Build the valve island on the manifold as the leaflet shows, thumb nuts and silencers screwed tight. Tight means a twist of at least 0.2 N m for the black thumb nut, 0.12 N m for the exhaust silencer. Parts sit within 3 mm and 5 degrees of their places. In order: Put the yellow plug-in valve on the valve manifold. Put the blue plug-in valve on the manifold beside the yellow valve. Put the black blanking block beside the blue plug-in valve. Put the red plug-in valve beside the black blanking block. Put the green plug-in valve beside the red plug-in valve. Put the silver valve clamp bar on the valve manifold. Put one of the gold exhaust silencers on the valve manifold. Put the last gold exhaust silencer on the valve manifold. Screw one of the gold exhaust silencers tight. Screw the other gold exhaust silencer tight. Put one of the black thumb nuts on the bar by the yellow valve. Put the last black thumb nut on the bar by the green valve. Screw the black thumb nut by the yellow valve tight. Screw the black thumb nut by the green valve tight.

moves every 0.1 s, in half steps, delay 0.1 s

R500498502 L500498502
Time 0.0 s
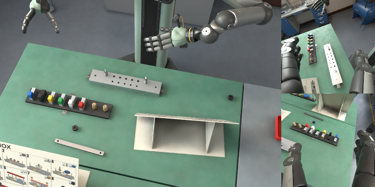C558 R383794517504548412403480485126t500425645i523574647m500574647r477574647e395800640 L516771488415542531545531584126t500576645i523426647m500426647r477426647e632764515

B503496503
B511487510
L498500502 B522475520
B531466527
B536460531
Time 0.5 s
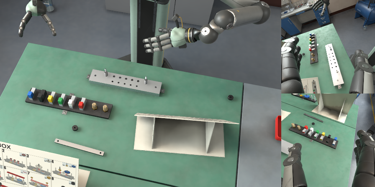C558 R377794506508548412404479480126t500425645i523574647m500574647r477574647e381800629 L512771484413542526541531586126t500576645i523426647m500426647r477426647e624764517

B534461531
R504498502 B530466528
B521477519
B510489509
hold
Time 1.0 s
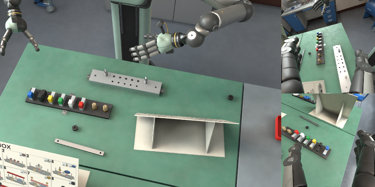C558 R364795487516548414406480472126t500425645i523574647m500574647r477574647e361800612 L500771476412543519534530589126t500576645i523426647m500426647r477426647e613764520

hold
hold
hold
hold
hold
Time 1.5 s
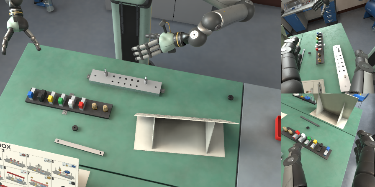C558 R365795487516548414406480472126t500425645i523574647m500574647r477574647e360800611 L501771476411542519534530589126t500576645i523426647m500426647r477426647e612764520

hold
hold
hold
hold
Ri500504499r500504499
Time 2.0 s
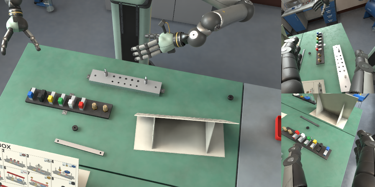C558 R365794488516548414406480472126t500425645i523574647m500574647r477574647e360800611 L501771477411542519534530589126t500576645i523426647m500426647r477426647e612764520

Ri500512494r500512494
Ri500518490r500518490
Ri500517490r500517490
Ri500514491r500514491
Ri500511492r500511492
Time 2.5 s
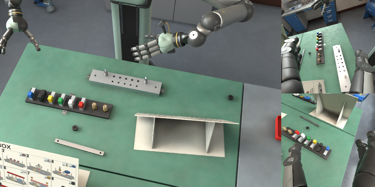C558 R365794487516548414406480472126t500424645i523594636m500574647r477594636e360800611 L501771477411542519534530589126t500576645i523426647m500426647r477426647e612764520

Ri500509493r500509493
hold
R502500502t500501500m500499500
R514520488508488504500t500505500m500496500
R530548468520472508500t500508500m500492500
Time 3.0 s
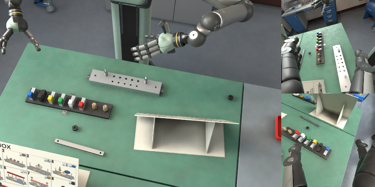C558 R366795487516548414406480471126t500425645i523603629m500573647r477603629e360800611 L501771477411542519534530589126t500576645i523426647m500426647r477426647e612764520

R538566456526460510500t500510500m500490500
R543572454526456510500t500510500m500490500
R540566458522458506500t500509500m500490500
R536560464518460504500t500507499m500490499
R532556468516462502500t500506499m500489499
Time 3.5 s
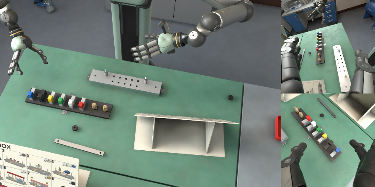C558 R377815475541568440428484433099t500440645i523603629m500556647r477603629e342783590 L501771476411542519534530589126t500576645i523426647m500426647r477426647e612764520

R532560464514460500500t500506500m500489500
R538566458512456496500t500507500m500494500
R540568458510454492500t500508500m500494500e523518376
R540570460510454490500t500509500m500495500e523496374
R530566468508458490500t500509500e523478384
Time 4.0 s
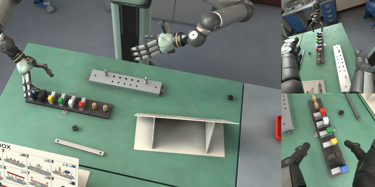C558 R386831466562571466457495410080t500448645i523603629m500545646r477603629e344785566 L501771476411542519534530589126t500576645i523426647m500426647r477426647e612764520

R518562480504464490500t500502500i500499501m500492500r500499501e525474398
R508544492502476494500t500512499i500497503m500475496r500497503e521480430
R502518500t500499500i500499500m500501500r500499500
Rt500501500i500501499r500501499
Rt500502500i500502498m500510502r500502498
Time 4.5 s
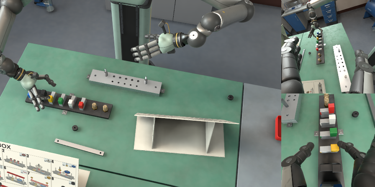C558 R390843462572568484478500402064t500455645i523601630m500537646r477601630e349781545 L501771476411542519534530589126t500576645i523426647m500426647r477426647e612764520

Rt500501500m500506500
hold
R500504500
R498518502e502498492
R496532502e502494492
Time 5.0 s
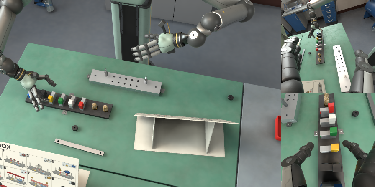C558 R390845462572568484478500403069t500456645i523603629m500543646r477603629e349781544 L501771476411542519534530589126t500576645i523426647m500426647r477426647e612764520

R496538502e502494490
R498538500e506498488
R500534502e506500488
R500524502e506500494
R500512502
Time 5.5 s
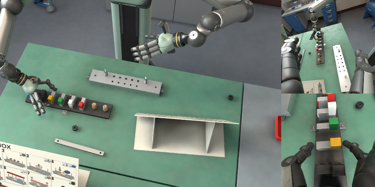C558 R389854462572568484478500403069t500456645i523603629m500543646r477603629e350780543 L501771476411542519534530589126t500576645i523426647m500426647r477426647e612764520

hold
hold
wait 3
R500496504
hold
hold
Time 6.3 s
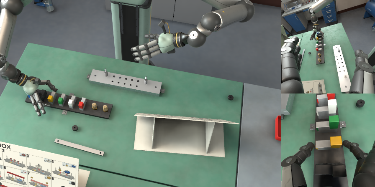C558 R389855462571568483478500403069t500456645i523603629m500543646r477603629e350780542 L501771476411542519534530589126t500576645i523426647m500426647r477426647e612764520

Rm500499500
Rt500503500m500496500
R500496502t500507500m500493500
R500498502500502502500t500510500m500490500
R502500502t500503500m500494500
Rt500514497i500496504m500479495r500496504
R502498502t500504499i500500501m500494499r500500501
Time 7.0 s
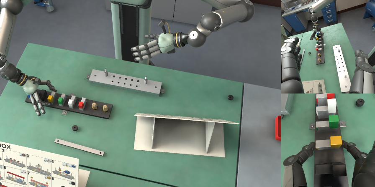C558 R389855462571569483477500403055t500463645i523603629m500535646r477603629e350780543 L501771476411542519534530589126t500576645i523426647m500426647r477426647e612764520

R502492502t500517496i500496503m500477494r500496503
R500482502t500528491i500496503m500461485r500496503
R500464502t500534488i500494505m500453479r500494505
R502446502t500532489i500495504m500455480r500495504e482468506
R514424506t500531490i500496503m500456481r500496503
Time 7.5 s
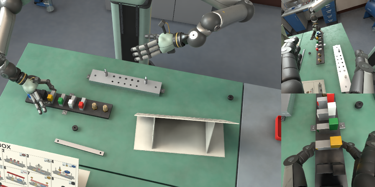C558 R389851462571569483477500403050t500465644i523594636m500532646r477594636e349779544 L501771476411542519534530589126t500576645i523426647m500426647r477426647e612764520

R532416510t500529491m500458483
R564432517t500528492i500497502m500459484r500497502
R592456523t500527492m500460484
R606478525m500461485
R610490525i500499501r500499501
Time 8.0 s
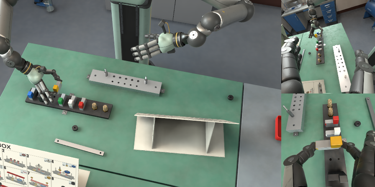C558 R405833465570569483477500403050t500466644i523589640m500533646r477589640e344776551 L501771477411542519534530589126t500576645i523426647m500426647r477426647e612764520

R612496525t500526493e512524494
R608496525500498498500e516524488
R610496525e522528482
R610496525
R612498527
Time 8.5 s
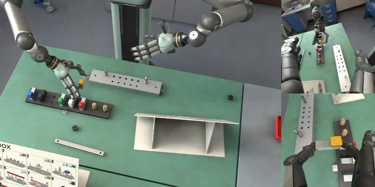C558 R432833470571569483477500403050t500465644i523587641m500533646r477587641e348781549 L501771476411542519534530589126t500576645i523426647m500426647r477426647e612764520

R608496525e540544472
R610496525
R606496525
R608496525
R608496527
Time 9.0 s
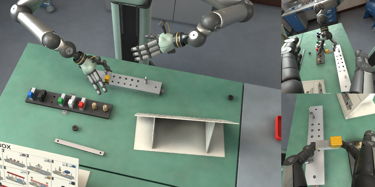C558 R465832477571568484477500403050t500465644i523587641m500533646r477587641e363794538 L501771476411542519534530589126t500576645i523426647m500426647r477426647e612764520

R606500525
R600506523
R584520521
R564532517498500498500
R536542512
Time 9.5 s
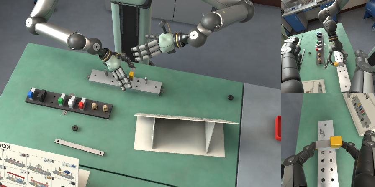C558 R490835482571569484477500403050t500465644i523587641m500533646r477587641e376801530 L502771476411542519534530589126t500576645i523426647m500426647r477426647e612764520

R514542506e510514510
R502526502
hold
hold
hold
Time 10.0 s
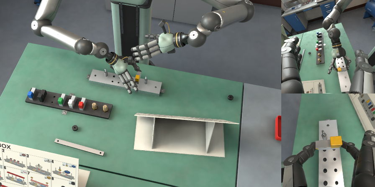C558 R495843484571568483478500403050t500465644i523587641m500533646r477587641e380805532 L501771476411542519534530589126t500576645i523426647m500426647r477426647e612764520

hold
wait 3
R494512504500502500500
R492526504498504500500
R494528504
R496520502
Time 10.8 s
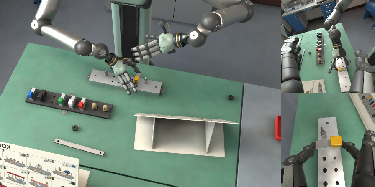C558 R494847484571568482476499403050t500465644i523587641m500533646r477587641e379806534 L502771476411542519534530589126t500576645i523426647m500426647r477426647e612764520

R498514502
R500510502
R500510502
R498510502
R498512504
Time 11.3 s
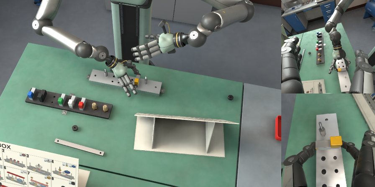C558 R494851484571568482476499403050t500465644i523587641m500533646r477587641e380808536 L502771476411542519534530589126t500576645i523426647m500426647r477426647e612764520

R498512502
R498508502
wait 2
R498502502t500520496m500470491
Rt500507499m500489498
Rt500499500i500501500m500500501r500501500
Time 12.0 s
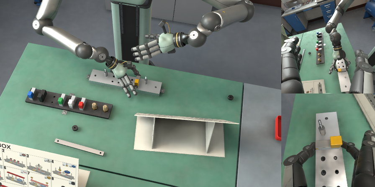C558 R494852484571568482476499403050t500465644i523587641m500533646r477587641e380808537 L501771476411542519534530589126t500576645i523426647m500426647r477426647e612764520

R498500502m500501500
hold
R498496502t500499500m500500499
R498490502t500498500i500499501m500502500r500499501
R498480502t500493500i500505497m500507500r500505497
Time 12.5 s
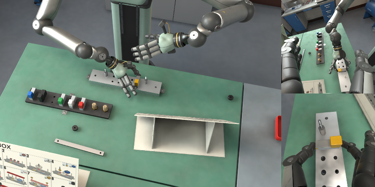C558 R494852484571568482476499403056t500462644i523588641m500536646r477588641e380808537 L502771476411542519534530589126t500576645i523426647m500426647r477426647e612764520

R498464502t500491500i500510493m500508500r500510493
R494450502t500494500i500511492m500506500r500510492
R468446500i500508493m500502500r500508493
R438448495r500507494
R412464491i500504497
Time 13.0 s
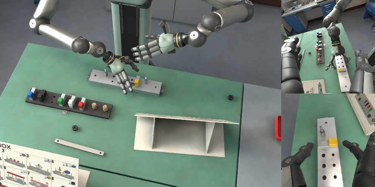C558 R487840483571568481475499403069t500456644i523596635m500542646r477596635e374803535 L502771476411542519534530589126t500576645i523426647m500426647r477426647e612764520

R398482491i500506495
R390494489e432458535
R388498489r500504496
R388500487i500502498
R390502487
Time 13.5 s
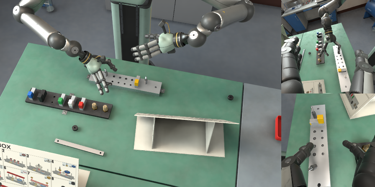C558 R461838480571568481476499403069t500456644i523602630m500542646r477600632e359795544 L501771476411542519534530589126t500576645i523426647m500426647r477426647e612764520

R388502487502498502500i500501499r500503498
R390502489i500503498
R390500489500500500500r500503497
R392502489i500501498
R390502489r500501499
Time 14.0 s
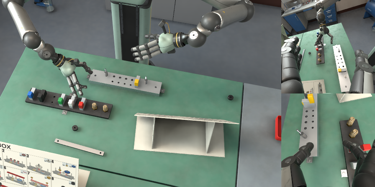C558 R431838476571568482476499403069t500455644i523602629m500542646r477602630e347785554 L501771476411542519534530589126t500576645i523426647m500426647r477426647e612764520

R388500487
R392500489i500500501
R390502489i500501500
R392502487
R390502487
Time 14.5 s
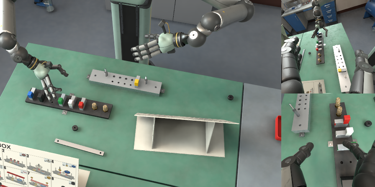C558 R398839472571568482476499403069t500455644i523603629m500542646r477603629e342776558 L501771476411542519534530589126t500576645i523426647m500426647r477426647e612764520

R394504489502498500500e498470470
R394508489e500460458
R398516489e505458448
R408528489500500502500e513464440
R428540493e519478440
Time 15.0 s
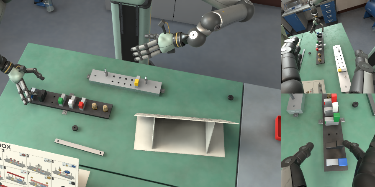C558 R370843469572568483477500403069t500455644i523601630m500542646r477603629e342766547 L501771476411542519534530589126t500576645i523426647m500426647r477426647e612764520

R450548495e527494442
R476548498
R492542500
R500526504
R502508504
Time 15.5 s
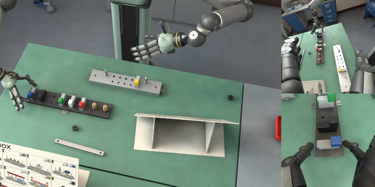C558 R363854468571568483477500403069t500455644i523601630m500542646r477603629e348768537 L501771476411542519534530589126t500576645i523426647m500426647r477426647e612764520

hold
hold
hold
hold
R504498502
R506498502
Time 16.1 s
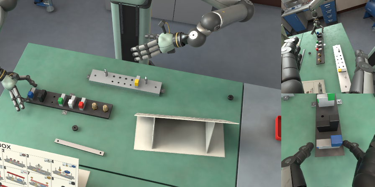C558 R363854468571568483477500403069t500455644i523601630m500542646r477603629e348768538 L501771476411542519534530589126t500576645i523426647m500426647r477426647e612764520

hold
hold
hold
R502500500t500504500m500496500
R502502498t500507500m500493500
Rt500511500m500490500
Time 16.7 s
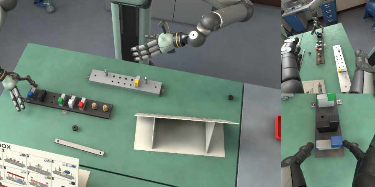C558 R364854468571568483477500403066t500457644i523601630m500541646r477603629e348768538 L501771476411542519534530589126t500576645i523426647m500426647r477426647e612764520

Rt500503500i500501499m500495500
Rt500514498i500499501m500480496r500496504
Rt500505500i500501499m500492499r500499501
R502492504t500518497i500499501m500475494r500496504
R502484504t500529491i500496503m500459484r500495504
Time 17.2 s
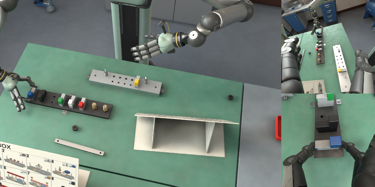C558 R364855468571568483477500403052t500463645i523601631m500533646r477601631e348768537 L501771476411542519534530589126t500576645i523426647m500426647r477426647e612764520

R502466502t500533489i500493505m500454479r500494505
R504446502t500533489i500493505m500455480r500493505e480472518
R514426504t500530490i500493505m500458482r500494505e472462534
R528418508t500528492i500493504m500460484r500494504e470466542
R560432513t500527492i500493504m500461485r500494504e473484552
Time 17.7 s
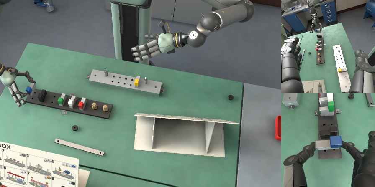C558 R367839468571568483477500403050t500465644i523590639m500532646r477591638e341761546 L501771476411542519534530589126t500576645i523426647m500426647r477426647e612764520

R590454517t500526493i500493504m500462486
R604476519i500493504m500463486r500496502
R606490517t500525493i500493504m500463487
R608496517i500494503r500497501
R610496517m500464487r500496502
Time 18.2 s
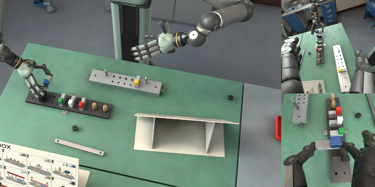C558 R394833472571569483477500403050t500465644i523580644m500532646r477585642e338763557 L501771476411542519534530589126t500576645i523426647m500426647r477426647e612764520

R606496519r500495502
R606498519r500495502
R608498519
R606498517
R608496517
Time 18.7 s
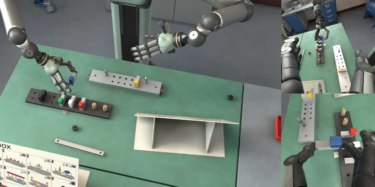C558 R419833476571569483477500403050t500465644i523578645m500532646r477579644e340768556 L501771476411542519534530589126t500576645i523426647m500426647r477426647e612764520

R608496519
R606496519e524526460
R608498519e529526454
R608498517
R608496517
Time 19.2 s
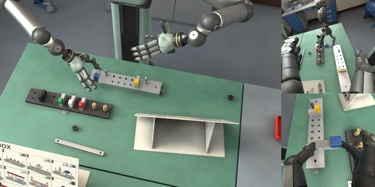C558 R452833480571568483477500403050t500465644i523578645m500532646r477579644e348777544 L501771476411542519534530589126t500576645i523426647m500426647r477426647e612764520

R606496519
R604500519
R600510519
R590520517e556534459
R572536513
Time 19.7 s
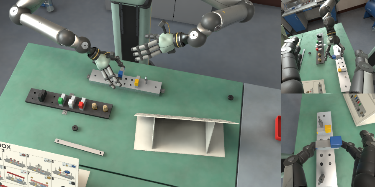C558 R480835484571568483477500403050t500465644i523578645m500532646r477579644e363788531 L501771476411542519534530589126t500576645i523426647m500426647r477426647e612764520

R548548509
R524552506500500498500
R506544504
R498526504
hold
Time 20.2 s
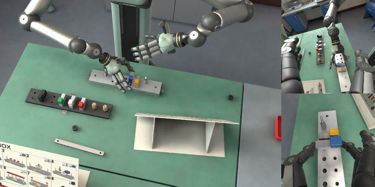C558 R487847485571568483477500403050t500465644i523578645m500532646r477579644e369795531 L501771476411542519534530589126t500576645i523426647m500426647r477426647e612764520

R498498502498500500500
Ri500499500r500499501
hold
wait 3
R496498502
hold
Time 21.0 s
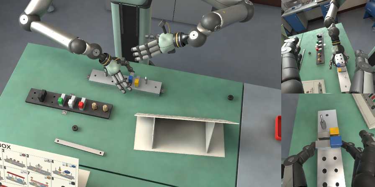C558 R487847485571568483477500403050t500465644i523577645m500532646r477578645e368795532 L501771476411542519534530589126t500576645i523426647m500426647r477426647e612764520

hold
hold
R500502502
R500508502
R500510502
R500508502500502500500
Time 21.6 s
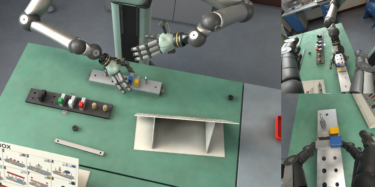C558 R486848485571568483477500403050t500465644i523577645m500532646r477578645e368795532 L501771476411542519534530589126t500576645i523426647m500426647r477426647e612764520

R498510502
R498512502
R498512502
R498512502
R498508502
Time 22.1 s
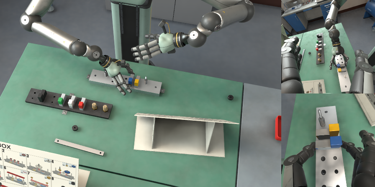C558 R486851485571568483476500403050t500465644i523577645m500532646r477578645e369797533 L501771476411542519534530589126t500576645i523426647m500426647r477426647e612764520

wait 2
Rt500519496m500472492
R498500502t500506499m500490498
Rt500499500m500500501
Rm500501500
R500498502
R500496502t500499500
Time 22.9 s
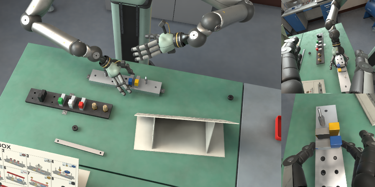C558 R486852485571568483476500403054t500463644i523577645m500535647r477578645e369797533 L501771476411542519534530589126t500576645i523426647m500426647r477426647e612764520

R498488502t500497500i500502499m500502500r500502499
R498478502t500493500i500509495m500507500r500509495
R498464502t500491500i500514493m500509500r500514492e494482488
R494454502t500494500i500518489m500506500r500518489e490476486
R472450498t500498500i500514491m500502500r500515490e476470496
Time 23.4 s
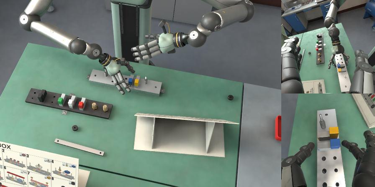C558 R486847485571568482476500403067t500457645i523588640m500542647r477588640e368795532 L501771476411542519534530589126t500576645i523426647m500426647r477426647e612764520

R446450493i500510492r500510492e460462508
R420464487i500507495r500506495
R402482483
R398494483i500502498r500502498
R394498481
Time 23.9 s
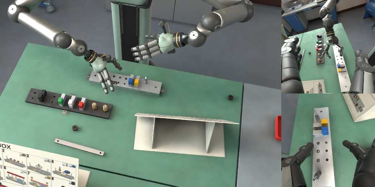C558 R467838482571568482476500403069t500456645i523602629m500543647r477602630e357786536 L501771476411542519534530589126t500576645i523426647m500426647r477426647e612764520

R398500483500498500500i500501499
R396502481i500502498r500501499
R398504483e468464532
R394504481i500504496
R396502481i500504496
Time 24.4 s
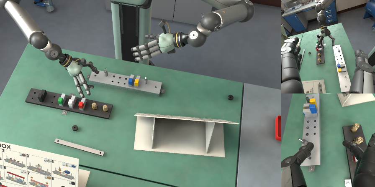C558 R436838476571568483477499403069t500456645i523599632m500543647r477602629e344775550 L501771476411542519534530589126t500576645i523426647m500426647r477426647e612764520

R398502483
R398502483
R396502481
R396504481
R396504481
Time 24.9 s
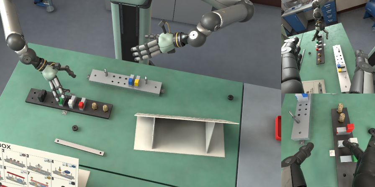C558 R411839471571568483477500403069t500456645i523599632m500543647r477602629e341770554 L501771476411542519534530589126t500576645i523426647m500426647r477426647e612764520

R396508481
R400512483e504484476
R408522485e508486466
R418530485
R440540489
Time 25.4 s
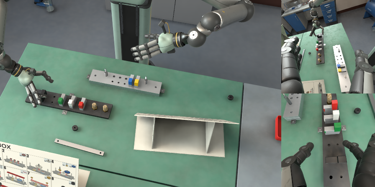C558 R384843466572568483477500403069t500456645i523599632m500543647r477602629e341766550 L501771476411542519534530589126t500576645i523426647m500426647r477426647e612764520

R460548494
R480548498
R494540502
R500524502
hold
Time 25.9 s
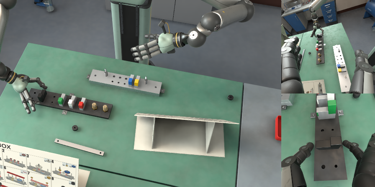C558 R376855465572568483477500403069t500456645i523599632m500543647r477602629e346769542 L501771476411542519534530589126t500576645i523426647m500426647r477426647e612764520

hold
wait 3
R502500502
hold
R502498502
hold
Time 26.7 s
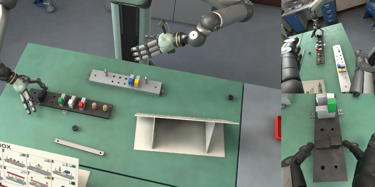C558 R377855464571568483477500403069t500456645i523599632m500543647r477602629e346770541 L501771476411542519534530589126t500576645i523426647m500426647r477426647e612764520

hold
R502496504t500502500i500503497m500498500
R502494504t500506500m500495500
R500496504500498500500t500509500m500491500
Rt500511500m500490500
Rt500508499i500503497m500488498r500498502
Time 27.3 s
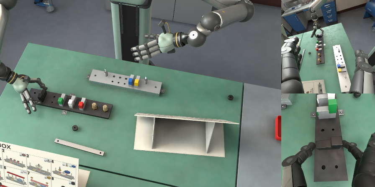C558 R377855465571568484478500403058t500461645i523599633m500537647r477602629e346770542 L501771476411542519534530589126t500576645i523426647m500426647r477426647e612764520

R502496502t500500501i500504496m500500499r500501500
R502490502t500512498i500502498m500481496r500497502
R500482502t500525493i500499500m500463487r500495504
R500466502t500534488i500497503m500452479r500493506
R504446502t500532489i500496503m500455480r500495504
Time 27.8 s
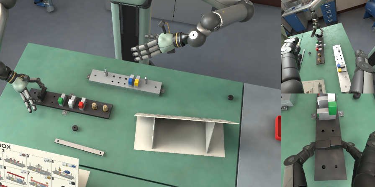C558 R377852465571568484478500403050t500465645i523595635m500532646r477596635e346769542 L501771476411542519534530589126t500576645i523426647m500426647r477426647e612764520

R514424506i500496503m500456482r500496503
R532416510t500529491i500496503m500458483r500496503
R562432517t500527492i500496503m500460485
R592456523502500500500t500526492m500461485r500497502e488496536
R606480527m500462486e492502524
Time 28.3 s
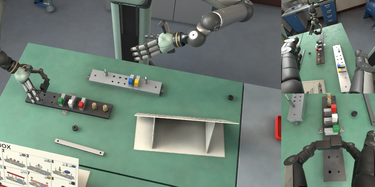C558 R387835467571568484478500403050t500466644i523590639m500533646r477590639e340764550 L501771477411542519534530589126t500576645i523426647m500426647r477426647e612764520

R608490527t500525493m500463487e498512516
R608496527e502518508
R610496525
R610496527
R608496527
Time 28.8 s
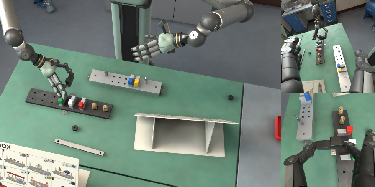C558 R419833474571569484477501403050t500466644i523589640m500533646r477589640e340768554 L501771476411542519534530589126t500576645i523426647m500426647r477426647e612764520

R608496527
R610498527
R610498527
R608496527e530528458
R608496527e535528454
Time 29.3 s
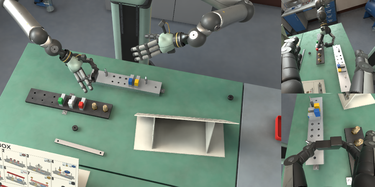C558 R449833481571568484477501403050t500466644i523589640m500533646r477589640e347776546 L501771476411542519534530589126t500576645i523426647m500426647r477426647e612764520

R606498527498500500500e543532450
R604506527
R594516523
R576536521
R550550515
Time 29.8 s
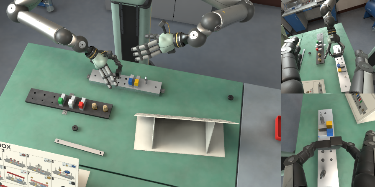C558 R474835486571568484478500403050t500466644i523589640m500533646r477589640e357784536 L501771476411542519534530589126t500576645i523426647m500426647r477426647e612764520

R526552510
R510546506
R500528502
hold
hold
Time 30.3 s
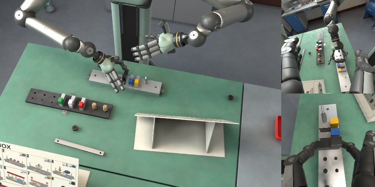C558 R479847488571568484477500403050t500466644i523589640m500533646r477589640e363793536 L501771476411542519534530589126t500576645i523426647m500426647r477426647e612764520

hold
hold
hold
R496498502
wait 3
R498506500498500500500
R500512498496502500500
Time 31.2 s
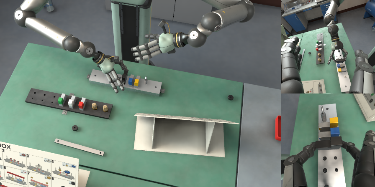C558 R479847487571568484477500403050t500466644i523589640m500533646r477589640e363792536 L501771476411542519534530589126t500576645i523426647m500426647r477426647e612764520

R500512500
R500510502
R498510502
R498512502
R498512502
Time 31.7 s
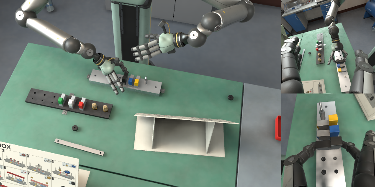C558 R479850487571568482477499403050t500466644i523589640m500533646r477589640e363794537 L501771476411542519534530589126t500576645i523426647m500426647r477426647e612764520

R498512502e502500498
R498508502
hold
R498502502
hold
Rt500518496m500472492r500499500
Rt500506499m500490499
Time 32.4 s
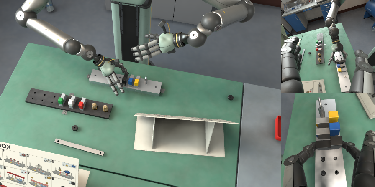C558 R479852487571568482477499403050t500466644i523589640m500533646r477589640e363794537 L501771476411542519534530589126t500576645i523426647m500426647r477426647e612764520

R498500502t500499500m500500501r500501500
R498498502m500501500r500501500
hold
Rt500499500m500500499
R500496502t500498500m500502500
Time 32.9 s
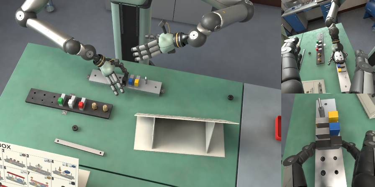C558 R479852487571568482477499403054t500463644i523589640m500535647r477589640e363794537 L501771476411542519534530589126t500576645i523426647m500426647r477426647e612764520

R498488502t500493500i500504497m500507500r500504497
R498478502t500491500i500509493m500508500r500505496
R498464502t500494500m500505500r500511492
R496450500i500507495r500511491
R484436492r500509493
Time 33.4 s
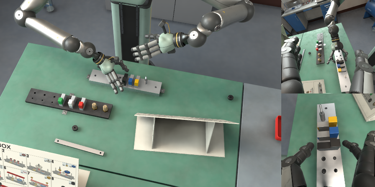C558 R479846487571568482477499403069t500456645i523593637m500542647r477593637e362793536 L501771476411542519534530589126t500576645i523426647m500426647r477426647e612764520

R466428482i500509493
R440440463i500505496e468448494
R421464449502498500500i500504496r500504497
R411482441i500503497r500504496
R409494441i500503497r500504496
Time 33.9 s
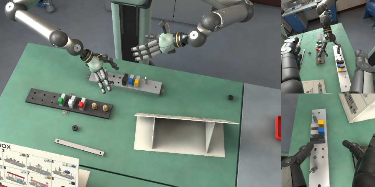C558 R462832476571568483477499403069t500456645i523599632m500542647r477599632e354780536 L501771476411542519534530589126t500576645i523426647m500426647r477426647e612764520

R409502441500500502500
R409508443
R411516441502500500500
R413526443502500500500i500504496
R425542449e508490482
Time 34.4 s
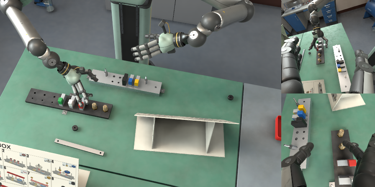C558 R440835461571569484477500403069t500456645i523600632m500542647r477602629e351776537 L501771476411542519534531589126t500576645i523426647m500426647r477426647e612764520

R436556459
R458562476
R476564488
R490556496
R498546500
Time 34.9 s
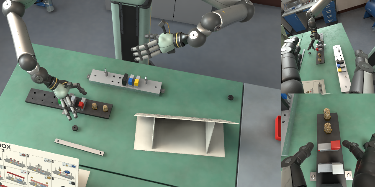C558 R427851453571569484478500403069t500456645i523600632m500542647r477602629e354777533 L501771476411542519534530589126t500576645i523426647m500426647r477426647e612764520

R500524502
hold
R500498502
hold
Rt500502500i500503497m500498500
R500496502t500506500m500495500
R500494502500500502500t500509500m500491500
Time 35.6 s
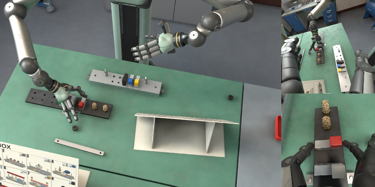C558 R427855453570569484477500403068t500456645i523599632m500541647r477602629e356780533 L501771476411542519534530589126t500576645i523426647m500426647r477426647e612764520

Rm500494500
Rt500509499i500502498m500487498r500498502
Rt500520496i500499500m500470492r500496504
Rt500531490i500497502m500456481r500494505
R500492504t500533489i500496503m500454479r500494505
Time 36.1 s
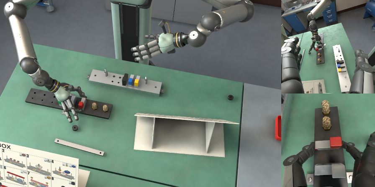C558 R427855453570570484477500403051t500464644i523596635m500532646r477600631e356779532 L501771476411542519534530589126t500576645i523426647m500426647r477426647e612764520

R500484504t500533489i500496503m500455480r500494505
R498468502t500530491i500498502m500457482r500493505
R500452502t500528492i500499501m500459484
R504434506t500527492m500461485r500494504
R514424514t500526493i500499500m500462486r500494504
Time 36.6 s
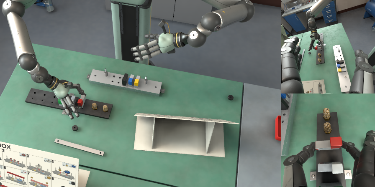C558 R427847453570570484477500403050t500465644i523590639m500532646r477590639e354777533 L501771476411542519534530589126t500576645i523426647m500426647r477426647e612764520

R536430532m500463486r500494504e482478512
R555446551t500525493
R569468563
R573484565m500464487r500500499
R577492565
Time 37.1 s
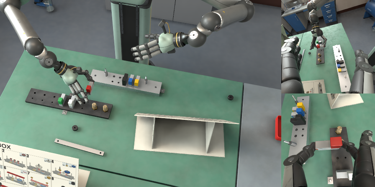C558 R443833466570570483477500403050t500465644i523584643m500533646r477584643e350775538 L501771476411542519534530589126t500576645i523426647m500426647r477426647e612764520

R577496565r500499500
R577496567r500495502
R573500565e514520494
R569510561r500495502e516522492
R561522555
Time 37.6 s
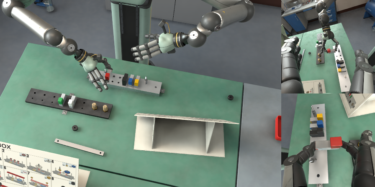C558 R463834483570570483477500403050t500465644i523584643m500533646r477579644e353781538 L501771476411542519534530589126t500576645i523426647m500426647r477426647e612764520

R546536541
R530548528
R514548514
R504542508
R500524504
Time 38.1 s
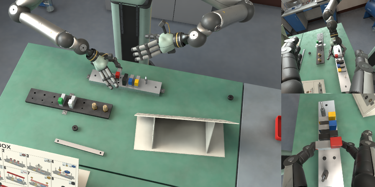C558 R471846489570570484477500403050t500465644i523584643m500533646r477578645e357789539 L501771476411542519534530589126t500576645i523426647m500426647r477426647e612764520

hold
hold
R498506500498500498500
R498514500
R498514502498500498500
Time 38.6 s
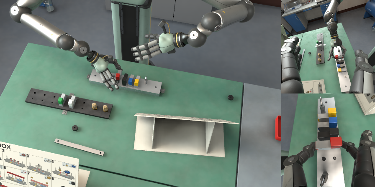C558 R471848489570569483477499403050t500465644i523584643m500533646r477578645e358790541 L501771476411542519534530589126t500576645i523426647m500426647r477426647e612764520

R498508502
R498510502
R498512502
R500512502
R498512502
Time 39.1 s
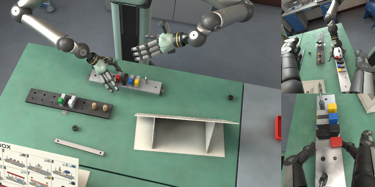C558 R471852489571569483477499403050t500465644i523584643m500532646r477578645e358792542 L501771476411542519534530589126t500576645i523426647m500426647r477426647e612764520

R498508502
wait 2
R498502502t500513498i500503499m500481496
R498500502t500499500i500501500m500499500
Rm500501500
Ri500498501
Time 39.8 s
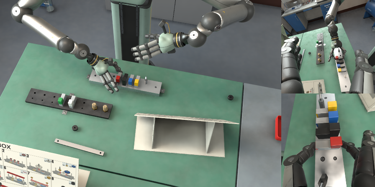C558 R471852489571569483477499403053t500463644i523585643m500534647r477578645e358792542 L501771476411542519534530589126t500576645i523426647m500426647r477426647e612764520

R500498502t500500499
R500494502t500499500i500499501m500501500r500502499
R498488502t500495500i500505497m500505500r500506497
R498480502t500491501i500512492m500509500r500513493
R500466502i500513491m500507500r500514492e494482488
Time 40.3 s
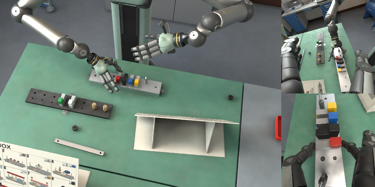C558 R471851489571569483477499403059t500461644i523586642m500537647r477582643e358792542 L501771476411542519534530589126t500576645i523426647m500426647r477426647e612764520

R496454500t500496500i500511491r500513492
R476448492m500501500r500510493
R450452481t500501500i500504497r500509493
R428466471500500500500i500503497
R410482465r500504496
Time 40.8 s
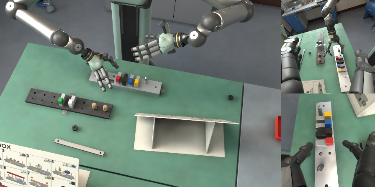C558 R464839486571569483477499403070t500455645i523596635m500542647r477599632e354785541 L502771476411542519534530589126t500576645i523426647m500426647r477426647e612764520

R404494461i500504497
R402498459i500505496
R404502461i500504496r500501500
R404504461i500504497r500500501e484470508
R404502459i500504496r500500501
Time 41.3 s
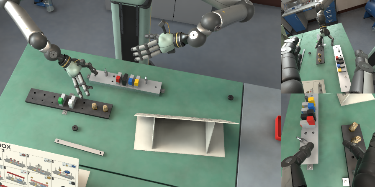C558 R438838475571569483477499403069t500456645i523599633m500542647r477603629e346777547 L501771476411542519534530589126t500576645i523426647m500426647r477426647e612764520

R404504459502500500500
R404510461i500502498
R408514463r500501499
R414522465
R428530469
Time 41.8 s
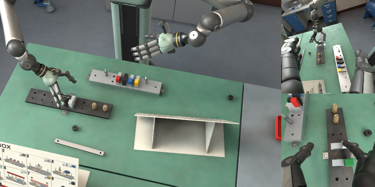C558 R410842463571569483477500403069t500456645i523602629m500542647r477601631e345771546 L501771476411542519534530589126t500576645i523426647m500426647r477426647e612764520

R444542477r500502498
R464548488500502502500
R482546494
R494540500
R500524502
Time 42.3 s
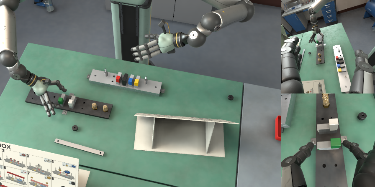C558 R401854459570569483477500403069t500456645i523602629m500542647r477601631e348774541 L501771476411542519534530589126t500576645i523426647m500426647r477426647e612764520

hold
hold
R500498502
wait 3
R502498502
hold
hold
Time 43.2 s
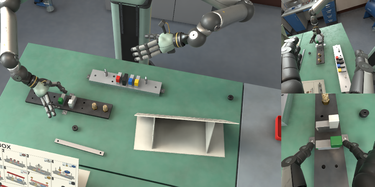C558 R402855459570569483476500403069t500456645i523602629m500542647r477601631e348775541 L501771476411542519534530589126t500576645i523426647m500426647r477426647e612764520

hold
Rt500503500m500496500r500502498
R500496502t500507500m500493500
R500498502500498500500t500510500m500490500
R500498500500498498500t500503500m500495500r500502498
Rt500514498i500497503m500479496r500500499
Rt500525493i500495505m500464487r500498502
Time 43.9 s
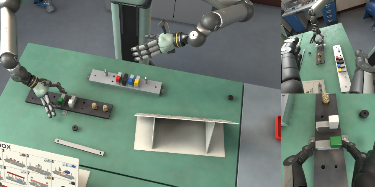C558 R402855459571569484477500403053t500463645i523602629m500533646r477599632e349775540 L501771476411542519534530589126t500576645i523426647m500426647r477426647e612764520

R502494502t500534489i500494505m500454479r500495504
R502484502t500532490i500494505m500457481r500495504
R500466502i500494505r500494504
R500452504t500529491i500493505m500459484r500495504e488478506
R506434506t500528492i500493505m500461485r500496503e484472510
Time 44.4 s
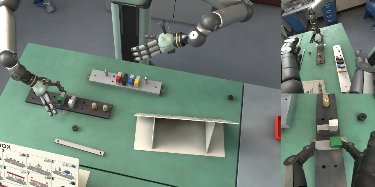C558 R402850459571569483477500403050t500465645i523594636m500532646r477592638e348774541 L501771476411542519534530589126t500576645i523426647m500426647r477426647e612764520

R518424512t500526492m500463486r500495503e482470514
R542430524t500526493i500496503m500464487r500498502
R568448539t500525493
R583470547i500499500m500465487r500498501
R587484549i500501499
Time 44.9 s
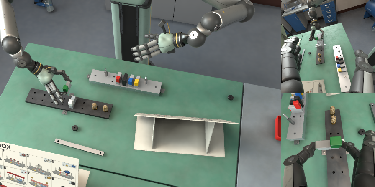C558 R413834464571569483477500403050t500465645i523588641m500532646r477588641e343768547 L501771476411542519534530589126t500576645i523426647m500426647r477426647e612764520

R589494551m500465488r500497501
R589494549r500497501
R589496549r500497502
R589496551r500495502
R589496551e512518486
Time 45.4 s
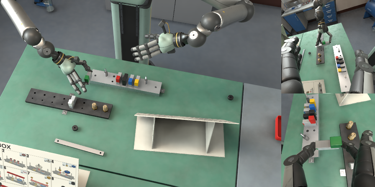C558 R440833479571569483477500403050t500465644i523584643m500532646r477582643e344774549 L501771476411542519534530589126t500576645i523426647m500426647r477426647e612764520

R587498549t500524494r500498501
R582510545r500498501
R574522543
R556538533
R536546520
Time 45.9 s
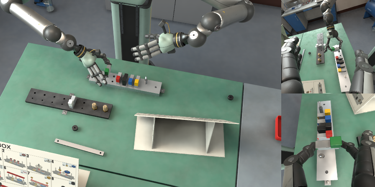C558 R461837489571569484477500403050t500465645i523584643m500532646r477578645e350782545 L501771476411542519534530589126t500576645i523426647m500426647r477426647e612764520

R516548512
R506540506
R500526504
hold
hold
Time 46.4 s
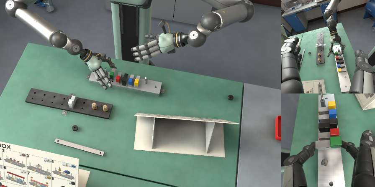C558 R463846491571569484477500403050t500465645i523584643m500532646r477578645e352787546 L501771476411542519534530589126t500576645i523426647m500426647r477426647e612764520

hold
R498506500498502498500
R498514500
R498514500
R498508500
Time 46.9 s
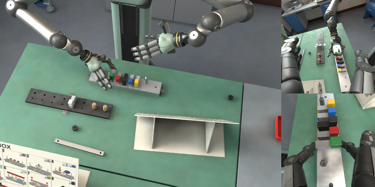C558 R463848491571568482476500403050t500465645i523584643m500532646r477578645e352788547 L501771476411542519534530589126t500576645i523426647m500426647r477426647e612764520

R500508502
R500512502
R500514502
R498512502
R498506502
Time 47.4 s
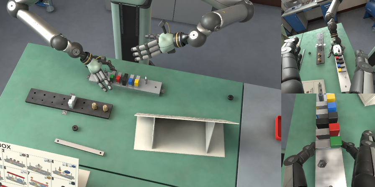C558 R463852490571568483477500403050t500465645i523584643m500532646r477578645e353790548 L501771476411542519534530589126t500576645i523426647m500426647r477426647e612764520

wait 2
Rt500520496i500503498m500470492r500501499
Rt500506503i500505497m500485500r500508496
Rt500484506i500510494m500508504r500514492
Rt500465502i500516488m500531502r500518489
Rt500463498i500511491m500537499r500516489
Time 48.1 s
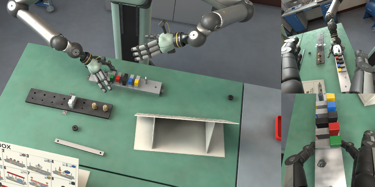C558 R463852490571568482476500403054t500462648i523588641m500533648r477585642e353789548 L501771476411542519534530589126t500576645i523426647m500426647r477426647e612764520

Rt500475496m500529497r500512491
R500498502t500487496i500505496m500517496r500507494
Rt500492497
hold
Ri500504496 Li500498499r500498499
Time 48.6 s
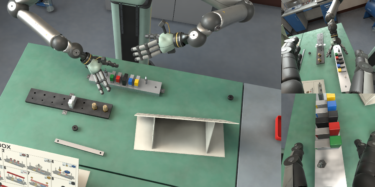C558 R463853490571568483477500403126t500427646i523597634m500572647r477602630e353790548 L501771476411542519534531589126t500576645i523426647m500426647r477426647e612764520

Rt500499499i500504496 Li500491496r500491496
Rt500501500 Li500483491r500483491
Ri500503498 Li500481489r500481489
Li500481487r500481487
Ri500504496 Li500486490r500486490
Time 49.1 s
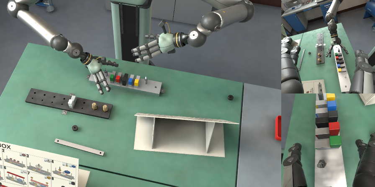C558 R463853490571568482477500403126t500425645i523600632m500573646r477602629e353790548 L501771476411542519534530589126t500576645i523409637m500426647r477409637e612764520

Ri500502498 Li500492494r500492494
hold
Li500499499r500499499
R500484502e496488492
R500456502
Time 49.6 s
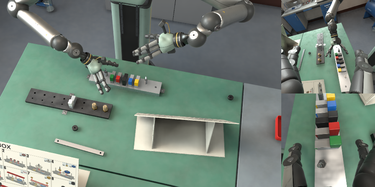C558 R463851490571568482476500403126t500425645i523602629m500573646r477602629e353789547 L501771476411542519534530589126t500576645i523398629m500426647r477398629e612764520

R498434502
R498428502
R498430502
R500440502
R500450502
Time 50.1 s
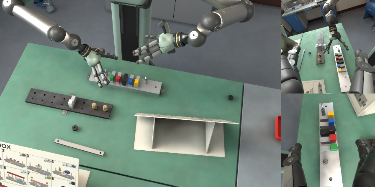C558 R463834490571568482476499403126t500425645i523602629m500573646r477602629e350782545 L501771476411542519534530589126t500576645i523397629m500426647r477397629e612764520

R500458502
R500470502
hold
hold
R498498502
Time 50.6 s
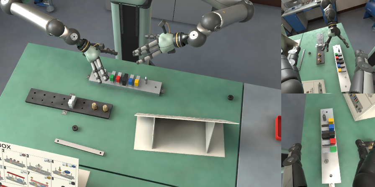C558 R463828490571568482476500403126t500425645i523602629m500573646r477602629e349779543 L501771476411542519534530589126t500576645i523397629m500426647r477397629e612764520

hold
B503498500
B511492500
B523483500
R494502498502500500500 B534475500
B542469500
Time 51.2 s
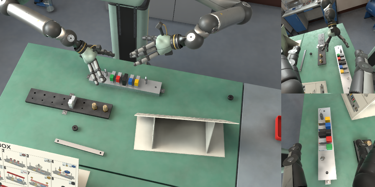C558 R456827484571568482476500403126t500425645i523602629m500573646r477602629e341779536 L494771470411542519533531589126t500576645i523397629m500426647r477397629e604765512

B546466499
B548465499
B545467500
R504496506 B539471500
B531476500
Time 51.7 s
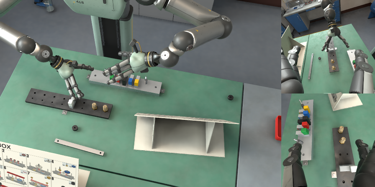C558 R432828463571568483476500403126t500425645i523602629m500573646r477602629e318779516 L470771449411542519534530589126t500576645i523397629m500426647r477397629e581764493

B520485500
B509494500
hold
hold
hold
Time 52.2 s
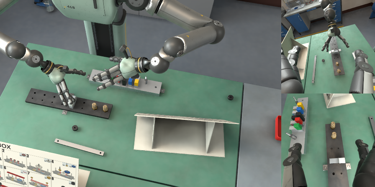C558 R427827460571568483476500403126t500425645i523602629m500573646r477602629e313779512 L466771446411542519534531589126t500576645i523397629m500426647r477397629e576764489

hold
hold
hold
hold
hold
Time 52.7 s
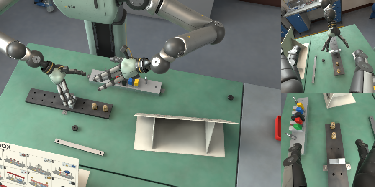C558 R427828459571568483476500403126t500425645i523602629m500573646r477602629e313779512 L465771445411542519534530589126t500576645i523397629m500426647r477397629e576764488

hold
R490504484482480512500t500501500m500498500 L496522484474512494500t500499500m500502500e482508468
R480510464464458524500t500505500m500495500 L490546466450524490500t500495500m500505500e469512444
R476512454458448530500t500508500m500492500 L486558454438534487500t500492500m500508500e465500436
R476512454456444532500t500510500m500490500 L488564454436538485500t500490500m500509500e471478442
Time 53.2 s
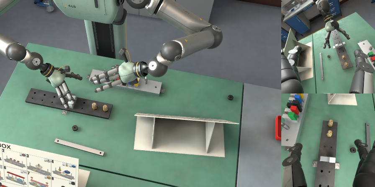C558 R424829454566573484497481402124t500428645i523602629m500570647r477602629e315777508 L464778440416551519546549574125t500572645i523397629m500430647r477397629e573766483

R476510456458440532500t500510500m500490500 L490562456434542483500t500490500m500510500e473462444
R476510458460440530500t500509500m500489500 L490562458436544481500t500491500m500511500e469462444
R476510456462438530500t500507499m500489500 L488564456438548481500t500493500m500511500e461468440
R476510454464436530500t500506499m500489500 L486566454442552481500t500494500m500511500e457468442
R476512454468434528500t500506499m500489499 L486566452446554481500t500494499m500511500e453466442
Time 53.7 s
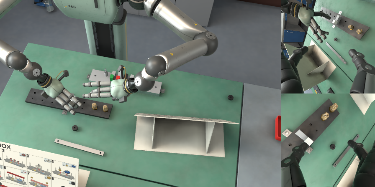C558 R417833440550586489563455436092t500442645i523602629m500552647r477602629e323767492 L461798425435574515575566504093t500559646i523397629m500448647r477397629e562756465

R476512454470432528500t500507500m500489495 L488566452448558481500t500493499m500511496e451462446
R476510456472432528500t500508500m500488490 L488566454450560480500t500492499m500511491e443470443
R476510456474432528500t500509500m500489487 L488564456452562480500t500492500m500511488e439474445
R478512456476428526500t500509497m500490489 L486566456456564478500t500491498m500510488e431480447
R478512454480428526500t500509494m500490493 L488566454460566478500t500491495m500510492e425488447
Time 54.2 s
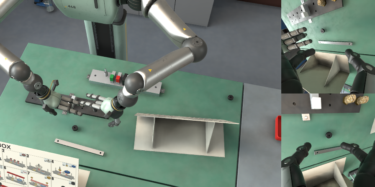C558 R411837427533594493594467501063t500452645i523602629m500533634r477602629e333758480 L458816411457590510567539436065t500549645i523397629m500466635r477397629e547748451

R476512454482428526500t500509491m500496497 L486566454466568478500t500491492m500509496e416484449
R476512454484426524500t500509488m500497499 L486566454468570476500t500491489m500503499e410474455
R476514456488424522500t500510489m500497500 L486566456472572476500t500490488m500503500e404484457
R476514456490424522500t500510492 L486564456476570474500t500490491e396496463
R478514458492426522500t500508496 L486560460480566476500t500492495e400504469
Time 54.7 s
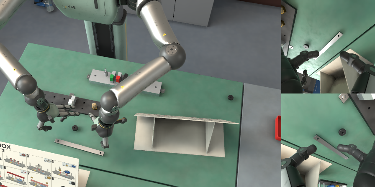C558 R404841414515599497574491566041t500468630i523602629m500526631r477602629e348749470 L456835397483598505515507401041t500533630i523397629m500474631r477397629e523744439

R480516460496428522500t500499503i500499501m500494498r500499501 L488556468484560478500t500499502m500503498e408508477
R486522472498434520500t500494504i500501500m500499500r500500501 L492550480490550482500t500499503i500504503m500512495r500504503e420510485
R494526486500442516500t500497500 L496540492494540486500t500504501i500501500m500500499r500501500
R498520498500464510500t500502498m500502501 L498524502496524490500t500500498i500499499m500497501r500499499
R500508502 L498508504t500496498
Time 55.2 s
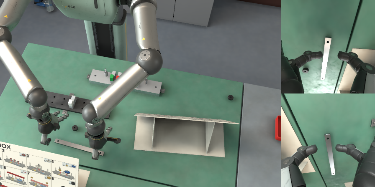C558 R401847407500600500529500596039t500468630i523602630m500524631r477601630e364746464 L455848392500600501473501404036t500531630i523399630m500478629r477399630e506746436

Rr500501499 L498498504498502500500t500490496i500501501m500508497r500501501
R498498504500500500500t500503500 L500498504t500496500i500500501m500499501r500500501
Rt500504500r500502498 Lt500499500
hold
Rr500503497
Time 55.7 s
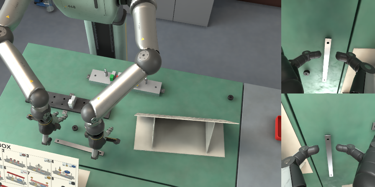C558 R401847407499600500529500596034t500473629i523602630m500524631r477600631e365746464 L454848392500600500472500404033t500526629i523398629m500476631r477398629e507746436

hold
R500500506 L498496506
hold
hold
hold
R504530498 L500530504
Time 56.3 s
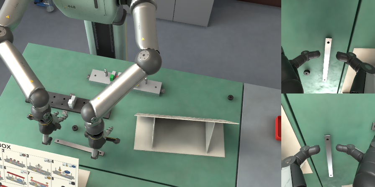C558 R401848407499600500529500596034t500473629i523602630m500524631r477600631e364746464 L454847392500600500472500404034t500526629i523398629m500475631r477398629e507746436

R510560494 L500560504500502500500
R510570496 L500568504
R506558498 L500556502
R500544502 L500542504
R498530504 L500530504
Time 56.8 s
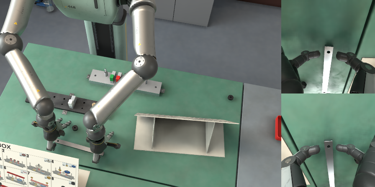C558 R403864406499600501529499596034t500473629i523602630m500524631r477600631e372757464 L454863392500600500471500404034t500526629i523398629m500475631r477398629e503755437

R500514504 L500514504
hold
Rr500502498
L498504502500500498500
Rm500501501r500503497 Lm500499501
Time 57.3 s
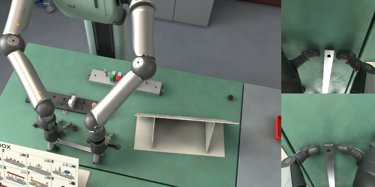C558 R403865406499600500529500596033t500474629i523602630m500524630r477601631e373758464 L454864392500600500471500404033t500526628i523398629m500476630r477398629e502756437

Lt500501501
Rt500501501m500499501 Lt500499501m500500501
Rt500505500m500495500r500502498 Lt500495501m500504501
Rt500508500m500492500 L500502504t500492501m500508501
R500502504t500511500m500489500 L500502504t500489501m500511501
Rt500510501m500490501 Lt500490501m500511501
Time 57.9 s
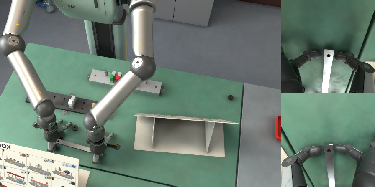C558 R403865406499600500529500596021t500480628i523602630m500518630r477601631e373758464 L454864392500600500471500404020t500520629i523398629m500482630r477398629e502756437

Rt500508500m500501500 Lt500495501m500504501
Rt500498498m500495497 L502502504t500502498m500505497
Rt500504494i500498502m500483489r500499501 L502502504t500495494i500504504m500516490r500504504
Rt500510491i500495504m500473482r500496503 Lt500488490i500506505m500525482r500506505
R498502504t500513491i500492506m500474482r500493505 Lt500485490i500506505m500525481r500506505
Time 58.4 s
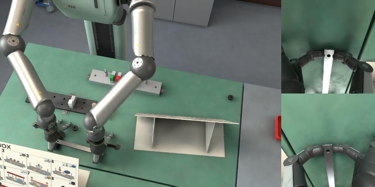C558 R403865406500600501529499596015t500481627i523601631m500514629r477600631e373758464 L454864392500600500471500404015t500519628i523399631m500486629r477399631e502756437

Rt500517491m500473482r500493506 Lt500482490i500506505m500527481r500506505
L500500502i500506505r500506505
Ri500494505m500473481r500494505 Li500506505r500506505
Ri500494505r500494505 L500502500i500506505r500506505
Rt500517490r500492506 Li500507506r500508506
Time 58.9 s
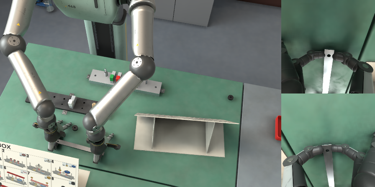C558 R403865406500600502529499596014t500481628i523598634m500513630r477598633e373758464 L454864393501600501471501404014t500518628i523401633m500486630r477402633e501756437

Li500509506r500509506
Ri500493505m500473480r500492506
L500504500i500506505m500528479r500506505
hold
hold
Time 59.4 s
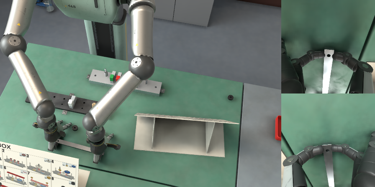C558 R403865406500600502529498596014t500482628i523596635m500513630r477596635e374758464 L454864393501600502471502404014t500518628i523403634m500486630r477403634e501756437

R496498498494500502500 L500498500
R496490498 L500490500i500507505r500507505
R496474500i500493505m500473479r500493505 L500474500
R498456502i500493504 L500454502i500506505r500506504
R498432506i500494504 L500432506i500506504r500506504
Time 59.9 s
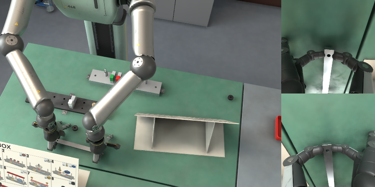C558 R403862406500600501528499596014t500482628i523590639m500513630r477589640e372757464 L454861392501600501471501404014t500518628i523409638m500486630r477409638e502755437

R498418514i500495503 L500418512
R496414530i500495503 L498414530i500501501r500504503
R492424550i500497501e448444511 L493422552
R489450570500498500500e444448515 L491448572502498500500t500483490r500500499e532464504
R487472586i500498501 L489472590r500498498e526468504
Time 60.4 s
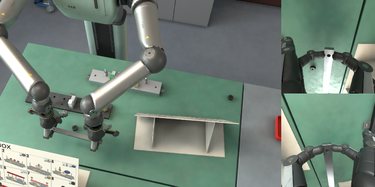C558 R402841415499600499528501596014t500482628i523583643m500513630r477587642e357740466 L453840402500600499472500404014t500518628i523414642m500486631r477414642e513741437

R487490594502498500500i500496502 L489488598502498500500e522482504
R487498596502496500500 L489496600502496500500e518500504
R487504596502496500500 L489502602502496500500e512506502
R487502594 L491502600
R489502588502498500500 L491500594500498500500
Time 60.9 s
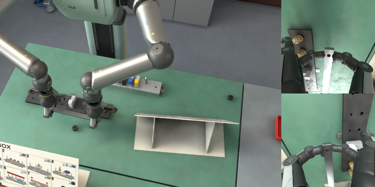C558 R399840440499600499525501597014t500482628i523579645m500513630r477587642e341738473 L451839428500600499474499403014t500518628i523413641m500486631r477417643e518739438

R489504582502496500500 L491502588502496500500
R491502570 L491502574e484498498
R493500560500498500500 L493502564502498500500e478482498
R494500550 L493500552e480486498
R496500538 L496498542e488498498
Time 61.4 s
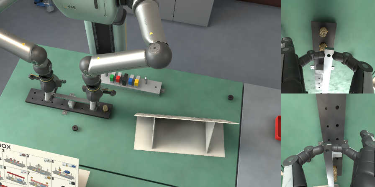C558 R397841458499600499523501597014t500482628i523579645m500513630r477587642e334740478 L449841447500600500477500403014t500518628i523413641m500486631r477417644e515738438

R498498522 L498496524e496498498
R500500510502500500500
R502498502
hold
Lt500484491m500527479
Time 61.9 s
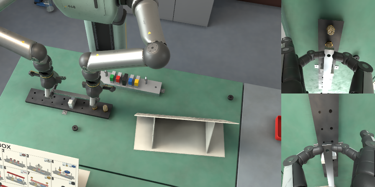C558 R396841461499600500523500597014t500482628i523579645m500513630r477587642e333740478 L449840450500600500477500403014t500518628i523413641m500486631r477417644e514738437

hold
hold
R502498500
L500498502
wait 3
B496505500
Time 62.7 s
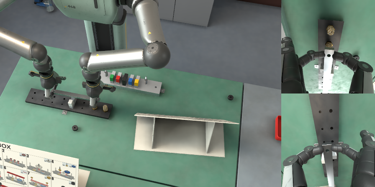C558 R396841460499600500523500597014t500482628i523579645m500513630r477587642e333740478 L449840450500600500477500403014t500518628i523413641m500487631r477417644e514738437

B489514500
B480525499
B473533499
B467540499
B463546500
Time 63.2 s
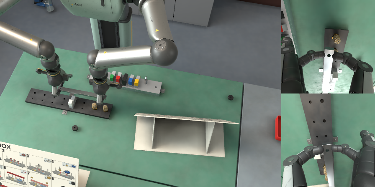C558 R409841467500600500523500597014t500482628i523579645m500513630r477587642e349740486 L462840457500600500477500403014t500518628i523413641m500487631r477417644e530738445

B461549499
B461548499
B462547499
B465544499
B470538499
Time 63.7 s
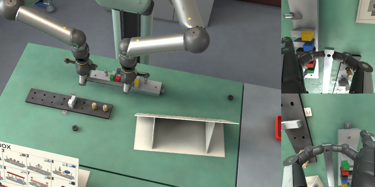C558 R440841482499600500523500597014t500482628i523579645m500513630r477587642e379740501 L492840471500600500476500403014t500518628i523413641m500487631r477417644e560738459

R498498500 B475530500
B483521500
B491511500
hold
hold
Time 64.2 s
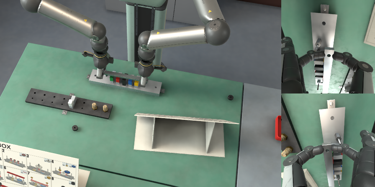C558 R454841489499600500523500597014t500482628i523579645m500513630r477587642e390740507 L506840478499600500476500403014t500518628i523413641m500487631r477417644e571738465

hold
hold
hold
hold
hold
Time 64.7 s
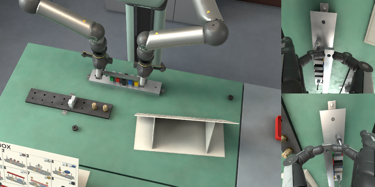C558 R453841489499600500523500597014t500482628i523579645m500513630r477587642e390740507 L506840478500600500476500403014t500518628i523413641m500487631r477417644e571738465

hold
R506496532e500494500 L506496532
R514496558e508480496 L514496558
R512502548e510484494 L512502548
R506508520e510496494 L506510520
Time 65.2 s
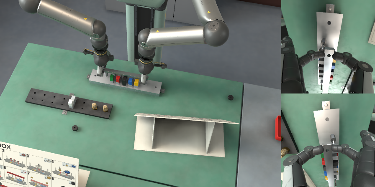C558 R454841494500600500524500597014t500482628i523579645m500513630r477587642e391738507 L507840483500600500476500403014t500518628i523413641m500487631r477417644e571738465

R500508502e502504498
Rt500516491i500499500m500473478
hold
Lm500527478
hold
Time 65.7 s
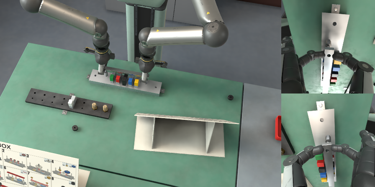C558 R455843496500600500523500597014t500482628i523578645m500513630r477587642e392738506 L507842485500600500476500403014t500518628i523413641m500487631r477417644e571740465

L502498502
R502500502 L502500502
R502502502 L502502502
R502506504500502500500 L502506502
R500508502 L502508502
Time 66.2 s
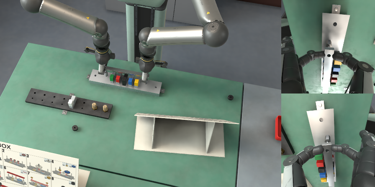C558 R455843496499600500523500597014t500482628i523578645m500513630r477587642e392738506 L508842486500600500476500403014t500518628i523413641m500487631r477417644e571740465

R500508502 L500508502
R500508502 L500508502
R500510502 L502510502
R500510502 L502510502
R500508502 L500508502
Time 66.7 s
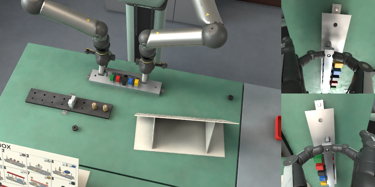C558 R455846497500600500524500597014t500482628i523578645m500513630r477587642e392740505 L508845486500600500476500403014t500518628i523413641m500487631r477417644e570742465

R500508502 L500508502
R500508502 L500508502
R500508502 L502508504
R500508502 L502508504
R500508502 L500508502
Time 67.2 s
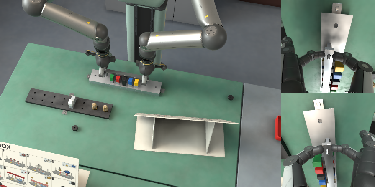C558 R455849496499600500524500597014t500482628i523578645m500513630r477587642e393743505 L508849486500600500476500403014t500518628i523413641m500487631r477417644e570745464

R500508502 L500508502
hold
R500498502 L500498502m500528477
hold
hold
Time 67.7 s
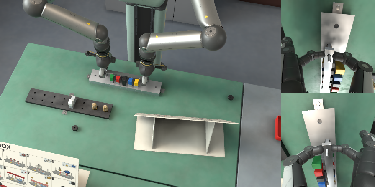C558 R455850497499600500524500597014t500481628i523578645m500513630r477587642e393743505 L508850486500600501476500403014t500518628i523413641m500487630r477417644e570745464

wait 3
Lt500483491
Lt500491498i500497498m500525487r500493496
Lt500504512i500496497m500506506
Lt500529520i500490492m500472520r500487491
Lt500548515m500448516r500484487
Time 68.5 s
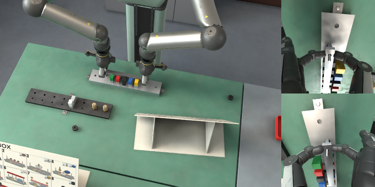C558 R455850497499600500524500597014t500481628i523578645m500513630r477587642e393743505 L508849486500600500476500403017t500522635i523412641m500488635r477413641e570745464

Lt500548506i500485488m500445508
Lt500531499i500486489m500465498
Lt500515497m500482496r500494495
Lt500508497i500496496
Rt500517491m500472477r500502498 Lt500506498r500497497
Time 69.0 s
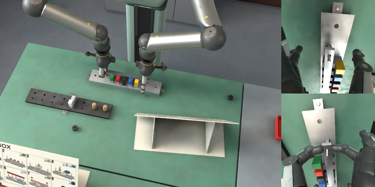C558 R455850497499600500524500597014t500481628i523578645m500513630r477587642e393743505 L508850486500600500476500403125t500572647i523397629m500429647r477401632e570745464

Rt500509497i500502499m500480487r500504497 Lr500498498
Rt500496512i500509495m500494507r500508494 Lt500502499
Rt500472520i500517491m500529520r500508494
Rt500452516i500517490m500551517r500515489 Lr500499499
Rt500451506i500515489m500554507r500512491
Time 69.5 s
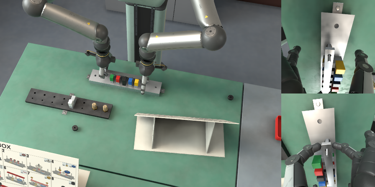C558 R455850497499600500524500597040t500468644i523591639m500525646r477589640e393743505 L508850486500600500476500403126t500576645i523397629m500427647r477398630e570745464

Rt500469499i500506495
Rt500485497i500504496m500518496
Rt500494498r500504496
Rt500495498m500505499
Rt500495499m500502500r500504496
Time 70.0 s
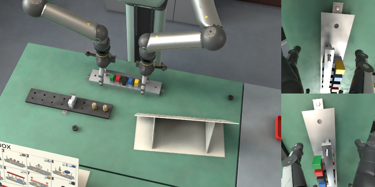C558 R455850497499600500524500597126t500427646i523596635m500573646r477599632e393743505 L508850486500600500476500403126t500576645i523397629m500427647r477398629e570745464

Rt500499499i500507494m500498500r500504497 Lt500499500m500501500
R500484502t500506500m500494501 L502484502t500495500m500504500
R500462502t500511500m500491500 L500462502t500492500m500508500
R484446496t500511500m500490500 L492442496t500490500m500510500
R462440488t500509499i500502498m500490499 L482430488t500489500m500510500
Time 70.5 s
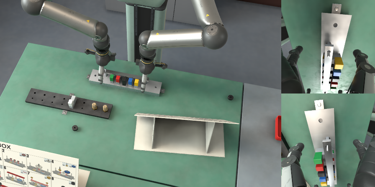C558 R454843496499600500524500597112t500435645i523601630m500564647r477602629e391739507 L507843485499600500476500403116t500568645i523397629m500435647r477398629e571741465

R438446478500490500500t500508500m500490500 L460434474500498500500t500491500m500510500e476446500
R420458470500478500500t500506500m500490500 L438446460500494500500t500493500m500510500e450438500
R410468464500472500500t500506500m500489500 L424464448500488500500t500494500m500511500e436456500
R408474464500470498500t500506500m500488500 L422478444500486500500t500494500m500511500
R408476464500470498500t500507499m500488500 L422488442500484500500t500493500m500511500
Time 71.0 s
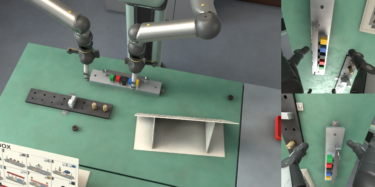C558 R435833489500600500508500600089t500443646i523600631m500550647r477603629e379731518 L493831475500600500482500402092t500558645i523397629m500449647r477398629e562729465

R410476464500470500500t500508499m500489500 L422492442500484502500t500492500m500511500
R412478464500470500500t500508500m500489500e476484538 L422496442498484502500t500491500m500512500
R414480466498472500500t500508500m500488500e482484532 L424498442498484500500t500491500m500512500
R422482468498474500500t500509500m500488500 L426502444498484500500t500491500m500512500
R430486474500476502500t500509500m500489500 L428506446498484502500t500491500m500512500
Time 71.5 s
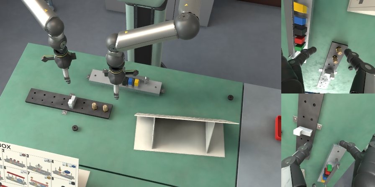C558 R409827478501600500478501598059t500455645i523600631m500531647r477603629e368727533 L469830457500600500499500400061t500546646i523397629m500468647r477398629e538731466

R450498480500480502500t500509500m500495500 L438514454498486502500t500492500m500505500
R472512488498484500500t500510500m500496500 L448522460498488502500t500492499m500505499
R488514496498490500500t500511500 L468532474498490502500t500490500m500503500
Rt500512500m500498500 L486538488498490502500t500489500
Rt500504499i500502498m500492498r500499500 L498530498t500488500
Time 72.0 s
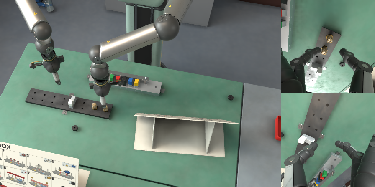C558 R400829474501600499466501594040t500467645i523600631m500524647r477603629e367728534 L457836448499600500509500400043t500536645i523397629m500475647r477398629e525737469

R504498502t500501500m500499500r500500499 Lt500495499i500501501m500509498r500501501
Rt500502500r500501499 L504500502i500500501m500501500r500499500
Rt500503499m500498499r500501500 Lt500497500m500499500
Rt500513497i500500499m500482494r500499502
Rt500502500i500503497m500502500r500499501 Lt500497500
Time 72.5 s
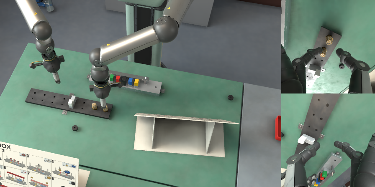C558 R400829474501600499466501594031t500472645i523599632m500520646r477603628e367728534 L457839448499600499511500401032t500528645i523398630m500478646r477397629e524739469

Rt500501501 Li500498498
R506496502i500504496m500511503r500501499 L506498500
Rr500503497
Ri500504496 L504498502
Ri500504496
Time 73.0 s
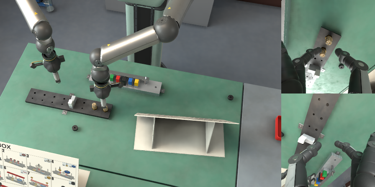C558 R401829474501600499467501594031t500475645i523598633m500523646r477601631e367728534 L457839448499600499511500401031t500526645i523399631m500477646r477398630e524739469

hold
L502504502
L502524502500498498500
Ri500504496 L500542504500496496500
L500548504
L502542502
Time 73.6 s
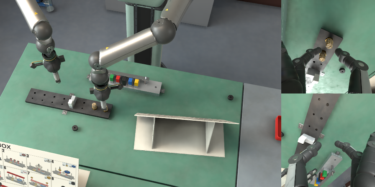C558 R401829474501600499467501594031t500475645i523597634m500523646r477601631e367728534 L457847448501600500513500401031t500526645i523399631m500477646r477398630e521745471

L504534502
L504524500
R502498502i500504496 L504510502
hold
L502498502
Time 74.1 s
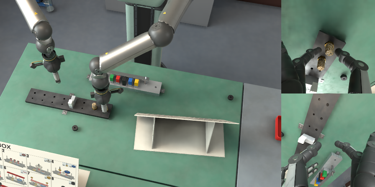C558 R401829474501600499467501594031t500475645i523597634m500523646r477601631e367728534 L457852448500600500513499401031t500526645i523399631m500477646r477398630e520748471

hold
Ri500504497 Lt500498500i500498498m500502500r500499499
L500498502498502498500t500495500m500505500
R504496502 L498498502
R502496502i500504496 Lt500495500i500498498m500505500
Lt500495500m500504500
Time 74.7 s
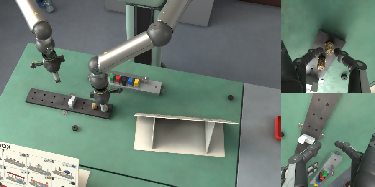C558 R401829474501600499467501594031t500475645i523599632m500523646r477601631e367728534 L456852448501600499512499401023t500522645i523399631m500481646r477399631e519748472

Ri500504497 Lt500497500m500501500
Ri500502498 Lt500491497i500499499m500513495r500500499
Ri500504497 Lt500484494i500502502m500524489r500503503
R512500496 L502496502t500488495i500506505m500519492r500507505
R538504480i500501499 L502492502t500488495i500507506r500507505
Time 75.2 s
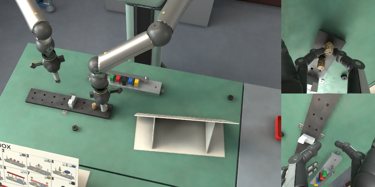C558 R401829474501600499467501594031t500475645i523603629m500523646r477601631e368728533 L456852448501600499512499401013t500517644i523402634m500486645r477403634e519748472

R564510466500500502500 L502482502t500492497i500507506m500511496r500506505
R580512456i500501499 L504464502t500494498i500506504m500509497r500507504
R586512452e564502424 L510448504r500507504
R588512452e568506426 L532442516t500495498m500509497r500507504e538456486
R586512452500500502500 L554444528500498500500m500508497r500507504e564454476
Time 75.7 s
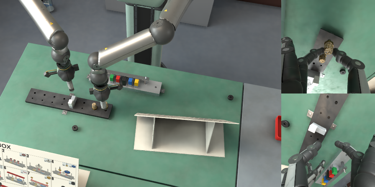C558 R421833462500600500467500594031t500475645i523601631m500523646r477601631e382729515 L459842449501600498512498401014t500517644i523414642m500486646r477414641e524741469

R584512454 L576458538502492500500i500497498r500507504e584466474
R580512456 L590474544502486500500
R572512460 L596484548502482500500t500493498m500510496
R560512466 L596490548502482502500t500492497m500512495
R540522480 L594494548502484502500t500491497m500514494r500501500
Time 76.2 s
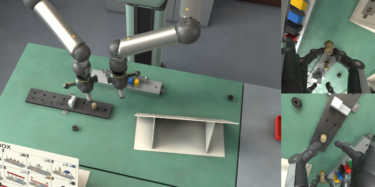C558 R440836451499600500467499594031t500475645i523601631m500523646r477601631e397732503 L479836459500600499522499403014t500517644i523414642m500486646r477420645e544736465

R522524490 L596494548500484500500t500493498m500511496r500501500e582478502
R506514498 L594494548500484500500t500495498m500508497r500502500e576470508
R500502502 L592496548502484500500e584486510
L590502546502486500500t500496499m500507498e586502512
L584508544502486500500r500499500e574508516
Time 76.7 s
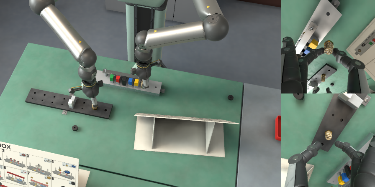C558 R444840449500600500467500594031t500475645i523601631m500523646r477601631e403735500 L505835472499600499537499407014t500517644i523414642m500486646r477423645e569732465

L574516538502486500500r500498500
L560526530502488500500t500495498i500496497
L532536518500490500500r500498499e530540506
L514540510500492498500t500495499i500495497m500506498r500498499
R498500502 L504524504t500496499i500494496r500497498
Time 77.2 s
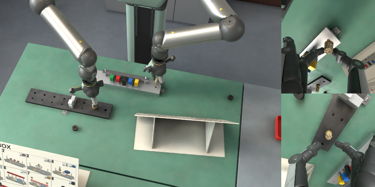C558 R444840449499600500467500594031t500475645i523601631m500523646r477601631e402735500 L520842479498600499547500412014t500517644i523415642m500486646r477420644e586737469

Li500494496r500496498
Li500495497m500505498r500496498
Lt500497499i500495497r500496498
Li500496497r500496498
Li500497498
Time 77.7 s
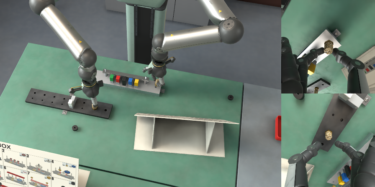C558 R444840449500600500467500594031t500475645i523601631m500523646r477601631e402736500 L520844479499600499548500412014t500518645i523408638m500486646r477415641e586740469

R498498502 L496498500r500497498
R496498502 Li500497498
hold
hold
hold
R502520506
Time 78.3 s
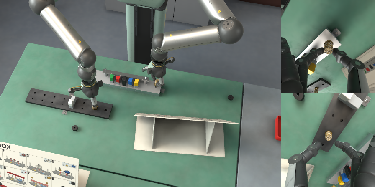C558 R444840449500600500467500594031t500475645i523601631m500523646r477601631e402735500 L520844479499600499548500412014t500518645i523406636m500486646r477412640e585740469

R504540508
R502544506
R500540504
R500532502
R500524504
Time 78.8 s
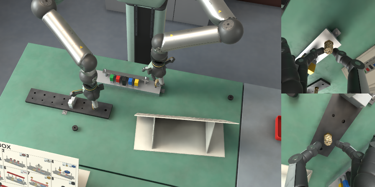C558 R444850449499600500467499594031t500475645i523601631m500523646r477601631e404742499 L520844479499600499548500412014t500518645i523405636m500486646r477412640e585740469

R500512504
hold
R500500502
hold
R500498502t500502500m500499500r500502498
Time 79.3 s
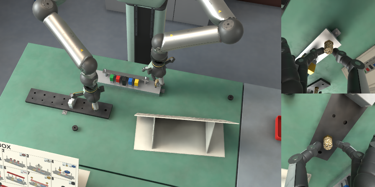C558 R444853449499600500467500594031t500475645i523601631m500523646r477601631e404743499 L520844479499600499548500412014t500518645i523405636m500486646r477412640e585740469

Rt500505500m500495500
R500496502t500505500
R498496502498500500500t500505500m500495500
R498498502t500505500m500495500
Rt500504499i500501499m500495499
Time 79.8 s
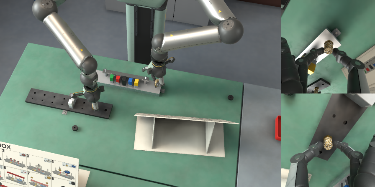C558 R444852449499600499467500594021t500480645i523601631m500518646r477600632e403743499 L520844479499600499548500412014t500518645i523405636m500486646r477412640e585740469

Rt500513495i500499501m500481492r500500499
Rt500521490i500496503m500469484r500497502
Rt500522490i500493505m500469483r500495504
R500494502i500493505m500470484r500495504
R500486502t500520491i500493505m500471485r500497502
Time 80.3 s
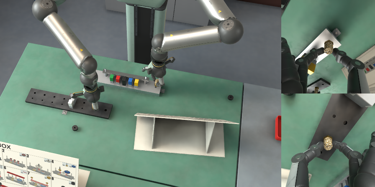C558 R444852449499600499467500594015t500483644i523594636m500515646r477592638e403743499 L520844479499600499548500412014t500518645i523405636m500486646r477412640e585740469

R500466502t500519492i500493504m500472486r500498502
R498452508500496498500t500518492i500493504m500473486r500498501e490466506
R498458534500484498500i500493504m500473487r500498501
R496472564500468500500i500493504
R494486574500440500500i500493504m500474487
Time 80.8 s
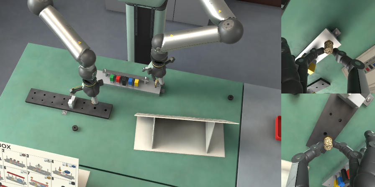C558 R444844456500600499455501589015t500483644i523584642m500515646r477585642e398736502 L520844479499600500548500412014t500518645i523405636m500486646r477412640e585739468

R496490570500416500500i500494503
R496494568502404500500t500517493
R496494568502402500500
R498494568500404500500e486470516
R498494568500402500500
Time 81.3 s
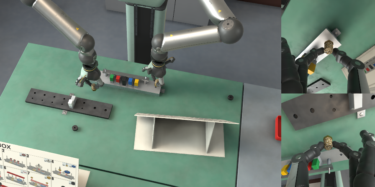C558 R443842474500600499403501524015t500483644i523579645m500515646r477584643e391728508 L520844479499600500548500412014t500518645i523405636m500486646r477412640e585739468

R496494566500404500500e480490518
R496496568502402500500e472506520
R496498566502404500500e480500516
R496500564500406500500e486490514
R498510550500410500500e494494506
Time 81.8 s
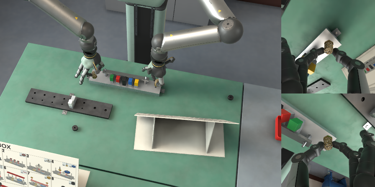C558 R442842491500600499421500439015t500483644i523579645m500515646r477584643e386726513 L520844479499600500548500412014t500518645i523405636m500486646r477412640e585739469

R500520532500422500500e500504498
R500514514500454500500
R500504506
hold
hold
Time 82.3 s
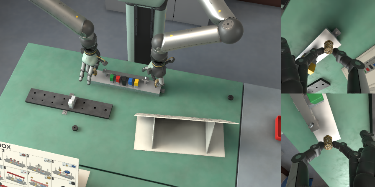C558 R442845496501600499449500414015t500483644i523579645m500515646r477584643e386726512 L520844479499600499548500412014t500518645i523405636m500486646r477412640e585739469

R500500502500500500500
R502504502 L498502502
R502508502 L496508500
R500510502 L496510500
R500510502 L496508502500500502500
R500510502 L496508502
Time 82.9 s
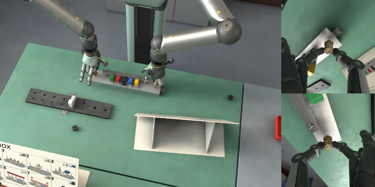C558 R442847496501600499449500414015t500483644i523579645m500515646r477584643e386728512 L519846479499600500548500412014t500518645i523405636m500486646r477412640e584741468

R500508504 L498508502
R500510502 L498510502
R500510502 L500510502
R500510502 L500510502r500499499
R500498502 L502494504t500495498m500504499r500499500
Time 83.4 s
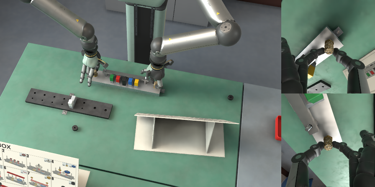C558 R442849496501600499449500414015t500483644i523579645m500515645r477584643e387729511 L518848479498600499548500412014t500518645i523405636m500487645r477412640e584743468

L502492504r500500501
Lr500502501
Li500501500r500501500
Lr500498499
Lr500501500
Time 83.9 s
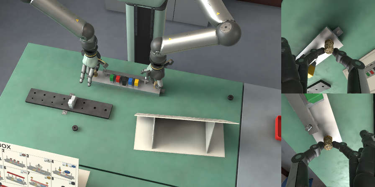C558 R442849496501600499449500414015t500483644i523579645m500515645r477584643e386729511 L518848479498600499548500412014t500518645i523408638m500486646r477411639e584742468

R500500502502524498500 L502498504500524500500t500494498i500499499m500506498
R502500502502566498500e482530510 L502498504500566498500t500493498i500498499m500507497r500502501
R502500502502596500500 L504498504500596498500i500499499m500509497r500506503
R502500502502606500500 L504498504498606500500t500493497i500499499m500510496r500507504e492482498
R502500502502606500500e488528508 L506498502498606500500
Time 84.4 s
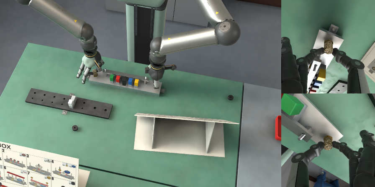C558 R442849496502600500413502451015t500483644i523579645m500515645r477584643e384734513 L518848479499600501499501400013t500517645i523410640m500486646r477415642e583741468

R502500502502604502500 L506498498498606500500t500494498i500504502m500509497r500505502
R502500502502604502500 L508498498498606500500t500496499i500505503
R502500502500604500500 L508498496498606502500t500495498i500506503m500512496
R502500502500604500500e494512502 L508498494496604502500i500505503e496484502
R502500502502606500500 L506498492496604502500t500496498i500504502m500511496e492478500
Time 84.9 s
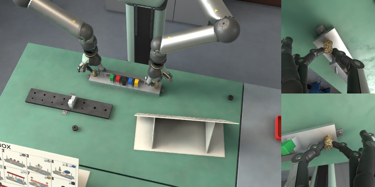C558 R442849496502600500416502554015t500483644i523579645m500515645r477584643e381740515 L519848481499600501411500454013t500516644i523416643m500485646r477422645e582737468

R502500502502606502500 L504498490496608502500t500496499i500504502m500510497
R502500502502604502500 L502498490496606502500i500502501m500509497e502504502
R504500502502606500500 L502498488496606502500i500502501m500510496e506510502
R504500502502604500500 L500498488496604502500e500498500
R502500502502606500500e500508498 L498498490496606502500m500509497e492486498
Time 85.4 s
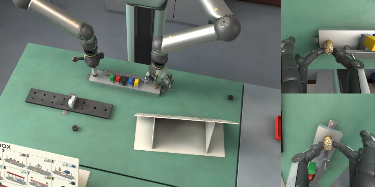C558 R442849496501600500489500599015t500483644i523579645m500515645r477584643e380743516 L521848480500600501408499540014t500517645i523420644m500486646r477422645e582736468

R504500502502606500500e500502498 L496498490496606502500
R504500502502608500500 L494498492496608504500m500508497r500498499
R504500502502608500500 L492498494498608504500i500499499
R504500502500582500500 L492498496498582502500r500497499
R504500502500540500500e500502498 L490498498498542502500
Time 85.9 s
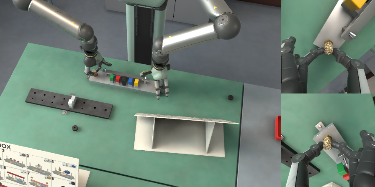C558 R442849496501600500576499565015t500482644i523579645m500515645r477584643e379746516 L522848479500600501480499598014t500517645i523420644m500486646r477421644e581733468

hold
hold
hold
R502496502t500518492i500499500m500476488 L490494500
R502494502 L490492500i500501500r500501501
L490492500
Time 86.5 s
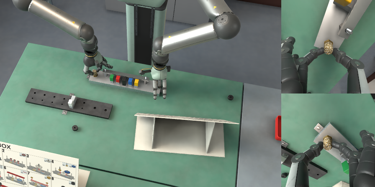C558 R442849496501600500582499557015t500482644i523578645m500515645r477584643e379746516 L522848479500600500490500600014t500517645i523419644m500486646r477419643e580732468

hold
hold
R500498502500500500500 L500498502500500500500t500495498i500498500m500507498r500499499
hold
hold
Li500499499r500498499
R500498502 L500498502
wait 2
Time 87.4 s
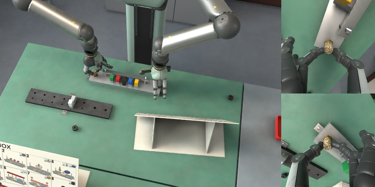C558 R442849496501600501582499557015t500482644i523577645m500515645r477584643e379746516 L522848479500600501490499600014t500517645i523418643m500486646r477417643e580732468

hold
Rm500476489
R502496502500494500500t500509497m500488496r500502499 L494496502500494500500t500498499m500503499
R502494502500486498500t500499500m500499500r500501500 L490494500500488502500t500501500m500499500
R502494504500482498500m500500499 L490494500500484502500
R502496504498474498500m500501499 L494496502498474502500
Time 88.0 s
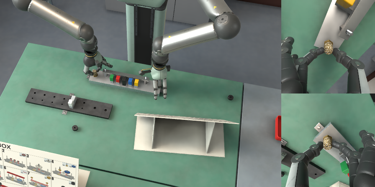C558 R442848496501600501578498562018t500481645i523577645m500516646r477584643e379746516 L521847479500600501484499599017t500519645i523417643m500484647r477417643e580732468

R502498502498444500500t500500499r500499500 L498498502500444500500t500500499m500500499
R500498502498416500500t500500499i500503499m500502500r500502499 L500500502502416500500t500501500m500499500
R500498502498404500500t500498499i500505498m500504500e506486496 L502500502502404500500t500505500i500498499m500495500r500498499e504510500
R500500502500400500500t500497500i500504498r500501500 L502500502500400498500t500506500i500490494m500495500r500489493
R500500502500398500500m500502500r500501499 L502500502500398498500i500487492r500487491
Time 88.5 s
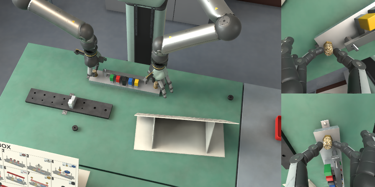C558 R442848496501600500513499599024t500478644i523581643m500520645r477586642e380743516 L521847479499600500420499561026t500523645i523415641m500479647r477414641e582735468

R498500502498400498500i500510494m500501501r500508494e506486496 L502500502502400500500t500501500i500488492r500487491
R500498502498400498500i500513492m500501501r500512491 L500498502502400500500i500490493r500491493
R500498502498400498500i500513492m500501501r500513490 L500498504500400498500i500492494r500494495
R500498502498398498500i500510493m500501500r500509493 L500498502500400498500r500495496e504512500
R498498502498398500500i500507495m500501500r500506495 L500500502502400500500r500497498
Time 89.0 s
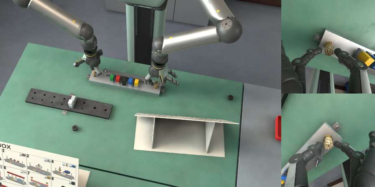C558 R442848496502600500427501569027t500477644i523596635m500521646r477599632e381739515 L521847479499600500404499471029t500524645i523399630m500478647r477400631e584739468

R498498502498400500500i500506495e508484494 L500500502502400500500i500499499e506512502
R500498502498400500500i500505496r500502498 L502500504502400498500r500499500
R500498502498400498500 L500498504500400498500
R500500502500398498500e508484494 L500498502500398498500e502510502
R500500502500400500500 L500498502502400500500
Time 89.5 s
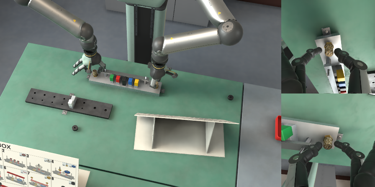C558 R442848496502600501402502481027t500477644i523603629m500522646r477602629e382735514 L521847479499600500467500406029t500524645i523398629m500478647r477398630e586742469

R500498500498400500500 L500500502502400500500
R500498502498400498500 L502500502500400498500r500498498e500510498
R498498502498404498500 L500498500500406498500
R498498502498442500500 L498500502500442500500
R500500502500480500500 L500500502500478500500
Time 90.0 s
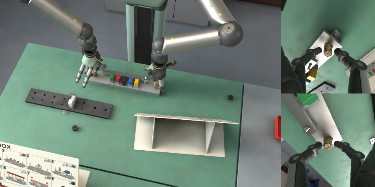C558 R442848496502600500445501417027t500477644i523603629m500522646r477602629e384732513 L521848479499600500544500410029t500524645i523398629m500478647r477399631e587745469

hold
R500498502500500500500
R500498502t500500501m500499500 L500498502t500498500m500502500r500498498
R500498502498504502500t500504500m500495500 L500498502500504500500t500495500m500505500
R502498502498508502500t500504500 L498498502500508500500t500495500m500505500
R502498502500512500500t500505500m500495500 L498498500500512500500t500495500m500505500
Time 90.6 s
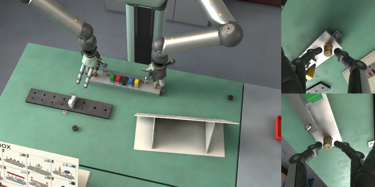C558 R441848496501600500447501415026t500477645i523603629m500521646r477602629e384732513 L521848479499600500547501412025t500522645i523398629m500479647r477400631e587745469

R500500502500520500500t500504500m500496500 L498498500500520500500t500497499m500505499r500498498
R500500502500552500500t500505498i500499501m500492497e500504500 L500500502500550500500t500487495i500504503m500519492r500500499e496490498
R500498502500584500500t500516493i500495504m500475488r500496503 L500500502498584502500t500479490i500506505m500532483r500503502
R500498502500600500500t500525487i500494505m500462477r500494505 L500498502498600502500t500477489i500506505m500534481r500505504
R500498502500602500500i500494505m500464478r500494505 L500498502498602502500i500506505r500505504
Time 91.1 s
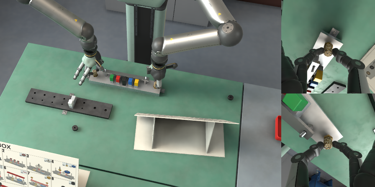C558 R442848496501600500418501442016t500482644i523601630m500515646r477601630e384733513 L520848479499600500509500400015t500518644i523401632m500485646r477403634e586744469

R500498502500602500500t500525488i500494505m500465479r500494505 L500498502498602500500i500506505m500532483r500504503e488484496
R500498502500604502500t500524489i500494505m500466481r500494505 L500498502498602500500t500479490i500507505m500531483
R500498500500602502500t500523489i500493505m500467481r500493504 L500498502498602502500i500507504m500530484r500502501
R500496500500602500500i500493504m500467482r500493504e496512504 L500496502498602502500i500505503r500502501
R500498500500604500500t500522490i500494504m500468482r500493504 L500498502498604500500t500479491i500506503m500529485e492486498
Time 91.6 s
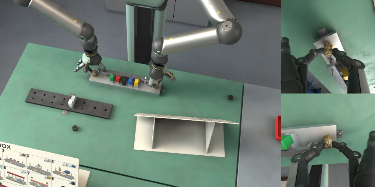C558 R442849496501600500409501542014t500482644i523591639m500514646r477590638e381738514 L520848479499600500418499442015t500517644i523412640m500485646r477411640e585740468

R498498502500604500500i500494504r500493504 L500498502498604500500i500507504r500504502
R498498502500602500500i500494504m500468483r500494504 L500496502498602500500
R498498502500602500500i500497502m500469483r500493503e496508500 L500498502498602502500i500505503r500505503e492486500
R498498502502604500500r500494503 L500498502498602502500t500480491m500528486r500505503
R498498502502604500500t500521490i500501499 L502498502498602502500
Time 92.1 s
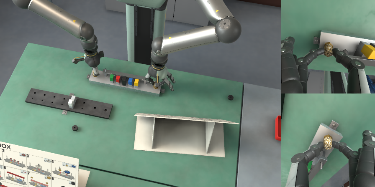C558 R442849496501600499483501598015t500482644i523584643m500515646r477580644e380742515 L520848479499600500406499534015t500518644i523419644m500485646r477415642e582736468

R498498502500604502500i500502499 L502498502498604500500t500481491m500527486r500502501e490484498
R498498504500602502500i500501499m500470484 L502498502498602500500t500481492i500500499m500527487
R498498504502602500500 L502498502498602500500m500526487
R498498504502594500500t500521491i500501499 L502496502500594500500i500501500r500501500
R498498504500560500500i500498501 L502498502500562500500
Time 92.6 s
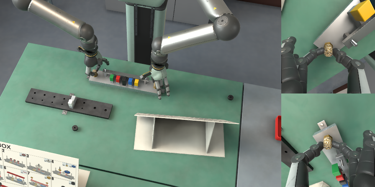C558 R442849496501600500564500577015t500482644i523584643m500515646r477578645e379745516 L520848479499600500464500593015t500518645i523421645m500485646r477418644e580733467

R498498506500522500500e500496500
Li500501501r500503501e500494500
hold
L502498500
R500498502500500500500t500519492i500499500m500471485
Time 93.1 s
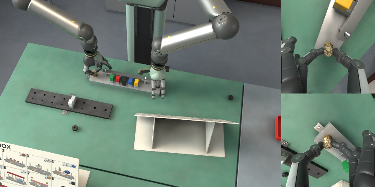C558 R442849495501600499583499556015t500483644i523583643m500515646r477578645e379745516 L520848479499600500491499600015t500518645i523422645m500485646r477422645e579732467

hold
Ri500498501
Ri500497501
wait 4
Rt500518492i500499500m500472486 Lt500482492m500524489
R500498504500494500500t500509497m500486495 L502498502500494500500t500491497m500512496
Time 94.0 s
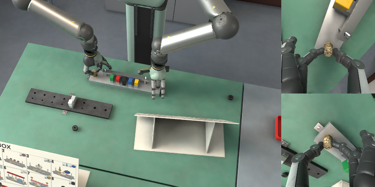C558 R442849495501600499583499556015t500483644i523578645m500515646r477578645e379745516 L520848479499600500491499600015t500518645i523422645m500485646r477422645e579732467

R498498506500486502500t500499500i500501500m500499500 L502498502500488500500t500501500m500501500
R498498506500480502500i500501500m500501500 L502498500500480500500m500499500
R498498506500472500500 L502498502500472500500
R500498506500446500500t500500499m500500499 L502498502500444500500t500500499
R500498504500416500500t500499500m500500499 L500498502500416500500t500501500m500499500
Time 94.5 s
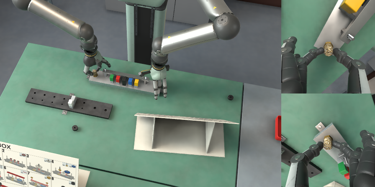C558 R442848496501600500570500571019t500481645i523579645m500517647r477578645e379745516 L520848479499600500472499596019t500520645i523422645m500483646r477422645e580732467

R500500502500400500500t500497500m500503500e504486492 L500500502502402498500t500504500m500496500e504514500
R502500500498400500500t500497500m500503500 L500500502502400498500
R502498502498398500500t500497499 L500498502500398500500t500502500i500494497r500494497
R500498502500400500500t500499500i500509495m500502500r500509495e504484494 L502498502500400500500t500501500i500486492m500498500r500485492e510512502
R500498502500400500500t500499500i500514492m500502500r500516491 L502498502502400500500i500483489r500483490
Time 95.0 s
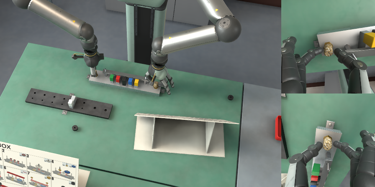C558 R442849496501600500486500599025t500477644i523579645m500520646r477578645e380742515 L520848479499600500407499536026t500523645i523419644m500480646r477419644e582737468

R500498502500398500500i500514492r500517490 L500498502502400500500i500484489r500485490
R500498502500398500500i500513491r500515490 L500500502502400498500i500488491r500489492e502514500
R500498500498398500500i500511492r500510492 L500500502502398498500i500492494r500492494
R500498502498400498500t500499501r500507495e504482498 L500498502500400498500
R500500502500400498500i500505496 L500498504500400498500i500498498r500498498e502512500
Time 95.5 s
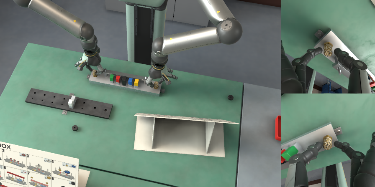C558 R442848496501600499411501546027t500477644i523600632m500521646r477599632e382738514 L520848479499600501416500446027t500523645i523399630m500479646r477399630e584740468

R500498502500400500500r500502498 L500498504500400500500
R500498502498402500500 L500500502502400500500e504512500
R500498502498400500500e498506502 L500500502502400500500r500498498
R500498500500398500500 L500498502500400498500r500497497
R500500502500398500500 L500498502500400498500e502512500
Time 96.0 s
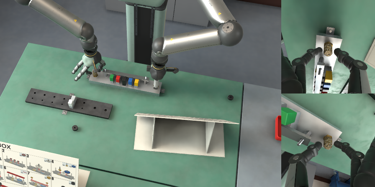C558 R442848496501600500416501446028t500476645i523602630m500521646r477602629e383735513 L520848479499600500504500400027t500523645i523398629m500479646r477400631e586744469

R500498502498406500500 L498498502502406500500
R500498502500442500500 L502500502502442500500
L502498502500478500500
R500500502500498500500
R500500502
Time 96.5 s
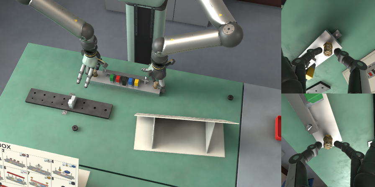C558 R442848496501600500448500415028t500476645i523602630m500521646r477602629e384734513 L520848479499600500548501412027t500523645i523398629m500479646r477399631e587746469

Rt500502500m500499501 L500500502500502500500t500498500m500501500r500498498
R500498502500504500500t500506500m500496501 L500500502500504500500t500495500m500504500
R502498502500506500500 L500498502500506500500
R502498502500510500500t500506500m500494500 L500498502500510500500t500495500m500504500
R500500502500520500500t500504499m500493498 L500498502500520500500t500499500m500501500
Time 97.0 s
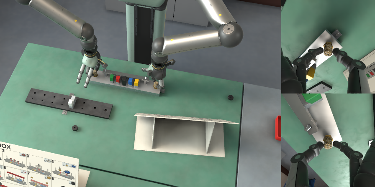C558 R442848496501600500445500417021t500480645i523602630m500518647r477602629e384734513 L520848479499600500545501411020t500520645i523398629m500482646r477400632e587746469

R500500502500552500500t500511496i500498502m500482493r500498502 L500500502498552500500t500488495i500502502m500517493r500499499e494488496
R500498502500586500500t500518492i500494505m500473487r500495504 L500500502498586500500t500478490i500505504m500533483r500502501
R500498502500600500500i500492506m500475488r500494505 L500498502498600502500t500473486i500506505m500538477r500505504
R500498502500602500500i500493506m500476489r500494505 L500498502498602502500t500475487i500506505m500536478r500506504
R500498502500602500500t500515494i500494505m500478490r500494505 L500498502498602500500i500506505m500535480r500504503e490484496
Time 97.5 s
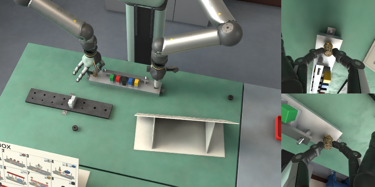C558 R442849496501600500406501467015t500482645i523596635m500515646r477597633e382737514 L520848479499600500481500402014t500517644i523402633m500485645r477406637e586744469

R500498502500604500500i500493504m500479490r500493505 L500496502498604500500t500476488i500507505m500534481r500502502
R500498502500604500500t500514494m500480491r500493504 L500498502498602500500t500477489i500507504m500533482
R500498502500604502500t500514495i500497502r500493504 L500496502498602502500i500507504m500532482r500501500
R500498502500602502500r500493504 L500496502498602502500i500507504m500532483e494484500
R500498502500602500500m500481492r500494504e498510502 L500498502498604502500i500507504r500503502
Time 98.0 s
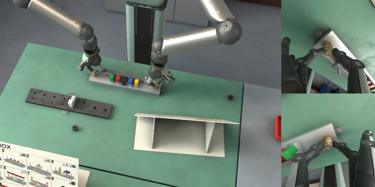C558 R442849496500600499425501566015t500482645i523585642m500515646r477587640e380743515 L520848479499600500405499468014t500517644i523413640m500485645r477412640e584739468

R498498502500602500500r500494503 L500496502498602500500t500478489i500507504r500505503
R498498502502602500500r500493503 L500498502498602500500i500507503m500531483
R498498502502604500500t500513495m500482492 L500496502498604502500t500478490r500502501
R498498502500604500500t500512495m500483493r500497502e496510504 L500496502498604502500m500531484r500502501
R498498504500602500500m500484493 L500496502498600500500
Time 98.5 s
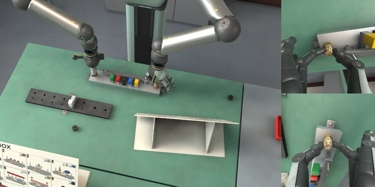C558 R442849496501600500502500600015t500482645i523586642m500515647r477579644e379745516 L520848479499600500414499552014t500517644i523422645m500485645r477416643e582736468

R500498504500602500500t500511496 L500496502498602500500r500502501e488482498
R500498504502602500500m500484494 L500498502500602500500
R500498504502596500500 L500498500500596502500t500479490m500529485
R500498504502560500500 L502496500500558502500
L502496500498520500500
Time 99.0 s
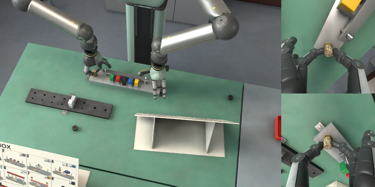C558 R442849496501600499581499558016t500482645i523586642m500516647r477578645e378748517 L520848479499600501489499599014t500517644i523423645m500485645r477418644e580732467

hold
R500498506500500500500t500510496m500485494 L500496500500500500500
Rm500486494
hold
R500498502500500500500
hold
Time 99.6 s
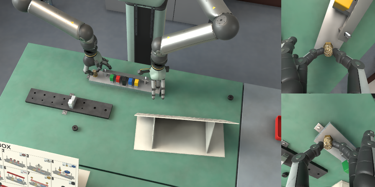C558 R442849496501600499583499556016t500483645i523587642m500516647r477578645e378749518 L520848479499600500491500600014t500517644i523423645m500485645r477418644e579732467

hold
hold
R500498504500492500500t500508497m500488495 L502496500500494500500t500482492m500524488r500501500
R500498506500486500500t500503499i500501499m500495498 L502496500500486500500t500492497m500511496
R500498506500482502500t500499500i500501500m500501500 L502498500500480500500t500501500m500500501r500499500
R500498506500472502500 L502498502500472500500m500499500r500499500
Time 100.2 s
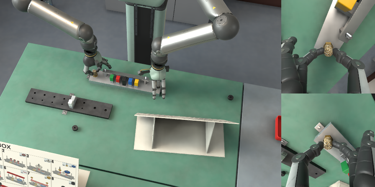C558 R442849496501600499579499562017t500482645i523585642m500517647r477578645e378748518 L520848479499600500485500599016t500518645i523423645m500485646r477419644e579733467

R500498504500444500500t500499500i500501499 L502498502500444500500
R502498502500416500500m500501500 L500498502502416500500t500500499m500499499
R502500502500400500500t500498500m500503500r500502499e506484494 L500498502502402500500t500501500i500498499m500498500r500499499e506514502
R500500502500398500500t500495500i500504498m500505500r500507496 L500500502500398500500t500503500m500497500
R500498502498400500500i500510493r500514492 L502500502500400498500t500503500m500497500
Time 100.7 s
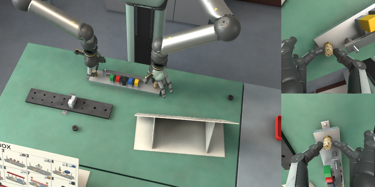C558 R442849496501600500514500599024t500479645i523587641m500520647r477580644e379746516 L520848479499600500421499561021t500521645i523421644m500482646r477417643e582736468

R500498502498398500500i500511492m500502500r500516491 L502498504502400498500i500495498r500496498
R500498502500398500500t500499500i500509493r500516490 L500498504502398500500i500486493m500498500r500489493e508512502
R500498502500400500500i500508493r500511492e504486494 L500500502502400500500i500484491r500487491
R500498502500400498500 L500498502500400500500i500485490r500488492
R500498500498400498500i500504497r500504496 L500498502500400498500i500489492r500490492
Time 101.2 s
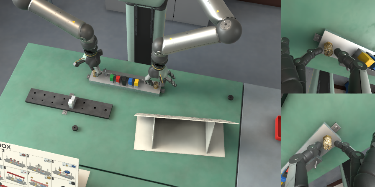C558 R442849496501600500427501569029t500476645i523600631m500522647r477600632e380743516 L520848479499600500404499471027t500523645i523405636m500479646r477405635e584739468

R500500502498400500500e504484496 L500500504502400498500i500493494
R500498502498400500500r500502498 L500498502502400500500i500496496e506512502
R500498502500400500500r500504496 L502498502500400500500i500498498r500498498
R500498502500400500500r500504496 L500498502500400498500
R500500502500398500500 L500500502502398498500i500499499r500499499e502514500
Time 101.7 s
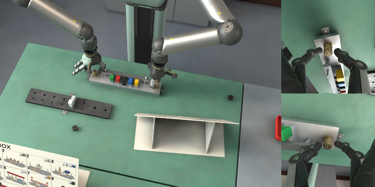C558 R442849496501600500400501491029t500476645i523602629m500522647r477599632e381739515 L520848479499600500459500409027t500523645i523398630m500479646r477398630e586742469

R500498500498400500500 L500498502502400500500
R500498500498400500500 L500498502502402500500e504508502
R500498504500406500500 L500500504500406498500
R502498502500442500500e508488494 L500498502500442498500
R500498502500478500500 L500498502500478500500
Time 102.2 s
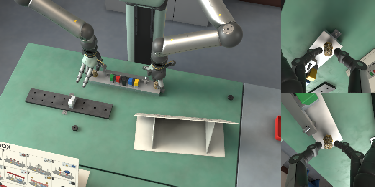C558 R442849496501600500444500417029t500476645i523602629m500522647r477599633e382736514 L520848479499600500544500410027t500523645i523398629m500479646r477398629e586746469

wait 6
L502500502
hold
hold
hold
R500500502500502500500t500504500m500495500r500504497 L500498502500504500500t500497500m500502500
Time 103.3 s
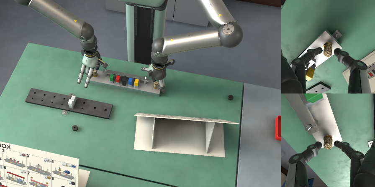C558 R442849496501600500447500415029t500476645i523602629m500522647r477599633e383735513 L520848479499600500547501412027t500523645i523398629m500479646r477398629e587746469

R500500502500506500500t500506500m500494500 L500498502500506500500t500496500m500504500
R500498502500512500500m500494500 L500498502500510500500t500496500
R502498502500520500500t500506500m500496500 L500498502500520500500t500496500m500503500
R502498502500552500500t500507498i500499501m500488496r500499500 L500498502498552500500t500496500m500504500
R500498502500584500500t500514494i500496503m500477489r500496504 L500498502498584502500t500495499i500501501m500508498r500501501
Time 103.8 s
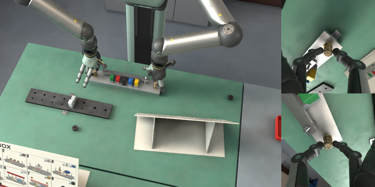C558 R442849496501600500436500423018t500481645i523602629m500517648r477602630e382736513 L520848479499600500534501406019t500519645i523398629m500482646r477398629e586746469

R500500502500598500500t500516492i500493506m500473486r500494505 L500498502500598502500t500484493i500503503m500525488r500503503e494482498
R500498502500602500500t500513494i500494505m500479490r500494505 L500498502498600500500t500474486i500505504m500538477r500506505
R500498502500602500500t500511495i500494505m500481492r500494505e498510502 L500498502498602500500i500506505m500536478r500506505
R500498502500602500500t500513495i500494505m500479491r500494505 L500496502498602502500i500506505m500535480r500506505
R500498502500604502500t500515494i500494504m500478490r500493505 L500496502498604502500t500475488i500506505m500534481r500506505
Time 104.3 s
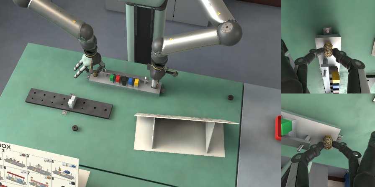C558 R442849496501600500400501495016t500482645i523596635m500515646r477595635e381740515 L520848479499600500454500411014t500517644i523402633m500485645r477402633e585742468

R500498502500604502500m500477489r500495503 L500496504498604502500t500476488i500507505r500507505
R500498500500602500500i500496502r500497502 L500496504498602500500t500476489i500507504m500533482r500507504
R500498502500602500500i500495503r500496502e496512506 L500496504498602500500t500477489i500507504r500507504e492484498
R500498502500602500500i500494503r500495503 L500496504498602500500i500507504m500532482r500507504
R500498502500604500500i500494503m500478490r500496502 L500498504498602502500i500507504r500507504
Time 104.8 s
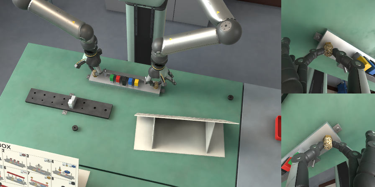C558 R442849496501600500439501579015t500482645i523588640m500515646r477588640e379744516 L520848479499600500401499487014t500517644i523412640m500485645r477412640e584740468

R498498502500602500500i500495502r500496502e498510504 L500496504500602502500i500507504m500531483r500507503e496486500
R498498502502602500500i500495502 L502496502500602500500i500506503r500505502
R498498502502602500500i500496502r500497502 L502496504498602500500r500504502e490480498
R498498502500602502500 L502496504498600502500
R498498502500602502500 L502496502498602502500
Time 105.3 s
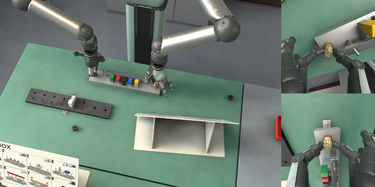C558 R442849496501600500540500592015t500482645i523579644m500515646r477582644e379748517 L520848479499600500439500580014t500517644i523421645m500485645r477421645e581735467

R498498504502596500500t500514494r500500499e500508502 L502496502498596500500
R498498504502560500500 L502496502500560500500
R498498504500522500500i500499500m500479490r500500499
Rr500497501
hold
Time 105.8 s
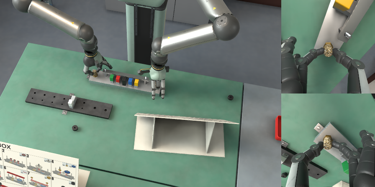C558 R442849496501600499582499557015t500482644i523577645m500515646r477581643e378749517 L520848479499600500491499600014t500517644i523421645m500485645r477422645e580733467

Rt500510496m500483493r500498501 Lt500483493m500524489
R500498504500492500500t500503499m500494498r500501500 L502496502500494500500t500494498m500509497
R500498504500486500500t500499500m500501500r500502499 L502496502500488500500t500501500m500500501
R500498504500482500500 L502498502500480500500m500499500
R500498504500472500500t500499500 L502498502500472500500t500500499
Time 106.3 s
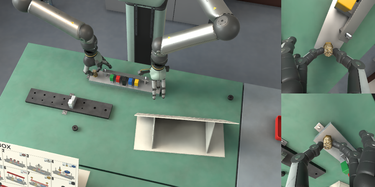C558 R442849496501600499579499562018t500481645i523577645m500517647r477580644e378749517 L520848479499600500485500599018t500519645i523421645m500484646r477422645e580733467

R500498504500444500500m500501500 L502498502500444500500t500500499m500500499e498502500
R500498504500416500500t500497500m500503500 L502498502502416498500t500502499m500498499
R500498502498402500500t500496500m500504500 L500498502502402498500t500503500m500498499
R500498502498400500500t500496500 L500500502500400500500
R500498502498400500500t500498500i500507497m500503500r500507497e506482494 L502500502500400500500i500493497m500498500r500493496
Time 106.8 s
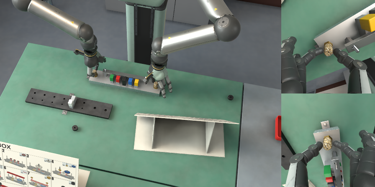C558 R442849496501600500523500597025t500478645i523577645m500520647r477580644e378747517 L520848479499600500427499568022t500521644i523421645m500481645r477422645e581735468

R502498502500398500500i500516491r500512493 L502498502502400500500i500486492m500498501r500486492
R500498502500398500500i500517491r500514492 L500498502502398500500i500484490m500498501r500486492e506510502
R500500502498400500500i500516490r500513491 L500500502502398498500t500501501i500485489m500498501r500487491
R498500502498400500500i500511492r500510492e506486494 L500498502502400498500i500489492r500489492
R500496500500398500500 L500498504500400498500i500493494r500491493
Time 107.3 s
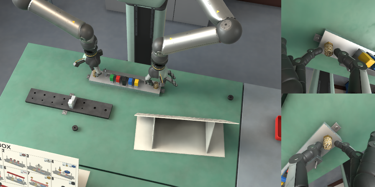C558 R442849496501600500435501576028t500476645i523597634m500522647r477597634e379744516 L521848479499600501402499480026t500523645i523404634m500479646r477407636e584739468

R500498502500400500500i500504496r500503498 L502500502500400498500i500496497r500493495
R500500502498400500500r500502498 L502500502502400500500i500498498r500496497
R500498502498398500500i500502498r500504496 L500498502500400500500e504508502
R502498502500400500500i500504496r500504496 L500498504500400498500
R500498502500398500500i500504496e510482492 L498498502502398498500
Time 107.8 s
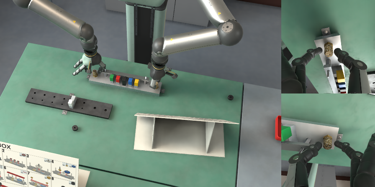C558 R442849496501600500402501482028t500476645i523600632m500522647r477600631e381739514 L521848479499600500467500406027t500523645i523398629m500479646r477398630e585743468

R498500502500398500500 L500498502502400500500
R502498500500398498500 L500498502500400500500i500499500
R502498502500408500500 L500500502500408500500
R500498502498442500500 L500500502500440500500
R500498502500480500500
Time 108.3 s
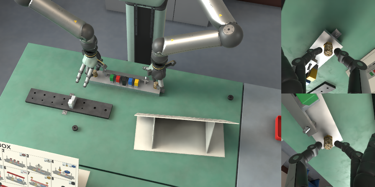C558 R442849496501600500444500417028t500476645i523599632m500522647r477602629e383736513 L520848479499600500544501410027t500523645i523397629m500479646r477398629e587746469

R498498502500496500500 L500498502500498500500
hold
R500500502
L500498502500500500500
hold
R500498502500502500500t500503500i500503497m500496500 Lt500496500m500503500
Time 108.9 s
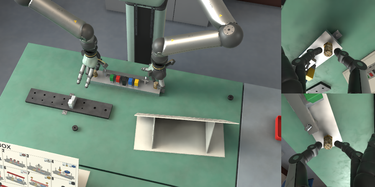C558 R442849496501600500448500415028t500476645i523599632m500522647r477602629e383736513 L520848479499600500547501412027t500523645i523397629m500479646r477398629e587747469

R500498502500506500500t500505500m500494500 L500498502500504500500t500494500m500504500e494492498
R500498502500510500500 L500498502500510500500m500505500
R500498502500512500500t500505500m500495500 L500498502500514500500t500495500m500505500
R500498502500534500500t500503499m500494498e500500500 L500498502500534500500t500494498i500501501m500507498
R502500502500570500500t500512496i500502498m500481492r500497503 L500498502498568500500t500484493i500504503m500522490r500504503
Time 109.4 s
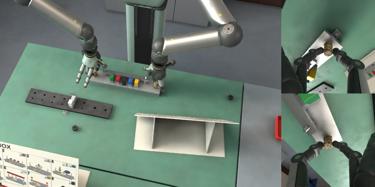C558 R442849496501600500436500423018t500481645i523599633m500517647r477602629e382736513 L520848479499600500534501406018t500518645i523397629m500483647r477398629e587745469

R502500502500594500500t500519492i500498501m500471485r500495505 L500498502498594500500t500476488i500506505m500534481r500506505
R500498502500602500500t500520491i500495504m500470484r500494505 L500498502498602500500t500479490i500506505m500530484r500506505
R500498502500602500500i500495504r500494505e496512504 L500498502498602502500i500506505m500528486r500506505e496484496
R500498502500602500500t500518492i500497502m500473486r500494505 L500498502500602502500t500481492i500506505m500527487r500506505
R500498502500604500500i500498502m500474487r500493505 L500498502500604500500i500507505r500507505
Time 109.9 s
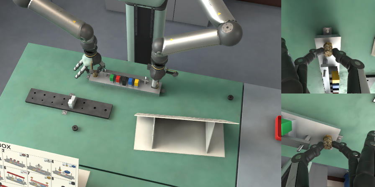C558 R442849496501600500400501496015t500482644i523592638m500515646r477596635e381739515 L520848479499600500454500411015t500517645i523405635m500485646r477405636e586743469

R500498502500602500500t500517493i500498501m500475488r500493505 L500498504498602500500i500507504m500526488r500507504
R500498502500602500500t500516493i500498501e498510502 L500498504498602502500t500482492i500504503m500525488r500504503e492484498
R500498502500602502500m500476488r500495503 L500498504498602502500i500505503r500505503
R500498502502602502500m500476489 L502498504498600502500
R500498502500602500500 L502498504498602500500i500502501m500524489r500502501
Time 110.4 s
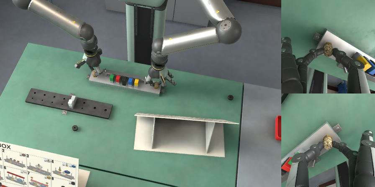C558 R442849496501600500440501580015t500482644i523585643m500515646r477587641e380743515 L520848479499600500401499487015t500517645i523413641m500485646r477413641e584739468

R498498502500602500500r500497502 L502498504498602500500i500502501r500502501
R498498502500602500500e496508504 L502498504498602500500i500502501r500502501e490482498
R498498502500602500500 L502498502500602500500
R500498502502602500500t500515494m500477490r500500499 L502498502500602500500t500483493i500502501r500502501
R500498504502604500500 L502498502498602502500
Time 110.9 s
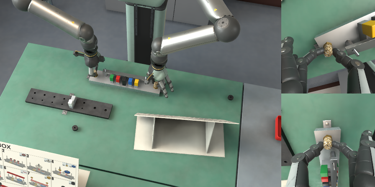C558 R442849496501600499531500595015t500482644i523584643m500515646r477584643e379746517 L520848479499600500433499574015t500517645i523416643m500485646r477417643e581736467

R500498504500602502500r500500499e500510500 L502498502498600502500
R500498504500580502500r500496502 L502496502498580500500i500502501r500502501
R500498504500538500500t500514494m500478490r500494503 L502496502500540500500
hold
R500498504500500500500m500479490
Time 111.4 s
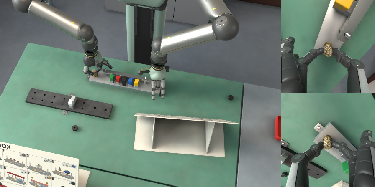C558 R442849496501600499582500557015t500482644i523584643m500515646r477580644e378749517 L520848479499600500491499600015t500517645i523418644m500485646r477419644e580733467

hold
R500498504500496500500t500507498i500502499m500489496 L502498500500496500500t500491497m500512496
R500498504500490500500t500499500i500501500m500499500r500501500 L502498500500490500500t500499500m500501500
R500498504500484500500m500501500 L502498502500484500500t500501500m500499500
R500498504500478500500 L502498502500480500500
R500498504500460500500t500500499i500499500 L502498502500460500500t500501499m500500499e500502500
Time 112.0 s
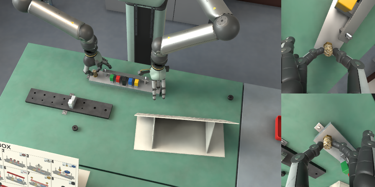C558 R442849496501600499578500563019t500480645i523584643m500517647r477579645e378749518 L520848479499600500483499598019t500519645i523419644m500483646r477419644e580734467

R500500502500428500500t500499500i500501500m500501500r500501499 L502498502500428500500m500499499
R500500502500406500500t500496500i500502499m500505500r500504498e508486492 L500498502500408500500t500504500m500496500
R500498502498400500500t500495500i500501500m500506500 L500500502502402498500t500504500m500496500
R500498502498398500500t500497500i500502499m500504500 L502500502502398498500i500497498m500498500r500497498
R500498502500400500500t500499500i500509494r500510494 L502498502502398500500i500488493m500499501r500488493e504510502
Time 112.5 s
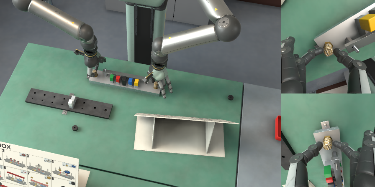C558 R442849496501600500523500597026t500477645i523586642m500521647r477582643e379746517 L520848479499600500427499568024t500522645i523419644m500480646r477419644e582736468

R500498502500400500500i500511492r500512492 L500498502500400500500i500487492r500484490
R500498502498400500500i500507495r500515489e504484494 L500498502500400500500i500488492m500499501r500485489
R500498502498398500500i500509492r500512491 L500498502502400500500i500491493r500490492
R500498502500398500500 L500500502502400498500i500492493r500496497
R500498502500400500500i500507494r500504496 L500500502502400498500i500494495
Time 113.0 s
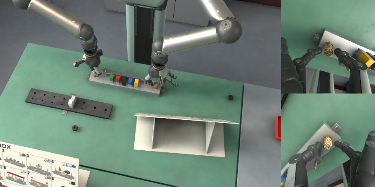C558 R442849496501600500428501569028t500476645i523595636m500522647r477600632e380743515 L520848479499600500404499472028t500524645i523403634m500478647r477403634e584741468

R500500502498398500500i500506495e506482494 L500500504500398498500r500496496e504508502
R502500502498400500500i500506495r500501499 L500498502500400500500i500498498
R500498502500400500500i500504496 L500498502502400500500r500497497
R500498502500398500500i500503497 L502498502502398498500
R500498500500398500500 L500498502502398498500e502510500
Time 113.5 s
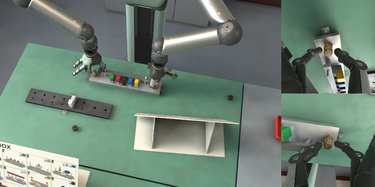C558 R442849496501600500402500481028t500476645i523601631m500522647r477602629e381739514 L520848479499600501467500405028t500524645i523398630m500478647r477398630e586744469

R500498500500400500500 L500498502500402498500
R500498502500400500500 L500500502500400498500
R500500504500424500500 L500500502500424500500
R500498502500462498500 L500498502500464500500
L500498504500490500500
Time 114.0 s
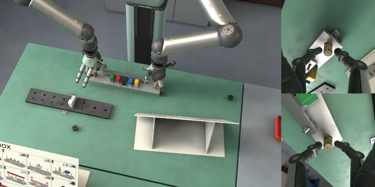C558 R442849496500600500446500416028t500476645i523602629m500522647r477602629e383736513 L520848479499600500546500411028t500524645i523398629m500478647r477398629e587747469

hold
hold
R500498502500504500500t500503500m500496500 L500498500500504500500t500496500m500504500
R500498502500508500500t500505500m500494500e506494496 L500498500500506500500t500495500m500506500
R500500502500512500500e506496496 L500498502500510500500t500495500
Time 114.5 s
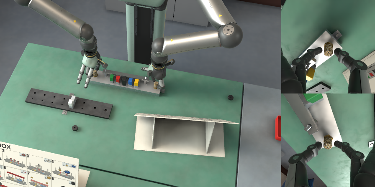C558 R442849496501600500447501415027t500477645i523602629m500522647r477602629e382736514 L520848479499600500546500411027t500523645i523398629m500479647r477398629e587747469

R502500502498520500500t500505500m500494499 L500500502500520500500t500495500m500505500e496494498
R502498502500546500500t500505500 L502500502500550500500t500499500m500502499
R500498502500576500500t500505498i500499501m500490496 L502498502498580502500t500489496i500502502m500518492r500503502
R500500502500590502500t500516493i500495504m500473487r500496504 L500500502498594502500t500480490i500505504m500533482r500505505e498490498
R500498502500594502500t500526487i500494505m500460476r500494505 L500498502498598500500t500475488i500506505m500537478r500506505
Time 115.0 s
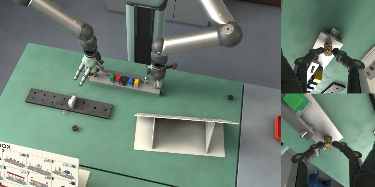C558 R441849496501600500415501447017t500481645i523602630m500516646r477602629e382738514 L520848479499600500502500400016t500518645i523398630m500485646r477399630e586745469

R500498502500592500500t500526487i500494505r500494505 L500496502498596500500t500477488i500506505m500535479r500506505
R502498502500592500500i500494505r500494505 L500498502498596502500t500476488i500506505m500536479r500508506e494486498
R502498500500592500500t500525488i500493505m500464479r500494505 L500496502498596502500i500507505r500505504
R500498500500592500500t500524488i500493505m500465480r500493505e498510502 L500496502498596500500i500507504
R500498500500594500500i500493504m500466480 L500498502498598500500i500507504
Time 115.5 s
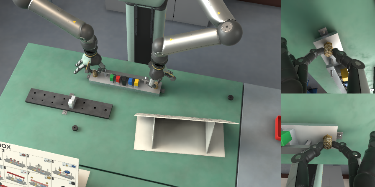C558 R442849496501600500402501522014t500482644i523593637m500514646r477595636e380741515 L520849479499600500429499430014t500517644i523407637m500485646r477411640e585742468

R500498500500594500500t500523489i500493504m500466481 L500496502500598500500i500507504
R500498500500594500500i500493504r500496502 L500496502500598502500i500507504r500501500
R498498500500588500500i500493504m500467481r500495503e498508500 L500496502498592502500i500507504e492482498
R498498500500576502500 L500496502498578502500i500507503r500501501
R498498502500560502500i500496502r500495503 L500496502498562500500r500505503
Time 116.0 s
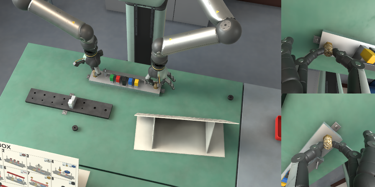C558 R442849496501600500459501591014t500482644i523582643m500514646r477586642e380745516 L520849479499600500402499520014t500517644i523418643m500485646r477412640e582738468

R500498502500488500500 L500498502500488500500
L500498504500466500500r500502501
Ri500498501r500499500 L500498502r500501500
hold
Lr500502501
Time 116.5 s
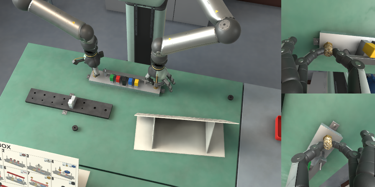C558 R442849496501600500460500592015t500482644i523579645m500514646r477581644e379745516 L520849479500600500402500521014t500517644i523423645m500485646r477416643e582738468

Rt500517492m500474487r500499500 Lt500482492m500528486r500502501
Rt500506498m500491497 L500496502t500494498m500510497r500501500
R500496502t500499500i500501500m500500501r500500501 Lt500501500m500500501r500499499
R500498502m500501500r500501500 Lm500499500r500498499
hold
R500498502t500499500m500500499 Lt500501500m500500499
R500492502t500497499m500502499 L500492502t500503500i500497499m500497499r500498499
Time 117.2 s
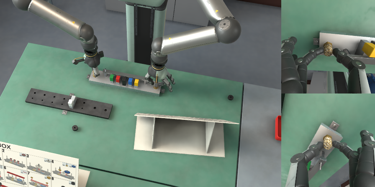C558 R442849496501600500460500592019t500480645i523579645m500517647r477581644e379745516 L520848479499600500402499521019t500519645i523423645m500483647r477416642e583738468

R500476502t500494500i500507496m500507500r500507496 L500476502t500506500i500490495m500494500r500493496
R500460504i500511493r500512492 L500460502i500486493r500488492
R500442504t500497500i500512493m500504500r500516489 L500442502t500503500i500486492r500488491e508456506
R500434502t500499500i500513491r500513491 L500432502i500487492m500499500r500489492
R500454502i500512491r500509493 L500454502i500489492r500493494
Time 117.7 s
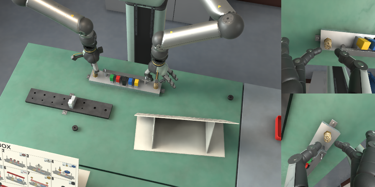C558 R442839496501600500460501592030t500475645i523590639m500523646r477594636e378740517 L520838479499600500402499521030t500524645i523408637m500477647r477404635e584733469

Ri500510492r500505496 Li500492494r500495496
Rr500503497 L500498500
Li500498498
hold
Ri500501499r500501499 Li500498498
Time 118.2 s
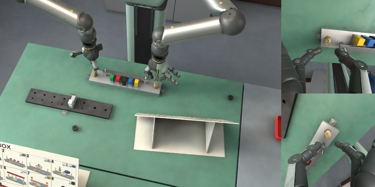C558 R442836496501600500460500592030t500475645i523602630m500523646r477602630e378736518 L520835479500600500402499521030t500524645i523399631m500477647r477397629e585729469

R502498504 Li500497497
hold
R502498502
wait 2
Lm500499500
Lt500508503i500501500m500492502r500504503
Lt500524505i500510507m500479504r500513509
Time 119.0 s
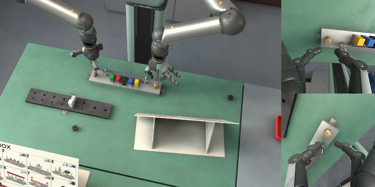C558 R442835496501600500460500592030t500475645i523602629m500523646r477602629e378736518 L520835479499600500402500521030t500525645i523400631m500477647r477398629e585729469

Lt500537503i500515510m500460502r500522514
Lt500541498i500518510m500459498r500523513
Li500511505m500473496r500517509
Li500504501m500485496
Lt500511497i500499498m500493498
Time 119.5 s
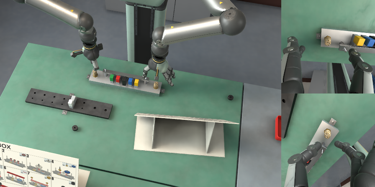C558 R442835496501600500460500592030t500475645i523602629m500523646r477602629e378736518 L520835479499600500402500521118t500568647i523425648m500432648r477424645e585729469

Li500496497
Li500496497
Li500495496
Rt500493503i500496503m500508502 Li500495497
Rt500477506i500487510m500524505
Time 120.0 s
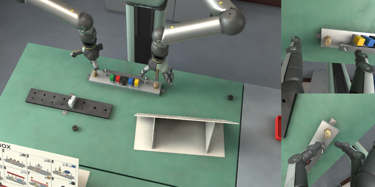C558 R442835496501600500460500592030t500475645i523602629m500523646r477602629e378736518 L520835479499600500402499521126t500576645i523427649m500426646r477426646e585729469

Rt500464504i500478514m500538503
Rt500459499i500476514m500538499
Rt500470496m500530496
Rt500481495m500517496
Rt500490496
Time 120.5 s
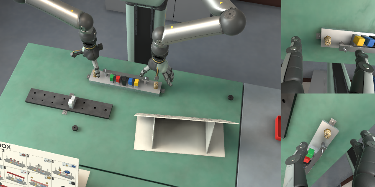C558 R442835496501600500460500592120t500432648i523576646m500570648r477602629e378736518 L520835479499600500402500521126t500576645i523427649m500426646r477426646e585729469

Rt500494498
R498500496t500498498i500497500m500499499 L508500502500496500500t500498500i500500497m500502500r500502500
R492504466500488500500t500503499i500494500m500495500 L538502496500472500500t500494500i500504497m500506500r500506500
R484508434500474500500t500507500i500492500m500492500e508492490 L574506490500446500500t500491500i500508498m500509500r500508500
R480508412498468500500t500509500i500491500m500490500 L600510488502430500500t500490500i500508498m500510500r500510500
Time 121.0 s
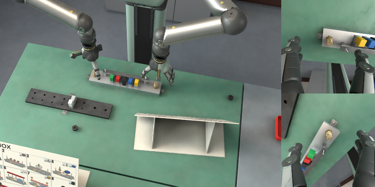C558 R440836491501600500455500589124t500428645i523570647m500570647r477602629e379736517 L525835478500600500400500507124t500572645i523432648m500431647r477430647e594730473

R478508404498464500500t500511500i500490500m500490500 L612512486502422500500t500489500i500509499m500510500r500510500
R476510400498462500500t500509500i500489500m500490500 L614512486500420500500t500491500i500510500m500510500r500510500
R474512400498464500500t500507500i500489500m500490500 L612512486500420498500t500493500i500510500m500511500r500511500e596516578
R472510404498464500500t500506500i500489500m500489500 L608510488500420498500t500494500i500511500m500511500r500511500
R470510402498462500500t500506500i500489500m500489500 L610510486500418498500t500494500i500511500m500512500r500511500
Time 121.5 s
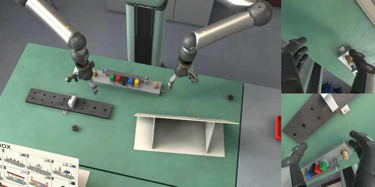C558 R435839467501600500430501572098t500440646i523555647m500556647r477602629e385736511 L552838474499600500417499445097t500560645i523444647m500445647r477444647e617735489

R472510400498462500500t500507500i500489500m500489500 L612512486502420500500t500493500i500511500m500512500r500511500
R474512402498464500500t500508499i500489500m500489500 L610512486502420500500t500492500i500511500m500512500r500512500
R476510402498464500500t500509499i500488500m500489500e572508456 L610512486500420498500t500491500i500512500m500511500r500512500
R472512404498464500500t500509500i500488500m500488500e582510454 L612510488500420498500t500490500i500512500m500511500r500512500
R476510414498468500500t500509500i500494500m500490500e588522458 L606510488500422498500t500490499i500510500m500505500r500505500
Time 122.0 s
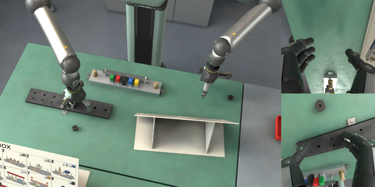C558 R428843440501600501410501543072t500450645i523539647m500539647r477602629e400738501 L582842470498600500479500402071t500551646i523461647m500462647r477462647e635743514

R478510426498472500500t500510500i500495500m500495500e588536462 L602510488502424498500t500490500i500505500m500505500r500505500
R484518450496476500500t500509500i500496500m500496500e568546476 L592510490502432498500t500490500i500503500r500504500
R490524470496482502500t500510500e552548486 L580510490500438498500t500490500m500503500e508506524
R494520488498490502500t500501500i500498500 L558518496500448498500t500497499i500503499e506508510
Rt500509498i500492498m500492498r500498502 L536524500500460498500t500487497i500508498m500508498r500508498
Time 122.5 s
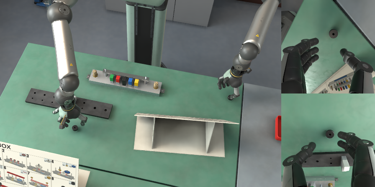C558 R423847422501600500402501520050t500462645i523530647m500530647r477602629e419746493 L608845466498600500545501411050t500537645i523470647m500470647r477470647e640746527

Rt500502500i500499500m500500499r500501500 L514514498500478498500t500498500i500501500m500501500r500501500
Rt500505500i500501500m500501500 L502504500t500497500i500500501m500501500r500501500
Li500496501m500497501r500497501
L498498504498500500500
Lr500498500
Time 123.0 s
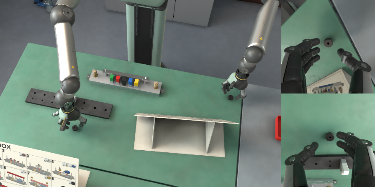C558 R423848422501600500402501518043t500468645i523528647m500528647r477602630e421748493 L613849465499600501561501421041t500531644i523472647m500472647r477473647e640747528

Rt500501500
hold
hold
R496498506 L496496500
R496498506
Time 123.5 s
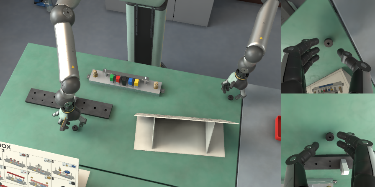C558 R423848422501600500402501518042t500469645i523529647m500528647r477601630e421748493 L613849466498600500561501421042t500531644i523471647m500472647r477471647e640747528

hold
hold
hold
R496516506 L500514506
R492534506 L502528508
R494540506500498498500 L504530506
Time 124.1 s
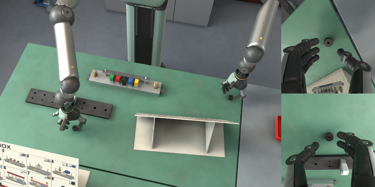C558 R422851422501600500402501518042t500469645i523529647m500528647r477601630e421750493 L613851466498600500561501421042t500531644i523471647m500472647r477471647e640747527

R496534504 L502528506
R500528504 L500524504
R500522504 L500520504
L500512504
R500502504
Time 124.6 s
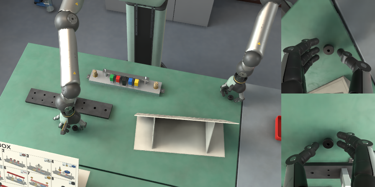C558 R421859422501600500402501517042t500469645i523529647m500528647r477601630e424756493 L614859466498600500561501421042t500531644i523471647m500472647r477471647e639747525

hold
hold
R498500506t500502500i500498500m500498500 L496498500500500498500t500499501i500502500m500502500r500502500
R496504508500502502500t500505500i500495500m500495500 L496500500t500495501i500505500m500506500r500505500
Rt500509500i500492500m500491500 Lt500492500i500509500m500509500r500509500
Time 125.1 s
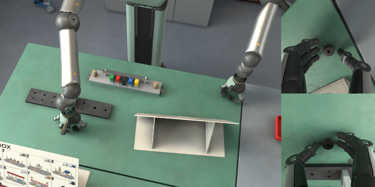C558 R421860422501600500402501518039t500471645i523527647m500527647r477601630e424757493 L613859466499600500561501421039t500530645i523472647m500473647r477473647e639747524

Rt500511500i500490500m500489500 Lt500490500i500511500m500511500r500511500
Rt500506500i500496500m500496500 Lt500489500i500510500m500505500r500507500
Rt500509497i500493498m500494498r500500499 Lt500495500i500505500m500506500r500505500
Rt500519492i500486495m500485494r500498502 Lt500495498i500502499m500504498r500502499
Rt500528485i500478490m500475489r500495504 Lt500484493i500507497m500512496r500508497
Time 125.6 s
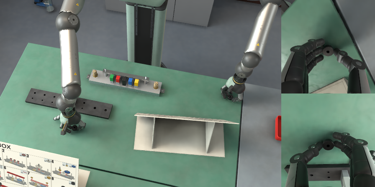C558 R421860422500600500402500518022t500481644i523515645m500520647r477599632e424757493 L613859466499600500561501421023t500521645i523484647m500480647r477483647e639747524

R500492504t500527486i500481492m500473488r500494505 L498494502t500474487i500512495m500517493r500513495
R500486504t500525488i500488495m500469487r500493505 L498486502t500473486i500513495m500520492r500513495
R498468506t500521490i500495499m500466485r500493505 L498468502t500477488m500524490
R500452510t500515494i500502502m500467486r500494504 L494454504t500482491i500505498m500531488r500505498
R506438528t500508498i500508505m500471489r500493504 L464454508t500486494i500502500m500532489r500502500
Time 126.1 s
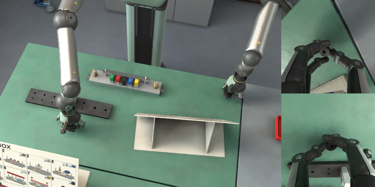C558 R421856422500600500402500518020t500487641i523496637m500525648r477591639e422754493 L613855466499600500561501421020t500511641i523497641m500474648r477497641e639747526

R518434550500496498500t500503500i500512506m500476492r500493504 L430464514t500487495i500500501m500531489r500500501
R528442570500480498500t500503500m500479493r500494503 L410472518500498500500t500488495i500498501m500530489r500499501
R536456584500462500500t500507497i500505501m500479492r500495503 L402476520500494500500t500489496i500498501m500524492r500498501
R542464594500452500500t500509497i500502501m500484494r500496502 L398480522500494500500t500491497i500497501m500522493r500497501
R544472594502450500500t500510496i500501500 L398482520500494500500t500492498i500497502r500497502
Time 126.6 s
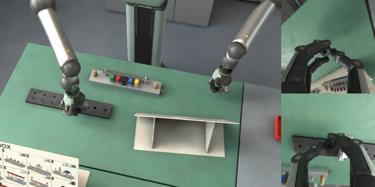C558 R430840441500600498400500494022t500481645i523508643m500520647r477582644e400734501 L590846471500600499563500423021t500514643i523496642m500475648r477496642e637745519

R544476594502450500500t500513495i500498500m500483494 L398482520502494502500t500493498m500522493
R544476596502450500500t500516493i500496498m500480492r500499500 L396482520502494502500i500498501r500498501
R544476596502450498500t500518492i500494497m500478491 L396480520500494500500t500493498i500498501m500518495r500498501
R544476596502450498500t500519491i500494497m500477490r500499500 L396480522500494500500t500495498i500497501m500517495r500497501e442484416
R542478596500450500500t500520491m500475490r500498501 L398480522500494502500t500496498i500497501m500516495r500497501e432474414
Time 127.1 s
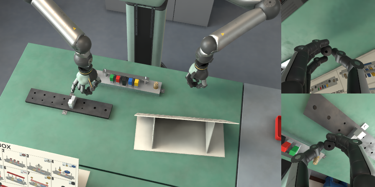C558 R441834464501600499411500453021t500482644i523504641m500521647r477579645e393727507 L565842475500600500567500426021t500516645i523493644m500477648r477493644e629743504

R542478596500450500500t500518493 L398480520500494502500t500497499i500497501m500515496r500497501
R542482592502452500500t500515494i500501501m500476491 L398482520502494500500m500513496
R540488588502454500500t500511496i500504502m500478492r500499500 L398482522502494500500t500493498m500516495
R536500580502458500500t500509497i500505502m500479492r500499500 L396482520500494502500t500491497i500501500e400486430
R530510566500464500500t500505499i500507503m500482494r500499500e518502488 L398482520500494502500
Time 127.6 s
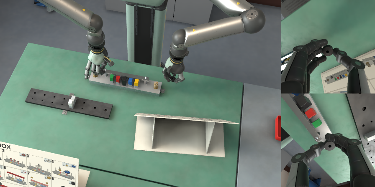C558 R454830490500600499444499417021t500483644i523504642m500522647r477577646e393721508 L535837481499600500572500430022t500519645i523490645m500480648r477490645e603737477

R520526546500468500500m500483494e520510484 L400480520500494500500
R508536522502474498500r500501500 L404482520500496500500i500499500m500514495
R502528508502486498500t500508497m500485495 L412486518500496502500e408490468
L426490516500496502500t500492497m500513495e416486480
L450504512500496500500m500514495e442496486
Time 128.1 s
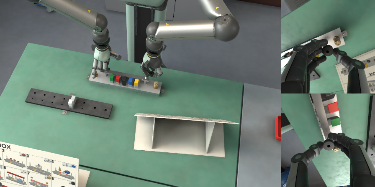C558 R456837496501600500460500408022t500481645i523509644m500520647r477578645e396724506 L511833485499600499575500434022t500519645i523490645m500480648r477490645e576733466

L472518508
L490514504t500491497i500501500m500516495r500501500
Lt500490497
hold
hold
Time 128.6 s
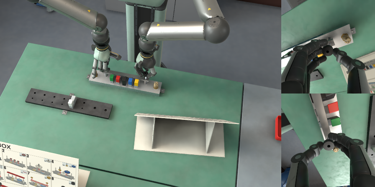C558 R456837496501600500460500408022t500481645i523509644m500520647r477578645e396724506 L507836486500600500575500434022t500519645i523490645m500480648r477491645e571735465

Lm500514495
Lt500492497
L502500502r500499500
R502500500 Lt500493498i500499500m500513496
hold
Lm500515495
Lt500492498
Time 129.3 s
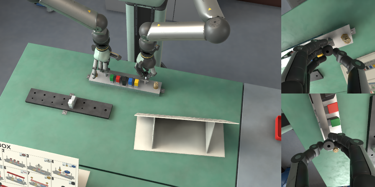C558 R457837496501600500460500408022t500481645i523509644m500520647r477578645e396724506 L507836486499600500575500434022t500520645i523490645m500480648r477490645e571735465

R500498502 Lt500491497
R500500502 L502500502
R500502502 L504504498
R500506502 L504508498
R500508502 L502510500
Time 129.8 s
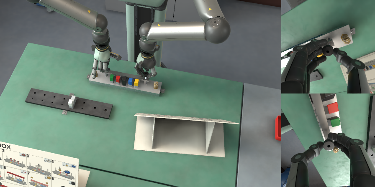C558 R457837496501600500460500408022t500481645i523509644m500520647r477578645e396724506 L508837485499600500575500434022t500520646i523490645m500480648r477490645e572735465

R500510504 L502510502
R500510504 L500510502
R502510502 L500510502
R502510500 L500510502
R500510500 L502510502
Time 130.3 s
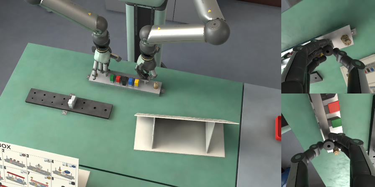C558 R457840496501600500460500408022t500481645i523509644m500520647r477578645e396726505 L508840485499600500575500434022t500520646i523490645m500480648r477490645e572738465

R500510502 L502510502
R500510502 L502510502
R500508502 L502508502
R500498502t500511496i500499499m500485495 L500498502
Rt500512496i500498499m500484495
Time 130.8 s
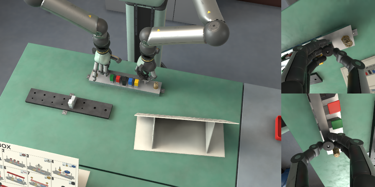C558 R457842496501600499460500408022t500480645i523509644m500520647r477578645e396728504 L508842485499600500575500434021t500519645i523490645m500480647r477490645e571739465

L502500502
hold
hold
hold
R500498500500544500500t500509497i500502501m500486495 L502500502498544500500t500490497i500501500m500516495r500501500
R500498500500590500500 L502500502498590498500
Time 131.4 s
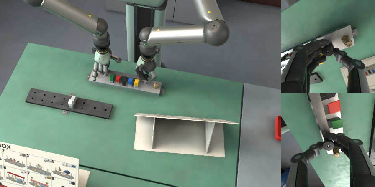C558 R457842496501600500457500410022t500480645i523507643m500520647r477578645e396729504 L508841485499600500573500432022t500520645i523490645m500480648r477490645e571739465

R500500502502608500500t500511497i500501501m500485495 L502500502498608498500m500515495e486486500
R500500502502608500500t500513495i500498499m500483494 L502500502498608500500t500491497m500514495
R500498502500608502500t500516494i500496498m500481493e496516500 L502500502500610500500
R500500502500606502500t500518493i500495497m500480492 L502500502500608500500t500492497r500499500
R498500502500608500500t500519492i500495498m500478491 L502500502498610500500i500499500m500513496
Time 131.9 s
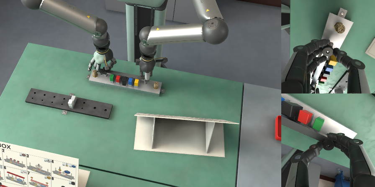C558 R456842496501600500401501487021t500481645i523506643m500520647r477578645e394734505 L508841485500600500482500402022t500520646i523491645m500480647r477491645e569735465

R498500504500608500500t500521491i500495498m500477490e492514504 L504500502498610500500e488484502
R498500504502606500500t500520491i500497499m500477491 L504500502498608500500t500490497m500514495
R500500504502608500500t500519492i500499500 L504500502498610500500t500488496i500501500m500515495r500501500
R500500506502610502500 L504500500498610500500t500486495i500502499r500502499
R500498506500610502500t500518493i500501501m500478492e496512502 L504500500498610498500e490482500
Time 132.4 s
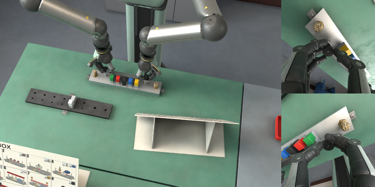C558 R456842495501600500429501570021t500481645i523502641m500520647r477578645e392737506 L508841485499600499411499454022t500521646i523490645m500482647r477490645e568732465

R500500504500608500500 L504500500498610498500
R500500504500606500500 L504500500500610500500
R502500504502608500500t500516493i500501500m500479492 L504500500500610500500e494482502
R502500504502608500500t500516494i500502500m500480492e500506500 L504500500498610500500e492486502
R502500504500608500500t500515494e506486496 L502500500498610500500e488482502
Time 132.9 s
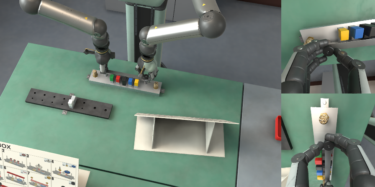C558 R456842496501600500523500597021t500481645i523503642m500520647r477578645e390741507 L508842485500600500415500552021t500521646i523492644m500482647r477492644e565727465

R502500504500608502500 L502500500498602500500
R502500502502608500500t500516493i500499500m500479492 L504500498500564500500
R502500502500600500500t500518493m500478492e496512502 Le504500500
R502500500500564500500m500478491 L502500498500504500500
R502498500500522500500
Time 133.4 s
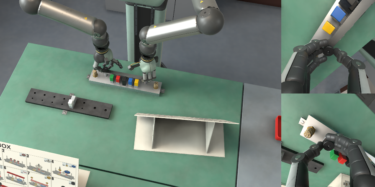C558 R456843496501600500594499534021t500481645i523503642m500520647r477578645e390742507 L508842485500600500468500595021t500521646i523492644m500482647r477492644e563724466

R502498500500504500500t500517493
Rt500516493
Rt500510497i500504502m500482494r500499500 L502498502500500500500
Ri500505502
L502500500
Rt500511496m500483494r500501500
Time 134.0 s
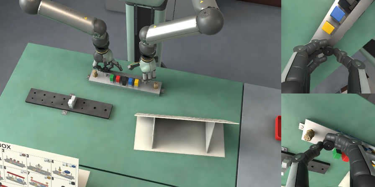C558 R456842496501600500597499525021t500481645i523505643m500520647r477576646e390742507 L508842485500600500469500595021t500520645i523492644m500481647r477492644e563724466

Rt500510497m500485495 Lt500488496m500513496
R502500500500496500500t500504499i500499500m500494498r500500499 L502500500500494500500t500495499m500506499
R502500500500490500500t500499500i500499500m500500501r500499500 L502500498498488500500t500501500m500499500
R504500500500484500500i500500499m500501500 L502500496498482500500i500499500r500499500
R504500500500476500500t500499500i500501500 L502500498500476500500i500498500m500499500r500498500
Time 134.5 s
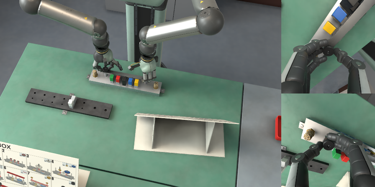C558 R456842496501600500595499531025t500479645i523507643m500522648r477577645e390742507 L508842485500600499462501592025t500523646i523492644m500480647r477492644e563725466

R504500500500450500500i500502500m500501499 L502500496500448500500t500500499m500499500
R506500502498418500500t500498500i500503501m500502500 L502500494500416500500t500501499i500497500m500497500r500497500
R506498504498400500500t500494500i500509502m500505500r500506497e512484492 L502500494500398500500t500504499i500492501m500494500r500492501e512516498
R506498506500396500500t500494499i500513502r500516492 L504500494500392500500t500504499i500488502r500488502
R504498506500398500500t500495499i500512503m500502500r500517491 L504500496500396500500t500503499i500489502m500497499r500489502
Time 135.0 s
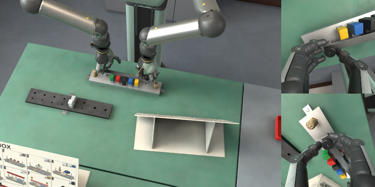C558 R457842496501600500549499587033t500474646i523515645m500525647r477583643e392739506 L509842484500600500409500542035t500528645i523484645m500476647r477484645e567728465

R502500506500396500500t500499500i500509502m500499500r500513491 L506500500500396500500m500500499r500492501e512514500
R502498508498394500500r500510492e508482496 L504498504500396500500t500499500i500496501r500496501
R500498508498396500500t500501500i500503500r500509493e510482496 L504498504500396500500t500498500
R500498506500396500500i500502500e502484498 L504500504500394500500t500497500r500499500
R498500508500396500500 L506500506500394500500i500499500r500499500
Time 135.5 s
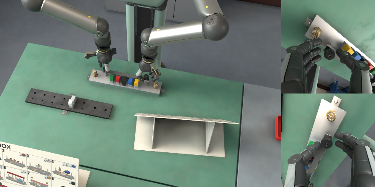C558 R457842497500600500464500593034t500473645i523524646m500524647r477601631e394735505 L510842483500600499410500457035t500528645i523477647m500475647r477476647e569731465

R496498506500396498500r500501499e502486502 L504500506500394500500
R496498504500394498500 L502500506500394500500
R494500504500396500500 L500500508500396500500e502512500
R494500504500396500500r500502498e504482500 L500498508500396500500e502510498
R494498502500396500500 L500498508500396500500e500516500
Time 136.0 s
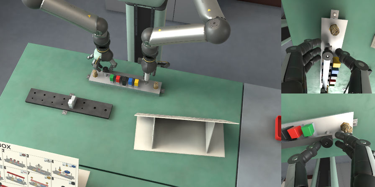C558 R456843498501600500402501522033t500473645i523524646m500524647r477601631e394732505 L510842485500600499486499401033t500526645i523476647m500476647r477476646e572736465

R494496498498396498500 L500500508502396500500e502516500
R494500500500394498500 L498500508502394500500e498516500
R496498498500394500500 L494498506500398500500e500510498
R496500498498396500500 L496500506500432500500
R496498496498400498500 L498500504500472500500
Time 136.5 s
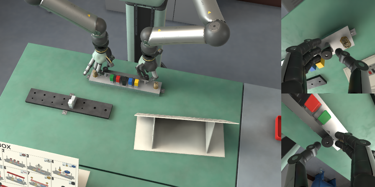C558 R455842497501600500428500430033t500473645i523524646m500524647r477601631e396726505 L510842486500600499572500431033t500526645i523476647m500476647r477476646e572739465

R496498498500432500500
R498498500500472500500
hold
hold
R502500502500504500500t500501500i500499500m500498499r500502498 L500498502500504500500t500499500i500501500m500501500r500501500
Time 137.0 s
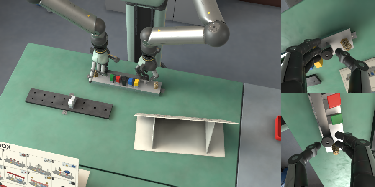C558 R454843497501600500462500408033t500473645i523524646m500524647r477601631e396725505 L509842486500600500576500435033t500526645i523476647m500476647r477476646e572740465

R502500502500506500500t500505500i500496500m500494499 L500498500500506500500t500495500i500504500m500504500r500504500
R502498502500508500500t500508500i500493500m500491500 L498496500498506500500t500492500i500508500m500508500r500508500
R502498504500508500500t500511500i500490500m500490500r500502498 L498496502498508500500t500490500i500510500m500510500r500510500
R502500504500508500500t500505500i500495500m500495500 L500498502500508500500t500498499i500501499m500501499r500500499
R502500504500514500500t500500499i500495500m500500499 L502498500500516500500t500490495i500503498m500505497r500502498
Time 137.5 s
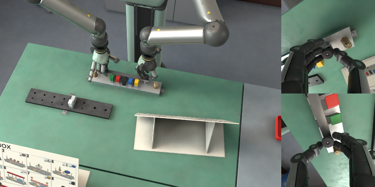C558 R454843497501600500455501410020t500481646i523516646m500518648r477600631e396725505 L509842486500600499572499431022t500520645i523484646m500480647r477484646e571740465

R502500504500550500500t500506498i500497499m500493498r500502498e500504500 L502500498500550500500t500481490i500506496m500510495r500506496
R504500506500586502500t500519492i500488495m500484494r500499500 L502498498500586500500t500477488i500510496m500514495r500510496
R506498506500602502500t500529486i500480491m500475490r500497503 L500496496500602500500t500478489i500509497m500515495r500510497
R506498504500606500500t500532483i500479490m500473488r500495504 L500496498498606500500t500478488i500506498m500517494r500510497e496482500
R506498502500606500500t500530483r500495504 L498496498498606500500t500476488i500506498m500520493r500513496
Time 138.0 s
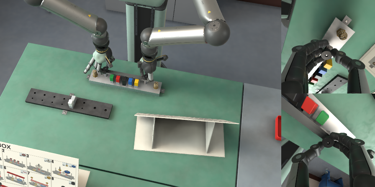C558 R455843498501600500411501455016t500483644i523513645m500517647r477597635e396727505 L510842485500600499516499401017t500515642i523492642m500480646r477485644e572738465

R506498500498604500500r500495504 L498496500500606500500
R506498498498606502500r500495503e498514498 L498496500500608500500m500521493e492484500
R504498496500606502500m500474488 L496496500500608500500r500513495
R504498496500606500500r500497502 L496496502498608500500
R502496494500608500500r500494503 L496498502498608500500e488482500
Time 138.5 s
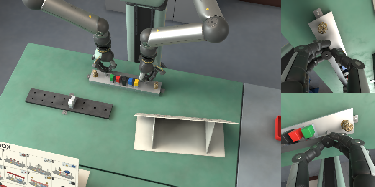C558 R457843498501600500413501550015t500483644i523513645m500516647r477589639e395732504 L509842483500600499426499433017t500515643i523497641m500481646r477486645e570734465

R500498494500606502500 L496498502500608500500
R498498494500606502500e498508500 L498496504500608500500
R496496494500608502500r500495502 L498496504498608500500
R496498496500606502500r500495502 L498498504498606500500
R494498496500606502500 L498496506498608500500
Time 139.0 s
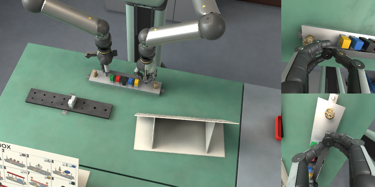C558 R458843496501600500495500600016t500483644i523513645m500517647r477582643e394736504 L507842483500600499403500526017t500516643i523497640m500481646r477486645e566730465

R494498498500606502500 L500496506498608500500e482478504
R492498500500606502500 L500498506498606500500
R492496500500606502500e490512506 L502496504498600500500
R492498502500606502500e492508506 L502496502500564500500e498492502
R492498504502598500500e490510506 Le504498500
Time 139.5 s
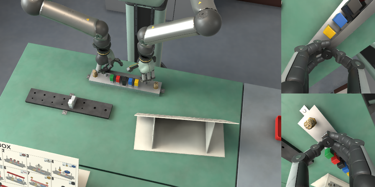C558 R457843494501600500581499558016t500483644i523513645m500517647r477579644e392741506 L506842485500600499464500593017t500516643i523497640m500481646r477486645e561725465

R494496504502562500500
R498498506
R500498506500502502500 L504496498498500500500
hold
hold
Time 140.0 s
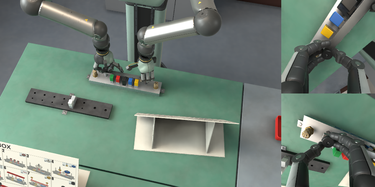C558 R456843494501600500597499524015t500484644i523513645m500517647r477579644e391742506 L506842485499600499468501595017t500516643i523497640m500481646r477486645e561725465

R502498502500500500500 L502498502500500500500
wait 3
R502498502500500500500 L502498502
Lr500513494
hold
hold
Rt500528485r500499501 Lt500477489m500519493
R500498504500494502500t500514494i500490496m500487495r500499500 L502498500500494500500t500488495m500509497r500506498
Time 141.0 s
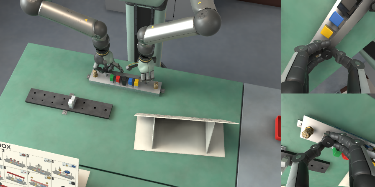C558 R456843494502600500597499524015t500484644i523513645m500516647r477579644e391742507 L506842485500600499468501595017t500515643i523497640m500481647r477486645e561725465

R500496508500486502500t500499500i500500501m500500501r500500499 L504496496500488500500t500501500m500501500r500500501
R500496508500482502500i500501500m500501500r500501500 L504496496500482500500i500499500m500499500r500499500
R502498506500472500500r500501500 L504498498500472500500
R502498506500442500500t500501499i500500499m500500499 L504498498500442500500t500499499i500498500m500498500r500499499
R504498508500412500500t500500499i500501499m500501499 L506498496500412500500t500499499i500497500m500498500r500498500
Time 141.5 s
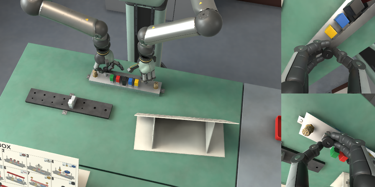C558 R457843494501600500587499550022t500480645i523515646m500519647r477579644e391742506 L506842484500600499444501583023t500520644i523496640m500479647r477485645e563726465

R504498508500398500500t500496499i500506500m500504499r500503499e510482494 L506500496500398500500t500503500i500493502m500495500r500494501e514514498
R506498506500396500500t500493500i500509501m500506499r500513493e508480494 L506500496500396500500t500505500i500486504m500496500r500493501
R504498506500396500500t500493500r500516491 L508498498502394500500t500507500i500485505m500498500r500494501
R502500508498394500500t500496500i500505501m500503500r500513491 L508498502502394500500t500505501i500488504r500496501
R502498508498394500500t500499500m500500501r500511492e508482496 L506498502500394500500t500502501i500492503r500497501
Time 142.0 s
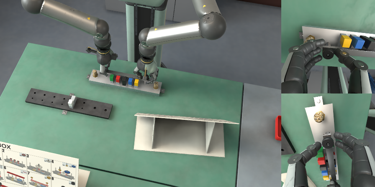C558 R458843496501600500508500600034t500473644i523523646m500525646r477594636e393738505 L508842483500600500400500500033t500526644i523481645m500475647r477478646e567731465

R500498508500394500500m500499500r500508493e508480496 L506500504500394500500
R498498506500394500500i500501500r500506495e506484498 L506500506500394500500
R496500508500396500500r500502498 L506500506500394500500i500498500e508512500
R496498508500394498500r500504496 L504498506500394500500
R496498506500396498500r500504496 L504498508500396500500
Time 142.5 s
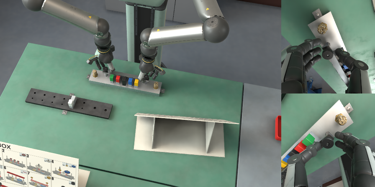C558 R457843497500600500428500569033t500473644i523524647m500524646r477599632e395734504 L509842484500600499437499422033t500526645i523476647m500475647r477476647e570734465

R494500506500396500500e504482500 L502498508502396500500e506514500
R494498504498396500500 L502498508502396500500e506510500
R494498502498396500500 L502500508500394500500e500514500
R494498500500396498500 L500500508500394500500e500516500
R494498500500396500500 L496498508500396500500e498518500
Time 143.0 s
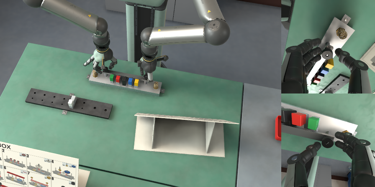C558 R456843498501600500405501470033t500474644i523524647m500524646r477599632e395728505 L510842486500600499538499408033t500526645i523475647m500475647r477476647e572738465

R494498498500394500500 L496498508500402500500e500514498
R496498498500396500500 L498498506500440500500
R498500498500404498500 L500500502500478500500
R498502502500438500500 L502502502
R498498500500478500500
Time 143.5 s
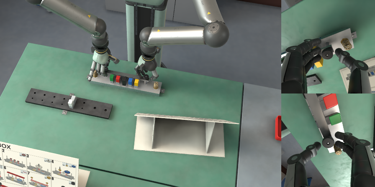C558 R455843497501600500460500408033t500474644i523524647m500524646r477599632e397724504 L509842486500600499577499436033t500526645i523475647m500475647r477476647e571741465

hold
R500498502
Ri500498500m500499500r500503497 Lt500498500i500502500m500502500r500502500
R500498502498504500500t500504500i500495500m500495500 L500498502500504500500t500494500i500506500m500506500r500505500
R500498502498506500500t500508500i500491500m500492500 L500498502500506500500t500491500i500509500m500509500r500508500
R500498504500506500500t500511500i500489500m500489500 L500498502500506500500t500489500i500511500m500511500r500510500
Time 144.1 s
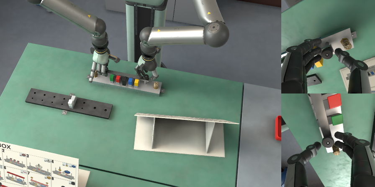C558 R454843497501600500460500408029t500475644i523522647m500522646r477599632e397724504 L509842486500600499575499434027t500523645i523479647m500479647r477479647e572740465

R500498504500508500500t500510500i500495500m500495500 L502500502500508500500t500494498i500502499m500503499r500502499
R502498502500508500500t500504501i500495500m500501500 L502500502500508500500t500486493i500505497m500508496r500505497
R502500502500514500500t500509496i500492496m500490496r500502498 L502500502500516500500t500477487i500508495m500514493r500508495
R502500504500550500500t500520490i500482492m500479492r500499500 L502498500500550500500m500515494r500509496
R504500506500586500500t500525486i500480490m500476490r500496503 L500496498500586500500t500475487i500510497m500520493r500513496
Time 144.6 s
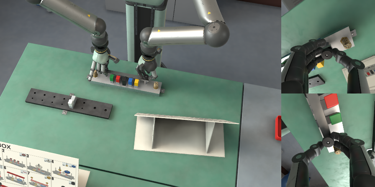C558 R454843497501600500453500412019t500482645i523514647m500519647r477598633e397725504 L509842486500600499569500428018t500516644i523488644m500480647r477485645e572740465

R506498504500602500500t500522488i500483492m500480491r500495504 L500496498498604500500t500474486m500522492r500514495e494486500
R508498504500606500500t500525486i500481491m500478490r500496503 L498496498498606500500
R508498502500608500500t500528484i500479490m500476489e498514498 L498496500500608500500e494482500
R508496500500608500500r500498501 L498496500500608500500r500513495
R506496498500606502500 L498496500498608500500
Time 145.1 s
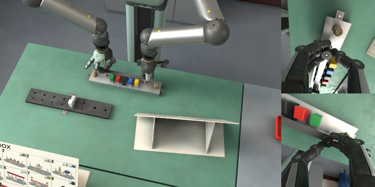C558 R456843498501600500401501484015t500483644i523513646m500516646r477591639e395730505 L510842484500600499486499401017t500515643i523497641m500481647r477486645e571737465

R504496496500606502500r500498501 L496496502498610500500e488482500
R504496496500604502500r500496502 L496496502500608500500
R502496494498606500500r500495503e496512502 L496496502500608500500
R500496494498608500500 L496496504500608500500
R498496494500608502500r500496502 L498496504498608500500e486480500
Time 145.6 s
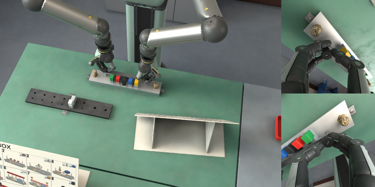C558 R458843497501600500440501580015t500483644i523512646m500516646r477585642e394735504 L508843483500600500405500468017t500515643i523498641m500481647r477486645e567732465

R496496494500604502500 L498496506498606500500
R496496494500606502500 L498496506498608500500
R494496496500608502500r500497501 L500496506498608500500
R492496498500606502500e490510506 L500496506500608500500e488480502
R492496498500608502500e488508506 L500496506500608500500
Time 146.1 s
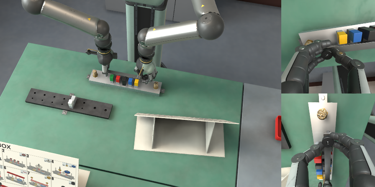C558 R458843495501600500535500594015t500483644i523512646m500516646r477580644e393740505 L506843484500600499421500562017t500515643i523498641m500481647r477486645e563728465

R492496500500606502500r500498501e490512506 L502496506498600500500
R490496502502608502500e490514506 L502496504498566500500
R492496504502598500500e492504504 L504496500
R494496506500562502500e496494502
R496496508500522502500
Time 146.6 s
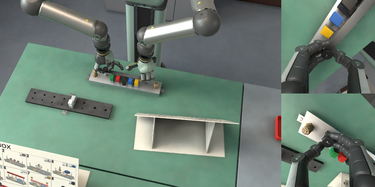C558 R457843494501600500594499534015t500483644i523513646m500516646r477578645e391742506 L506843485500600499468501595017t500515643i523498641m500481647r477486645e560725465

hold
hold
R502498502500500500500 L502498502
hold
hold
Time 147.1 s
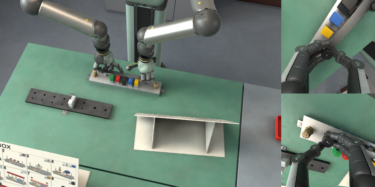C558 R456843493501600499597499524015t500483644i523513646m500516646r477578645e391741506 L506843485500600499468501595017t500515643i523498641m500481647r477486645e560725465

hold
R502498502500500500500 L502498502
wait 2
Lt500475487m500522491
Rt500520491i500485494m500482493 Lt500482492m500516494r500509497
R500496506500492502500t500506498i500495499m500495499 L502496498500494500500t500495498m500505499r500503499
R500496508500486502500t500499500i500501500m500501500 L504496496500488500500t500501500m500499500r500499500
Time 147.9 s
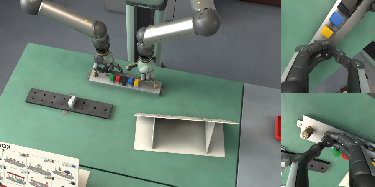C558 R456843494501600499597499526016t500483644i523513646m500517647r477578645e391741506 L506843485500600499466501594018t500516644i523498641m500480647r477486645e560725465

R500498508500480502500 L504496498500482500500i500499500
R500498508500470502500t500500499i500500499m500500499 L504498498500470500500t500499499i500498500m500499500r500499500
R502498508500440500500t500500499i500500499m500500499 L504498498500438500500t500499499m500499500r500499500
R504498506500410500500t500498499i500503499m500502499 L504498496500410500500t500501499i500496501m500496500r500496500
R504498506500396500500t500494500i500509501m500505500r500509495e510482494 L506498496500396500500t500505500i500488503m500494500r500493501e520514498
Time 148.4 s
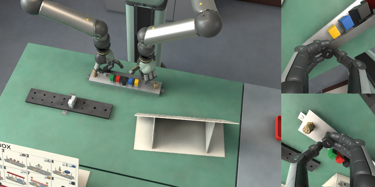C558 R457843495501600500581499558023t500479644i523514646m500520646r477578645e392741506 L506842484500600499435501576023t500520644i523496641m500479647r477484645e562727465

R504498506500396500500t500493500i500509501m500506500r500515491 L508498498500396500500t500507500i500484504m500496500r500493501
R504498508500396500500t500494501i500507501m500504500r500516490 L506498500500396500500t500507501i500485504m500499500r500494501
R502498508500396500500t500498500r500516490e508482496 L506500502500396500500t500504501i500490503e518516498
R500498508498394500500t500500501r500511492e508480496 L506500502500396502500t500501501i500494502
R500498508498394500500e504484498 L506498502500394500500
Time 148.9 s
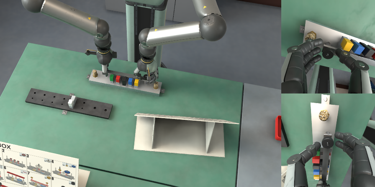C558 R458843496501600500486500599034t500473644i523524646m500525646r477599632e394735504 L508842483500600499402499479034t500527645i523478646m500475647r477476646e568732465

R498498508500396500500r500504497e506484498 L506498504500394500500i500498500
R496498506500396500500e502486500 L506500506500396500500
R496498506500396500500 L504498506500396500500
R496500506500396498500e502484500 L504500508502394500500e508512502
R494500506500396498500 L502498508500396500500
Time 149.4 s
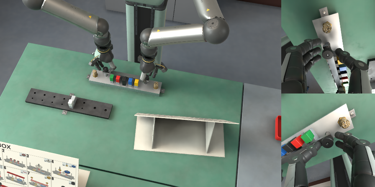C558 R457843497501600500410501544034t500474645i523524646m500525646r477603629e396731504 L509842484500600499464499407034t500526645i523476646m500475647r477476646e571736465

R494498504500396500500 L502498508500396500500
R494498504500396500500 L500500510500396500500
R494498500500394498500e504480502 L500500508500394500500e502514500
R494498500500396498500 L498498508502396500500e502508500
R494498500498396500500 L498498508500406500500
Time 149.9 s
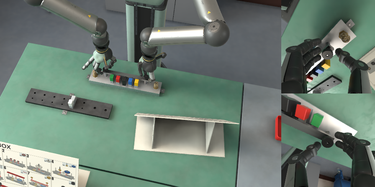C558 R455843497501600500409501458034t500474645i523524646m500525646r477603629e396727504 L509842486500600499549499413034t500526645i523476646m500475647r477476646e572739465

R494498498498396500500 L498498506500442500500
R496500498500406500500
R498498498500444500500
hold
R500498502500498500500
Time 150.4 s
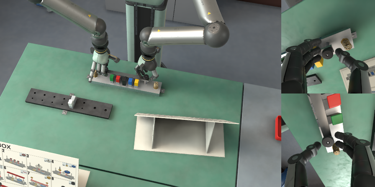C558 R454843497500600500461500408034t500474645i523524646m500525646r477603629e398723504 L509842487500600499576500435034t500526645i523476646m500475647r477476646e572741465

hold
hold
R502500502500504500500t500503500i500498500m500499500 L500500502500502500500t500497500i500502500m500503500r500502500
R502500502500506500500t500506500i500495500m500495500 L502500500500506500500t500494500i500505500m500506500r500505500
R500500502500506500500t500509500i500492500m500492500 L502498502500508500500t500491500i500509500m500509500r500509500
R500498502500506500500t500511500i500490500m500490500 L500498502500508500500t500492500i500510500m500506500r500510500
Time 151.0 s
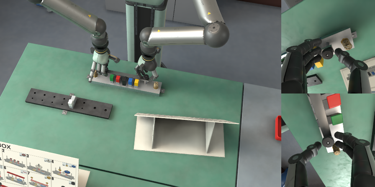C558 R454843497500600500459500409028t500477645i523521646m500522646r477603629e398723504 L509842486500600499574500433027t500523645i523479646m500478647r477479646e572741465

R500498502500508500500t500506500i500495500m500494500 L500498502500508500500i500505500m500501499r500505500
R502498502500516500500t500500499i500495500m500501500 L500498500500514500500t500499500i500505500r500505500
R504498504500550500500t500512495i500493497m500491497r500499501e498506500 L502500498498550500500t500488495i500504498m500509497r500504498
R504500506500586500500t500524489i500484493m500482493r500496504 L502500498498586500500t500479490i500509496m500515495r500509496
R506498506498602500500t500529485i500480491m500477490r500492506 L502498496500602500500t500476488i500509496m500516495r500510495
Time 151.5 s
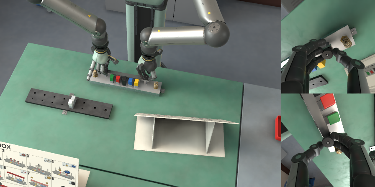C558 R455843497501600500442501419020t500481645i523514647m500519647r477602629e398724504 L509842486500600499560499420020t500518645i523487646m500480647r477486647e572740465

R506498504498606500500t500531483i500479490m500476489r500493506 L500498496500606500500t500475487i500508496m500517494r500512495e494482500
R506498500500606500500m500476489r500494505 L498498498500606500500t500473485i500506497m500519493r500514494
R506498498500604500500r500493505e500512498 L498496498500606500500t500472484i500505498m500520493r500515494
R504498498500606502500 L496496500498608500500i500503499
R504498496500608502500 L496498500498608500500i500501500
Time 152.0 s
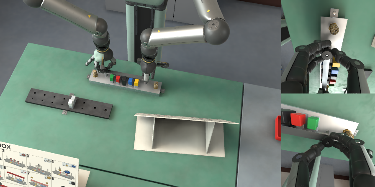C558 R457843498501600500401501512015t500484645i523513646m500517646r477591638e396730504 L509843484500600500458500409017t500515644i523499641m500481647r477486646e570736465

R502496496500606502500i500479490r500495503 L496496502500606500500e488482500
R500496494500606500500 L496496502500608500500
R498498494500606500500r500495503 L496496504498608500500t500473485r500514494
R498498494500608502500e494514502 L496496504498608500500
R496498496500608502500 L498496506498608500500
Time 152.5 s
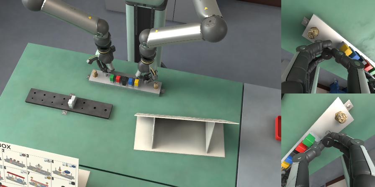C558 R458843497502600500456500590015t500484644i523513646m500517646r477585642e394735504 L507843483500600499401500487017t500516644i523499641m500481647r477487646e566731465

R494498496500606502500 L498496506500606500500e484480502
R494496496500608502500 L498496506500608500500
R492496498500608502500e494512504 L500496506498608500500
R492498500502606502500e494510504 L500496506498606500500
R492498502502606502500e490514506 L502496506498602500500t500474486i500499500
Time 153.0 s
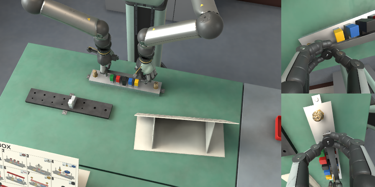C558 R458843495502600499543500590015t500484644i523513646m500517646r477584643e393738505 L506843484500600499427500569017t500516644i523499641m500481647r477487646e563728465

R492496502502606502500e488516506 L504496504500562500500
R492496504502598502500e490514506 L504496500500522500500
R494498506500562502500e496506502
hold
hold
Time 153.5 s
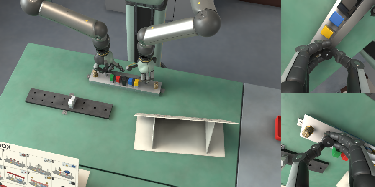C558 R456843494501600499597499526015t500484644i523513646m500517646r477584643e391741506 L506843485500600499468500595017t500516644i523498641m500481647r477487646e561725465

R500496508502498500500
hold
hold
R502498502500500500500 L502498502500500500500
hold
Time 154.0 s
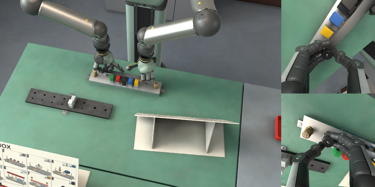C558 R456843493501600500597499524015t500484644i523513646m500517646r477584643e391741506 L506843485500600499468500595017t500516644i523498641m500481647r477487646e561725465

hold
hold
R502498502 L502498502500500500500
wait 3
Rt500527485i500480490r500499500 Lt500475487
R500498506500494500500t500514494i500490496m500488496 L502498500500494500500t500487495m500510497r500507498
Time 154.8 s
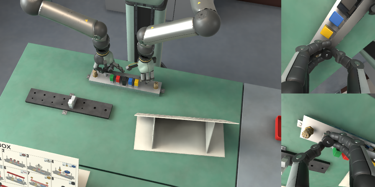C558 R456843493501600500597499524015t500484644i523513646m500517646r477584643e391742506 L506843485500600499469501595017t500515644i523498641m500481647r477486646e560725465

R500496508500486500500t500499500i500499500m500500501r500501500 L504496498500486500500t500501500m500500501r500500501
R500496508500482502500i500501500m500501500 L504496498500482500500i500499500m500499500r500499500
R502498508500472502500 L504498498500472500500
R502498508500442500500t500500499i500500499m500500499 L504498498500442500500t500499499i500498500m500499499r500499499
R504498508500412500500t500500499i500501499m500500499r500499500 L506498496500412500500t500499499i500497500m500498499r500498499
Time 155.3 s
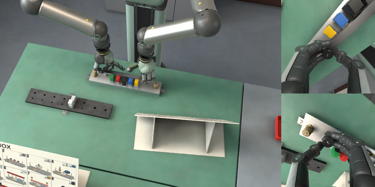C558 R457843494501600500590499543021t500481645i523515646m500519647r477585643e391741506 L506843485500600499450501587022t500519645i523498641m500480647r477485646e562727465

R504498508500400500500t500496499i500506500m500504499r500502499e512482492 L506498496502400500500t500503499i500493502m500494500r500494500e516514500
R506498506500396500500t500494500i500509501m500507500r500505496e514480492 L506498496502396500500t500507499i500484504m500494500r500492501
R504498506500396500500t500494500m500507500r500509494 L506498498500396500500t500508500i500484505m500496500r500493501
R502498508500394500500t500496500m500503500r500513490 L508500502500394500500t500505501i500486504m500499500
R500498508498396500500t500498500m500499500r500513490e508482496 L506500504500396500500t500502501m500501500
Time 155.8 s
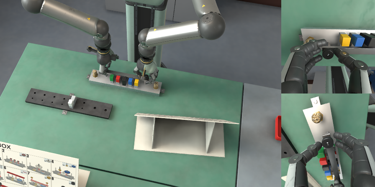C558 R458843495501600500527500596032t500475645i523522646m500525646r477588640e393737505 L507842483500600500402500519033t500525644i523484644m500474647r477478646e566730465

R500500508498396500500r500510492e508482496 L506498504500394500500i500495501
R498500508500396500500i500501500e504484498 L506498504500396500500t500499500r500499500
R498498508500394498500e500486502 L506500506500396500500m500501500
R496496506500394498500e500482502 L504498506500394500500
R494498506500398500500r500501499 L504500508500396500500
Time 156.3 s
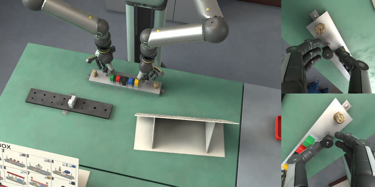C558 R457843497501600500435501576033t500473645i523524647m500524646r477602630e395733504 L509842484500600499429499429034t500527645i523476647m500475647r477476646e570735465

R494500506500396500500 L502498508500394500500e506512500
R496498504498396500500 L502498508500396500500e502510500
R494498502498396500500 L502498508500396500500e504510500
R494500500500396500500 L500500508502396500500e502516500
R494500500500396498500 L498500508502396500500e500518500
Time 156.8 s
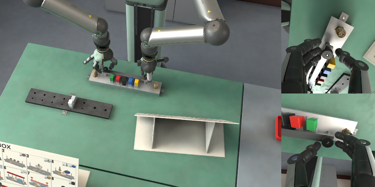C558 R456843498500600500401500488033t500473645i523524647m500524646r477602629e396728504 L510842485500600499520499402033t500526645i523476647m500476647r477476646e572738465

R494498500500396498500 L498500508500404500500e498514500
R494498500500396500500 L498498506500440500500
R496496496500402500500 L498496504500478500500
R498498498500440500500e508486498 L500498502500496500500
hold
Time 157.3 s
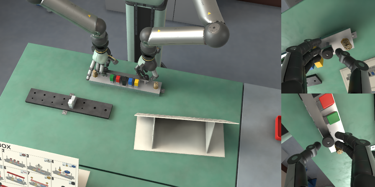C558 R454843497501600500453500412033t500473645i523524647m500524646r477603629e398724504 L509842487500600499576500435033t500526645i523476647m500476647r477476646e572741465

hold
hold
R500500504500504500500t500501500i500498500m500499500 L500498502500504500500t500498500i500502500m500502500r500501500
R500500504500506500500t500505500i500495500m500495500 L500498502500506500500t500495500i500505500m500505500r500505500
R500498502500506500500t500508500i500492500m500492500 L500500502500506500500t500491500i500508500m500508500r500508500
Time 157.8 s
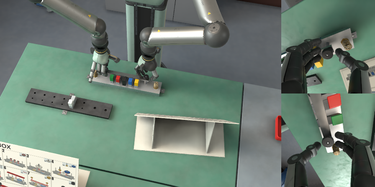C558 R454843497501600500460500408033t500474645i523524647m500524646r477603629e398723504 L509842487500600499575500434032t500526645i523477647m500476647r477476646e572741465

R500498502500506500500t500511500i500490500m500490500 L500500502500506500500t500489500i500510500m500511500r500511500
R500498502500508500500t500503499i500497499m500498499 L502498502500508500500t500496499i500502500m500502500r500502500
R502500504500516500500t500511496i500492497m500492497r500496504 L502498500498516500500t500488495i500504498m500506497r500504498
R504500504500550500500t500520490i500485493m500483493r500494505 L502500498498550500500t500478488i500509495m500513494r500508495
R504498506500586500500i500486494r500494505 L502498498500586500500t500473484i500513494m500518492r500513494
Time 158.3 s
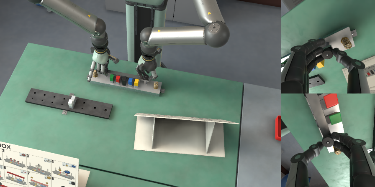C558 R454843497501600500448501415018t500482644i523515646m500518646r477601630e397724504 L509843486500600499566499425019t500518644i523485646m500481647r477485646e572741465

R506498504498602500500t500519491i500487494m500483493r500494505 L500496496500602500500t500475486i500510496r500511495e496484500
R506498502500604502500t500522489i500485493m500481492r500494505 L498496498498606500500t500474486i500507497m500520492r500513495
R506496502500606502500t500524487i500483492m500479490r500493505e498514498 L498496498498608500500t500475487i500504499
R506496500500606500500t500526486i500482492m500478490 L496496498500608500500i500502500
R506496498498608500500 L496496500500608500500r500514495e488482500
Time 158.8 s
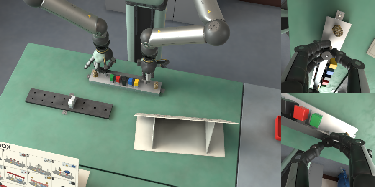C558 R456843498501600501402501483016t500483643i523513645m500516645r477593638e396728504 L510843484500600499487499401016t500515643i523498640m500481646r477486645e571738465

R504496496498606502500r500495503 L496496502500606500500
R502496496500606502500e500510498 L496496502498608500500
R502496494500606500500r500495503 L496496504498608500500
R500498494500606502500 L496496504500606500500
R498496494500608502500 L496496506500608500500
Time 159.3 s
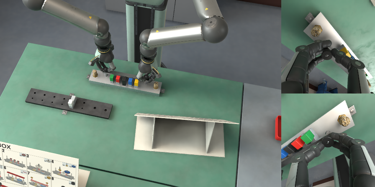C558 R458843497501600500439501579015t500483643i523513645m500516645r477585642e395734504 L508843483500600499406499467016t500516643i523498641m500482646r477486645e568733464

R496496494500608502500i500483492r500498501 L496496506498608500500e486476500
R494496496500608502500e494510504 L498496508498608500500
R492496496500606502500 L498496508498608498500
R492496498500604502500r500498501 L500496508500606498500
R490496498500608502500 L500496508500608500500
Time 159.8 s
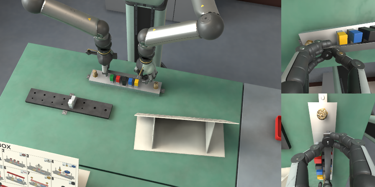C558 R458843495502600500524500597016t500483643i523513645m500516645r477583643e394737504 L506843484500600499415500553016t500516643i523498641m500482646r477486645e563729465

R490496500502608502500e492510506 L502496506500602500500
R490496502502606502500 L504496504498564500500
R492496504502600502500
R494496506500562502500 L504496500500504500500
R496496508500522502500
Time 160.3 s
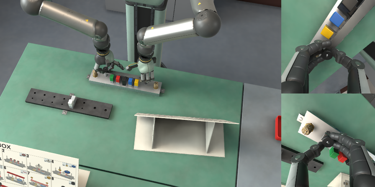C558 R457843494501600500596499528016t500483643i523513645m500516646r477582644e391742506 L506843485500600499468501595016t500516643i523498641m500482646r477486645e561726465

R498496508
hold
R500498502500500500500 L500498502500500500500
hold
L502498502
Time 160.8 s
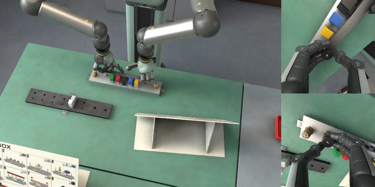C558 R456843493501600499597499523015t500484643i523513645m500516646r477582644e391742506 L506843485500600499469501595016t500515643i523498641m500481646r477486645e561726465

L502498502
R500498502500500500500 L500498502
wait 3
Rt500524488i500483493r500499500 L502498502t500477488r500513495
R500496506500494502500t500512495i500492497m500489496 L504496500500494500500t500488495m500510497r500507498
R500496508500486502500t500499500i500499500m500499500r500501500 L506496498500486500500t500500499m500500501r500500501
R500496508502480500500i500500499m500501500r500501500 L506496498500480500500t500501500i500499500m500499500r500499500
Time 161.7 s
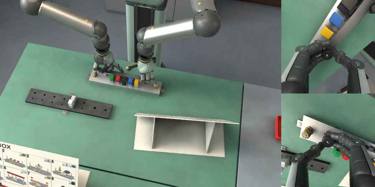C558 R456843493501600499597499525016t500483643i523514645m500517646r477581644e391742506 L506843485500600499467501594017t500516643i523498641m500481646r477485645e561726465

R500496508502472500500i500500499 L506496498500472500500
R502498508500442500500t500500499i500500499m500500499 L506498498500444500500t500499499i500498500m500499499r500499499
R504498508498412500500t500499499i500501500m500500499 L504498498500412500500t500499499i500497500m500498500r500498500
R506498508498398500500t500496500i500506501m500503500r500502498e512482494 L504498496500398500500t500502499i500493501m500494500r500494500e516514498
R506498506500394500500t500494500i500508501m500504500r500511493e512480492 L506498496500394500500t500506500i500485504m500493500r500493501
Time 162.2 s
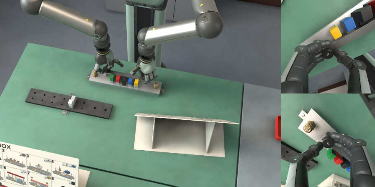C558 R457843495501600500577499564023t500480644i523515645m500520646r477582644e391741506 L506843484500600499430500571023t500520644i523497641m500479646r477484645e564728465

R504498506500396500500t500494501i500507501r500513492 L508500500500394500500t500508501i500484505m500496500r500494501
R502500508500396500500t500496501i500505501r500513491 L508500502502396500500t500505501i500486504m500499500r500496501
R500498508498396500500t500499501r500511492e506482496 L506498502500396500500t500502501m500502500e514516500
R500498508498396500500r500508493e508480496 L506498502500396500500i500495501
R498498508500396500500e504484498 L506498506500396500500r500499500
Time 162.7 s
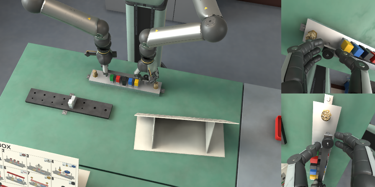C558 R458843496501600500488500599033t500474644i523523646m500524646r477597634e394736504 L508843483500600499402500480034t500526645i523479646m500474646r477477646e568733465

R498498508500394500500r500502498e506484498 L506498506500394500500
R496498508500394498500r500504496e506480500 L504500506500394500500
R494500506500396500500r500504496e502484500 L504500506500396500500
R494500504500398500500 L502498508500396500500
R496498504500394498500r500504496 L502498510502394500500e508510500
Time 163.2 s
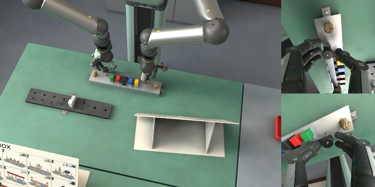C558 R457843498500600500407500537032t500474645i523524646m500524646r477599632e396731504 L509843485500600499471499404033t500526645i523476646m500476646r477476647e571738465

R494498502500396498500r500504496 L500498508500396500500e502510502
R494498500498396500500 L500500508500396500500e500514500
R494500500498396500500 L498500508500394500500e502518498
R494498500500396500500r500504496 L498498506500402500500e504512498
R494498500500396500500 L498498506500440500500
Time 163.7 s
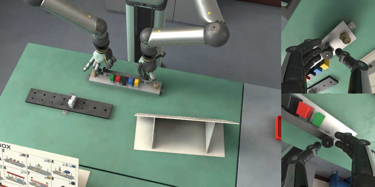C558 R455843497501600500418500443032t500474645i523524646m500524646r477598633e397726504 L509843486500600499563499422033t500526645i523476646m500476646r477476647e572741465

R496498498500402498500 L500498504500478500500
R498498500500440498500r500504496
R498498500500478500500
Re506494498
hold
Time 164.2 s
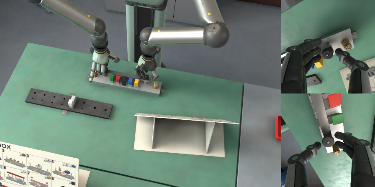C558 R454843497501600500461500408032t500474645i523524646m500524646r477598633e398723504 L509843487500600499576500435033t500526645i523476646m500476646r477476647e572742465

Rr500504496
Rt500501500i500499500 Lt500498500i500501500m500501500r500502500
R500500502500502500500t500505500i500495500m500496500 L500498502500502500500t500495500i500504500m500505500r500505500
R502500502500506500500t500508500i500492500m500492500r500505496 L500500502500506500500t500492500i500508500m500508500r500508500
R502498502500508500500t500510500i500490500m500490500 L500500502500508500500t500489500i500510500m500510500r500510500
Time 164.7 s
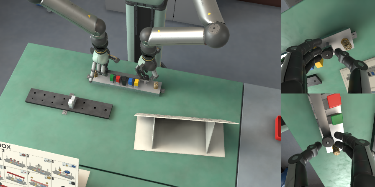C558 R454843497501600500459501409026t500478645i523520646m500521646r477598633e398723504 L509843486500600499575500434025t500522645i523480646m500479646r477480647e572742465

R502498502500506500500t500503500i500498500m500499500 L500498502500508500500t500497499i500501500m500501500r500502500
R500498504500508500500t500511496i500492497m500492497r500500499 L502498500500508500500t500490495i500503498m500505498r500504498
R500498504500516500500t500520490i500486493m500484493r500496503 L502500500500514500500t500482491i500506497m500510496r500506497
R502498504500550500500t500522489i500484493m500481493r500493506 L502498500500548500500t500481490i500508496m500512495r500508496
R504498504500584500500t500518491i500487495m500484494r500494504 L502496498498586500500t500481492i500508498m500515495r500509497
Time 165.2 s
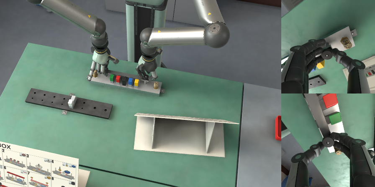C558 R454843497501600501441501419017t500483644i523514645m500517646r477595636e397725504 L510843486500600500560500420018t500516643i523489644m500480647r477485645e572741465

R506498504498602502500t500521490i500485494m500482493r500496503 L500498498498604500500r500509497e492482498
R506496504498608502500t500524488i500483493m500480492r500497502 L498496498500608500500t500479490i500504499m500517494r500511496
R506498502500606500500t500527486i500481492m500478491r500495503 L498496498500608500500t500476488i500504498m500518493r500512495
R506498500500608500500t500528485i500480491m500477490r500497502 L498498498498608500500t500473486i500504498m500519493r500513495
R506496498500608500500r500497502e498514502 L496498500498608500500t500474486
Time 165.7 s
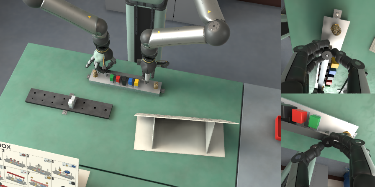C558 R456843498501600500400501503016t500483644i523513645m500516645r477588640e395730504 L509843484500600499467499406017t500516643i523495641m500481646r477486645e571737465

R504496496500608500500r500496502 L496496500500608500500t500473486i500503500m500521493r500514495e490480500
R502496496500606502500r500498501 L496496502500606500500t500474486i500502500m500521492
R502498494500606502500r500498501 L496498502500606500500
R500498494500608502500r500497501 L496498504500608500500
R498496494500608502500e494514502 L496498504498608500500e484480500
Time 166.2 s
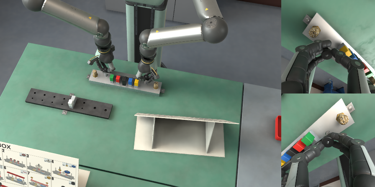C558 R458843497501600501439500579016t500483644i523513645m500516645r477585642e395734504 L508843483500600500406500467017t500515643i523498641m500481647r477486646e569734465

R496498494500608502500 L498496506498608500500
R496498496500608502500r500496502 L498496506498608500500
R494496496500606502500e494514504 L498498506498608500500
R492498498500606502500 L500496506498608500500
R492498500500608502500 L500496506500608500500
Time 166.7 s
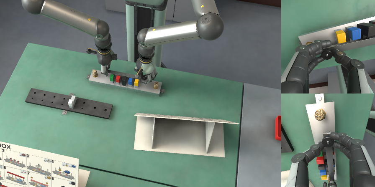C558 R458843495501600500542500591016t500483644i523513645m500517646r477579645e393739505 L506843484500600499428500569017t500516644i523498641m500481647r477486646e563729464

R492496500502608502500e490512506 L502498506500600500500e484480504
R490498502502606502500e490510506 L504496504498562500500
R492498504500600502500e490512506
R494496506500562500500 L504496498500504500500
L504496498
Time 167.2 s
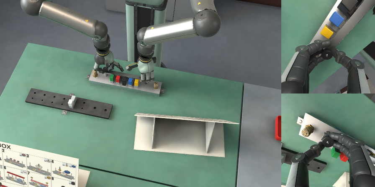C558 R456843494501600499596499528016t500484644i523513645m500517646r477579645e391742506 L506843485500600499468501595017t500515643i523498641m500481647r477486646e561726465

hold
hold
R502498502500500500500 L502498502500500500500
Rm500476489r500499500
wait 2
R502498502 L502498502500500500500
hold
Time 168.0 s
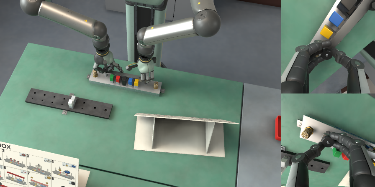C558 R456843493502600499597498524015t500484644i523513645m500517646r477578645e390742507 L506843485500600499469501595017t500515643i523498641m500481647r477486646e560726465

hold
hold
R500498506500494502500t500520491i500486495m500483493 L502498500500492500500t500482492m500516495r500510496
R500496508500488502500t500506498i500496499m500495499 L504496498500486500500t500494498m500505499r500503499
R500496508502482502500t500499500i500500499m500500501 L504496498500482500500t500501500m500499500r500499500
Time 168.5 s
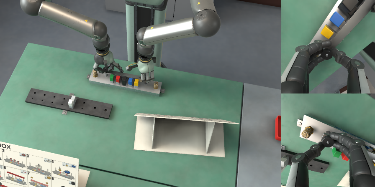C558 R456843494501600499596499527016t500483644i523514646m500517646r477578645e391742506 L506843485500600499466501594017t500516644i523498641m500481647r477486646e560726465

R502498508502472500500i500500499m500500499 L504498498500472500500i500499500
R502498508500442500500t500500499i500500499m500500499 L506498498500442500500t500499499i500498500m500499500r500499500
R504498508498412500500t500500499i500501500m500500499 L506498496500412500500t500499499m500499500r500499500
R504500508500398500500t500498499i500503500m500502499e510484492 L506498496500400500500t500501499i500496501m500496500r500497500e520516498
R504500508500394500500t500495500i500508501m500505500r500509495e514480492 L506498496500394500500t500506499i500487503m500492499r500492500
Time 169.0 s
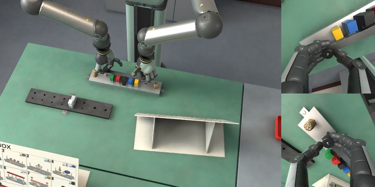C558 R457843495501600500562499578024t500479644i523515645m500520646r477578645e392740505 L507843484500600499417501556024t500520644i523496641m500478647r477484646e564729465

R504498506498396500500t500494500i500508501m500506500r500514492 L508500498500394500500t500507500i500483504m500495500
R504498508498398500500r500514492 L508500502500396502500t500507501i500485504m500498500e520514500
R500498508500396500500t500498501i500504501m500501501r500515490 L506498504500396502500t500503501i500490503m500502500r500497501
R500498508500396500500r500512492 L506498504502396500500i500494502
R498498508500396500500r500509493e504482498 L506500504502396500500
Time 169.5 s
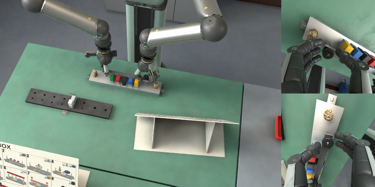C558 R458843496501600500479500598034t500474645i523523646m500525647r477595635e394737504 L508843484500600499404499471035t500527645i523478646m500474647r477476646e568732465

R496498508500394500500e506478498 L506500504500394500500
R496498506500396498500r500501499e500482502 L504498508500396500500i500499500
R496500506500396498500r500504496 L504498508500396500500e506508500
R494498504498396500500r500504496 L502498508500396500500
R494498504498396500500 L500498508502396500500
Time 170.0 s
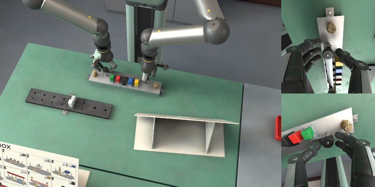C558 R456843498501600500404501527033t500474645i523524647m500524647r477600632e395731504 L509843485499600499481499402034t500527645i523476647m500475647r477476647e571737465

R494500504500396500500r500504496 L500500508502396500500
R494498502500398500500r500504496e504480500 L500500508500396498500e500512500
R494498500500396500500 L500500508500394498500e496512498
R494498498500394500500 L496498506500400500500e502510498
R496500498500396498500 L494498498498438502500r500507498
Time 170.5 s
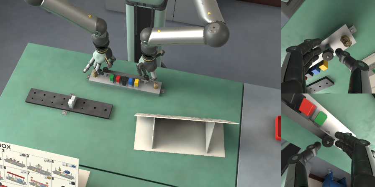C558 R455843498500600500418500443033t500474645i523524647m500524647r477599632e397727504 L510843487501600500563500422034t500527645i523476647m500475647r477468648e572741465

R496500496500402498500 Lr500511497
R496500496500440500500 Lr500513497
R496500498500478500500 Lr500515496
L492496484496494502500r500517496
Lr500519496
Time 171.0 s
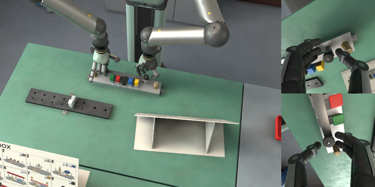C558 R454843497501600500462500408033t500474645i523524647m500524647r477599632e398724504 L510843489501600501574500433034t500527645i523476647m500475647r477466648e572742465

Lr500520495
Lr500521495
L492496482r500523494
R500500498 Lr500524493
Lr500525493
Lr500526492
Lr500527491
Lr500528491
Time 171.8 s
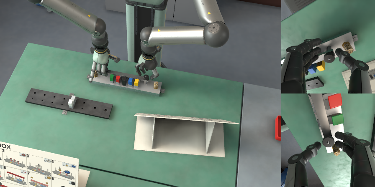C558 R454843497501600500461500408033t500474645i523524647m500524647r477599632e397724504 L510843489500600502574501433034t500527645i523476647m500475647r477469648e572742465

Lr500528490
R500500498500502500500t500504500i500496500m500496500r500503497 L494496476494494502500t500497500i500504500m500503500r500512497
R500500498500504500500t500507500i500493500m500492500 L494496470494498502500t500493500i500507500m500507500r500511498
R500500500500506500500t500510500i500490500m500489500 L492494466494500502500t500490500i500510500m500510500r500513499
R498500500500508500500t500509500m500492500 L488494464494498502500t500489500i500505500m500510500
R498500500500508500500t500507497i500495498m500494497r500503498 L486494466494498502500t500495500i500505500m500505500r500504498
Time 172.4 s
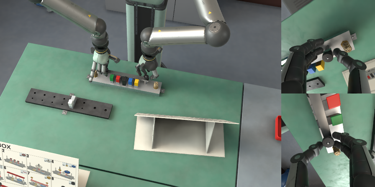C558 R455843497501600500457500410020t500481646i523516647m500519648r477599633e397724504 L511843488501600502571501429016t500518645i523484647m500484647r477464649e572741465

R498502500500508500500t500517492i500489495m500485493r500501500 L484496468492500504500t500495500i500504500m500504500r500506497
R500502500500530500500t500527485i500481490m500476488r500497502 L484496470492522504500t500495497i500504498m500504498r500513496
R502500502500570500500t500527484i500481490m500475488r500493505e496508500 L488496472494560504500t500484492i500508496m500511495r500522495
R504498502500598500500t500526486i500482492m500475489r500493506 L492496476494588504500t500475485i500513494m500520492r500528494
R504498502500608500500t500528485i500481492m500474489r500496503 L492496480496602504500t500473484i500512495m500524491r500523494
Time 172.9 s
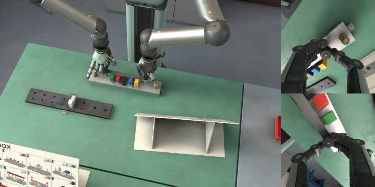C558 R455843497501600500428500431016t500483644i523512644m500517646r477592638e397726504 L510843485501600501543501410018t500512643i523491644m500477648r477473646e572740465

R504498500500610500500e494516502 L490494484496606504500t500477487i500509497m500530489r500512497e490478498
R504498500500610500500r500499501 L488494486496606502500e490474498
R504498498500610500500 L490494488496608502500m500531488r500512496e486480500
R504498496500608500500 L490496490496606502500t500480488r500513496e488484500
R502498496500610500500 L492494492496608502500e488480500
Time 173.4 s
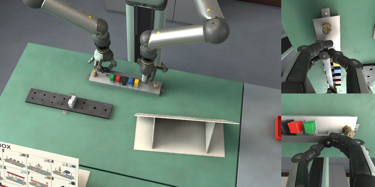C558 R457843498501600500406501534016t500483644i523512645m500517646r477589640e395732504 L509843482500600500441500419014t500508642i523502640m500477648r477478645e570735465

R502498494500610502500 L494494492498608502500e490476500
R500498494500608502500 L496496492498608500500
R498498494500610502500 L494496494496610502500t500481489i500499500m500525490
R498498494500598500500 L492496498498610502500t500482491i500500501m500519493r500516495
R496498496498574500500 L492496504498608500500m500511496r500512497
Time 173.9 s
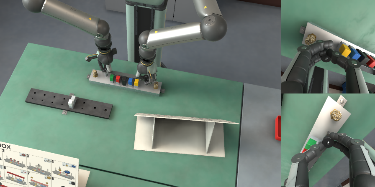C558 R458843496501600501476500597016t500483644i523512645m500517647r477588640e394737504 L507843480500600499400500507000t500503639i523502640m500491644r477480645e566730465

R496498498498560502500e498504502 L492496506498606500500t500488494i500499501m500510497r500509498e484480500
R496498498500556502500t500528484m500473487 L494498508500608500500t500491496i500499502r500506499e480478502
R496498498500554500500 L496498510500606500500t500495498i500497502m500509497r500502499e482480502
R496498500500556500500 L498498512500606500500t500499501i500496503m500508498r500499501e484482502
R496498500500554502500 L500500512500582500500t500504502i500492503m500503499r500496502
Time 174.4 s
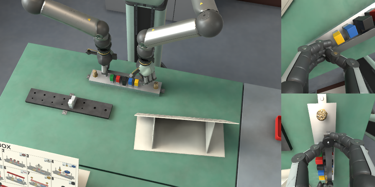C558 R458843495501600500528499596017t500484644i523512645m500518646r477588640e393738505 L505842481500600499451501587000t500501640i523499643m500489646r477486644e561725465

R496498500500554502500 L504500510500542500500t500515505i500489503m500499500r500502502
R496498500500554500500 Lt500516506r500503502
R496498502498536500500 Lt500517506r500504501
Lt500518506
Lt500518506
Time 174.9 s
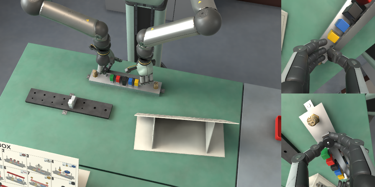C558 R457844494501600500559499581017t500484643i523511645m500518647r477588640e392740505 L504842481499600498468501595002t500508642i523488646m500488646r477487647e561724465

Lt500518505
R502498502500500500500 L502498502500500500500t500516505
Lt500512503
hold
Lt500497499
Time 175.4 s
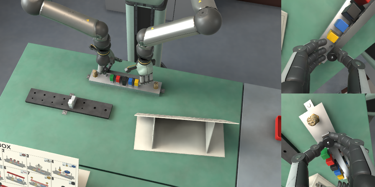C558 R458844494501600500558499581017t500484643i523511645m500518647r477588640e392740505 L504841481499600499469501595018t500524647i523488646m500488646r477488647e561723465

Lt500490498
R502498504498506500500 Lt500494497i500495500m500495500r500496500
R500498504498516500500t500528485i500483492m500471486 L502500504t500499497i500492500m500492500r500492500
R500498504498524500500 L504500504500500498500t500505498i500489501m500489501r500489500
R500496504498526502500 L504500506t500507498i500491500m500491500r500491500
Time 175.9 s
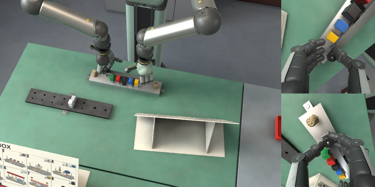C558 R457844494502600500563499578018t500484644i523511645m500519647r477588640e392741506 L504842481499600499468501595020t500521645i523483646m500483646r477483647e561724465

R500496502498528502500 L504498508t500507499i500494500m500494500r500494500
R500498502498526500500i500485493m500469485 L504498512
R502498502498522498500 L504498514500498500500t500502500
R502498502498516500500i500488494m500467484 L504500514500494500500t500499501
R504498502498514500500i500489495m500468485 L506500512500488500500
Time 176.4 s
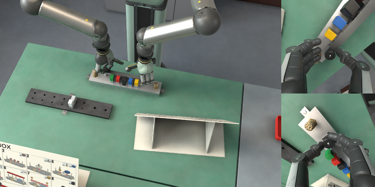C558 R457843495501600500576499565020t500483644i523509644m500521648r477588640e391742506 L505842483500600499467501594035t500528644i523476646m500476647r477476647e560724465

L506500510500482500500
L504498508500468502500
L504498502502436502500
Rm500465483 L506498500502408500500
L508500498502398500500e510514500
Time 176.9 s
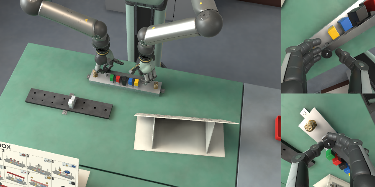C558 R456843495501600500577499563021t500483644i523508644m500522648r477588640e391742506 L506842484499600499427500569033t500526645i523476646m500476647r477476647e563727465

Ri500491496m500466484 L508500498500398500500
L508498498500396500500
L508498502500398500500
L508498502500398500500
L508500504502396500500e512514500
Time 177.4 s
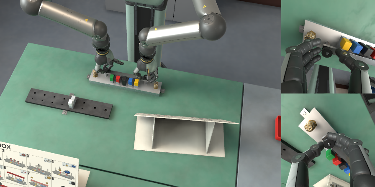C558 R456843495501600500577499563021t500483644i523508644m500522648r477588640e391742506 L508842484500600499402499479033t500526645i523476646m500476647r477476647e568731465

L508500504502398500500e512512500
L508500506500396500500e510516500
Rm500465482 L506498508500396500500e508516500
L504498508500396500500e506516500
L504498508500396500500e506518500
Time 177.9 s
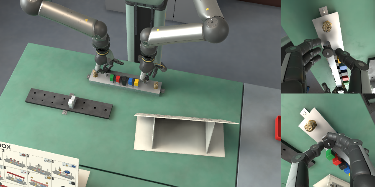C558 R456843495501600500577499563021t500483644i523508644m500522648r477588640e391742506 L509842485500600499453499412033t500526645i523476646m500476647r477476647e570734465

Ri500492497m500466484 L504500508500396500500e506518500
Rm500465482 L502502508500396502500e504514500
L502504508502410500500
L500502504502448500500
Rm500466483
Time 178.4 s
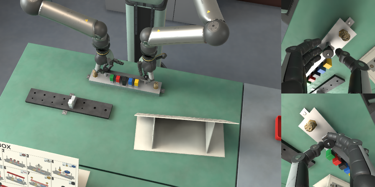C558 R456843495501600500577499563021t500483644i523508645m500522648r477588640e391741506 L509843486500600500541500409033t500526645i523476646m500476647r477476647e571739465

hold
hold
R502498502500500500500m500465482
hold
Rm500464481
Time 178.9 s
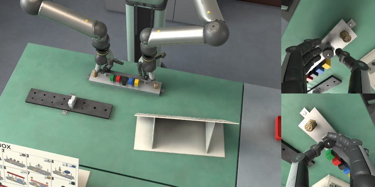C558 R456843494501600501576498565020t500484644i523509645m500522648r477588640e391741506 L509843486500600500541500409033t500526645i523476646m500476647r477476647e571739465

hold
R500498502500500500500
hold
hold
hold
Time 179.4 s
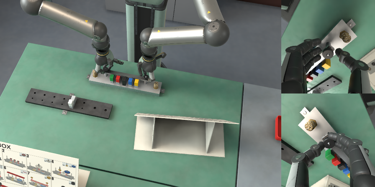C558 R456843494501600502575498566020t500484644i523509645m500521648r477588640e391741506 L509843486500600500541500409033t500526645i523476646m500476647r477476647e571739465

R502498504496502500500t500524488i500492496m500470486
R504496504494500500500t500510496i500497499m500486495r500501500
R506496504496492500500t500499500i500501500m500501500
R506494504496480500500
R506494506498450500500m500502500r500501500
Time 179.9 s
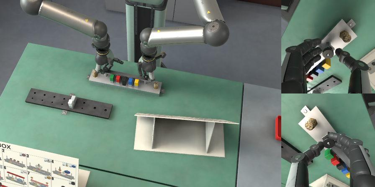C558 R457843495501600500570499572023t500481644i523511646m500522648r477588640e391741506 L509843486500600500541500409033t500526645i523476646m500476647r477476647e571739465

R506494506498422502500t500501499i500501500m500502500r500499501
R504494506498410502500t500500499i500502500m500503500r500499501
R502496508500406500500t500496499i500508500m500506500r500502498e506480496
R502498508500406500500t500493500i500513500m500504500r500506495
R502498508498406500500t500492500m500501499r500505496
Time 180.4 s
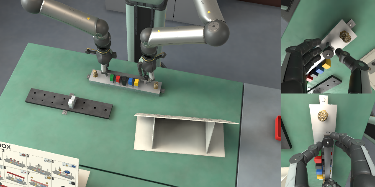C558 R458842496501600499496501600033t500477644i523518646m500527648r477588640e393737505 L509843486500600500541500409033t500526645i523476646m500476647r477476647e571739465

R498498508498406500500t500496501i500507501m500498499r500512491
R496498506500408500500t500499500
R496498506500408500500t500501501r500509493e502482500
R496498506498408500500
R496500504498408500500t500501500i500499500r500504496
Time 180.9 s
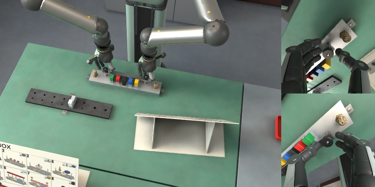C558 R457842497501600499426501568035t500473645i523525647m500525647r477599633e394734505 L509843486500600500541500409033t500526645i523476646m500476647r477476647e571739465

R496502506500412500500
R498502504500446500500
hold
R500500502500498500500
hold
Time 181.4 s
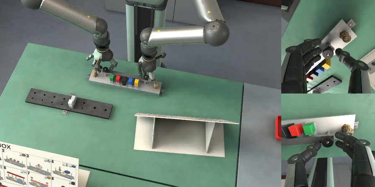C558 R456843498501600499403501523034t500474645i523524647m500525647r477602629e394732505 L509843486500600500541500409033t500526645i523476646m500476647r477476647e571739465

R500498502
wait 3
R502498504
hold
hold
R500498502
hold
Rt500503500i500496500m500496500 L502498502498502500500t500496500i500503500m500503500r500504500
R502498500500502502500t500506500i500493500m500493500 L502498502498504500500t500493500i500507500m500507500r500507500
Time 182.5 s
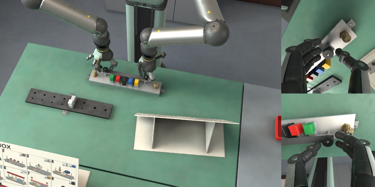C558 R457843498501600499403501524033t500474645i523524647m500524647r477602629e394732505 L509843486500600499541499409032t500526645i523476646m500476647r477476647e571739465

R502500500500504502500t500510500i500490500m500490500 L502498500500506500500t500490500i500510500m500510500r500510500
R502500500500506500500t500511500i500489500m500489500 L502498500500508500500t500489500i500511500m500511500r500511500
R502500502500508500500t500505500i500494500m500499500 L502498500500508500500t500496498i500501499m500502499r500502499
R502498502500508500500t500501500i500499500m500497499e504498498 L500500500500508500500t500487493i500504497m500508496r500505497
R502500500500520500500t500512495i500492496m500487495r500497503e502498498 L500500500500530500500t500476487i500508495m500514493r500510494
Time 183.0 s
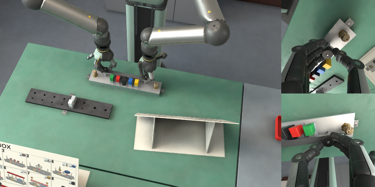C558 R457842498501600500404501529021t500481646i523514647m500519648r477602629e395732504 L510843486500600499534499406019t500518644i523485645m500481647r477485646e572739465

R502500500500540500500t500521490i500484493m500480492r500495504 L500498498498568500500t500481491i500507497m500513495r500509496
R504500500500556500500t500523489i500484492m500479491r500494505 L498496498498594500500t500481491m500514495
R504498500500560500500t500523489m500478491r500494505 L498496498498602500500t500479489i500503499m500516494r500510496
R502498500500560500500t500525487i500484492m500475489r500494505 L498496498498602500500t500476487i500504499m500518493r500511496e492482500
R504498500500562500500t500528485i500483492m500473488r500493505 L496496500498604500500t500475486r500512495
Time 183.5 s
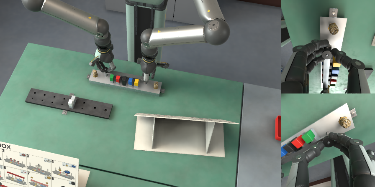C558 R458843497501600500424500566018t500483644i523510645m500518647r477596635e395734504 L509843484499600499465499406017t500516643i523493642m500481646r477486645e571737465

R502496502500552500500t500529484m500472487r500493504 L498496502500590500500t500474486i500505499m500521492r500514495
R502496502500538500500r500493504 L498496502500562500500i500503499
R502498504500500500500r500493504 L502498504500500500500
Rr500493504
Rm500471486r500493504 L502498504
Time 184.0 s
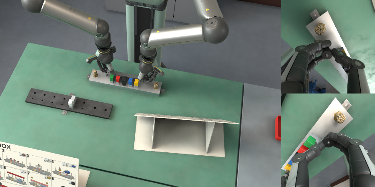C558 R458843497501600500443500582017t500483644i523510645m500518647r477585641e394736504 L509843483499600499428499431017t500516643i523498641m500481646r477486646e570734465

Rr500494503
hold
hold
L500498504498526500500
L498498502498568500500
L496496502498596500500e484482500
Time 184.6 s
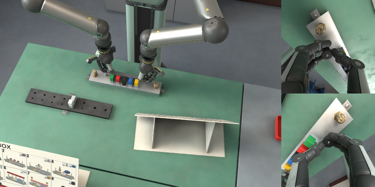C558 R458843497501600500443500582017t500483644i523510645m500518647r477579645e394736504 L509843483500600499419499442017t500515643i523498641m500481646r477486645e569734465

L496496504498604500500
L496496504498606500500
L498496506500606500500
L498496506500592500500e490480500
L500496506498566500500
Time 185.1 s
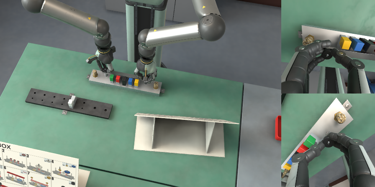C558 R458843497501600500443500582017t500483644i523510645m500518647r477579645e394736504 L507843483500600499403500525016t500515643i523498641m500482646r477486646e566730464

L502496506498546500500
R502498502500500500500 L502498502500494500500
hold
hold
hold
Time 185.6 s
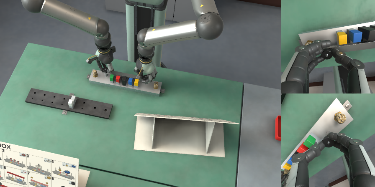C558 R458843497501600501443500582017t500483644i523510645m500518647r477579645e394736504 L506843484500600499411501545016t500515643i523498641m500481646r477486646e564729464

hold
R502498502498530500500 L502498504500530502500
R504498500498558500500 L500498504500558502500
R504498498500568500500i500485493r500499500 L502496504500566502500t500475487m500522491
R502498498500564500500 L502496504500564500500e490484502
R504496500500556500500 L502496504498558500500
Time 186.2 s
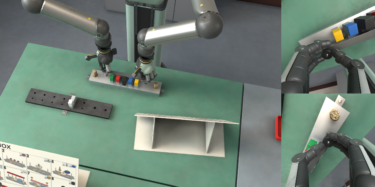C558 R458843496501600500472500596017t500483644i523510645m500518647r477578645e394738504 L506843484499600500429500571016t500515643i523498641m500481647r477487646e563728465

R504496500500548500500 L504496504498550502500
R504496502500538500500i500489495 L504496502500538502500
R506496502500528500500i500491496m500469485 L504496502500528500500
R506496504500516500500 L504496502500518500500
R508496504 L504496498m500524490r500510496
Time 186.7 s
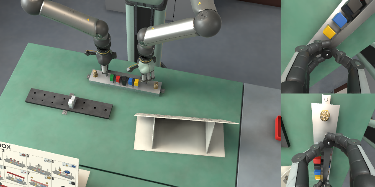C558 R457843495501600500509500600019t500483644i523505644m500519647r477578645e393740505 L506843485500600500461500592017t500515643i523498641m500481647r477488645e561725465

Ri500494497 L504496498
hold
Rt500522489i500495498m500475490 Lt500480491m500519493r500507497
R508494504t500508497i500498499m500491497 L504494498t500493497m500507498r500502499
Rt500499500i500501500m500500501 Lt500501500m500499500r500499500
R508496504m500501500 Li500499500
Ri500502500 L502496498i500498500r500498500
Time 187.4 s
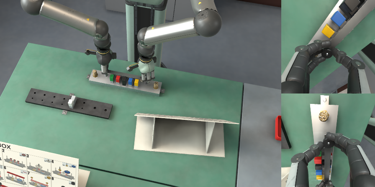C558 R457843495501600500512500599023t500481645i523505644m500521648r477578645e392740505 L506843485500600500464500593022t500518644i523498641m500479647r477488645e562725465

R508494502t500500499m500501499 L502494498t500500499m500499500r500498500
R508488502t500498499i500506500m500502499r500502499 L502488500t500501500i500496501m500497500r500496500
R508470502t500494500i500514501m500506499r500509495e500476500 L502468502t500506500i500488503m500494500r500490500
R504452502t500490500i500523501m500506500r500514493 L506450500498498502500t500509500i500483504r500488500
R478446500498502500500t500493500i500520501m500504500r500518489 L528448490498494504500t500507500i500484504m500498499r500491501
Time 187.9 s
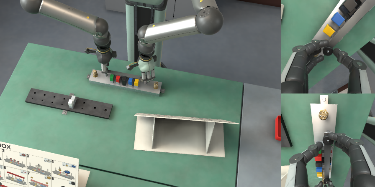C558 R458837495501600500512500599033t500475644i523517645m500526647r477585641e392736506 L507836484499600499464500593032t500524644i523487643m500474647r477479646e564720466

R452454500498504498500t500497500i500510501m500501500r500514491 L550458478500484508500t500503501i500489503
R446470500492516484500i500502501m500499500r500510492 L548472476502460518500i500494502m500501500
R454484502486532470500i500498501r500506495 L538486482504438528500i500496501e650544539
R458490502484538462500r500504497 L534494486508428534500e656560555
R462492504484536462500m500499500 L534494488512428536500
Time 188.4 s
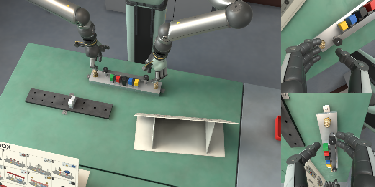C558 R447830495516598491529504596037t500472644i523526646m500526647r477601631e374734522 L516830479483598498435490575035t500527645i523476646m500474647r477475646e589722472

R462494504486536460500r500501499 L534494488516430536500e632564584
R460496502490536456500 L534496488522430536500e622568596
R460496500492536454500 L534496486526432538500e602552602
R460496500494534454500r500503497 L534496486528434538500
R460498502496532452500 L534498486534438538500t500501500
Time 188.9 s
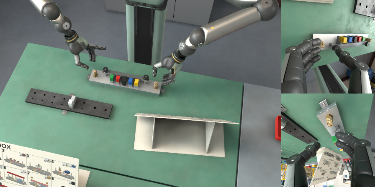C558 R435829495548582470562493578036t500472644i523525647m500526647r477599632e354744570 L525829475449586494414450509034t500527645i523475646m500475647r477475646e628739502

R460498500498530452500r500504496 L532498486538440538500
R458498500500526450500 L532500486540444538500
R462498500500524452500r500504496 L534500486544446540500
R476500502500514472500r500504496 L532500486548450540500
L532500488548454538500
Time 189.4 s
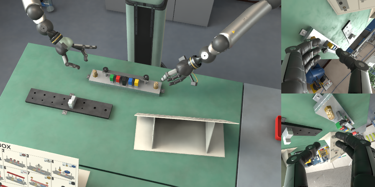C558 R426828494568559456570466563036t500472644i523525647m500526647r477600632e355746588 L532828471425566492448434446035t500527645i523475646m500475647r477475646e638745522

R502498500500500498500 L520498494530472524500
hold
R500500502
hold
hold
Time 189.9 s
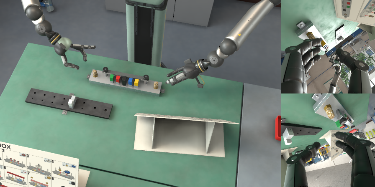C558 R426828494569558456569466563036t500472644i523525647m500526647r477600632e355746588 L535828470419558491463438431035t500527645i523475646m500475647r477475646e639745525

hold
hold
hold
hold
hold
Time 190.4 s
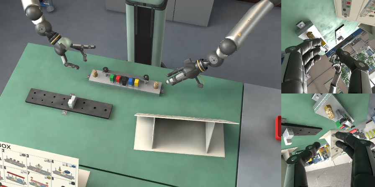C558 R426828494569558456569466563036t500472644i523525647m500526647r477600632e355746588 L535828470419558491462438431035t500527645i523475646m500475647r477475646e639745525

hold
hold
hold
hold
hold
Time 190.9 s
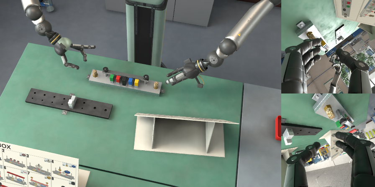C558 R426828494569558456569466563036t500472644i523525647m500526647r477600632e355746588 L535828470419559491462438431035t500527645i523475646m500475647r477475646e639745525

done
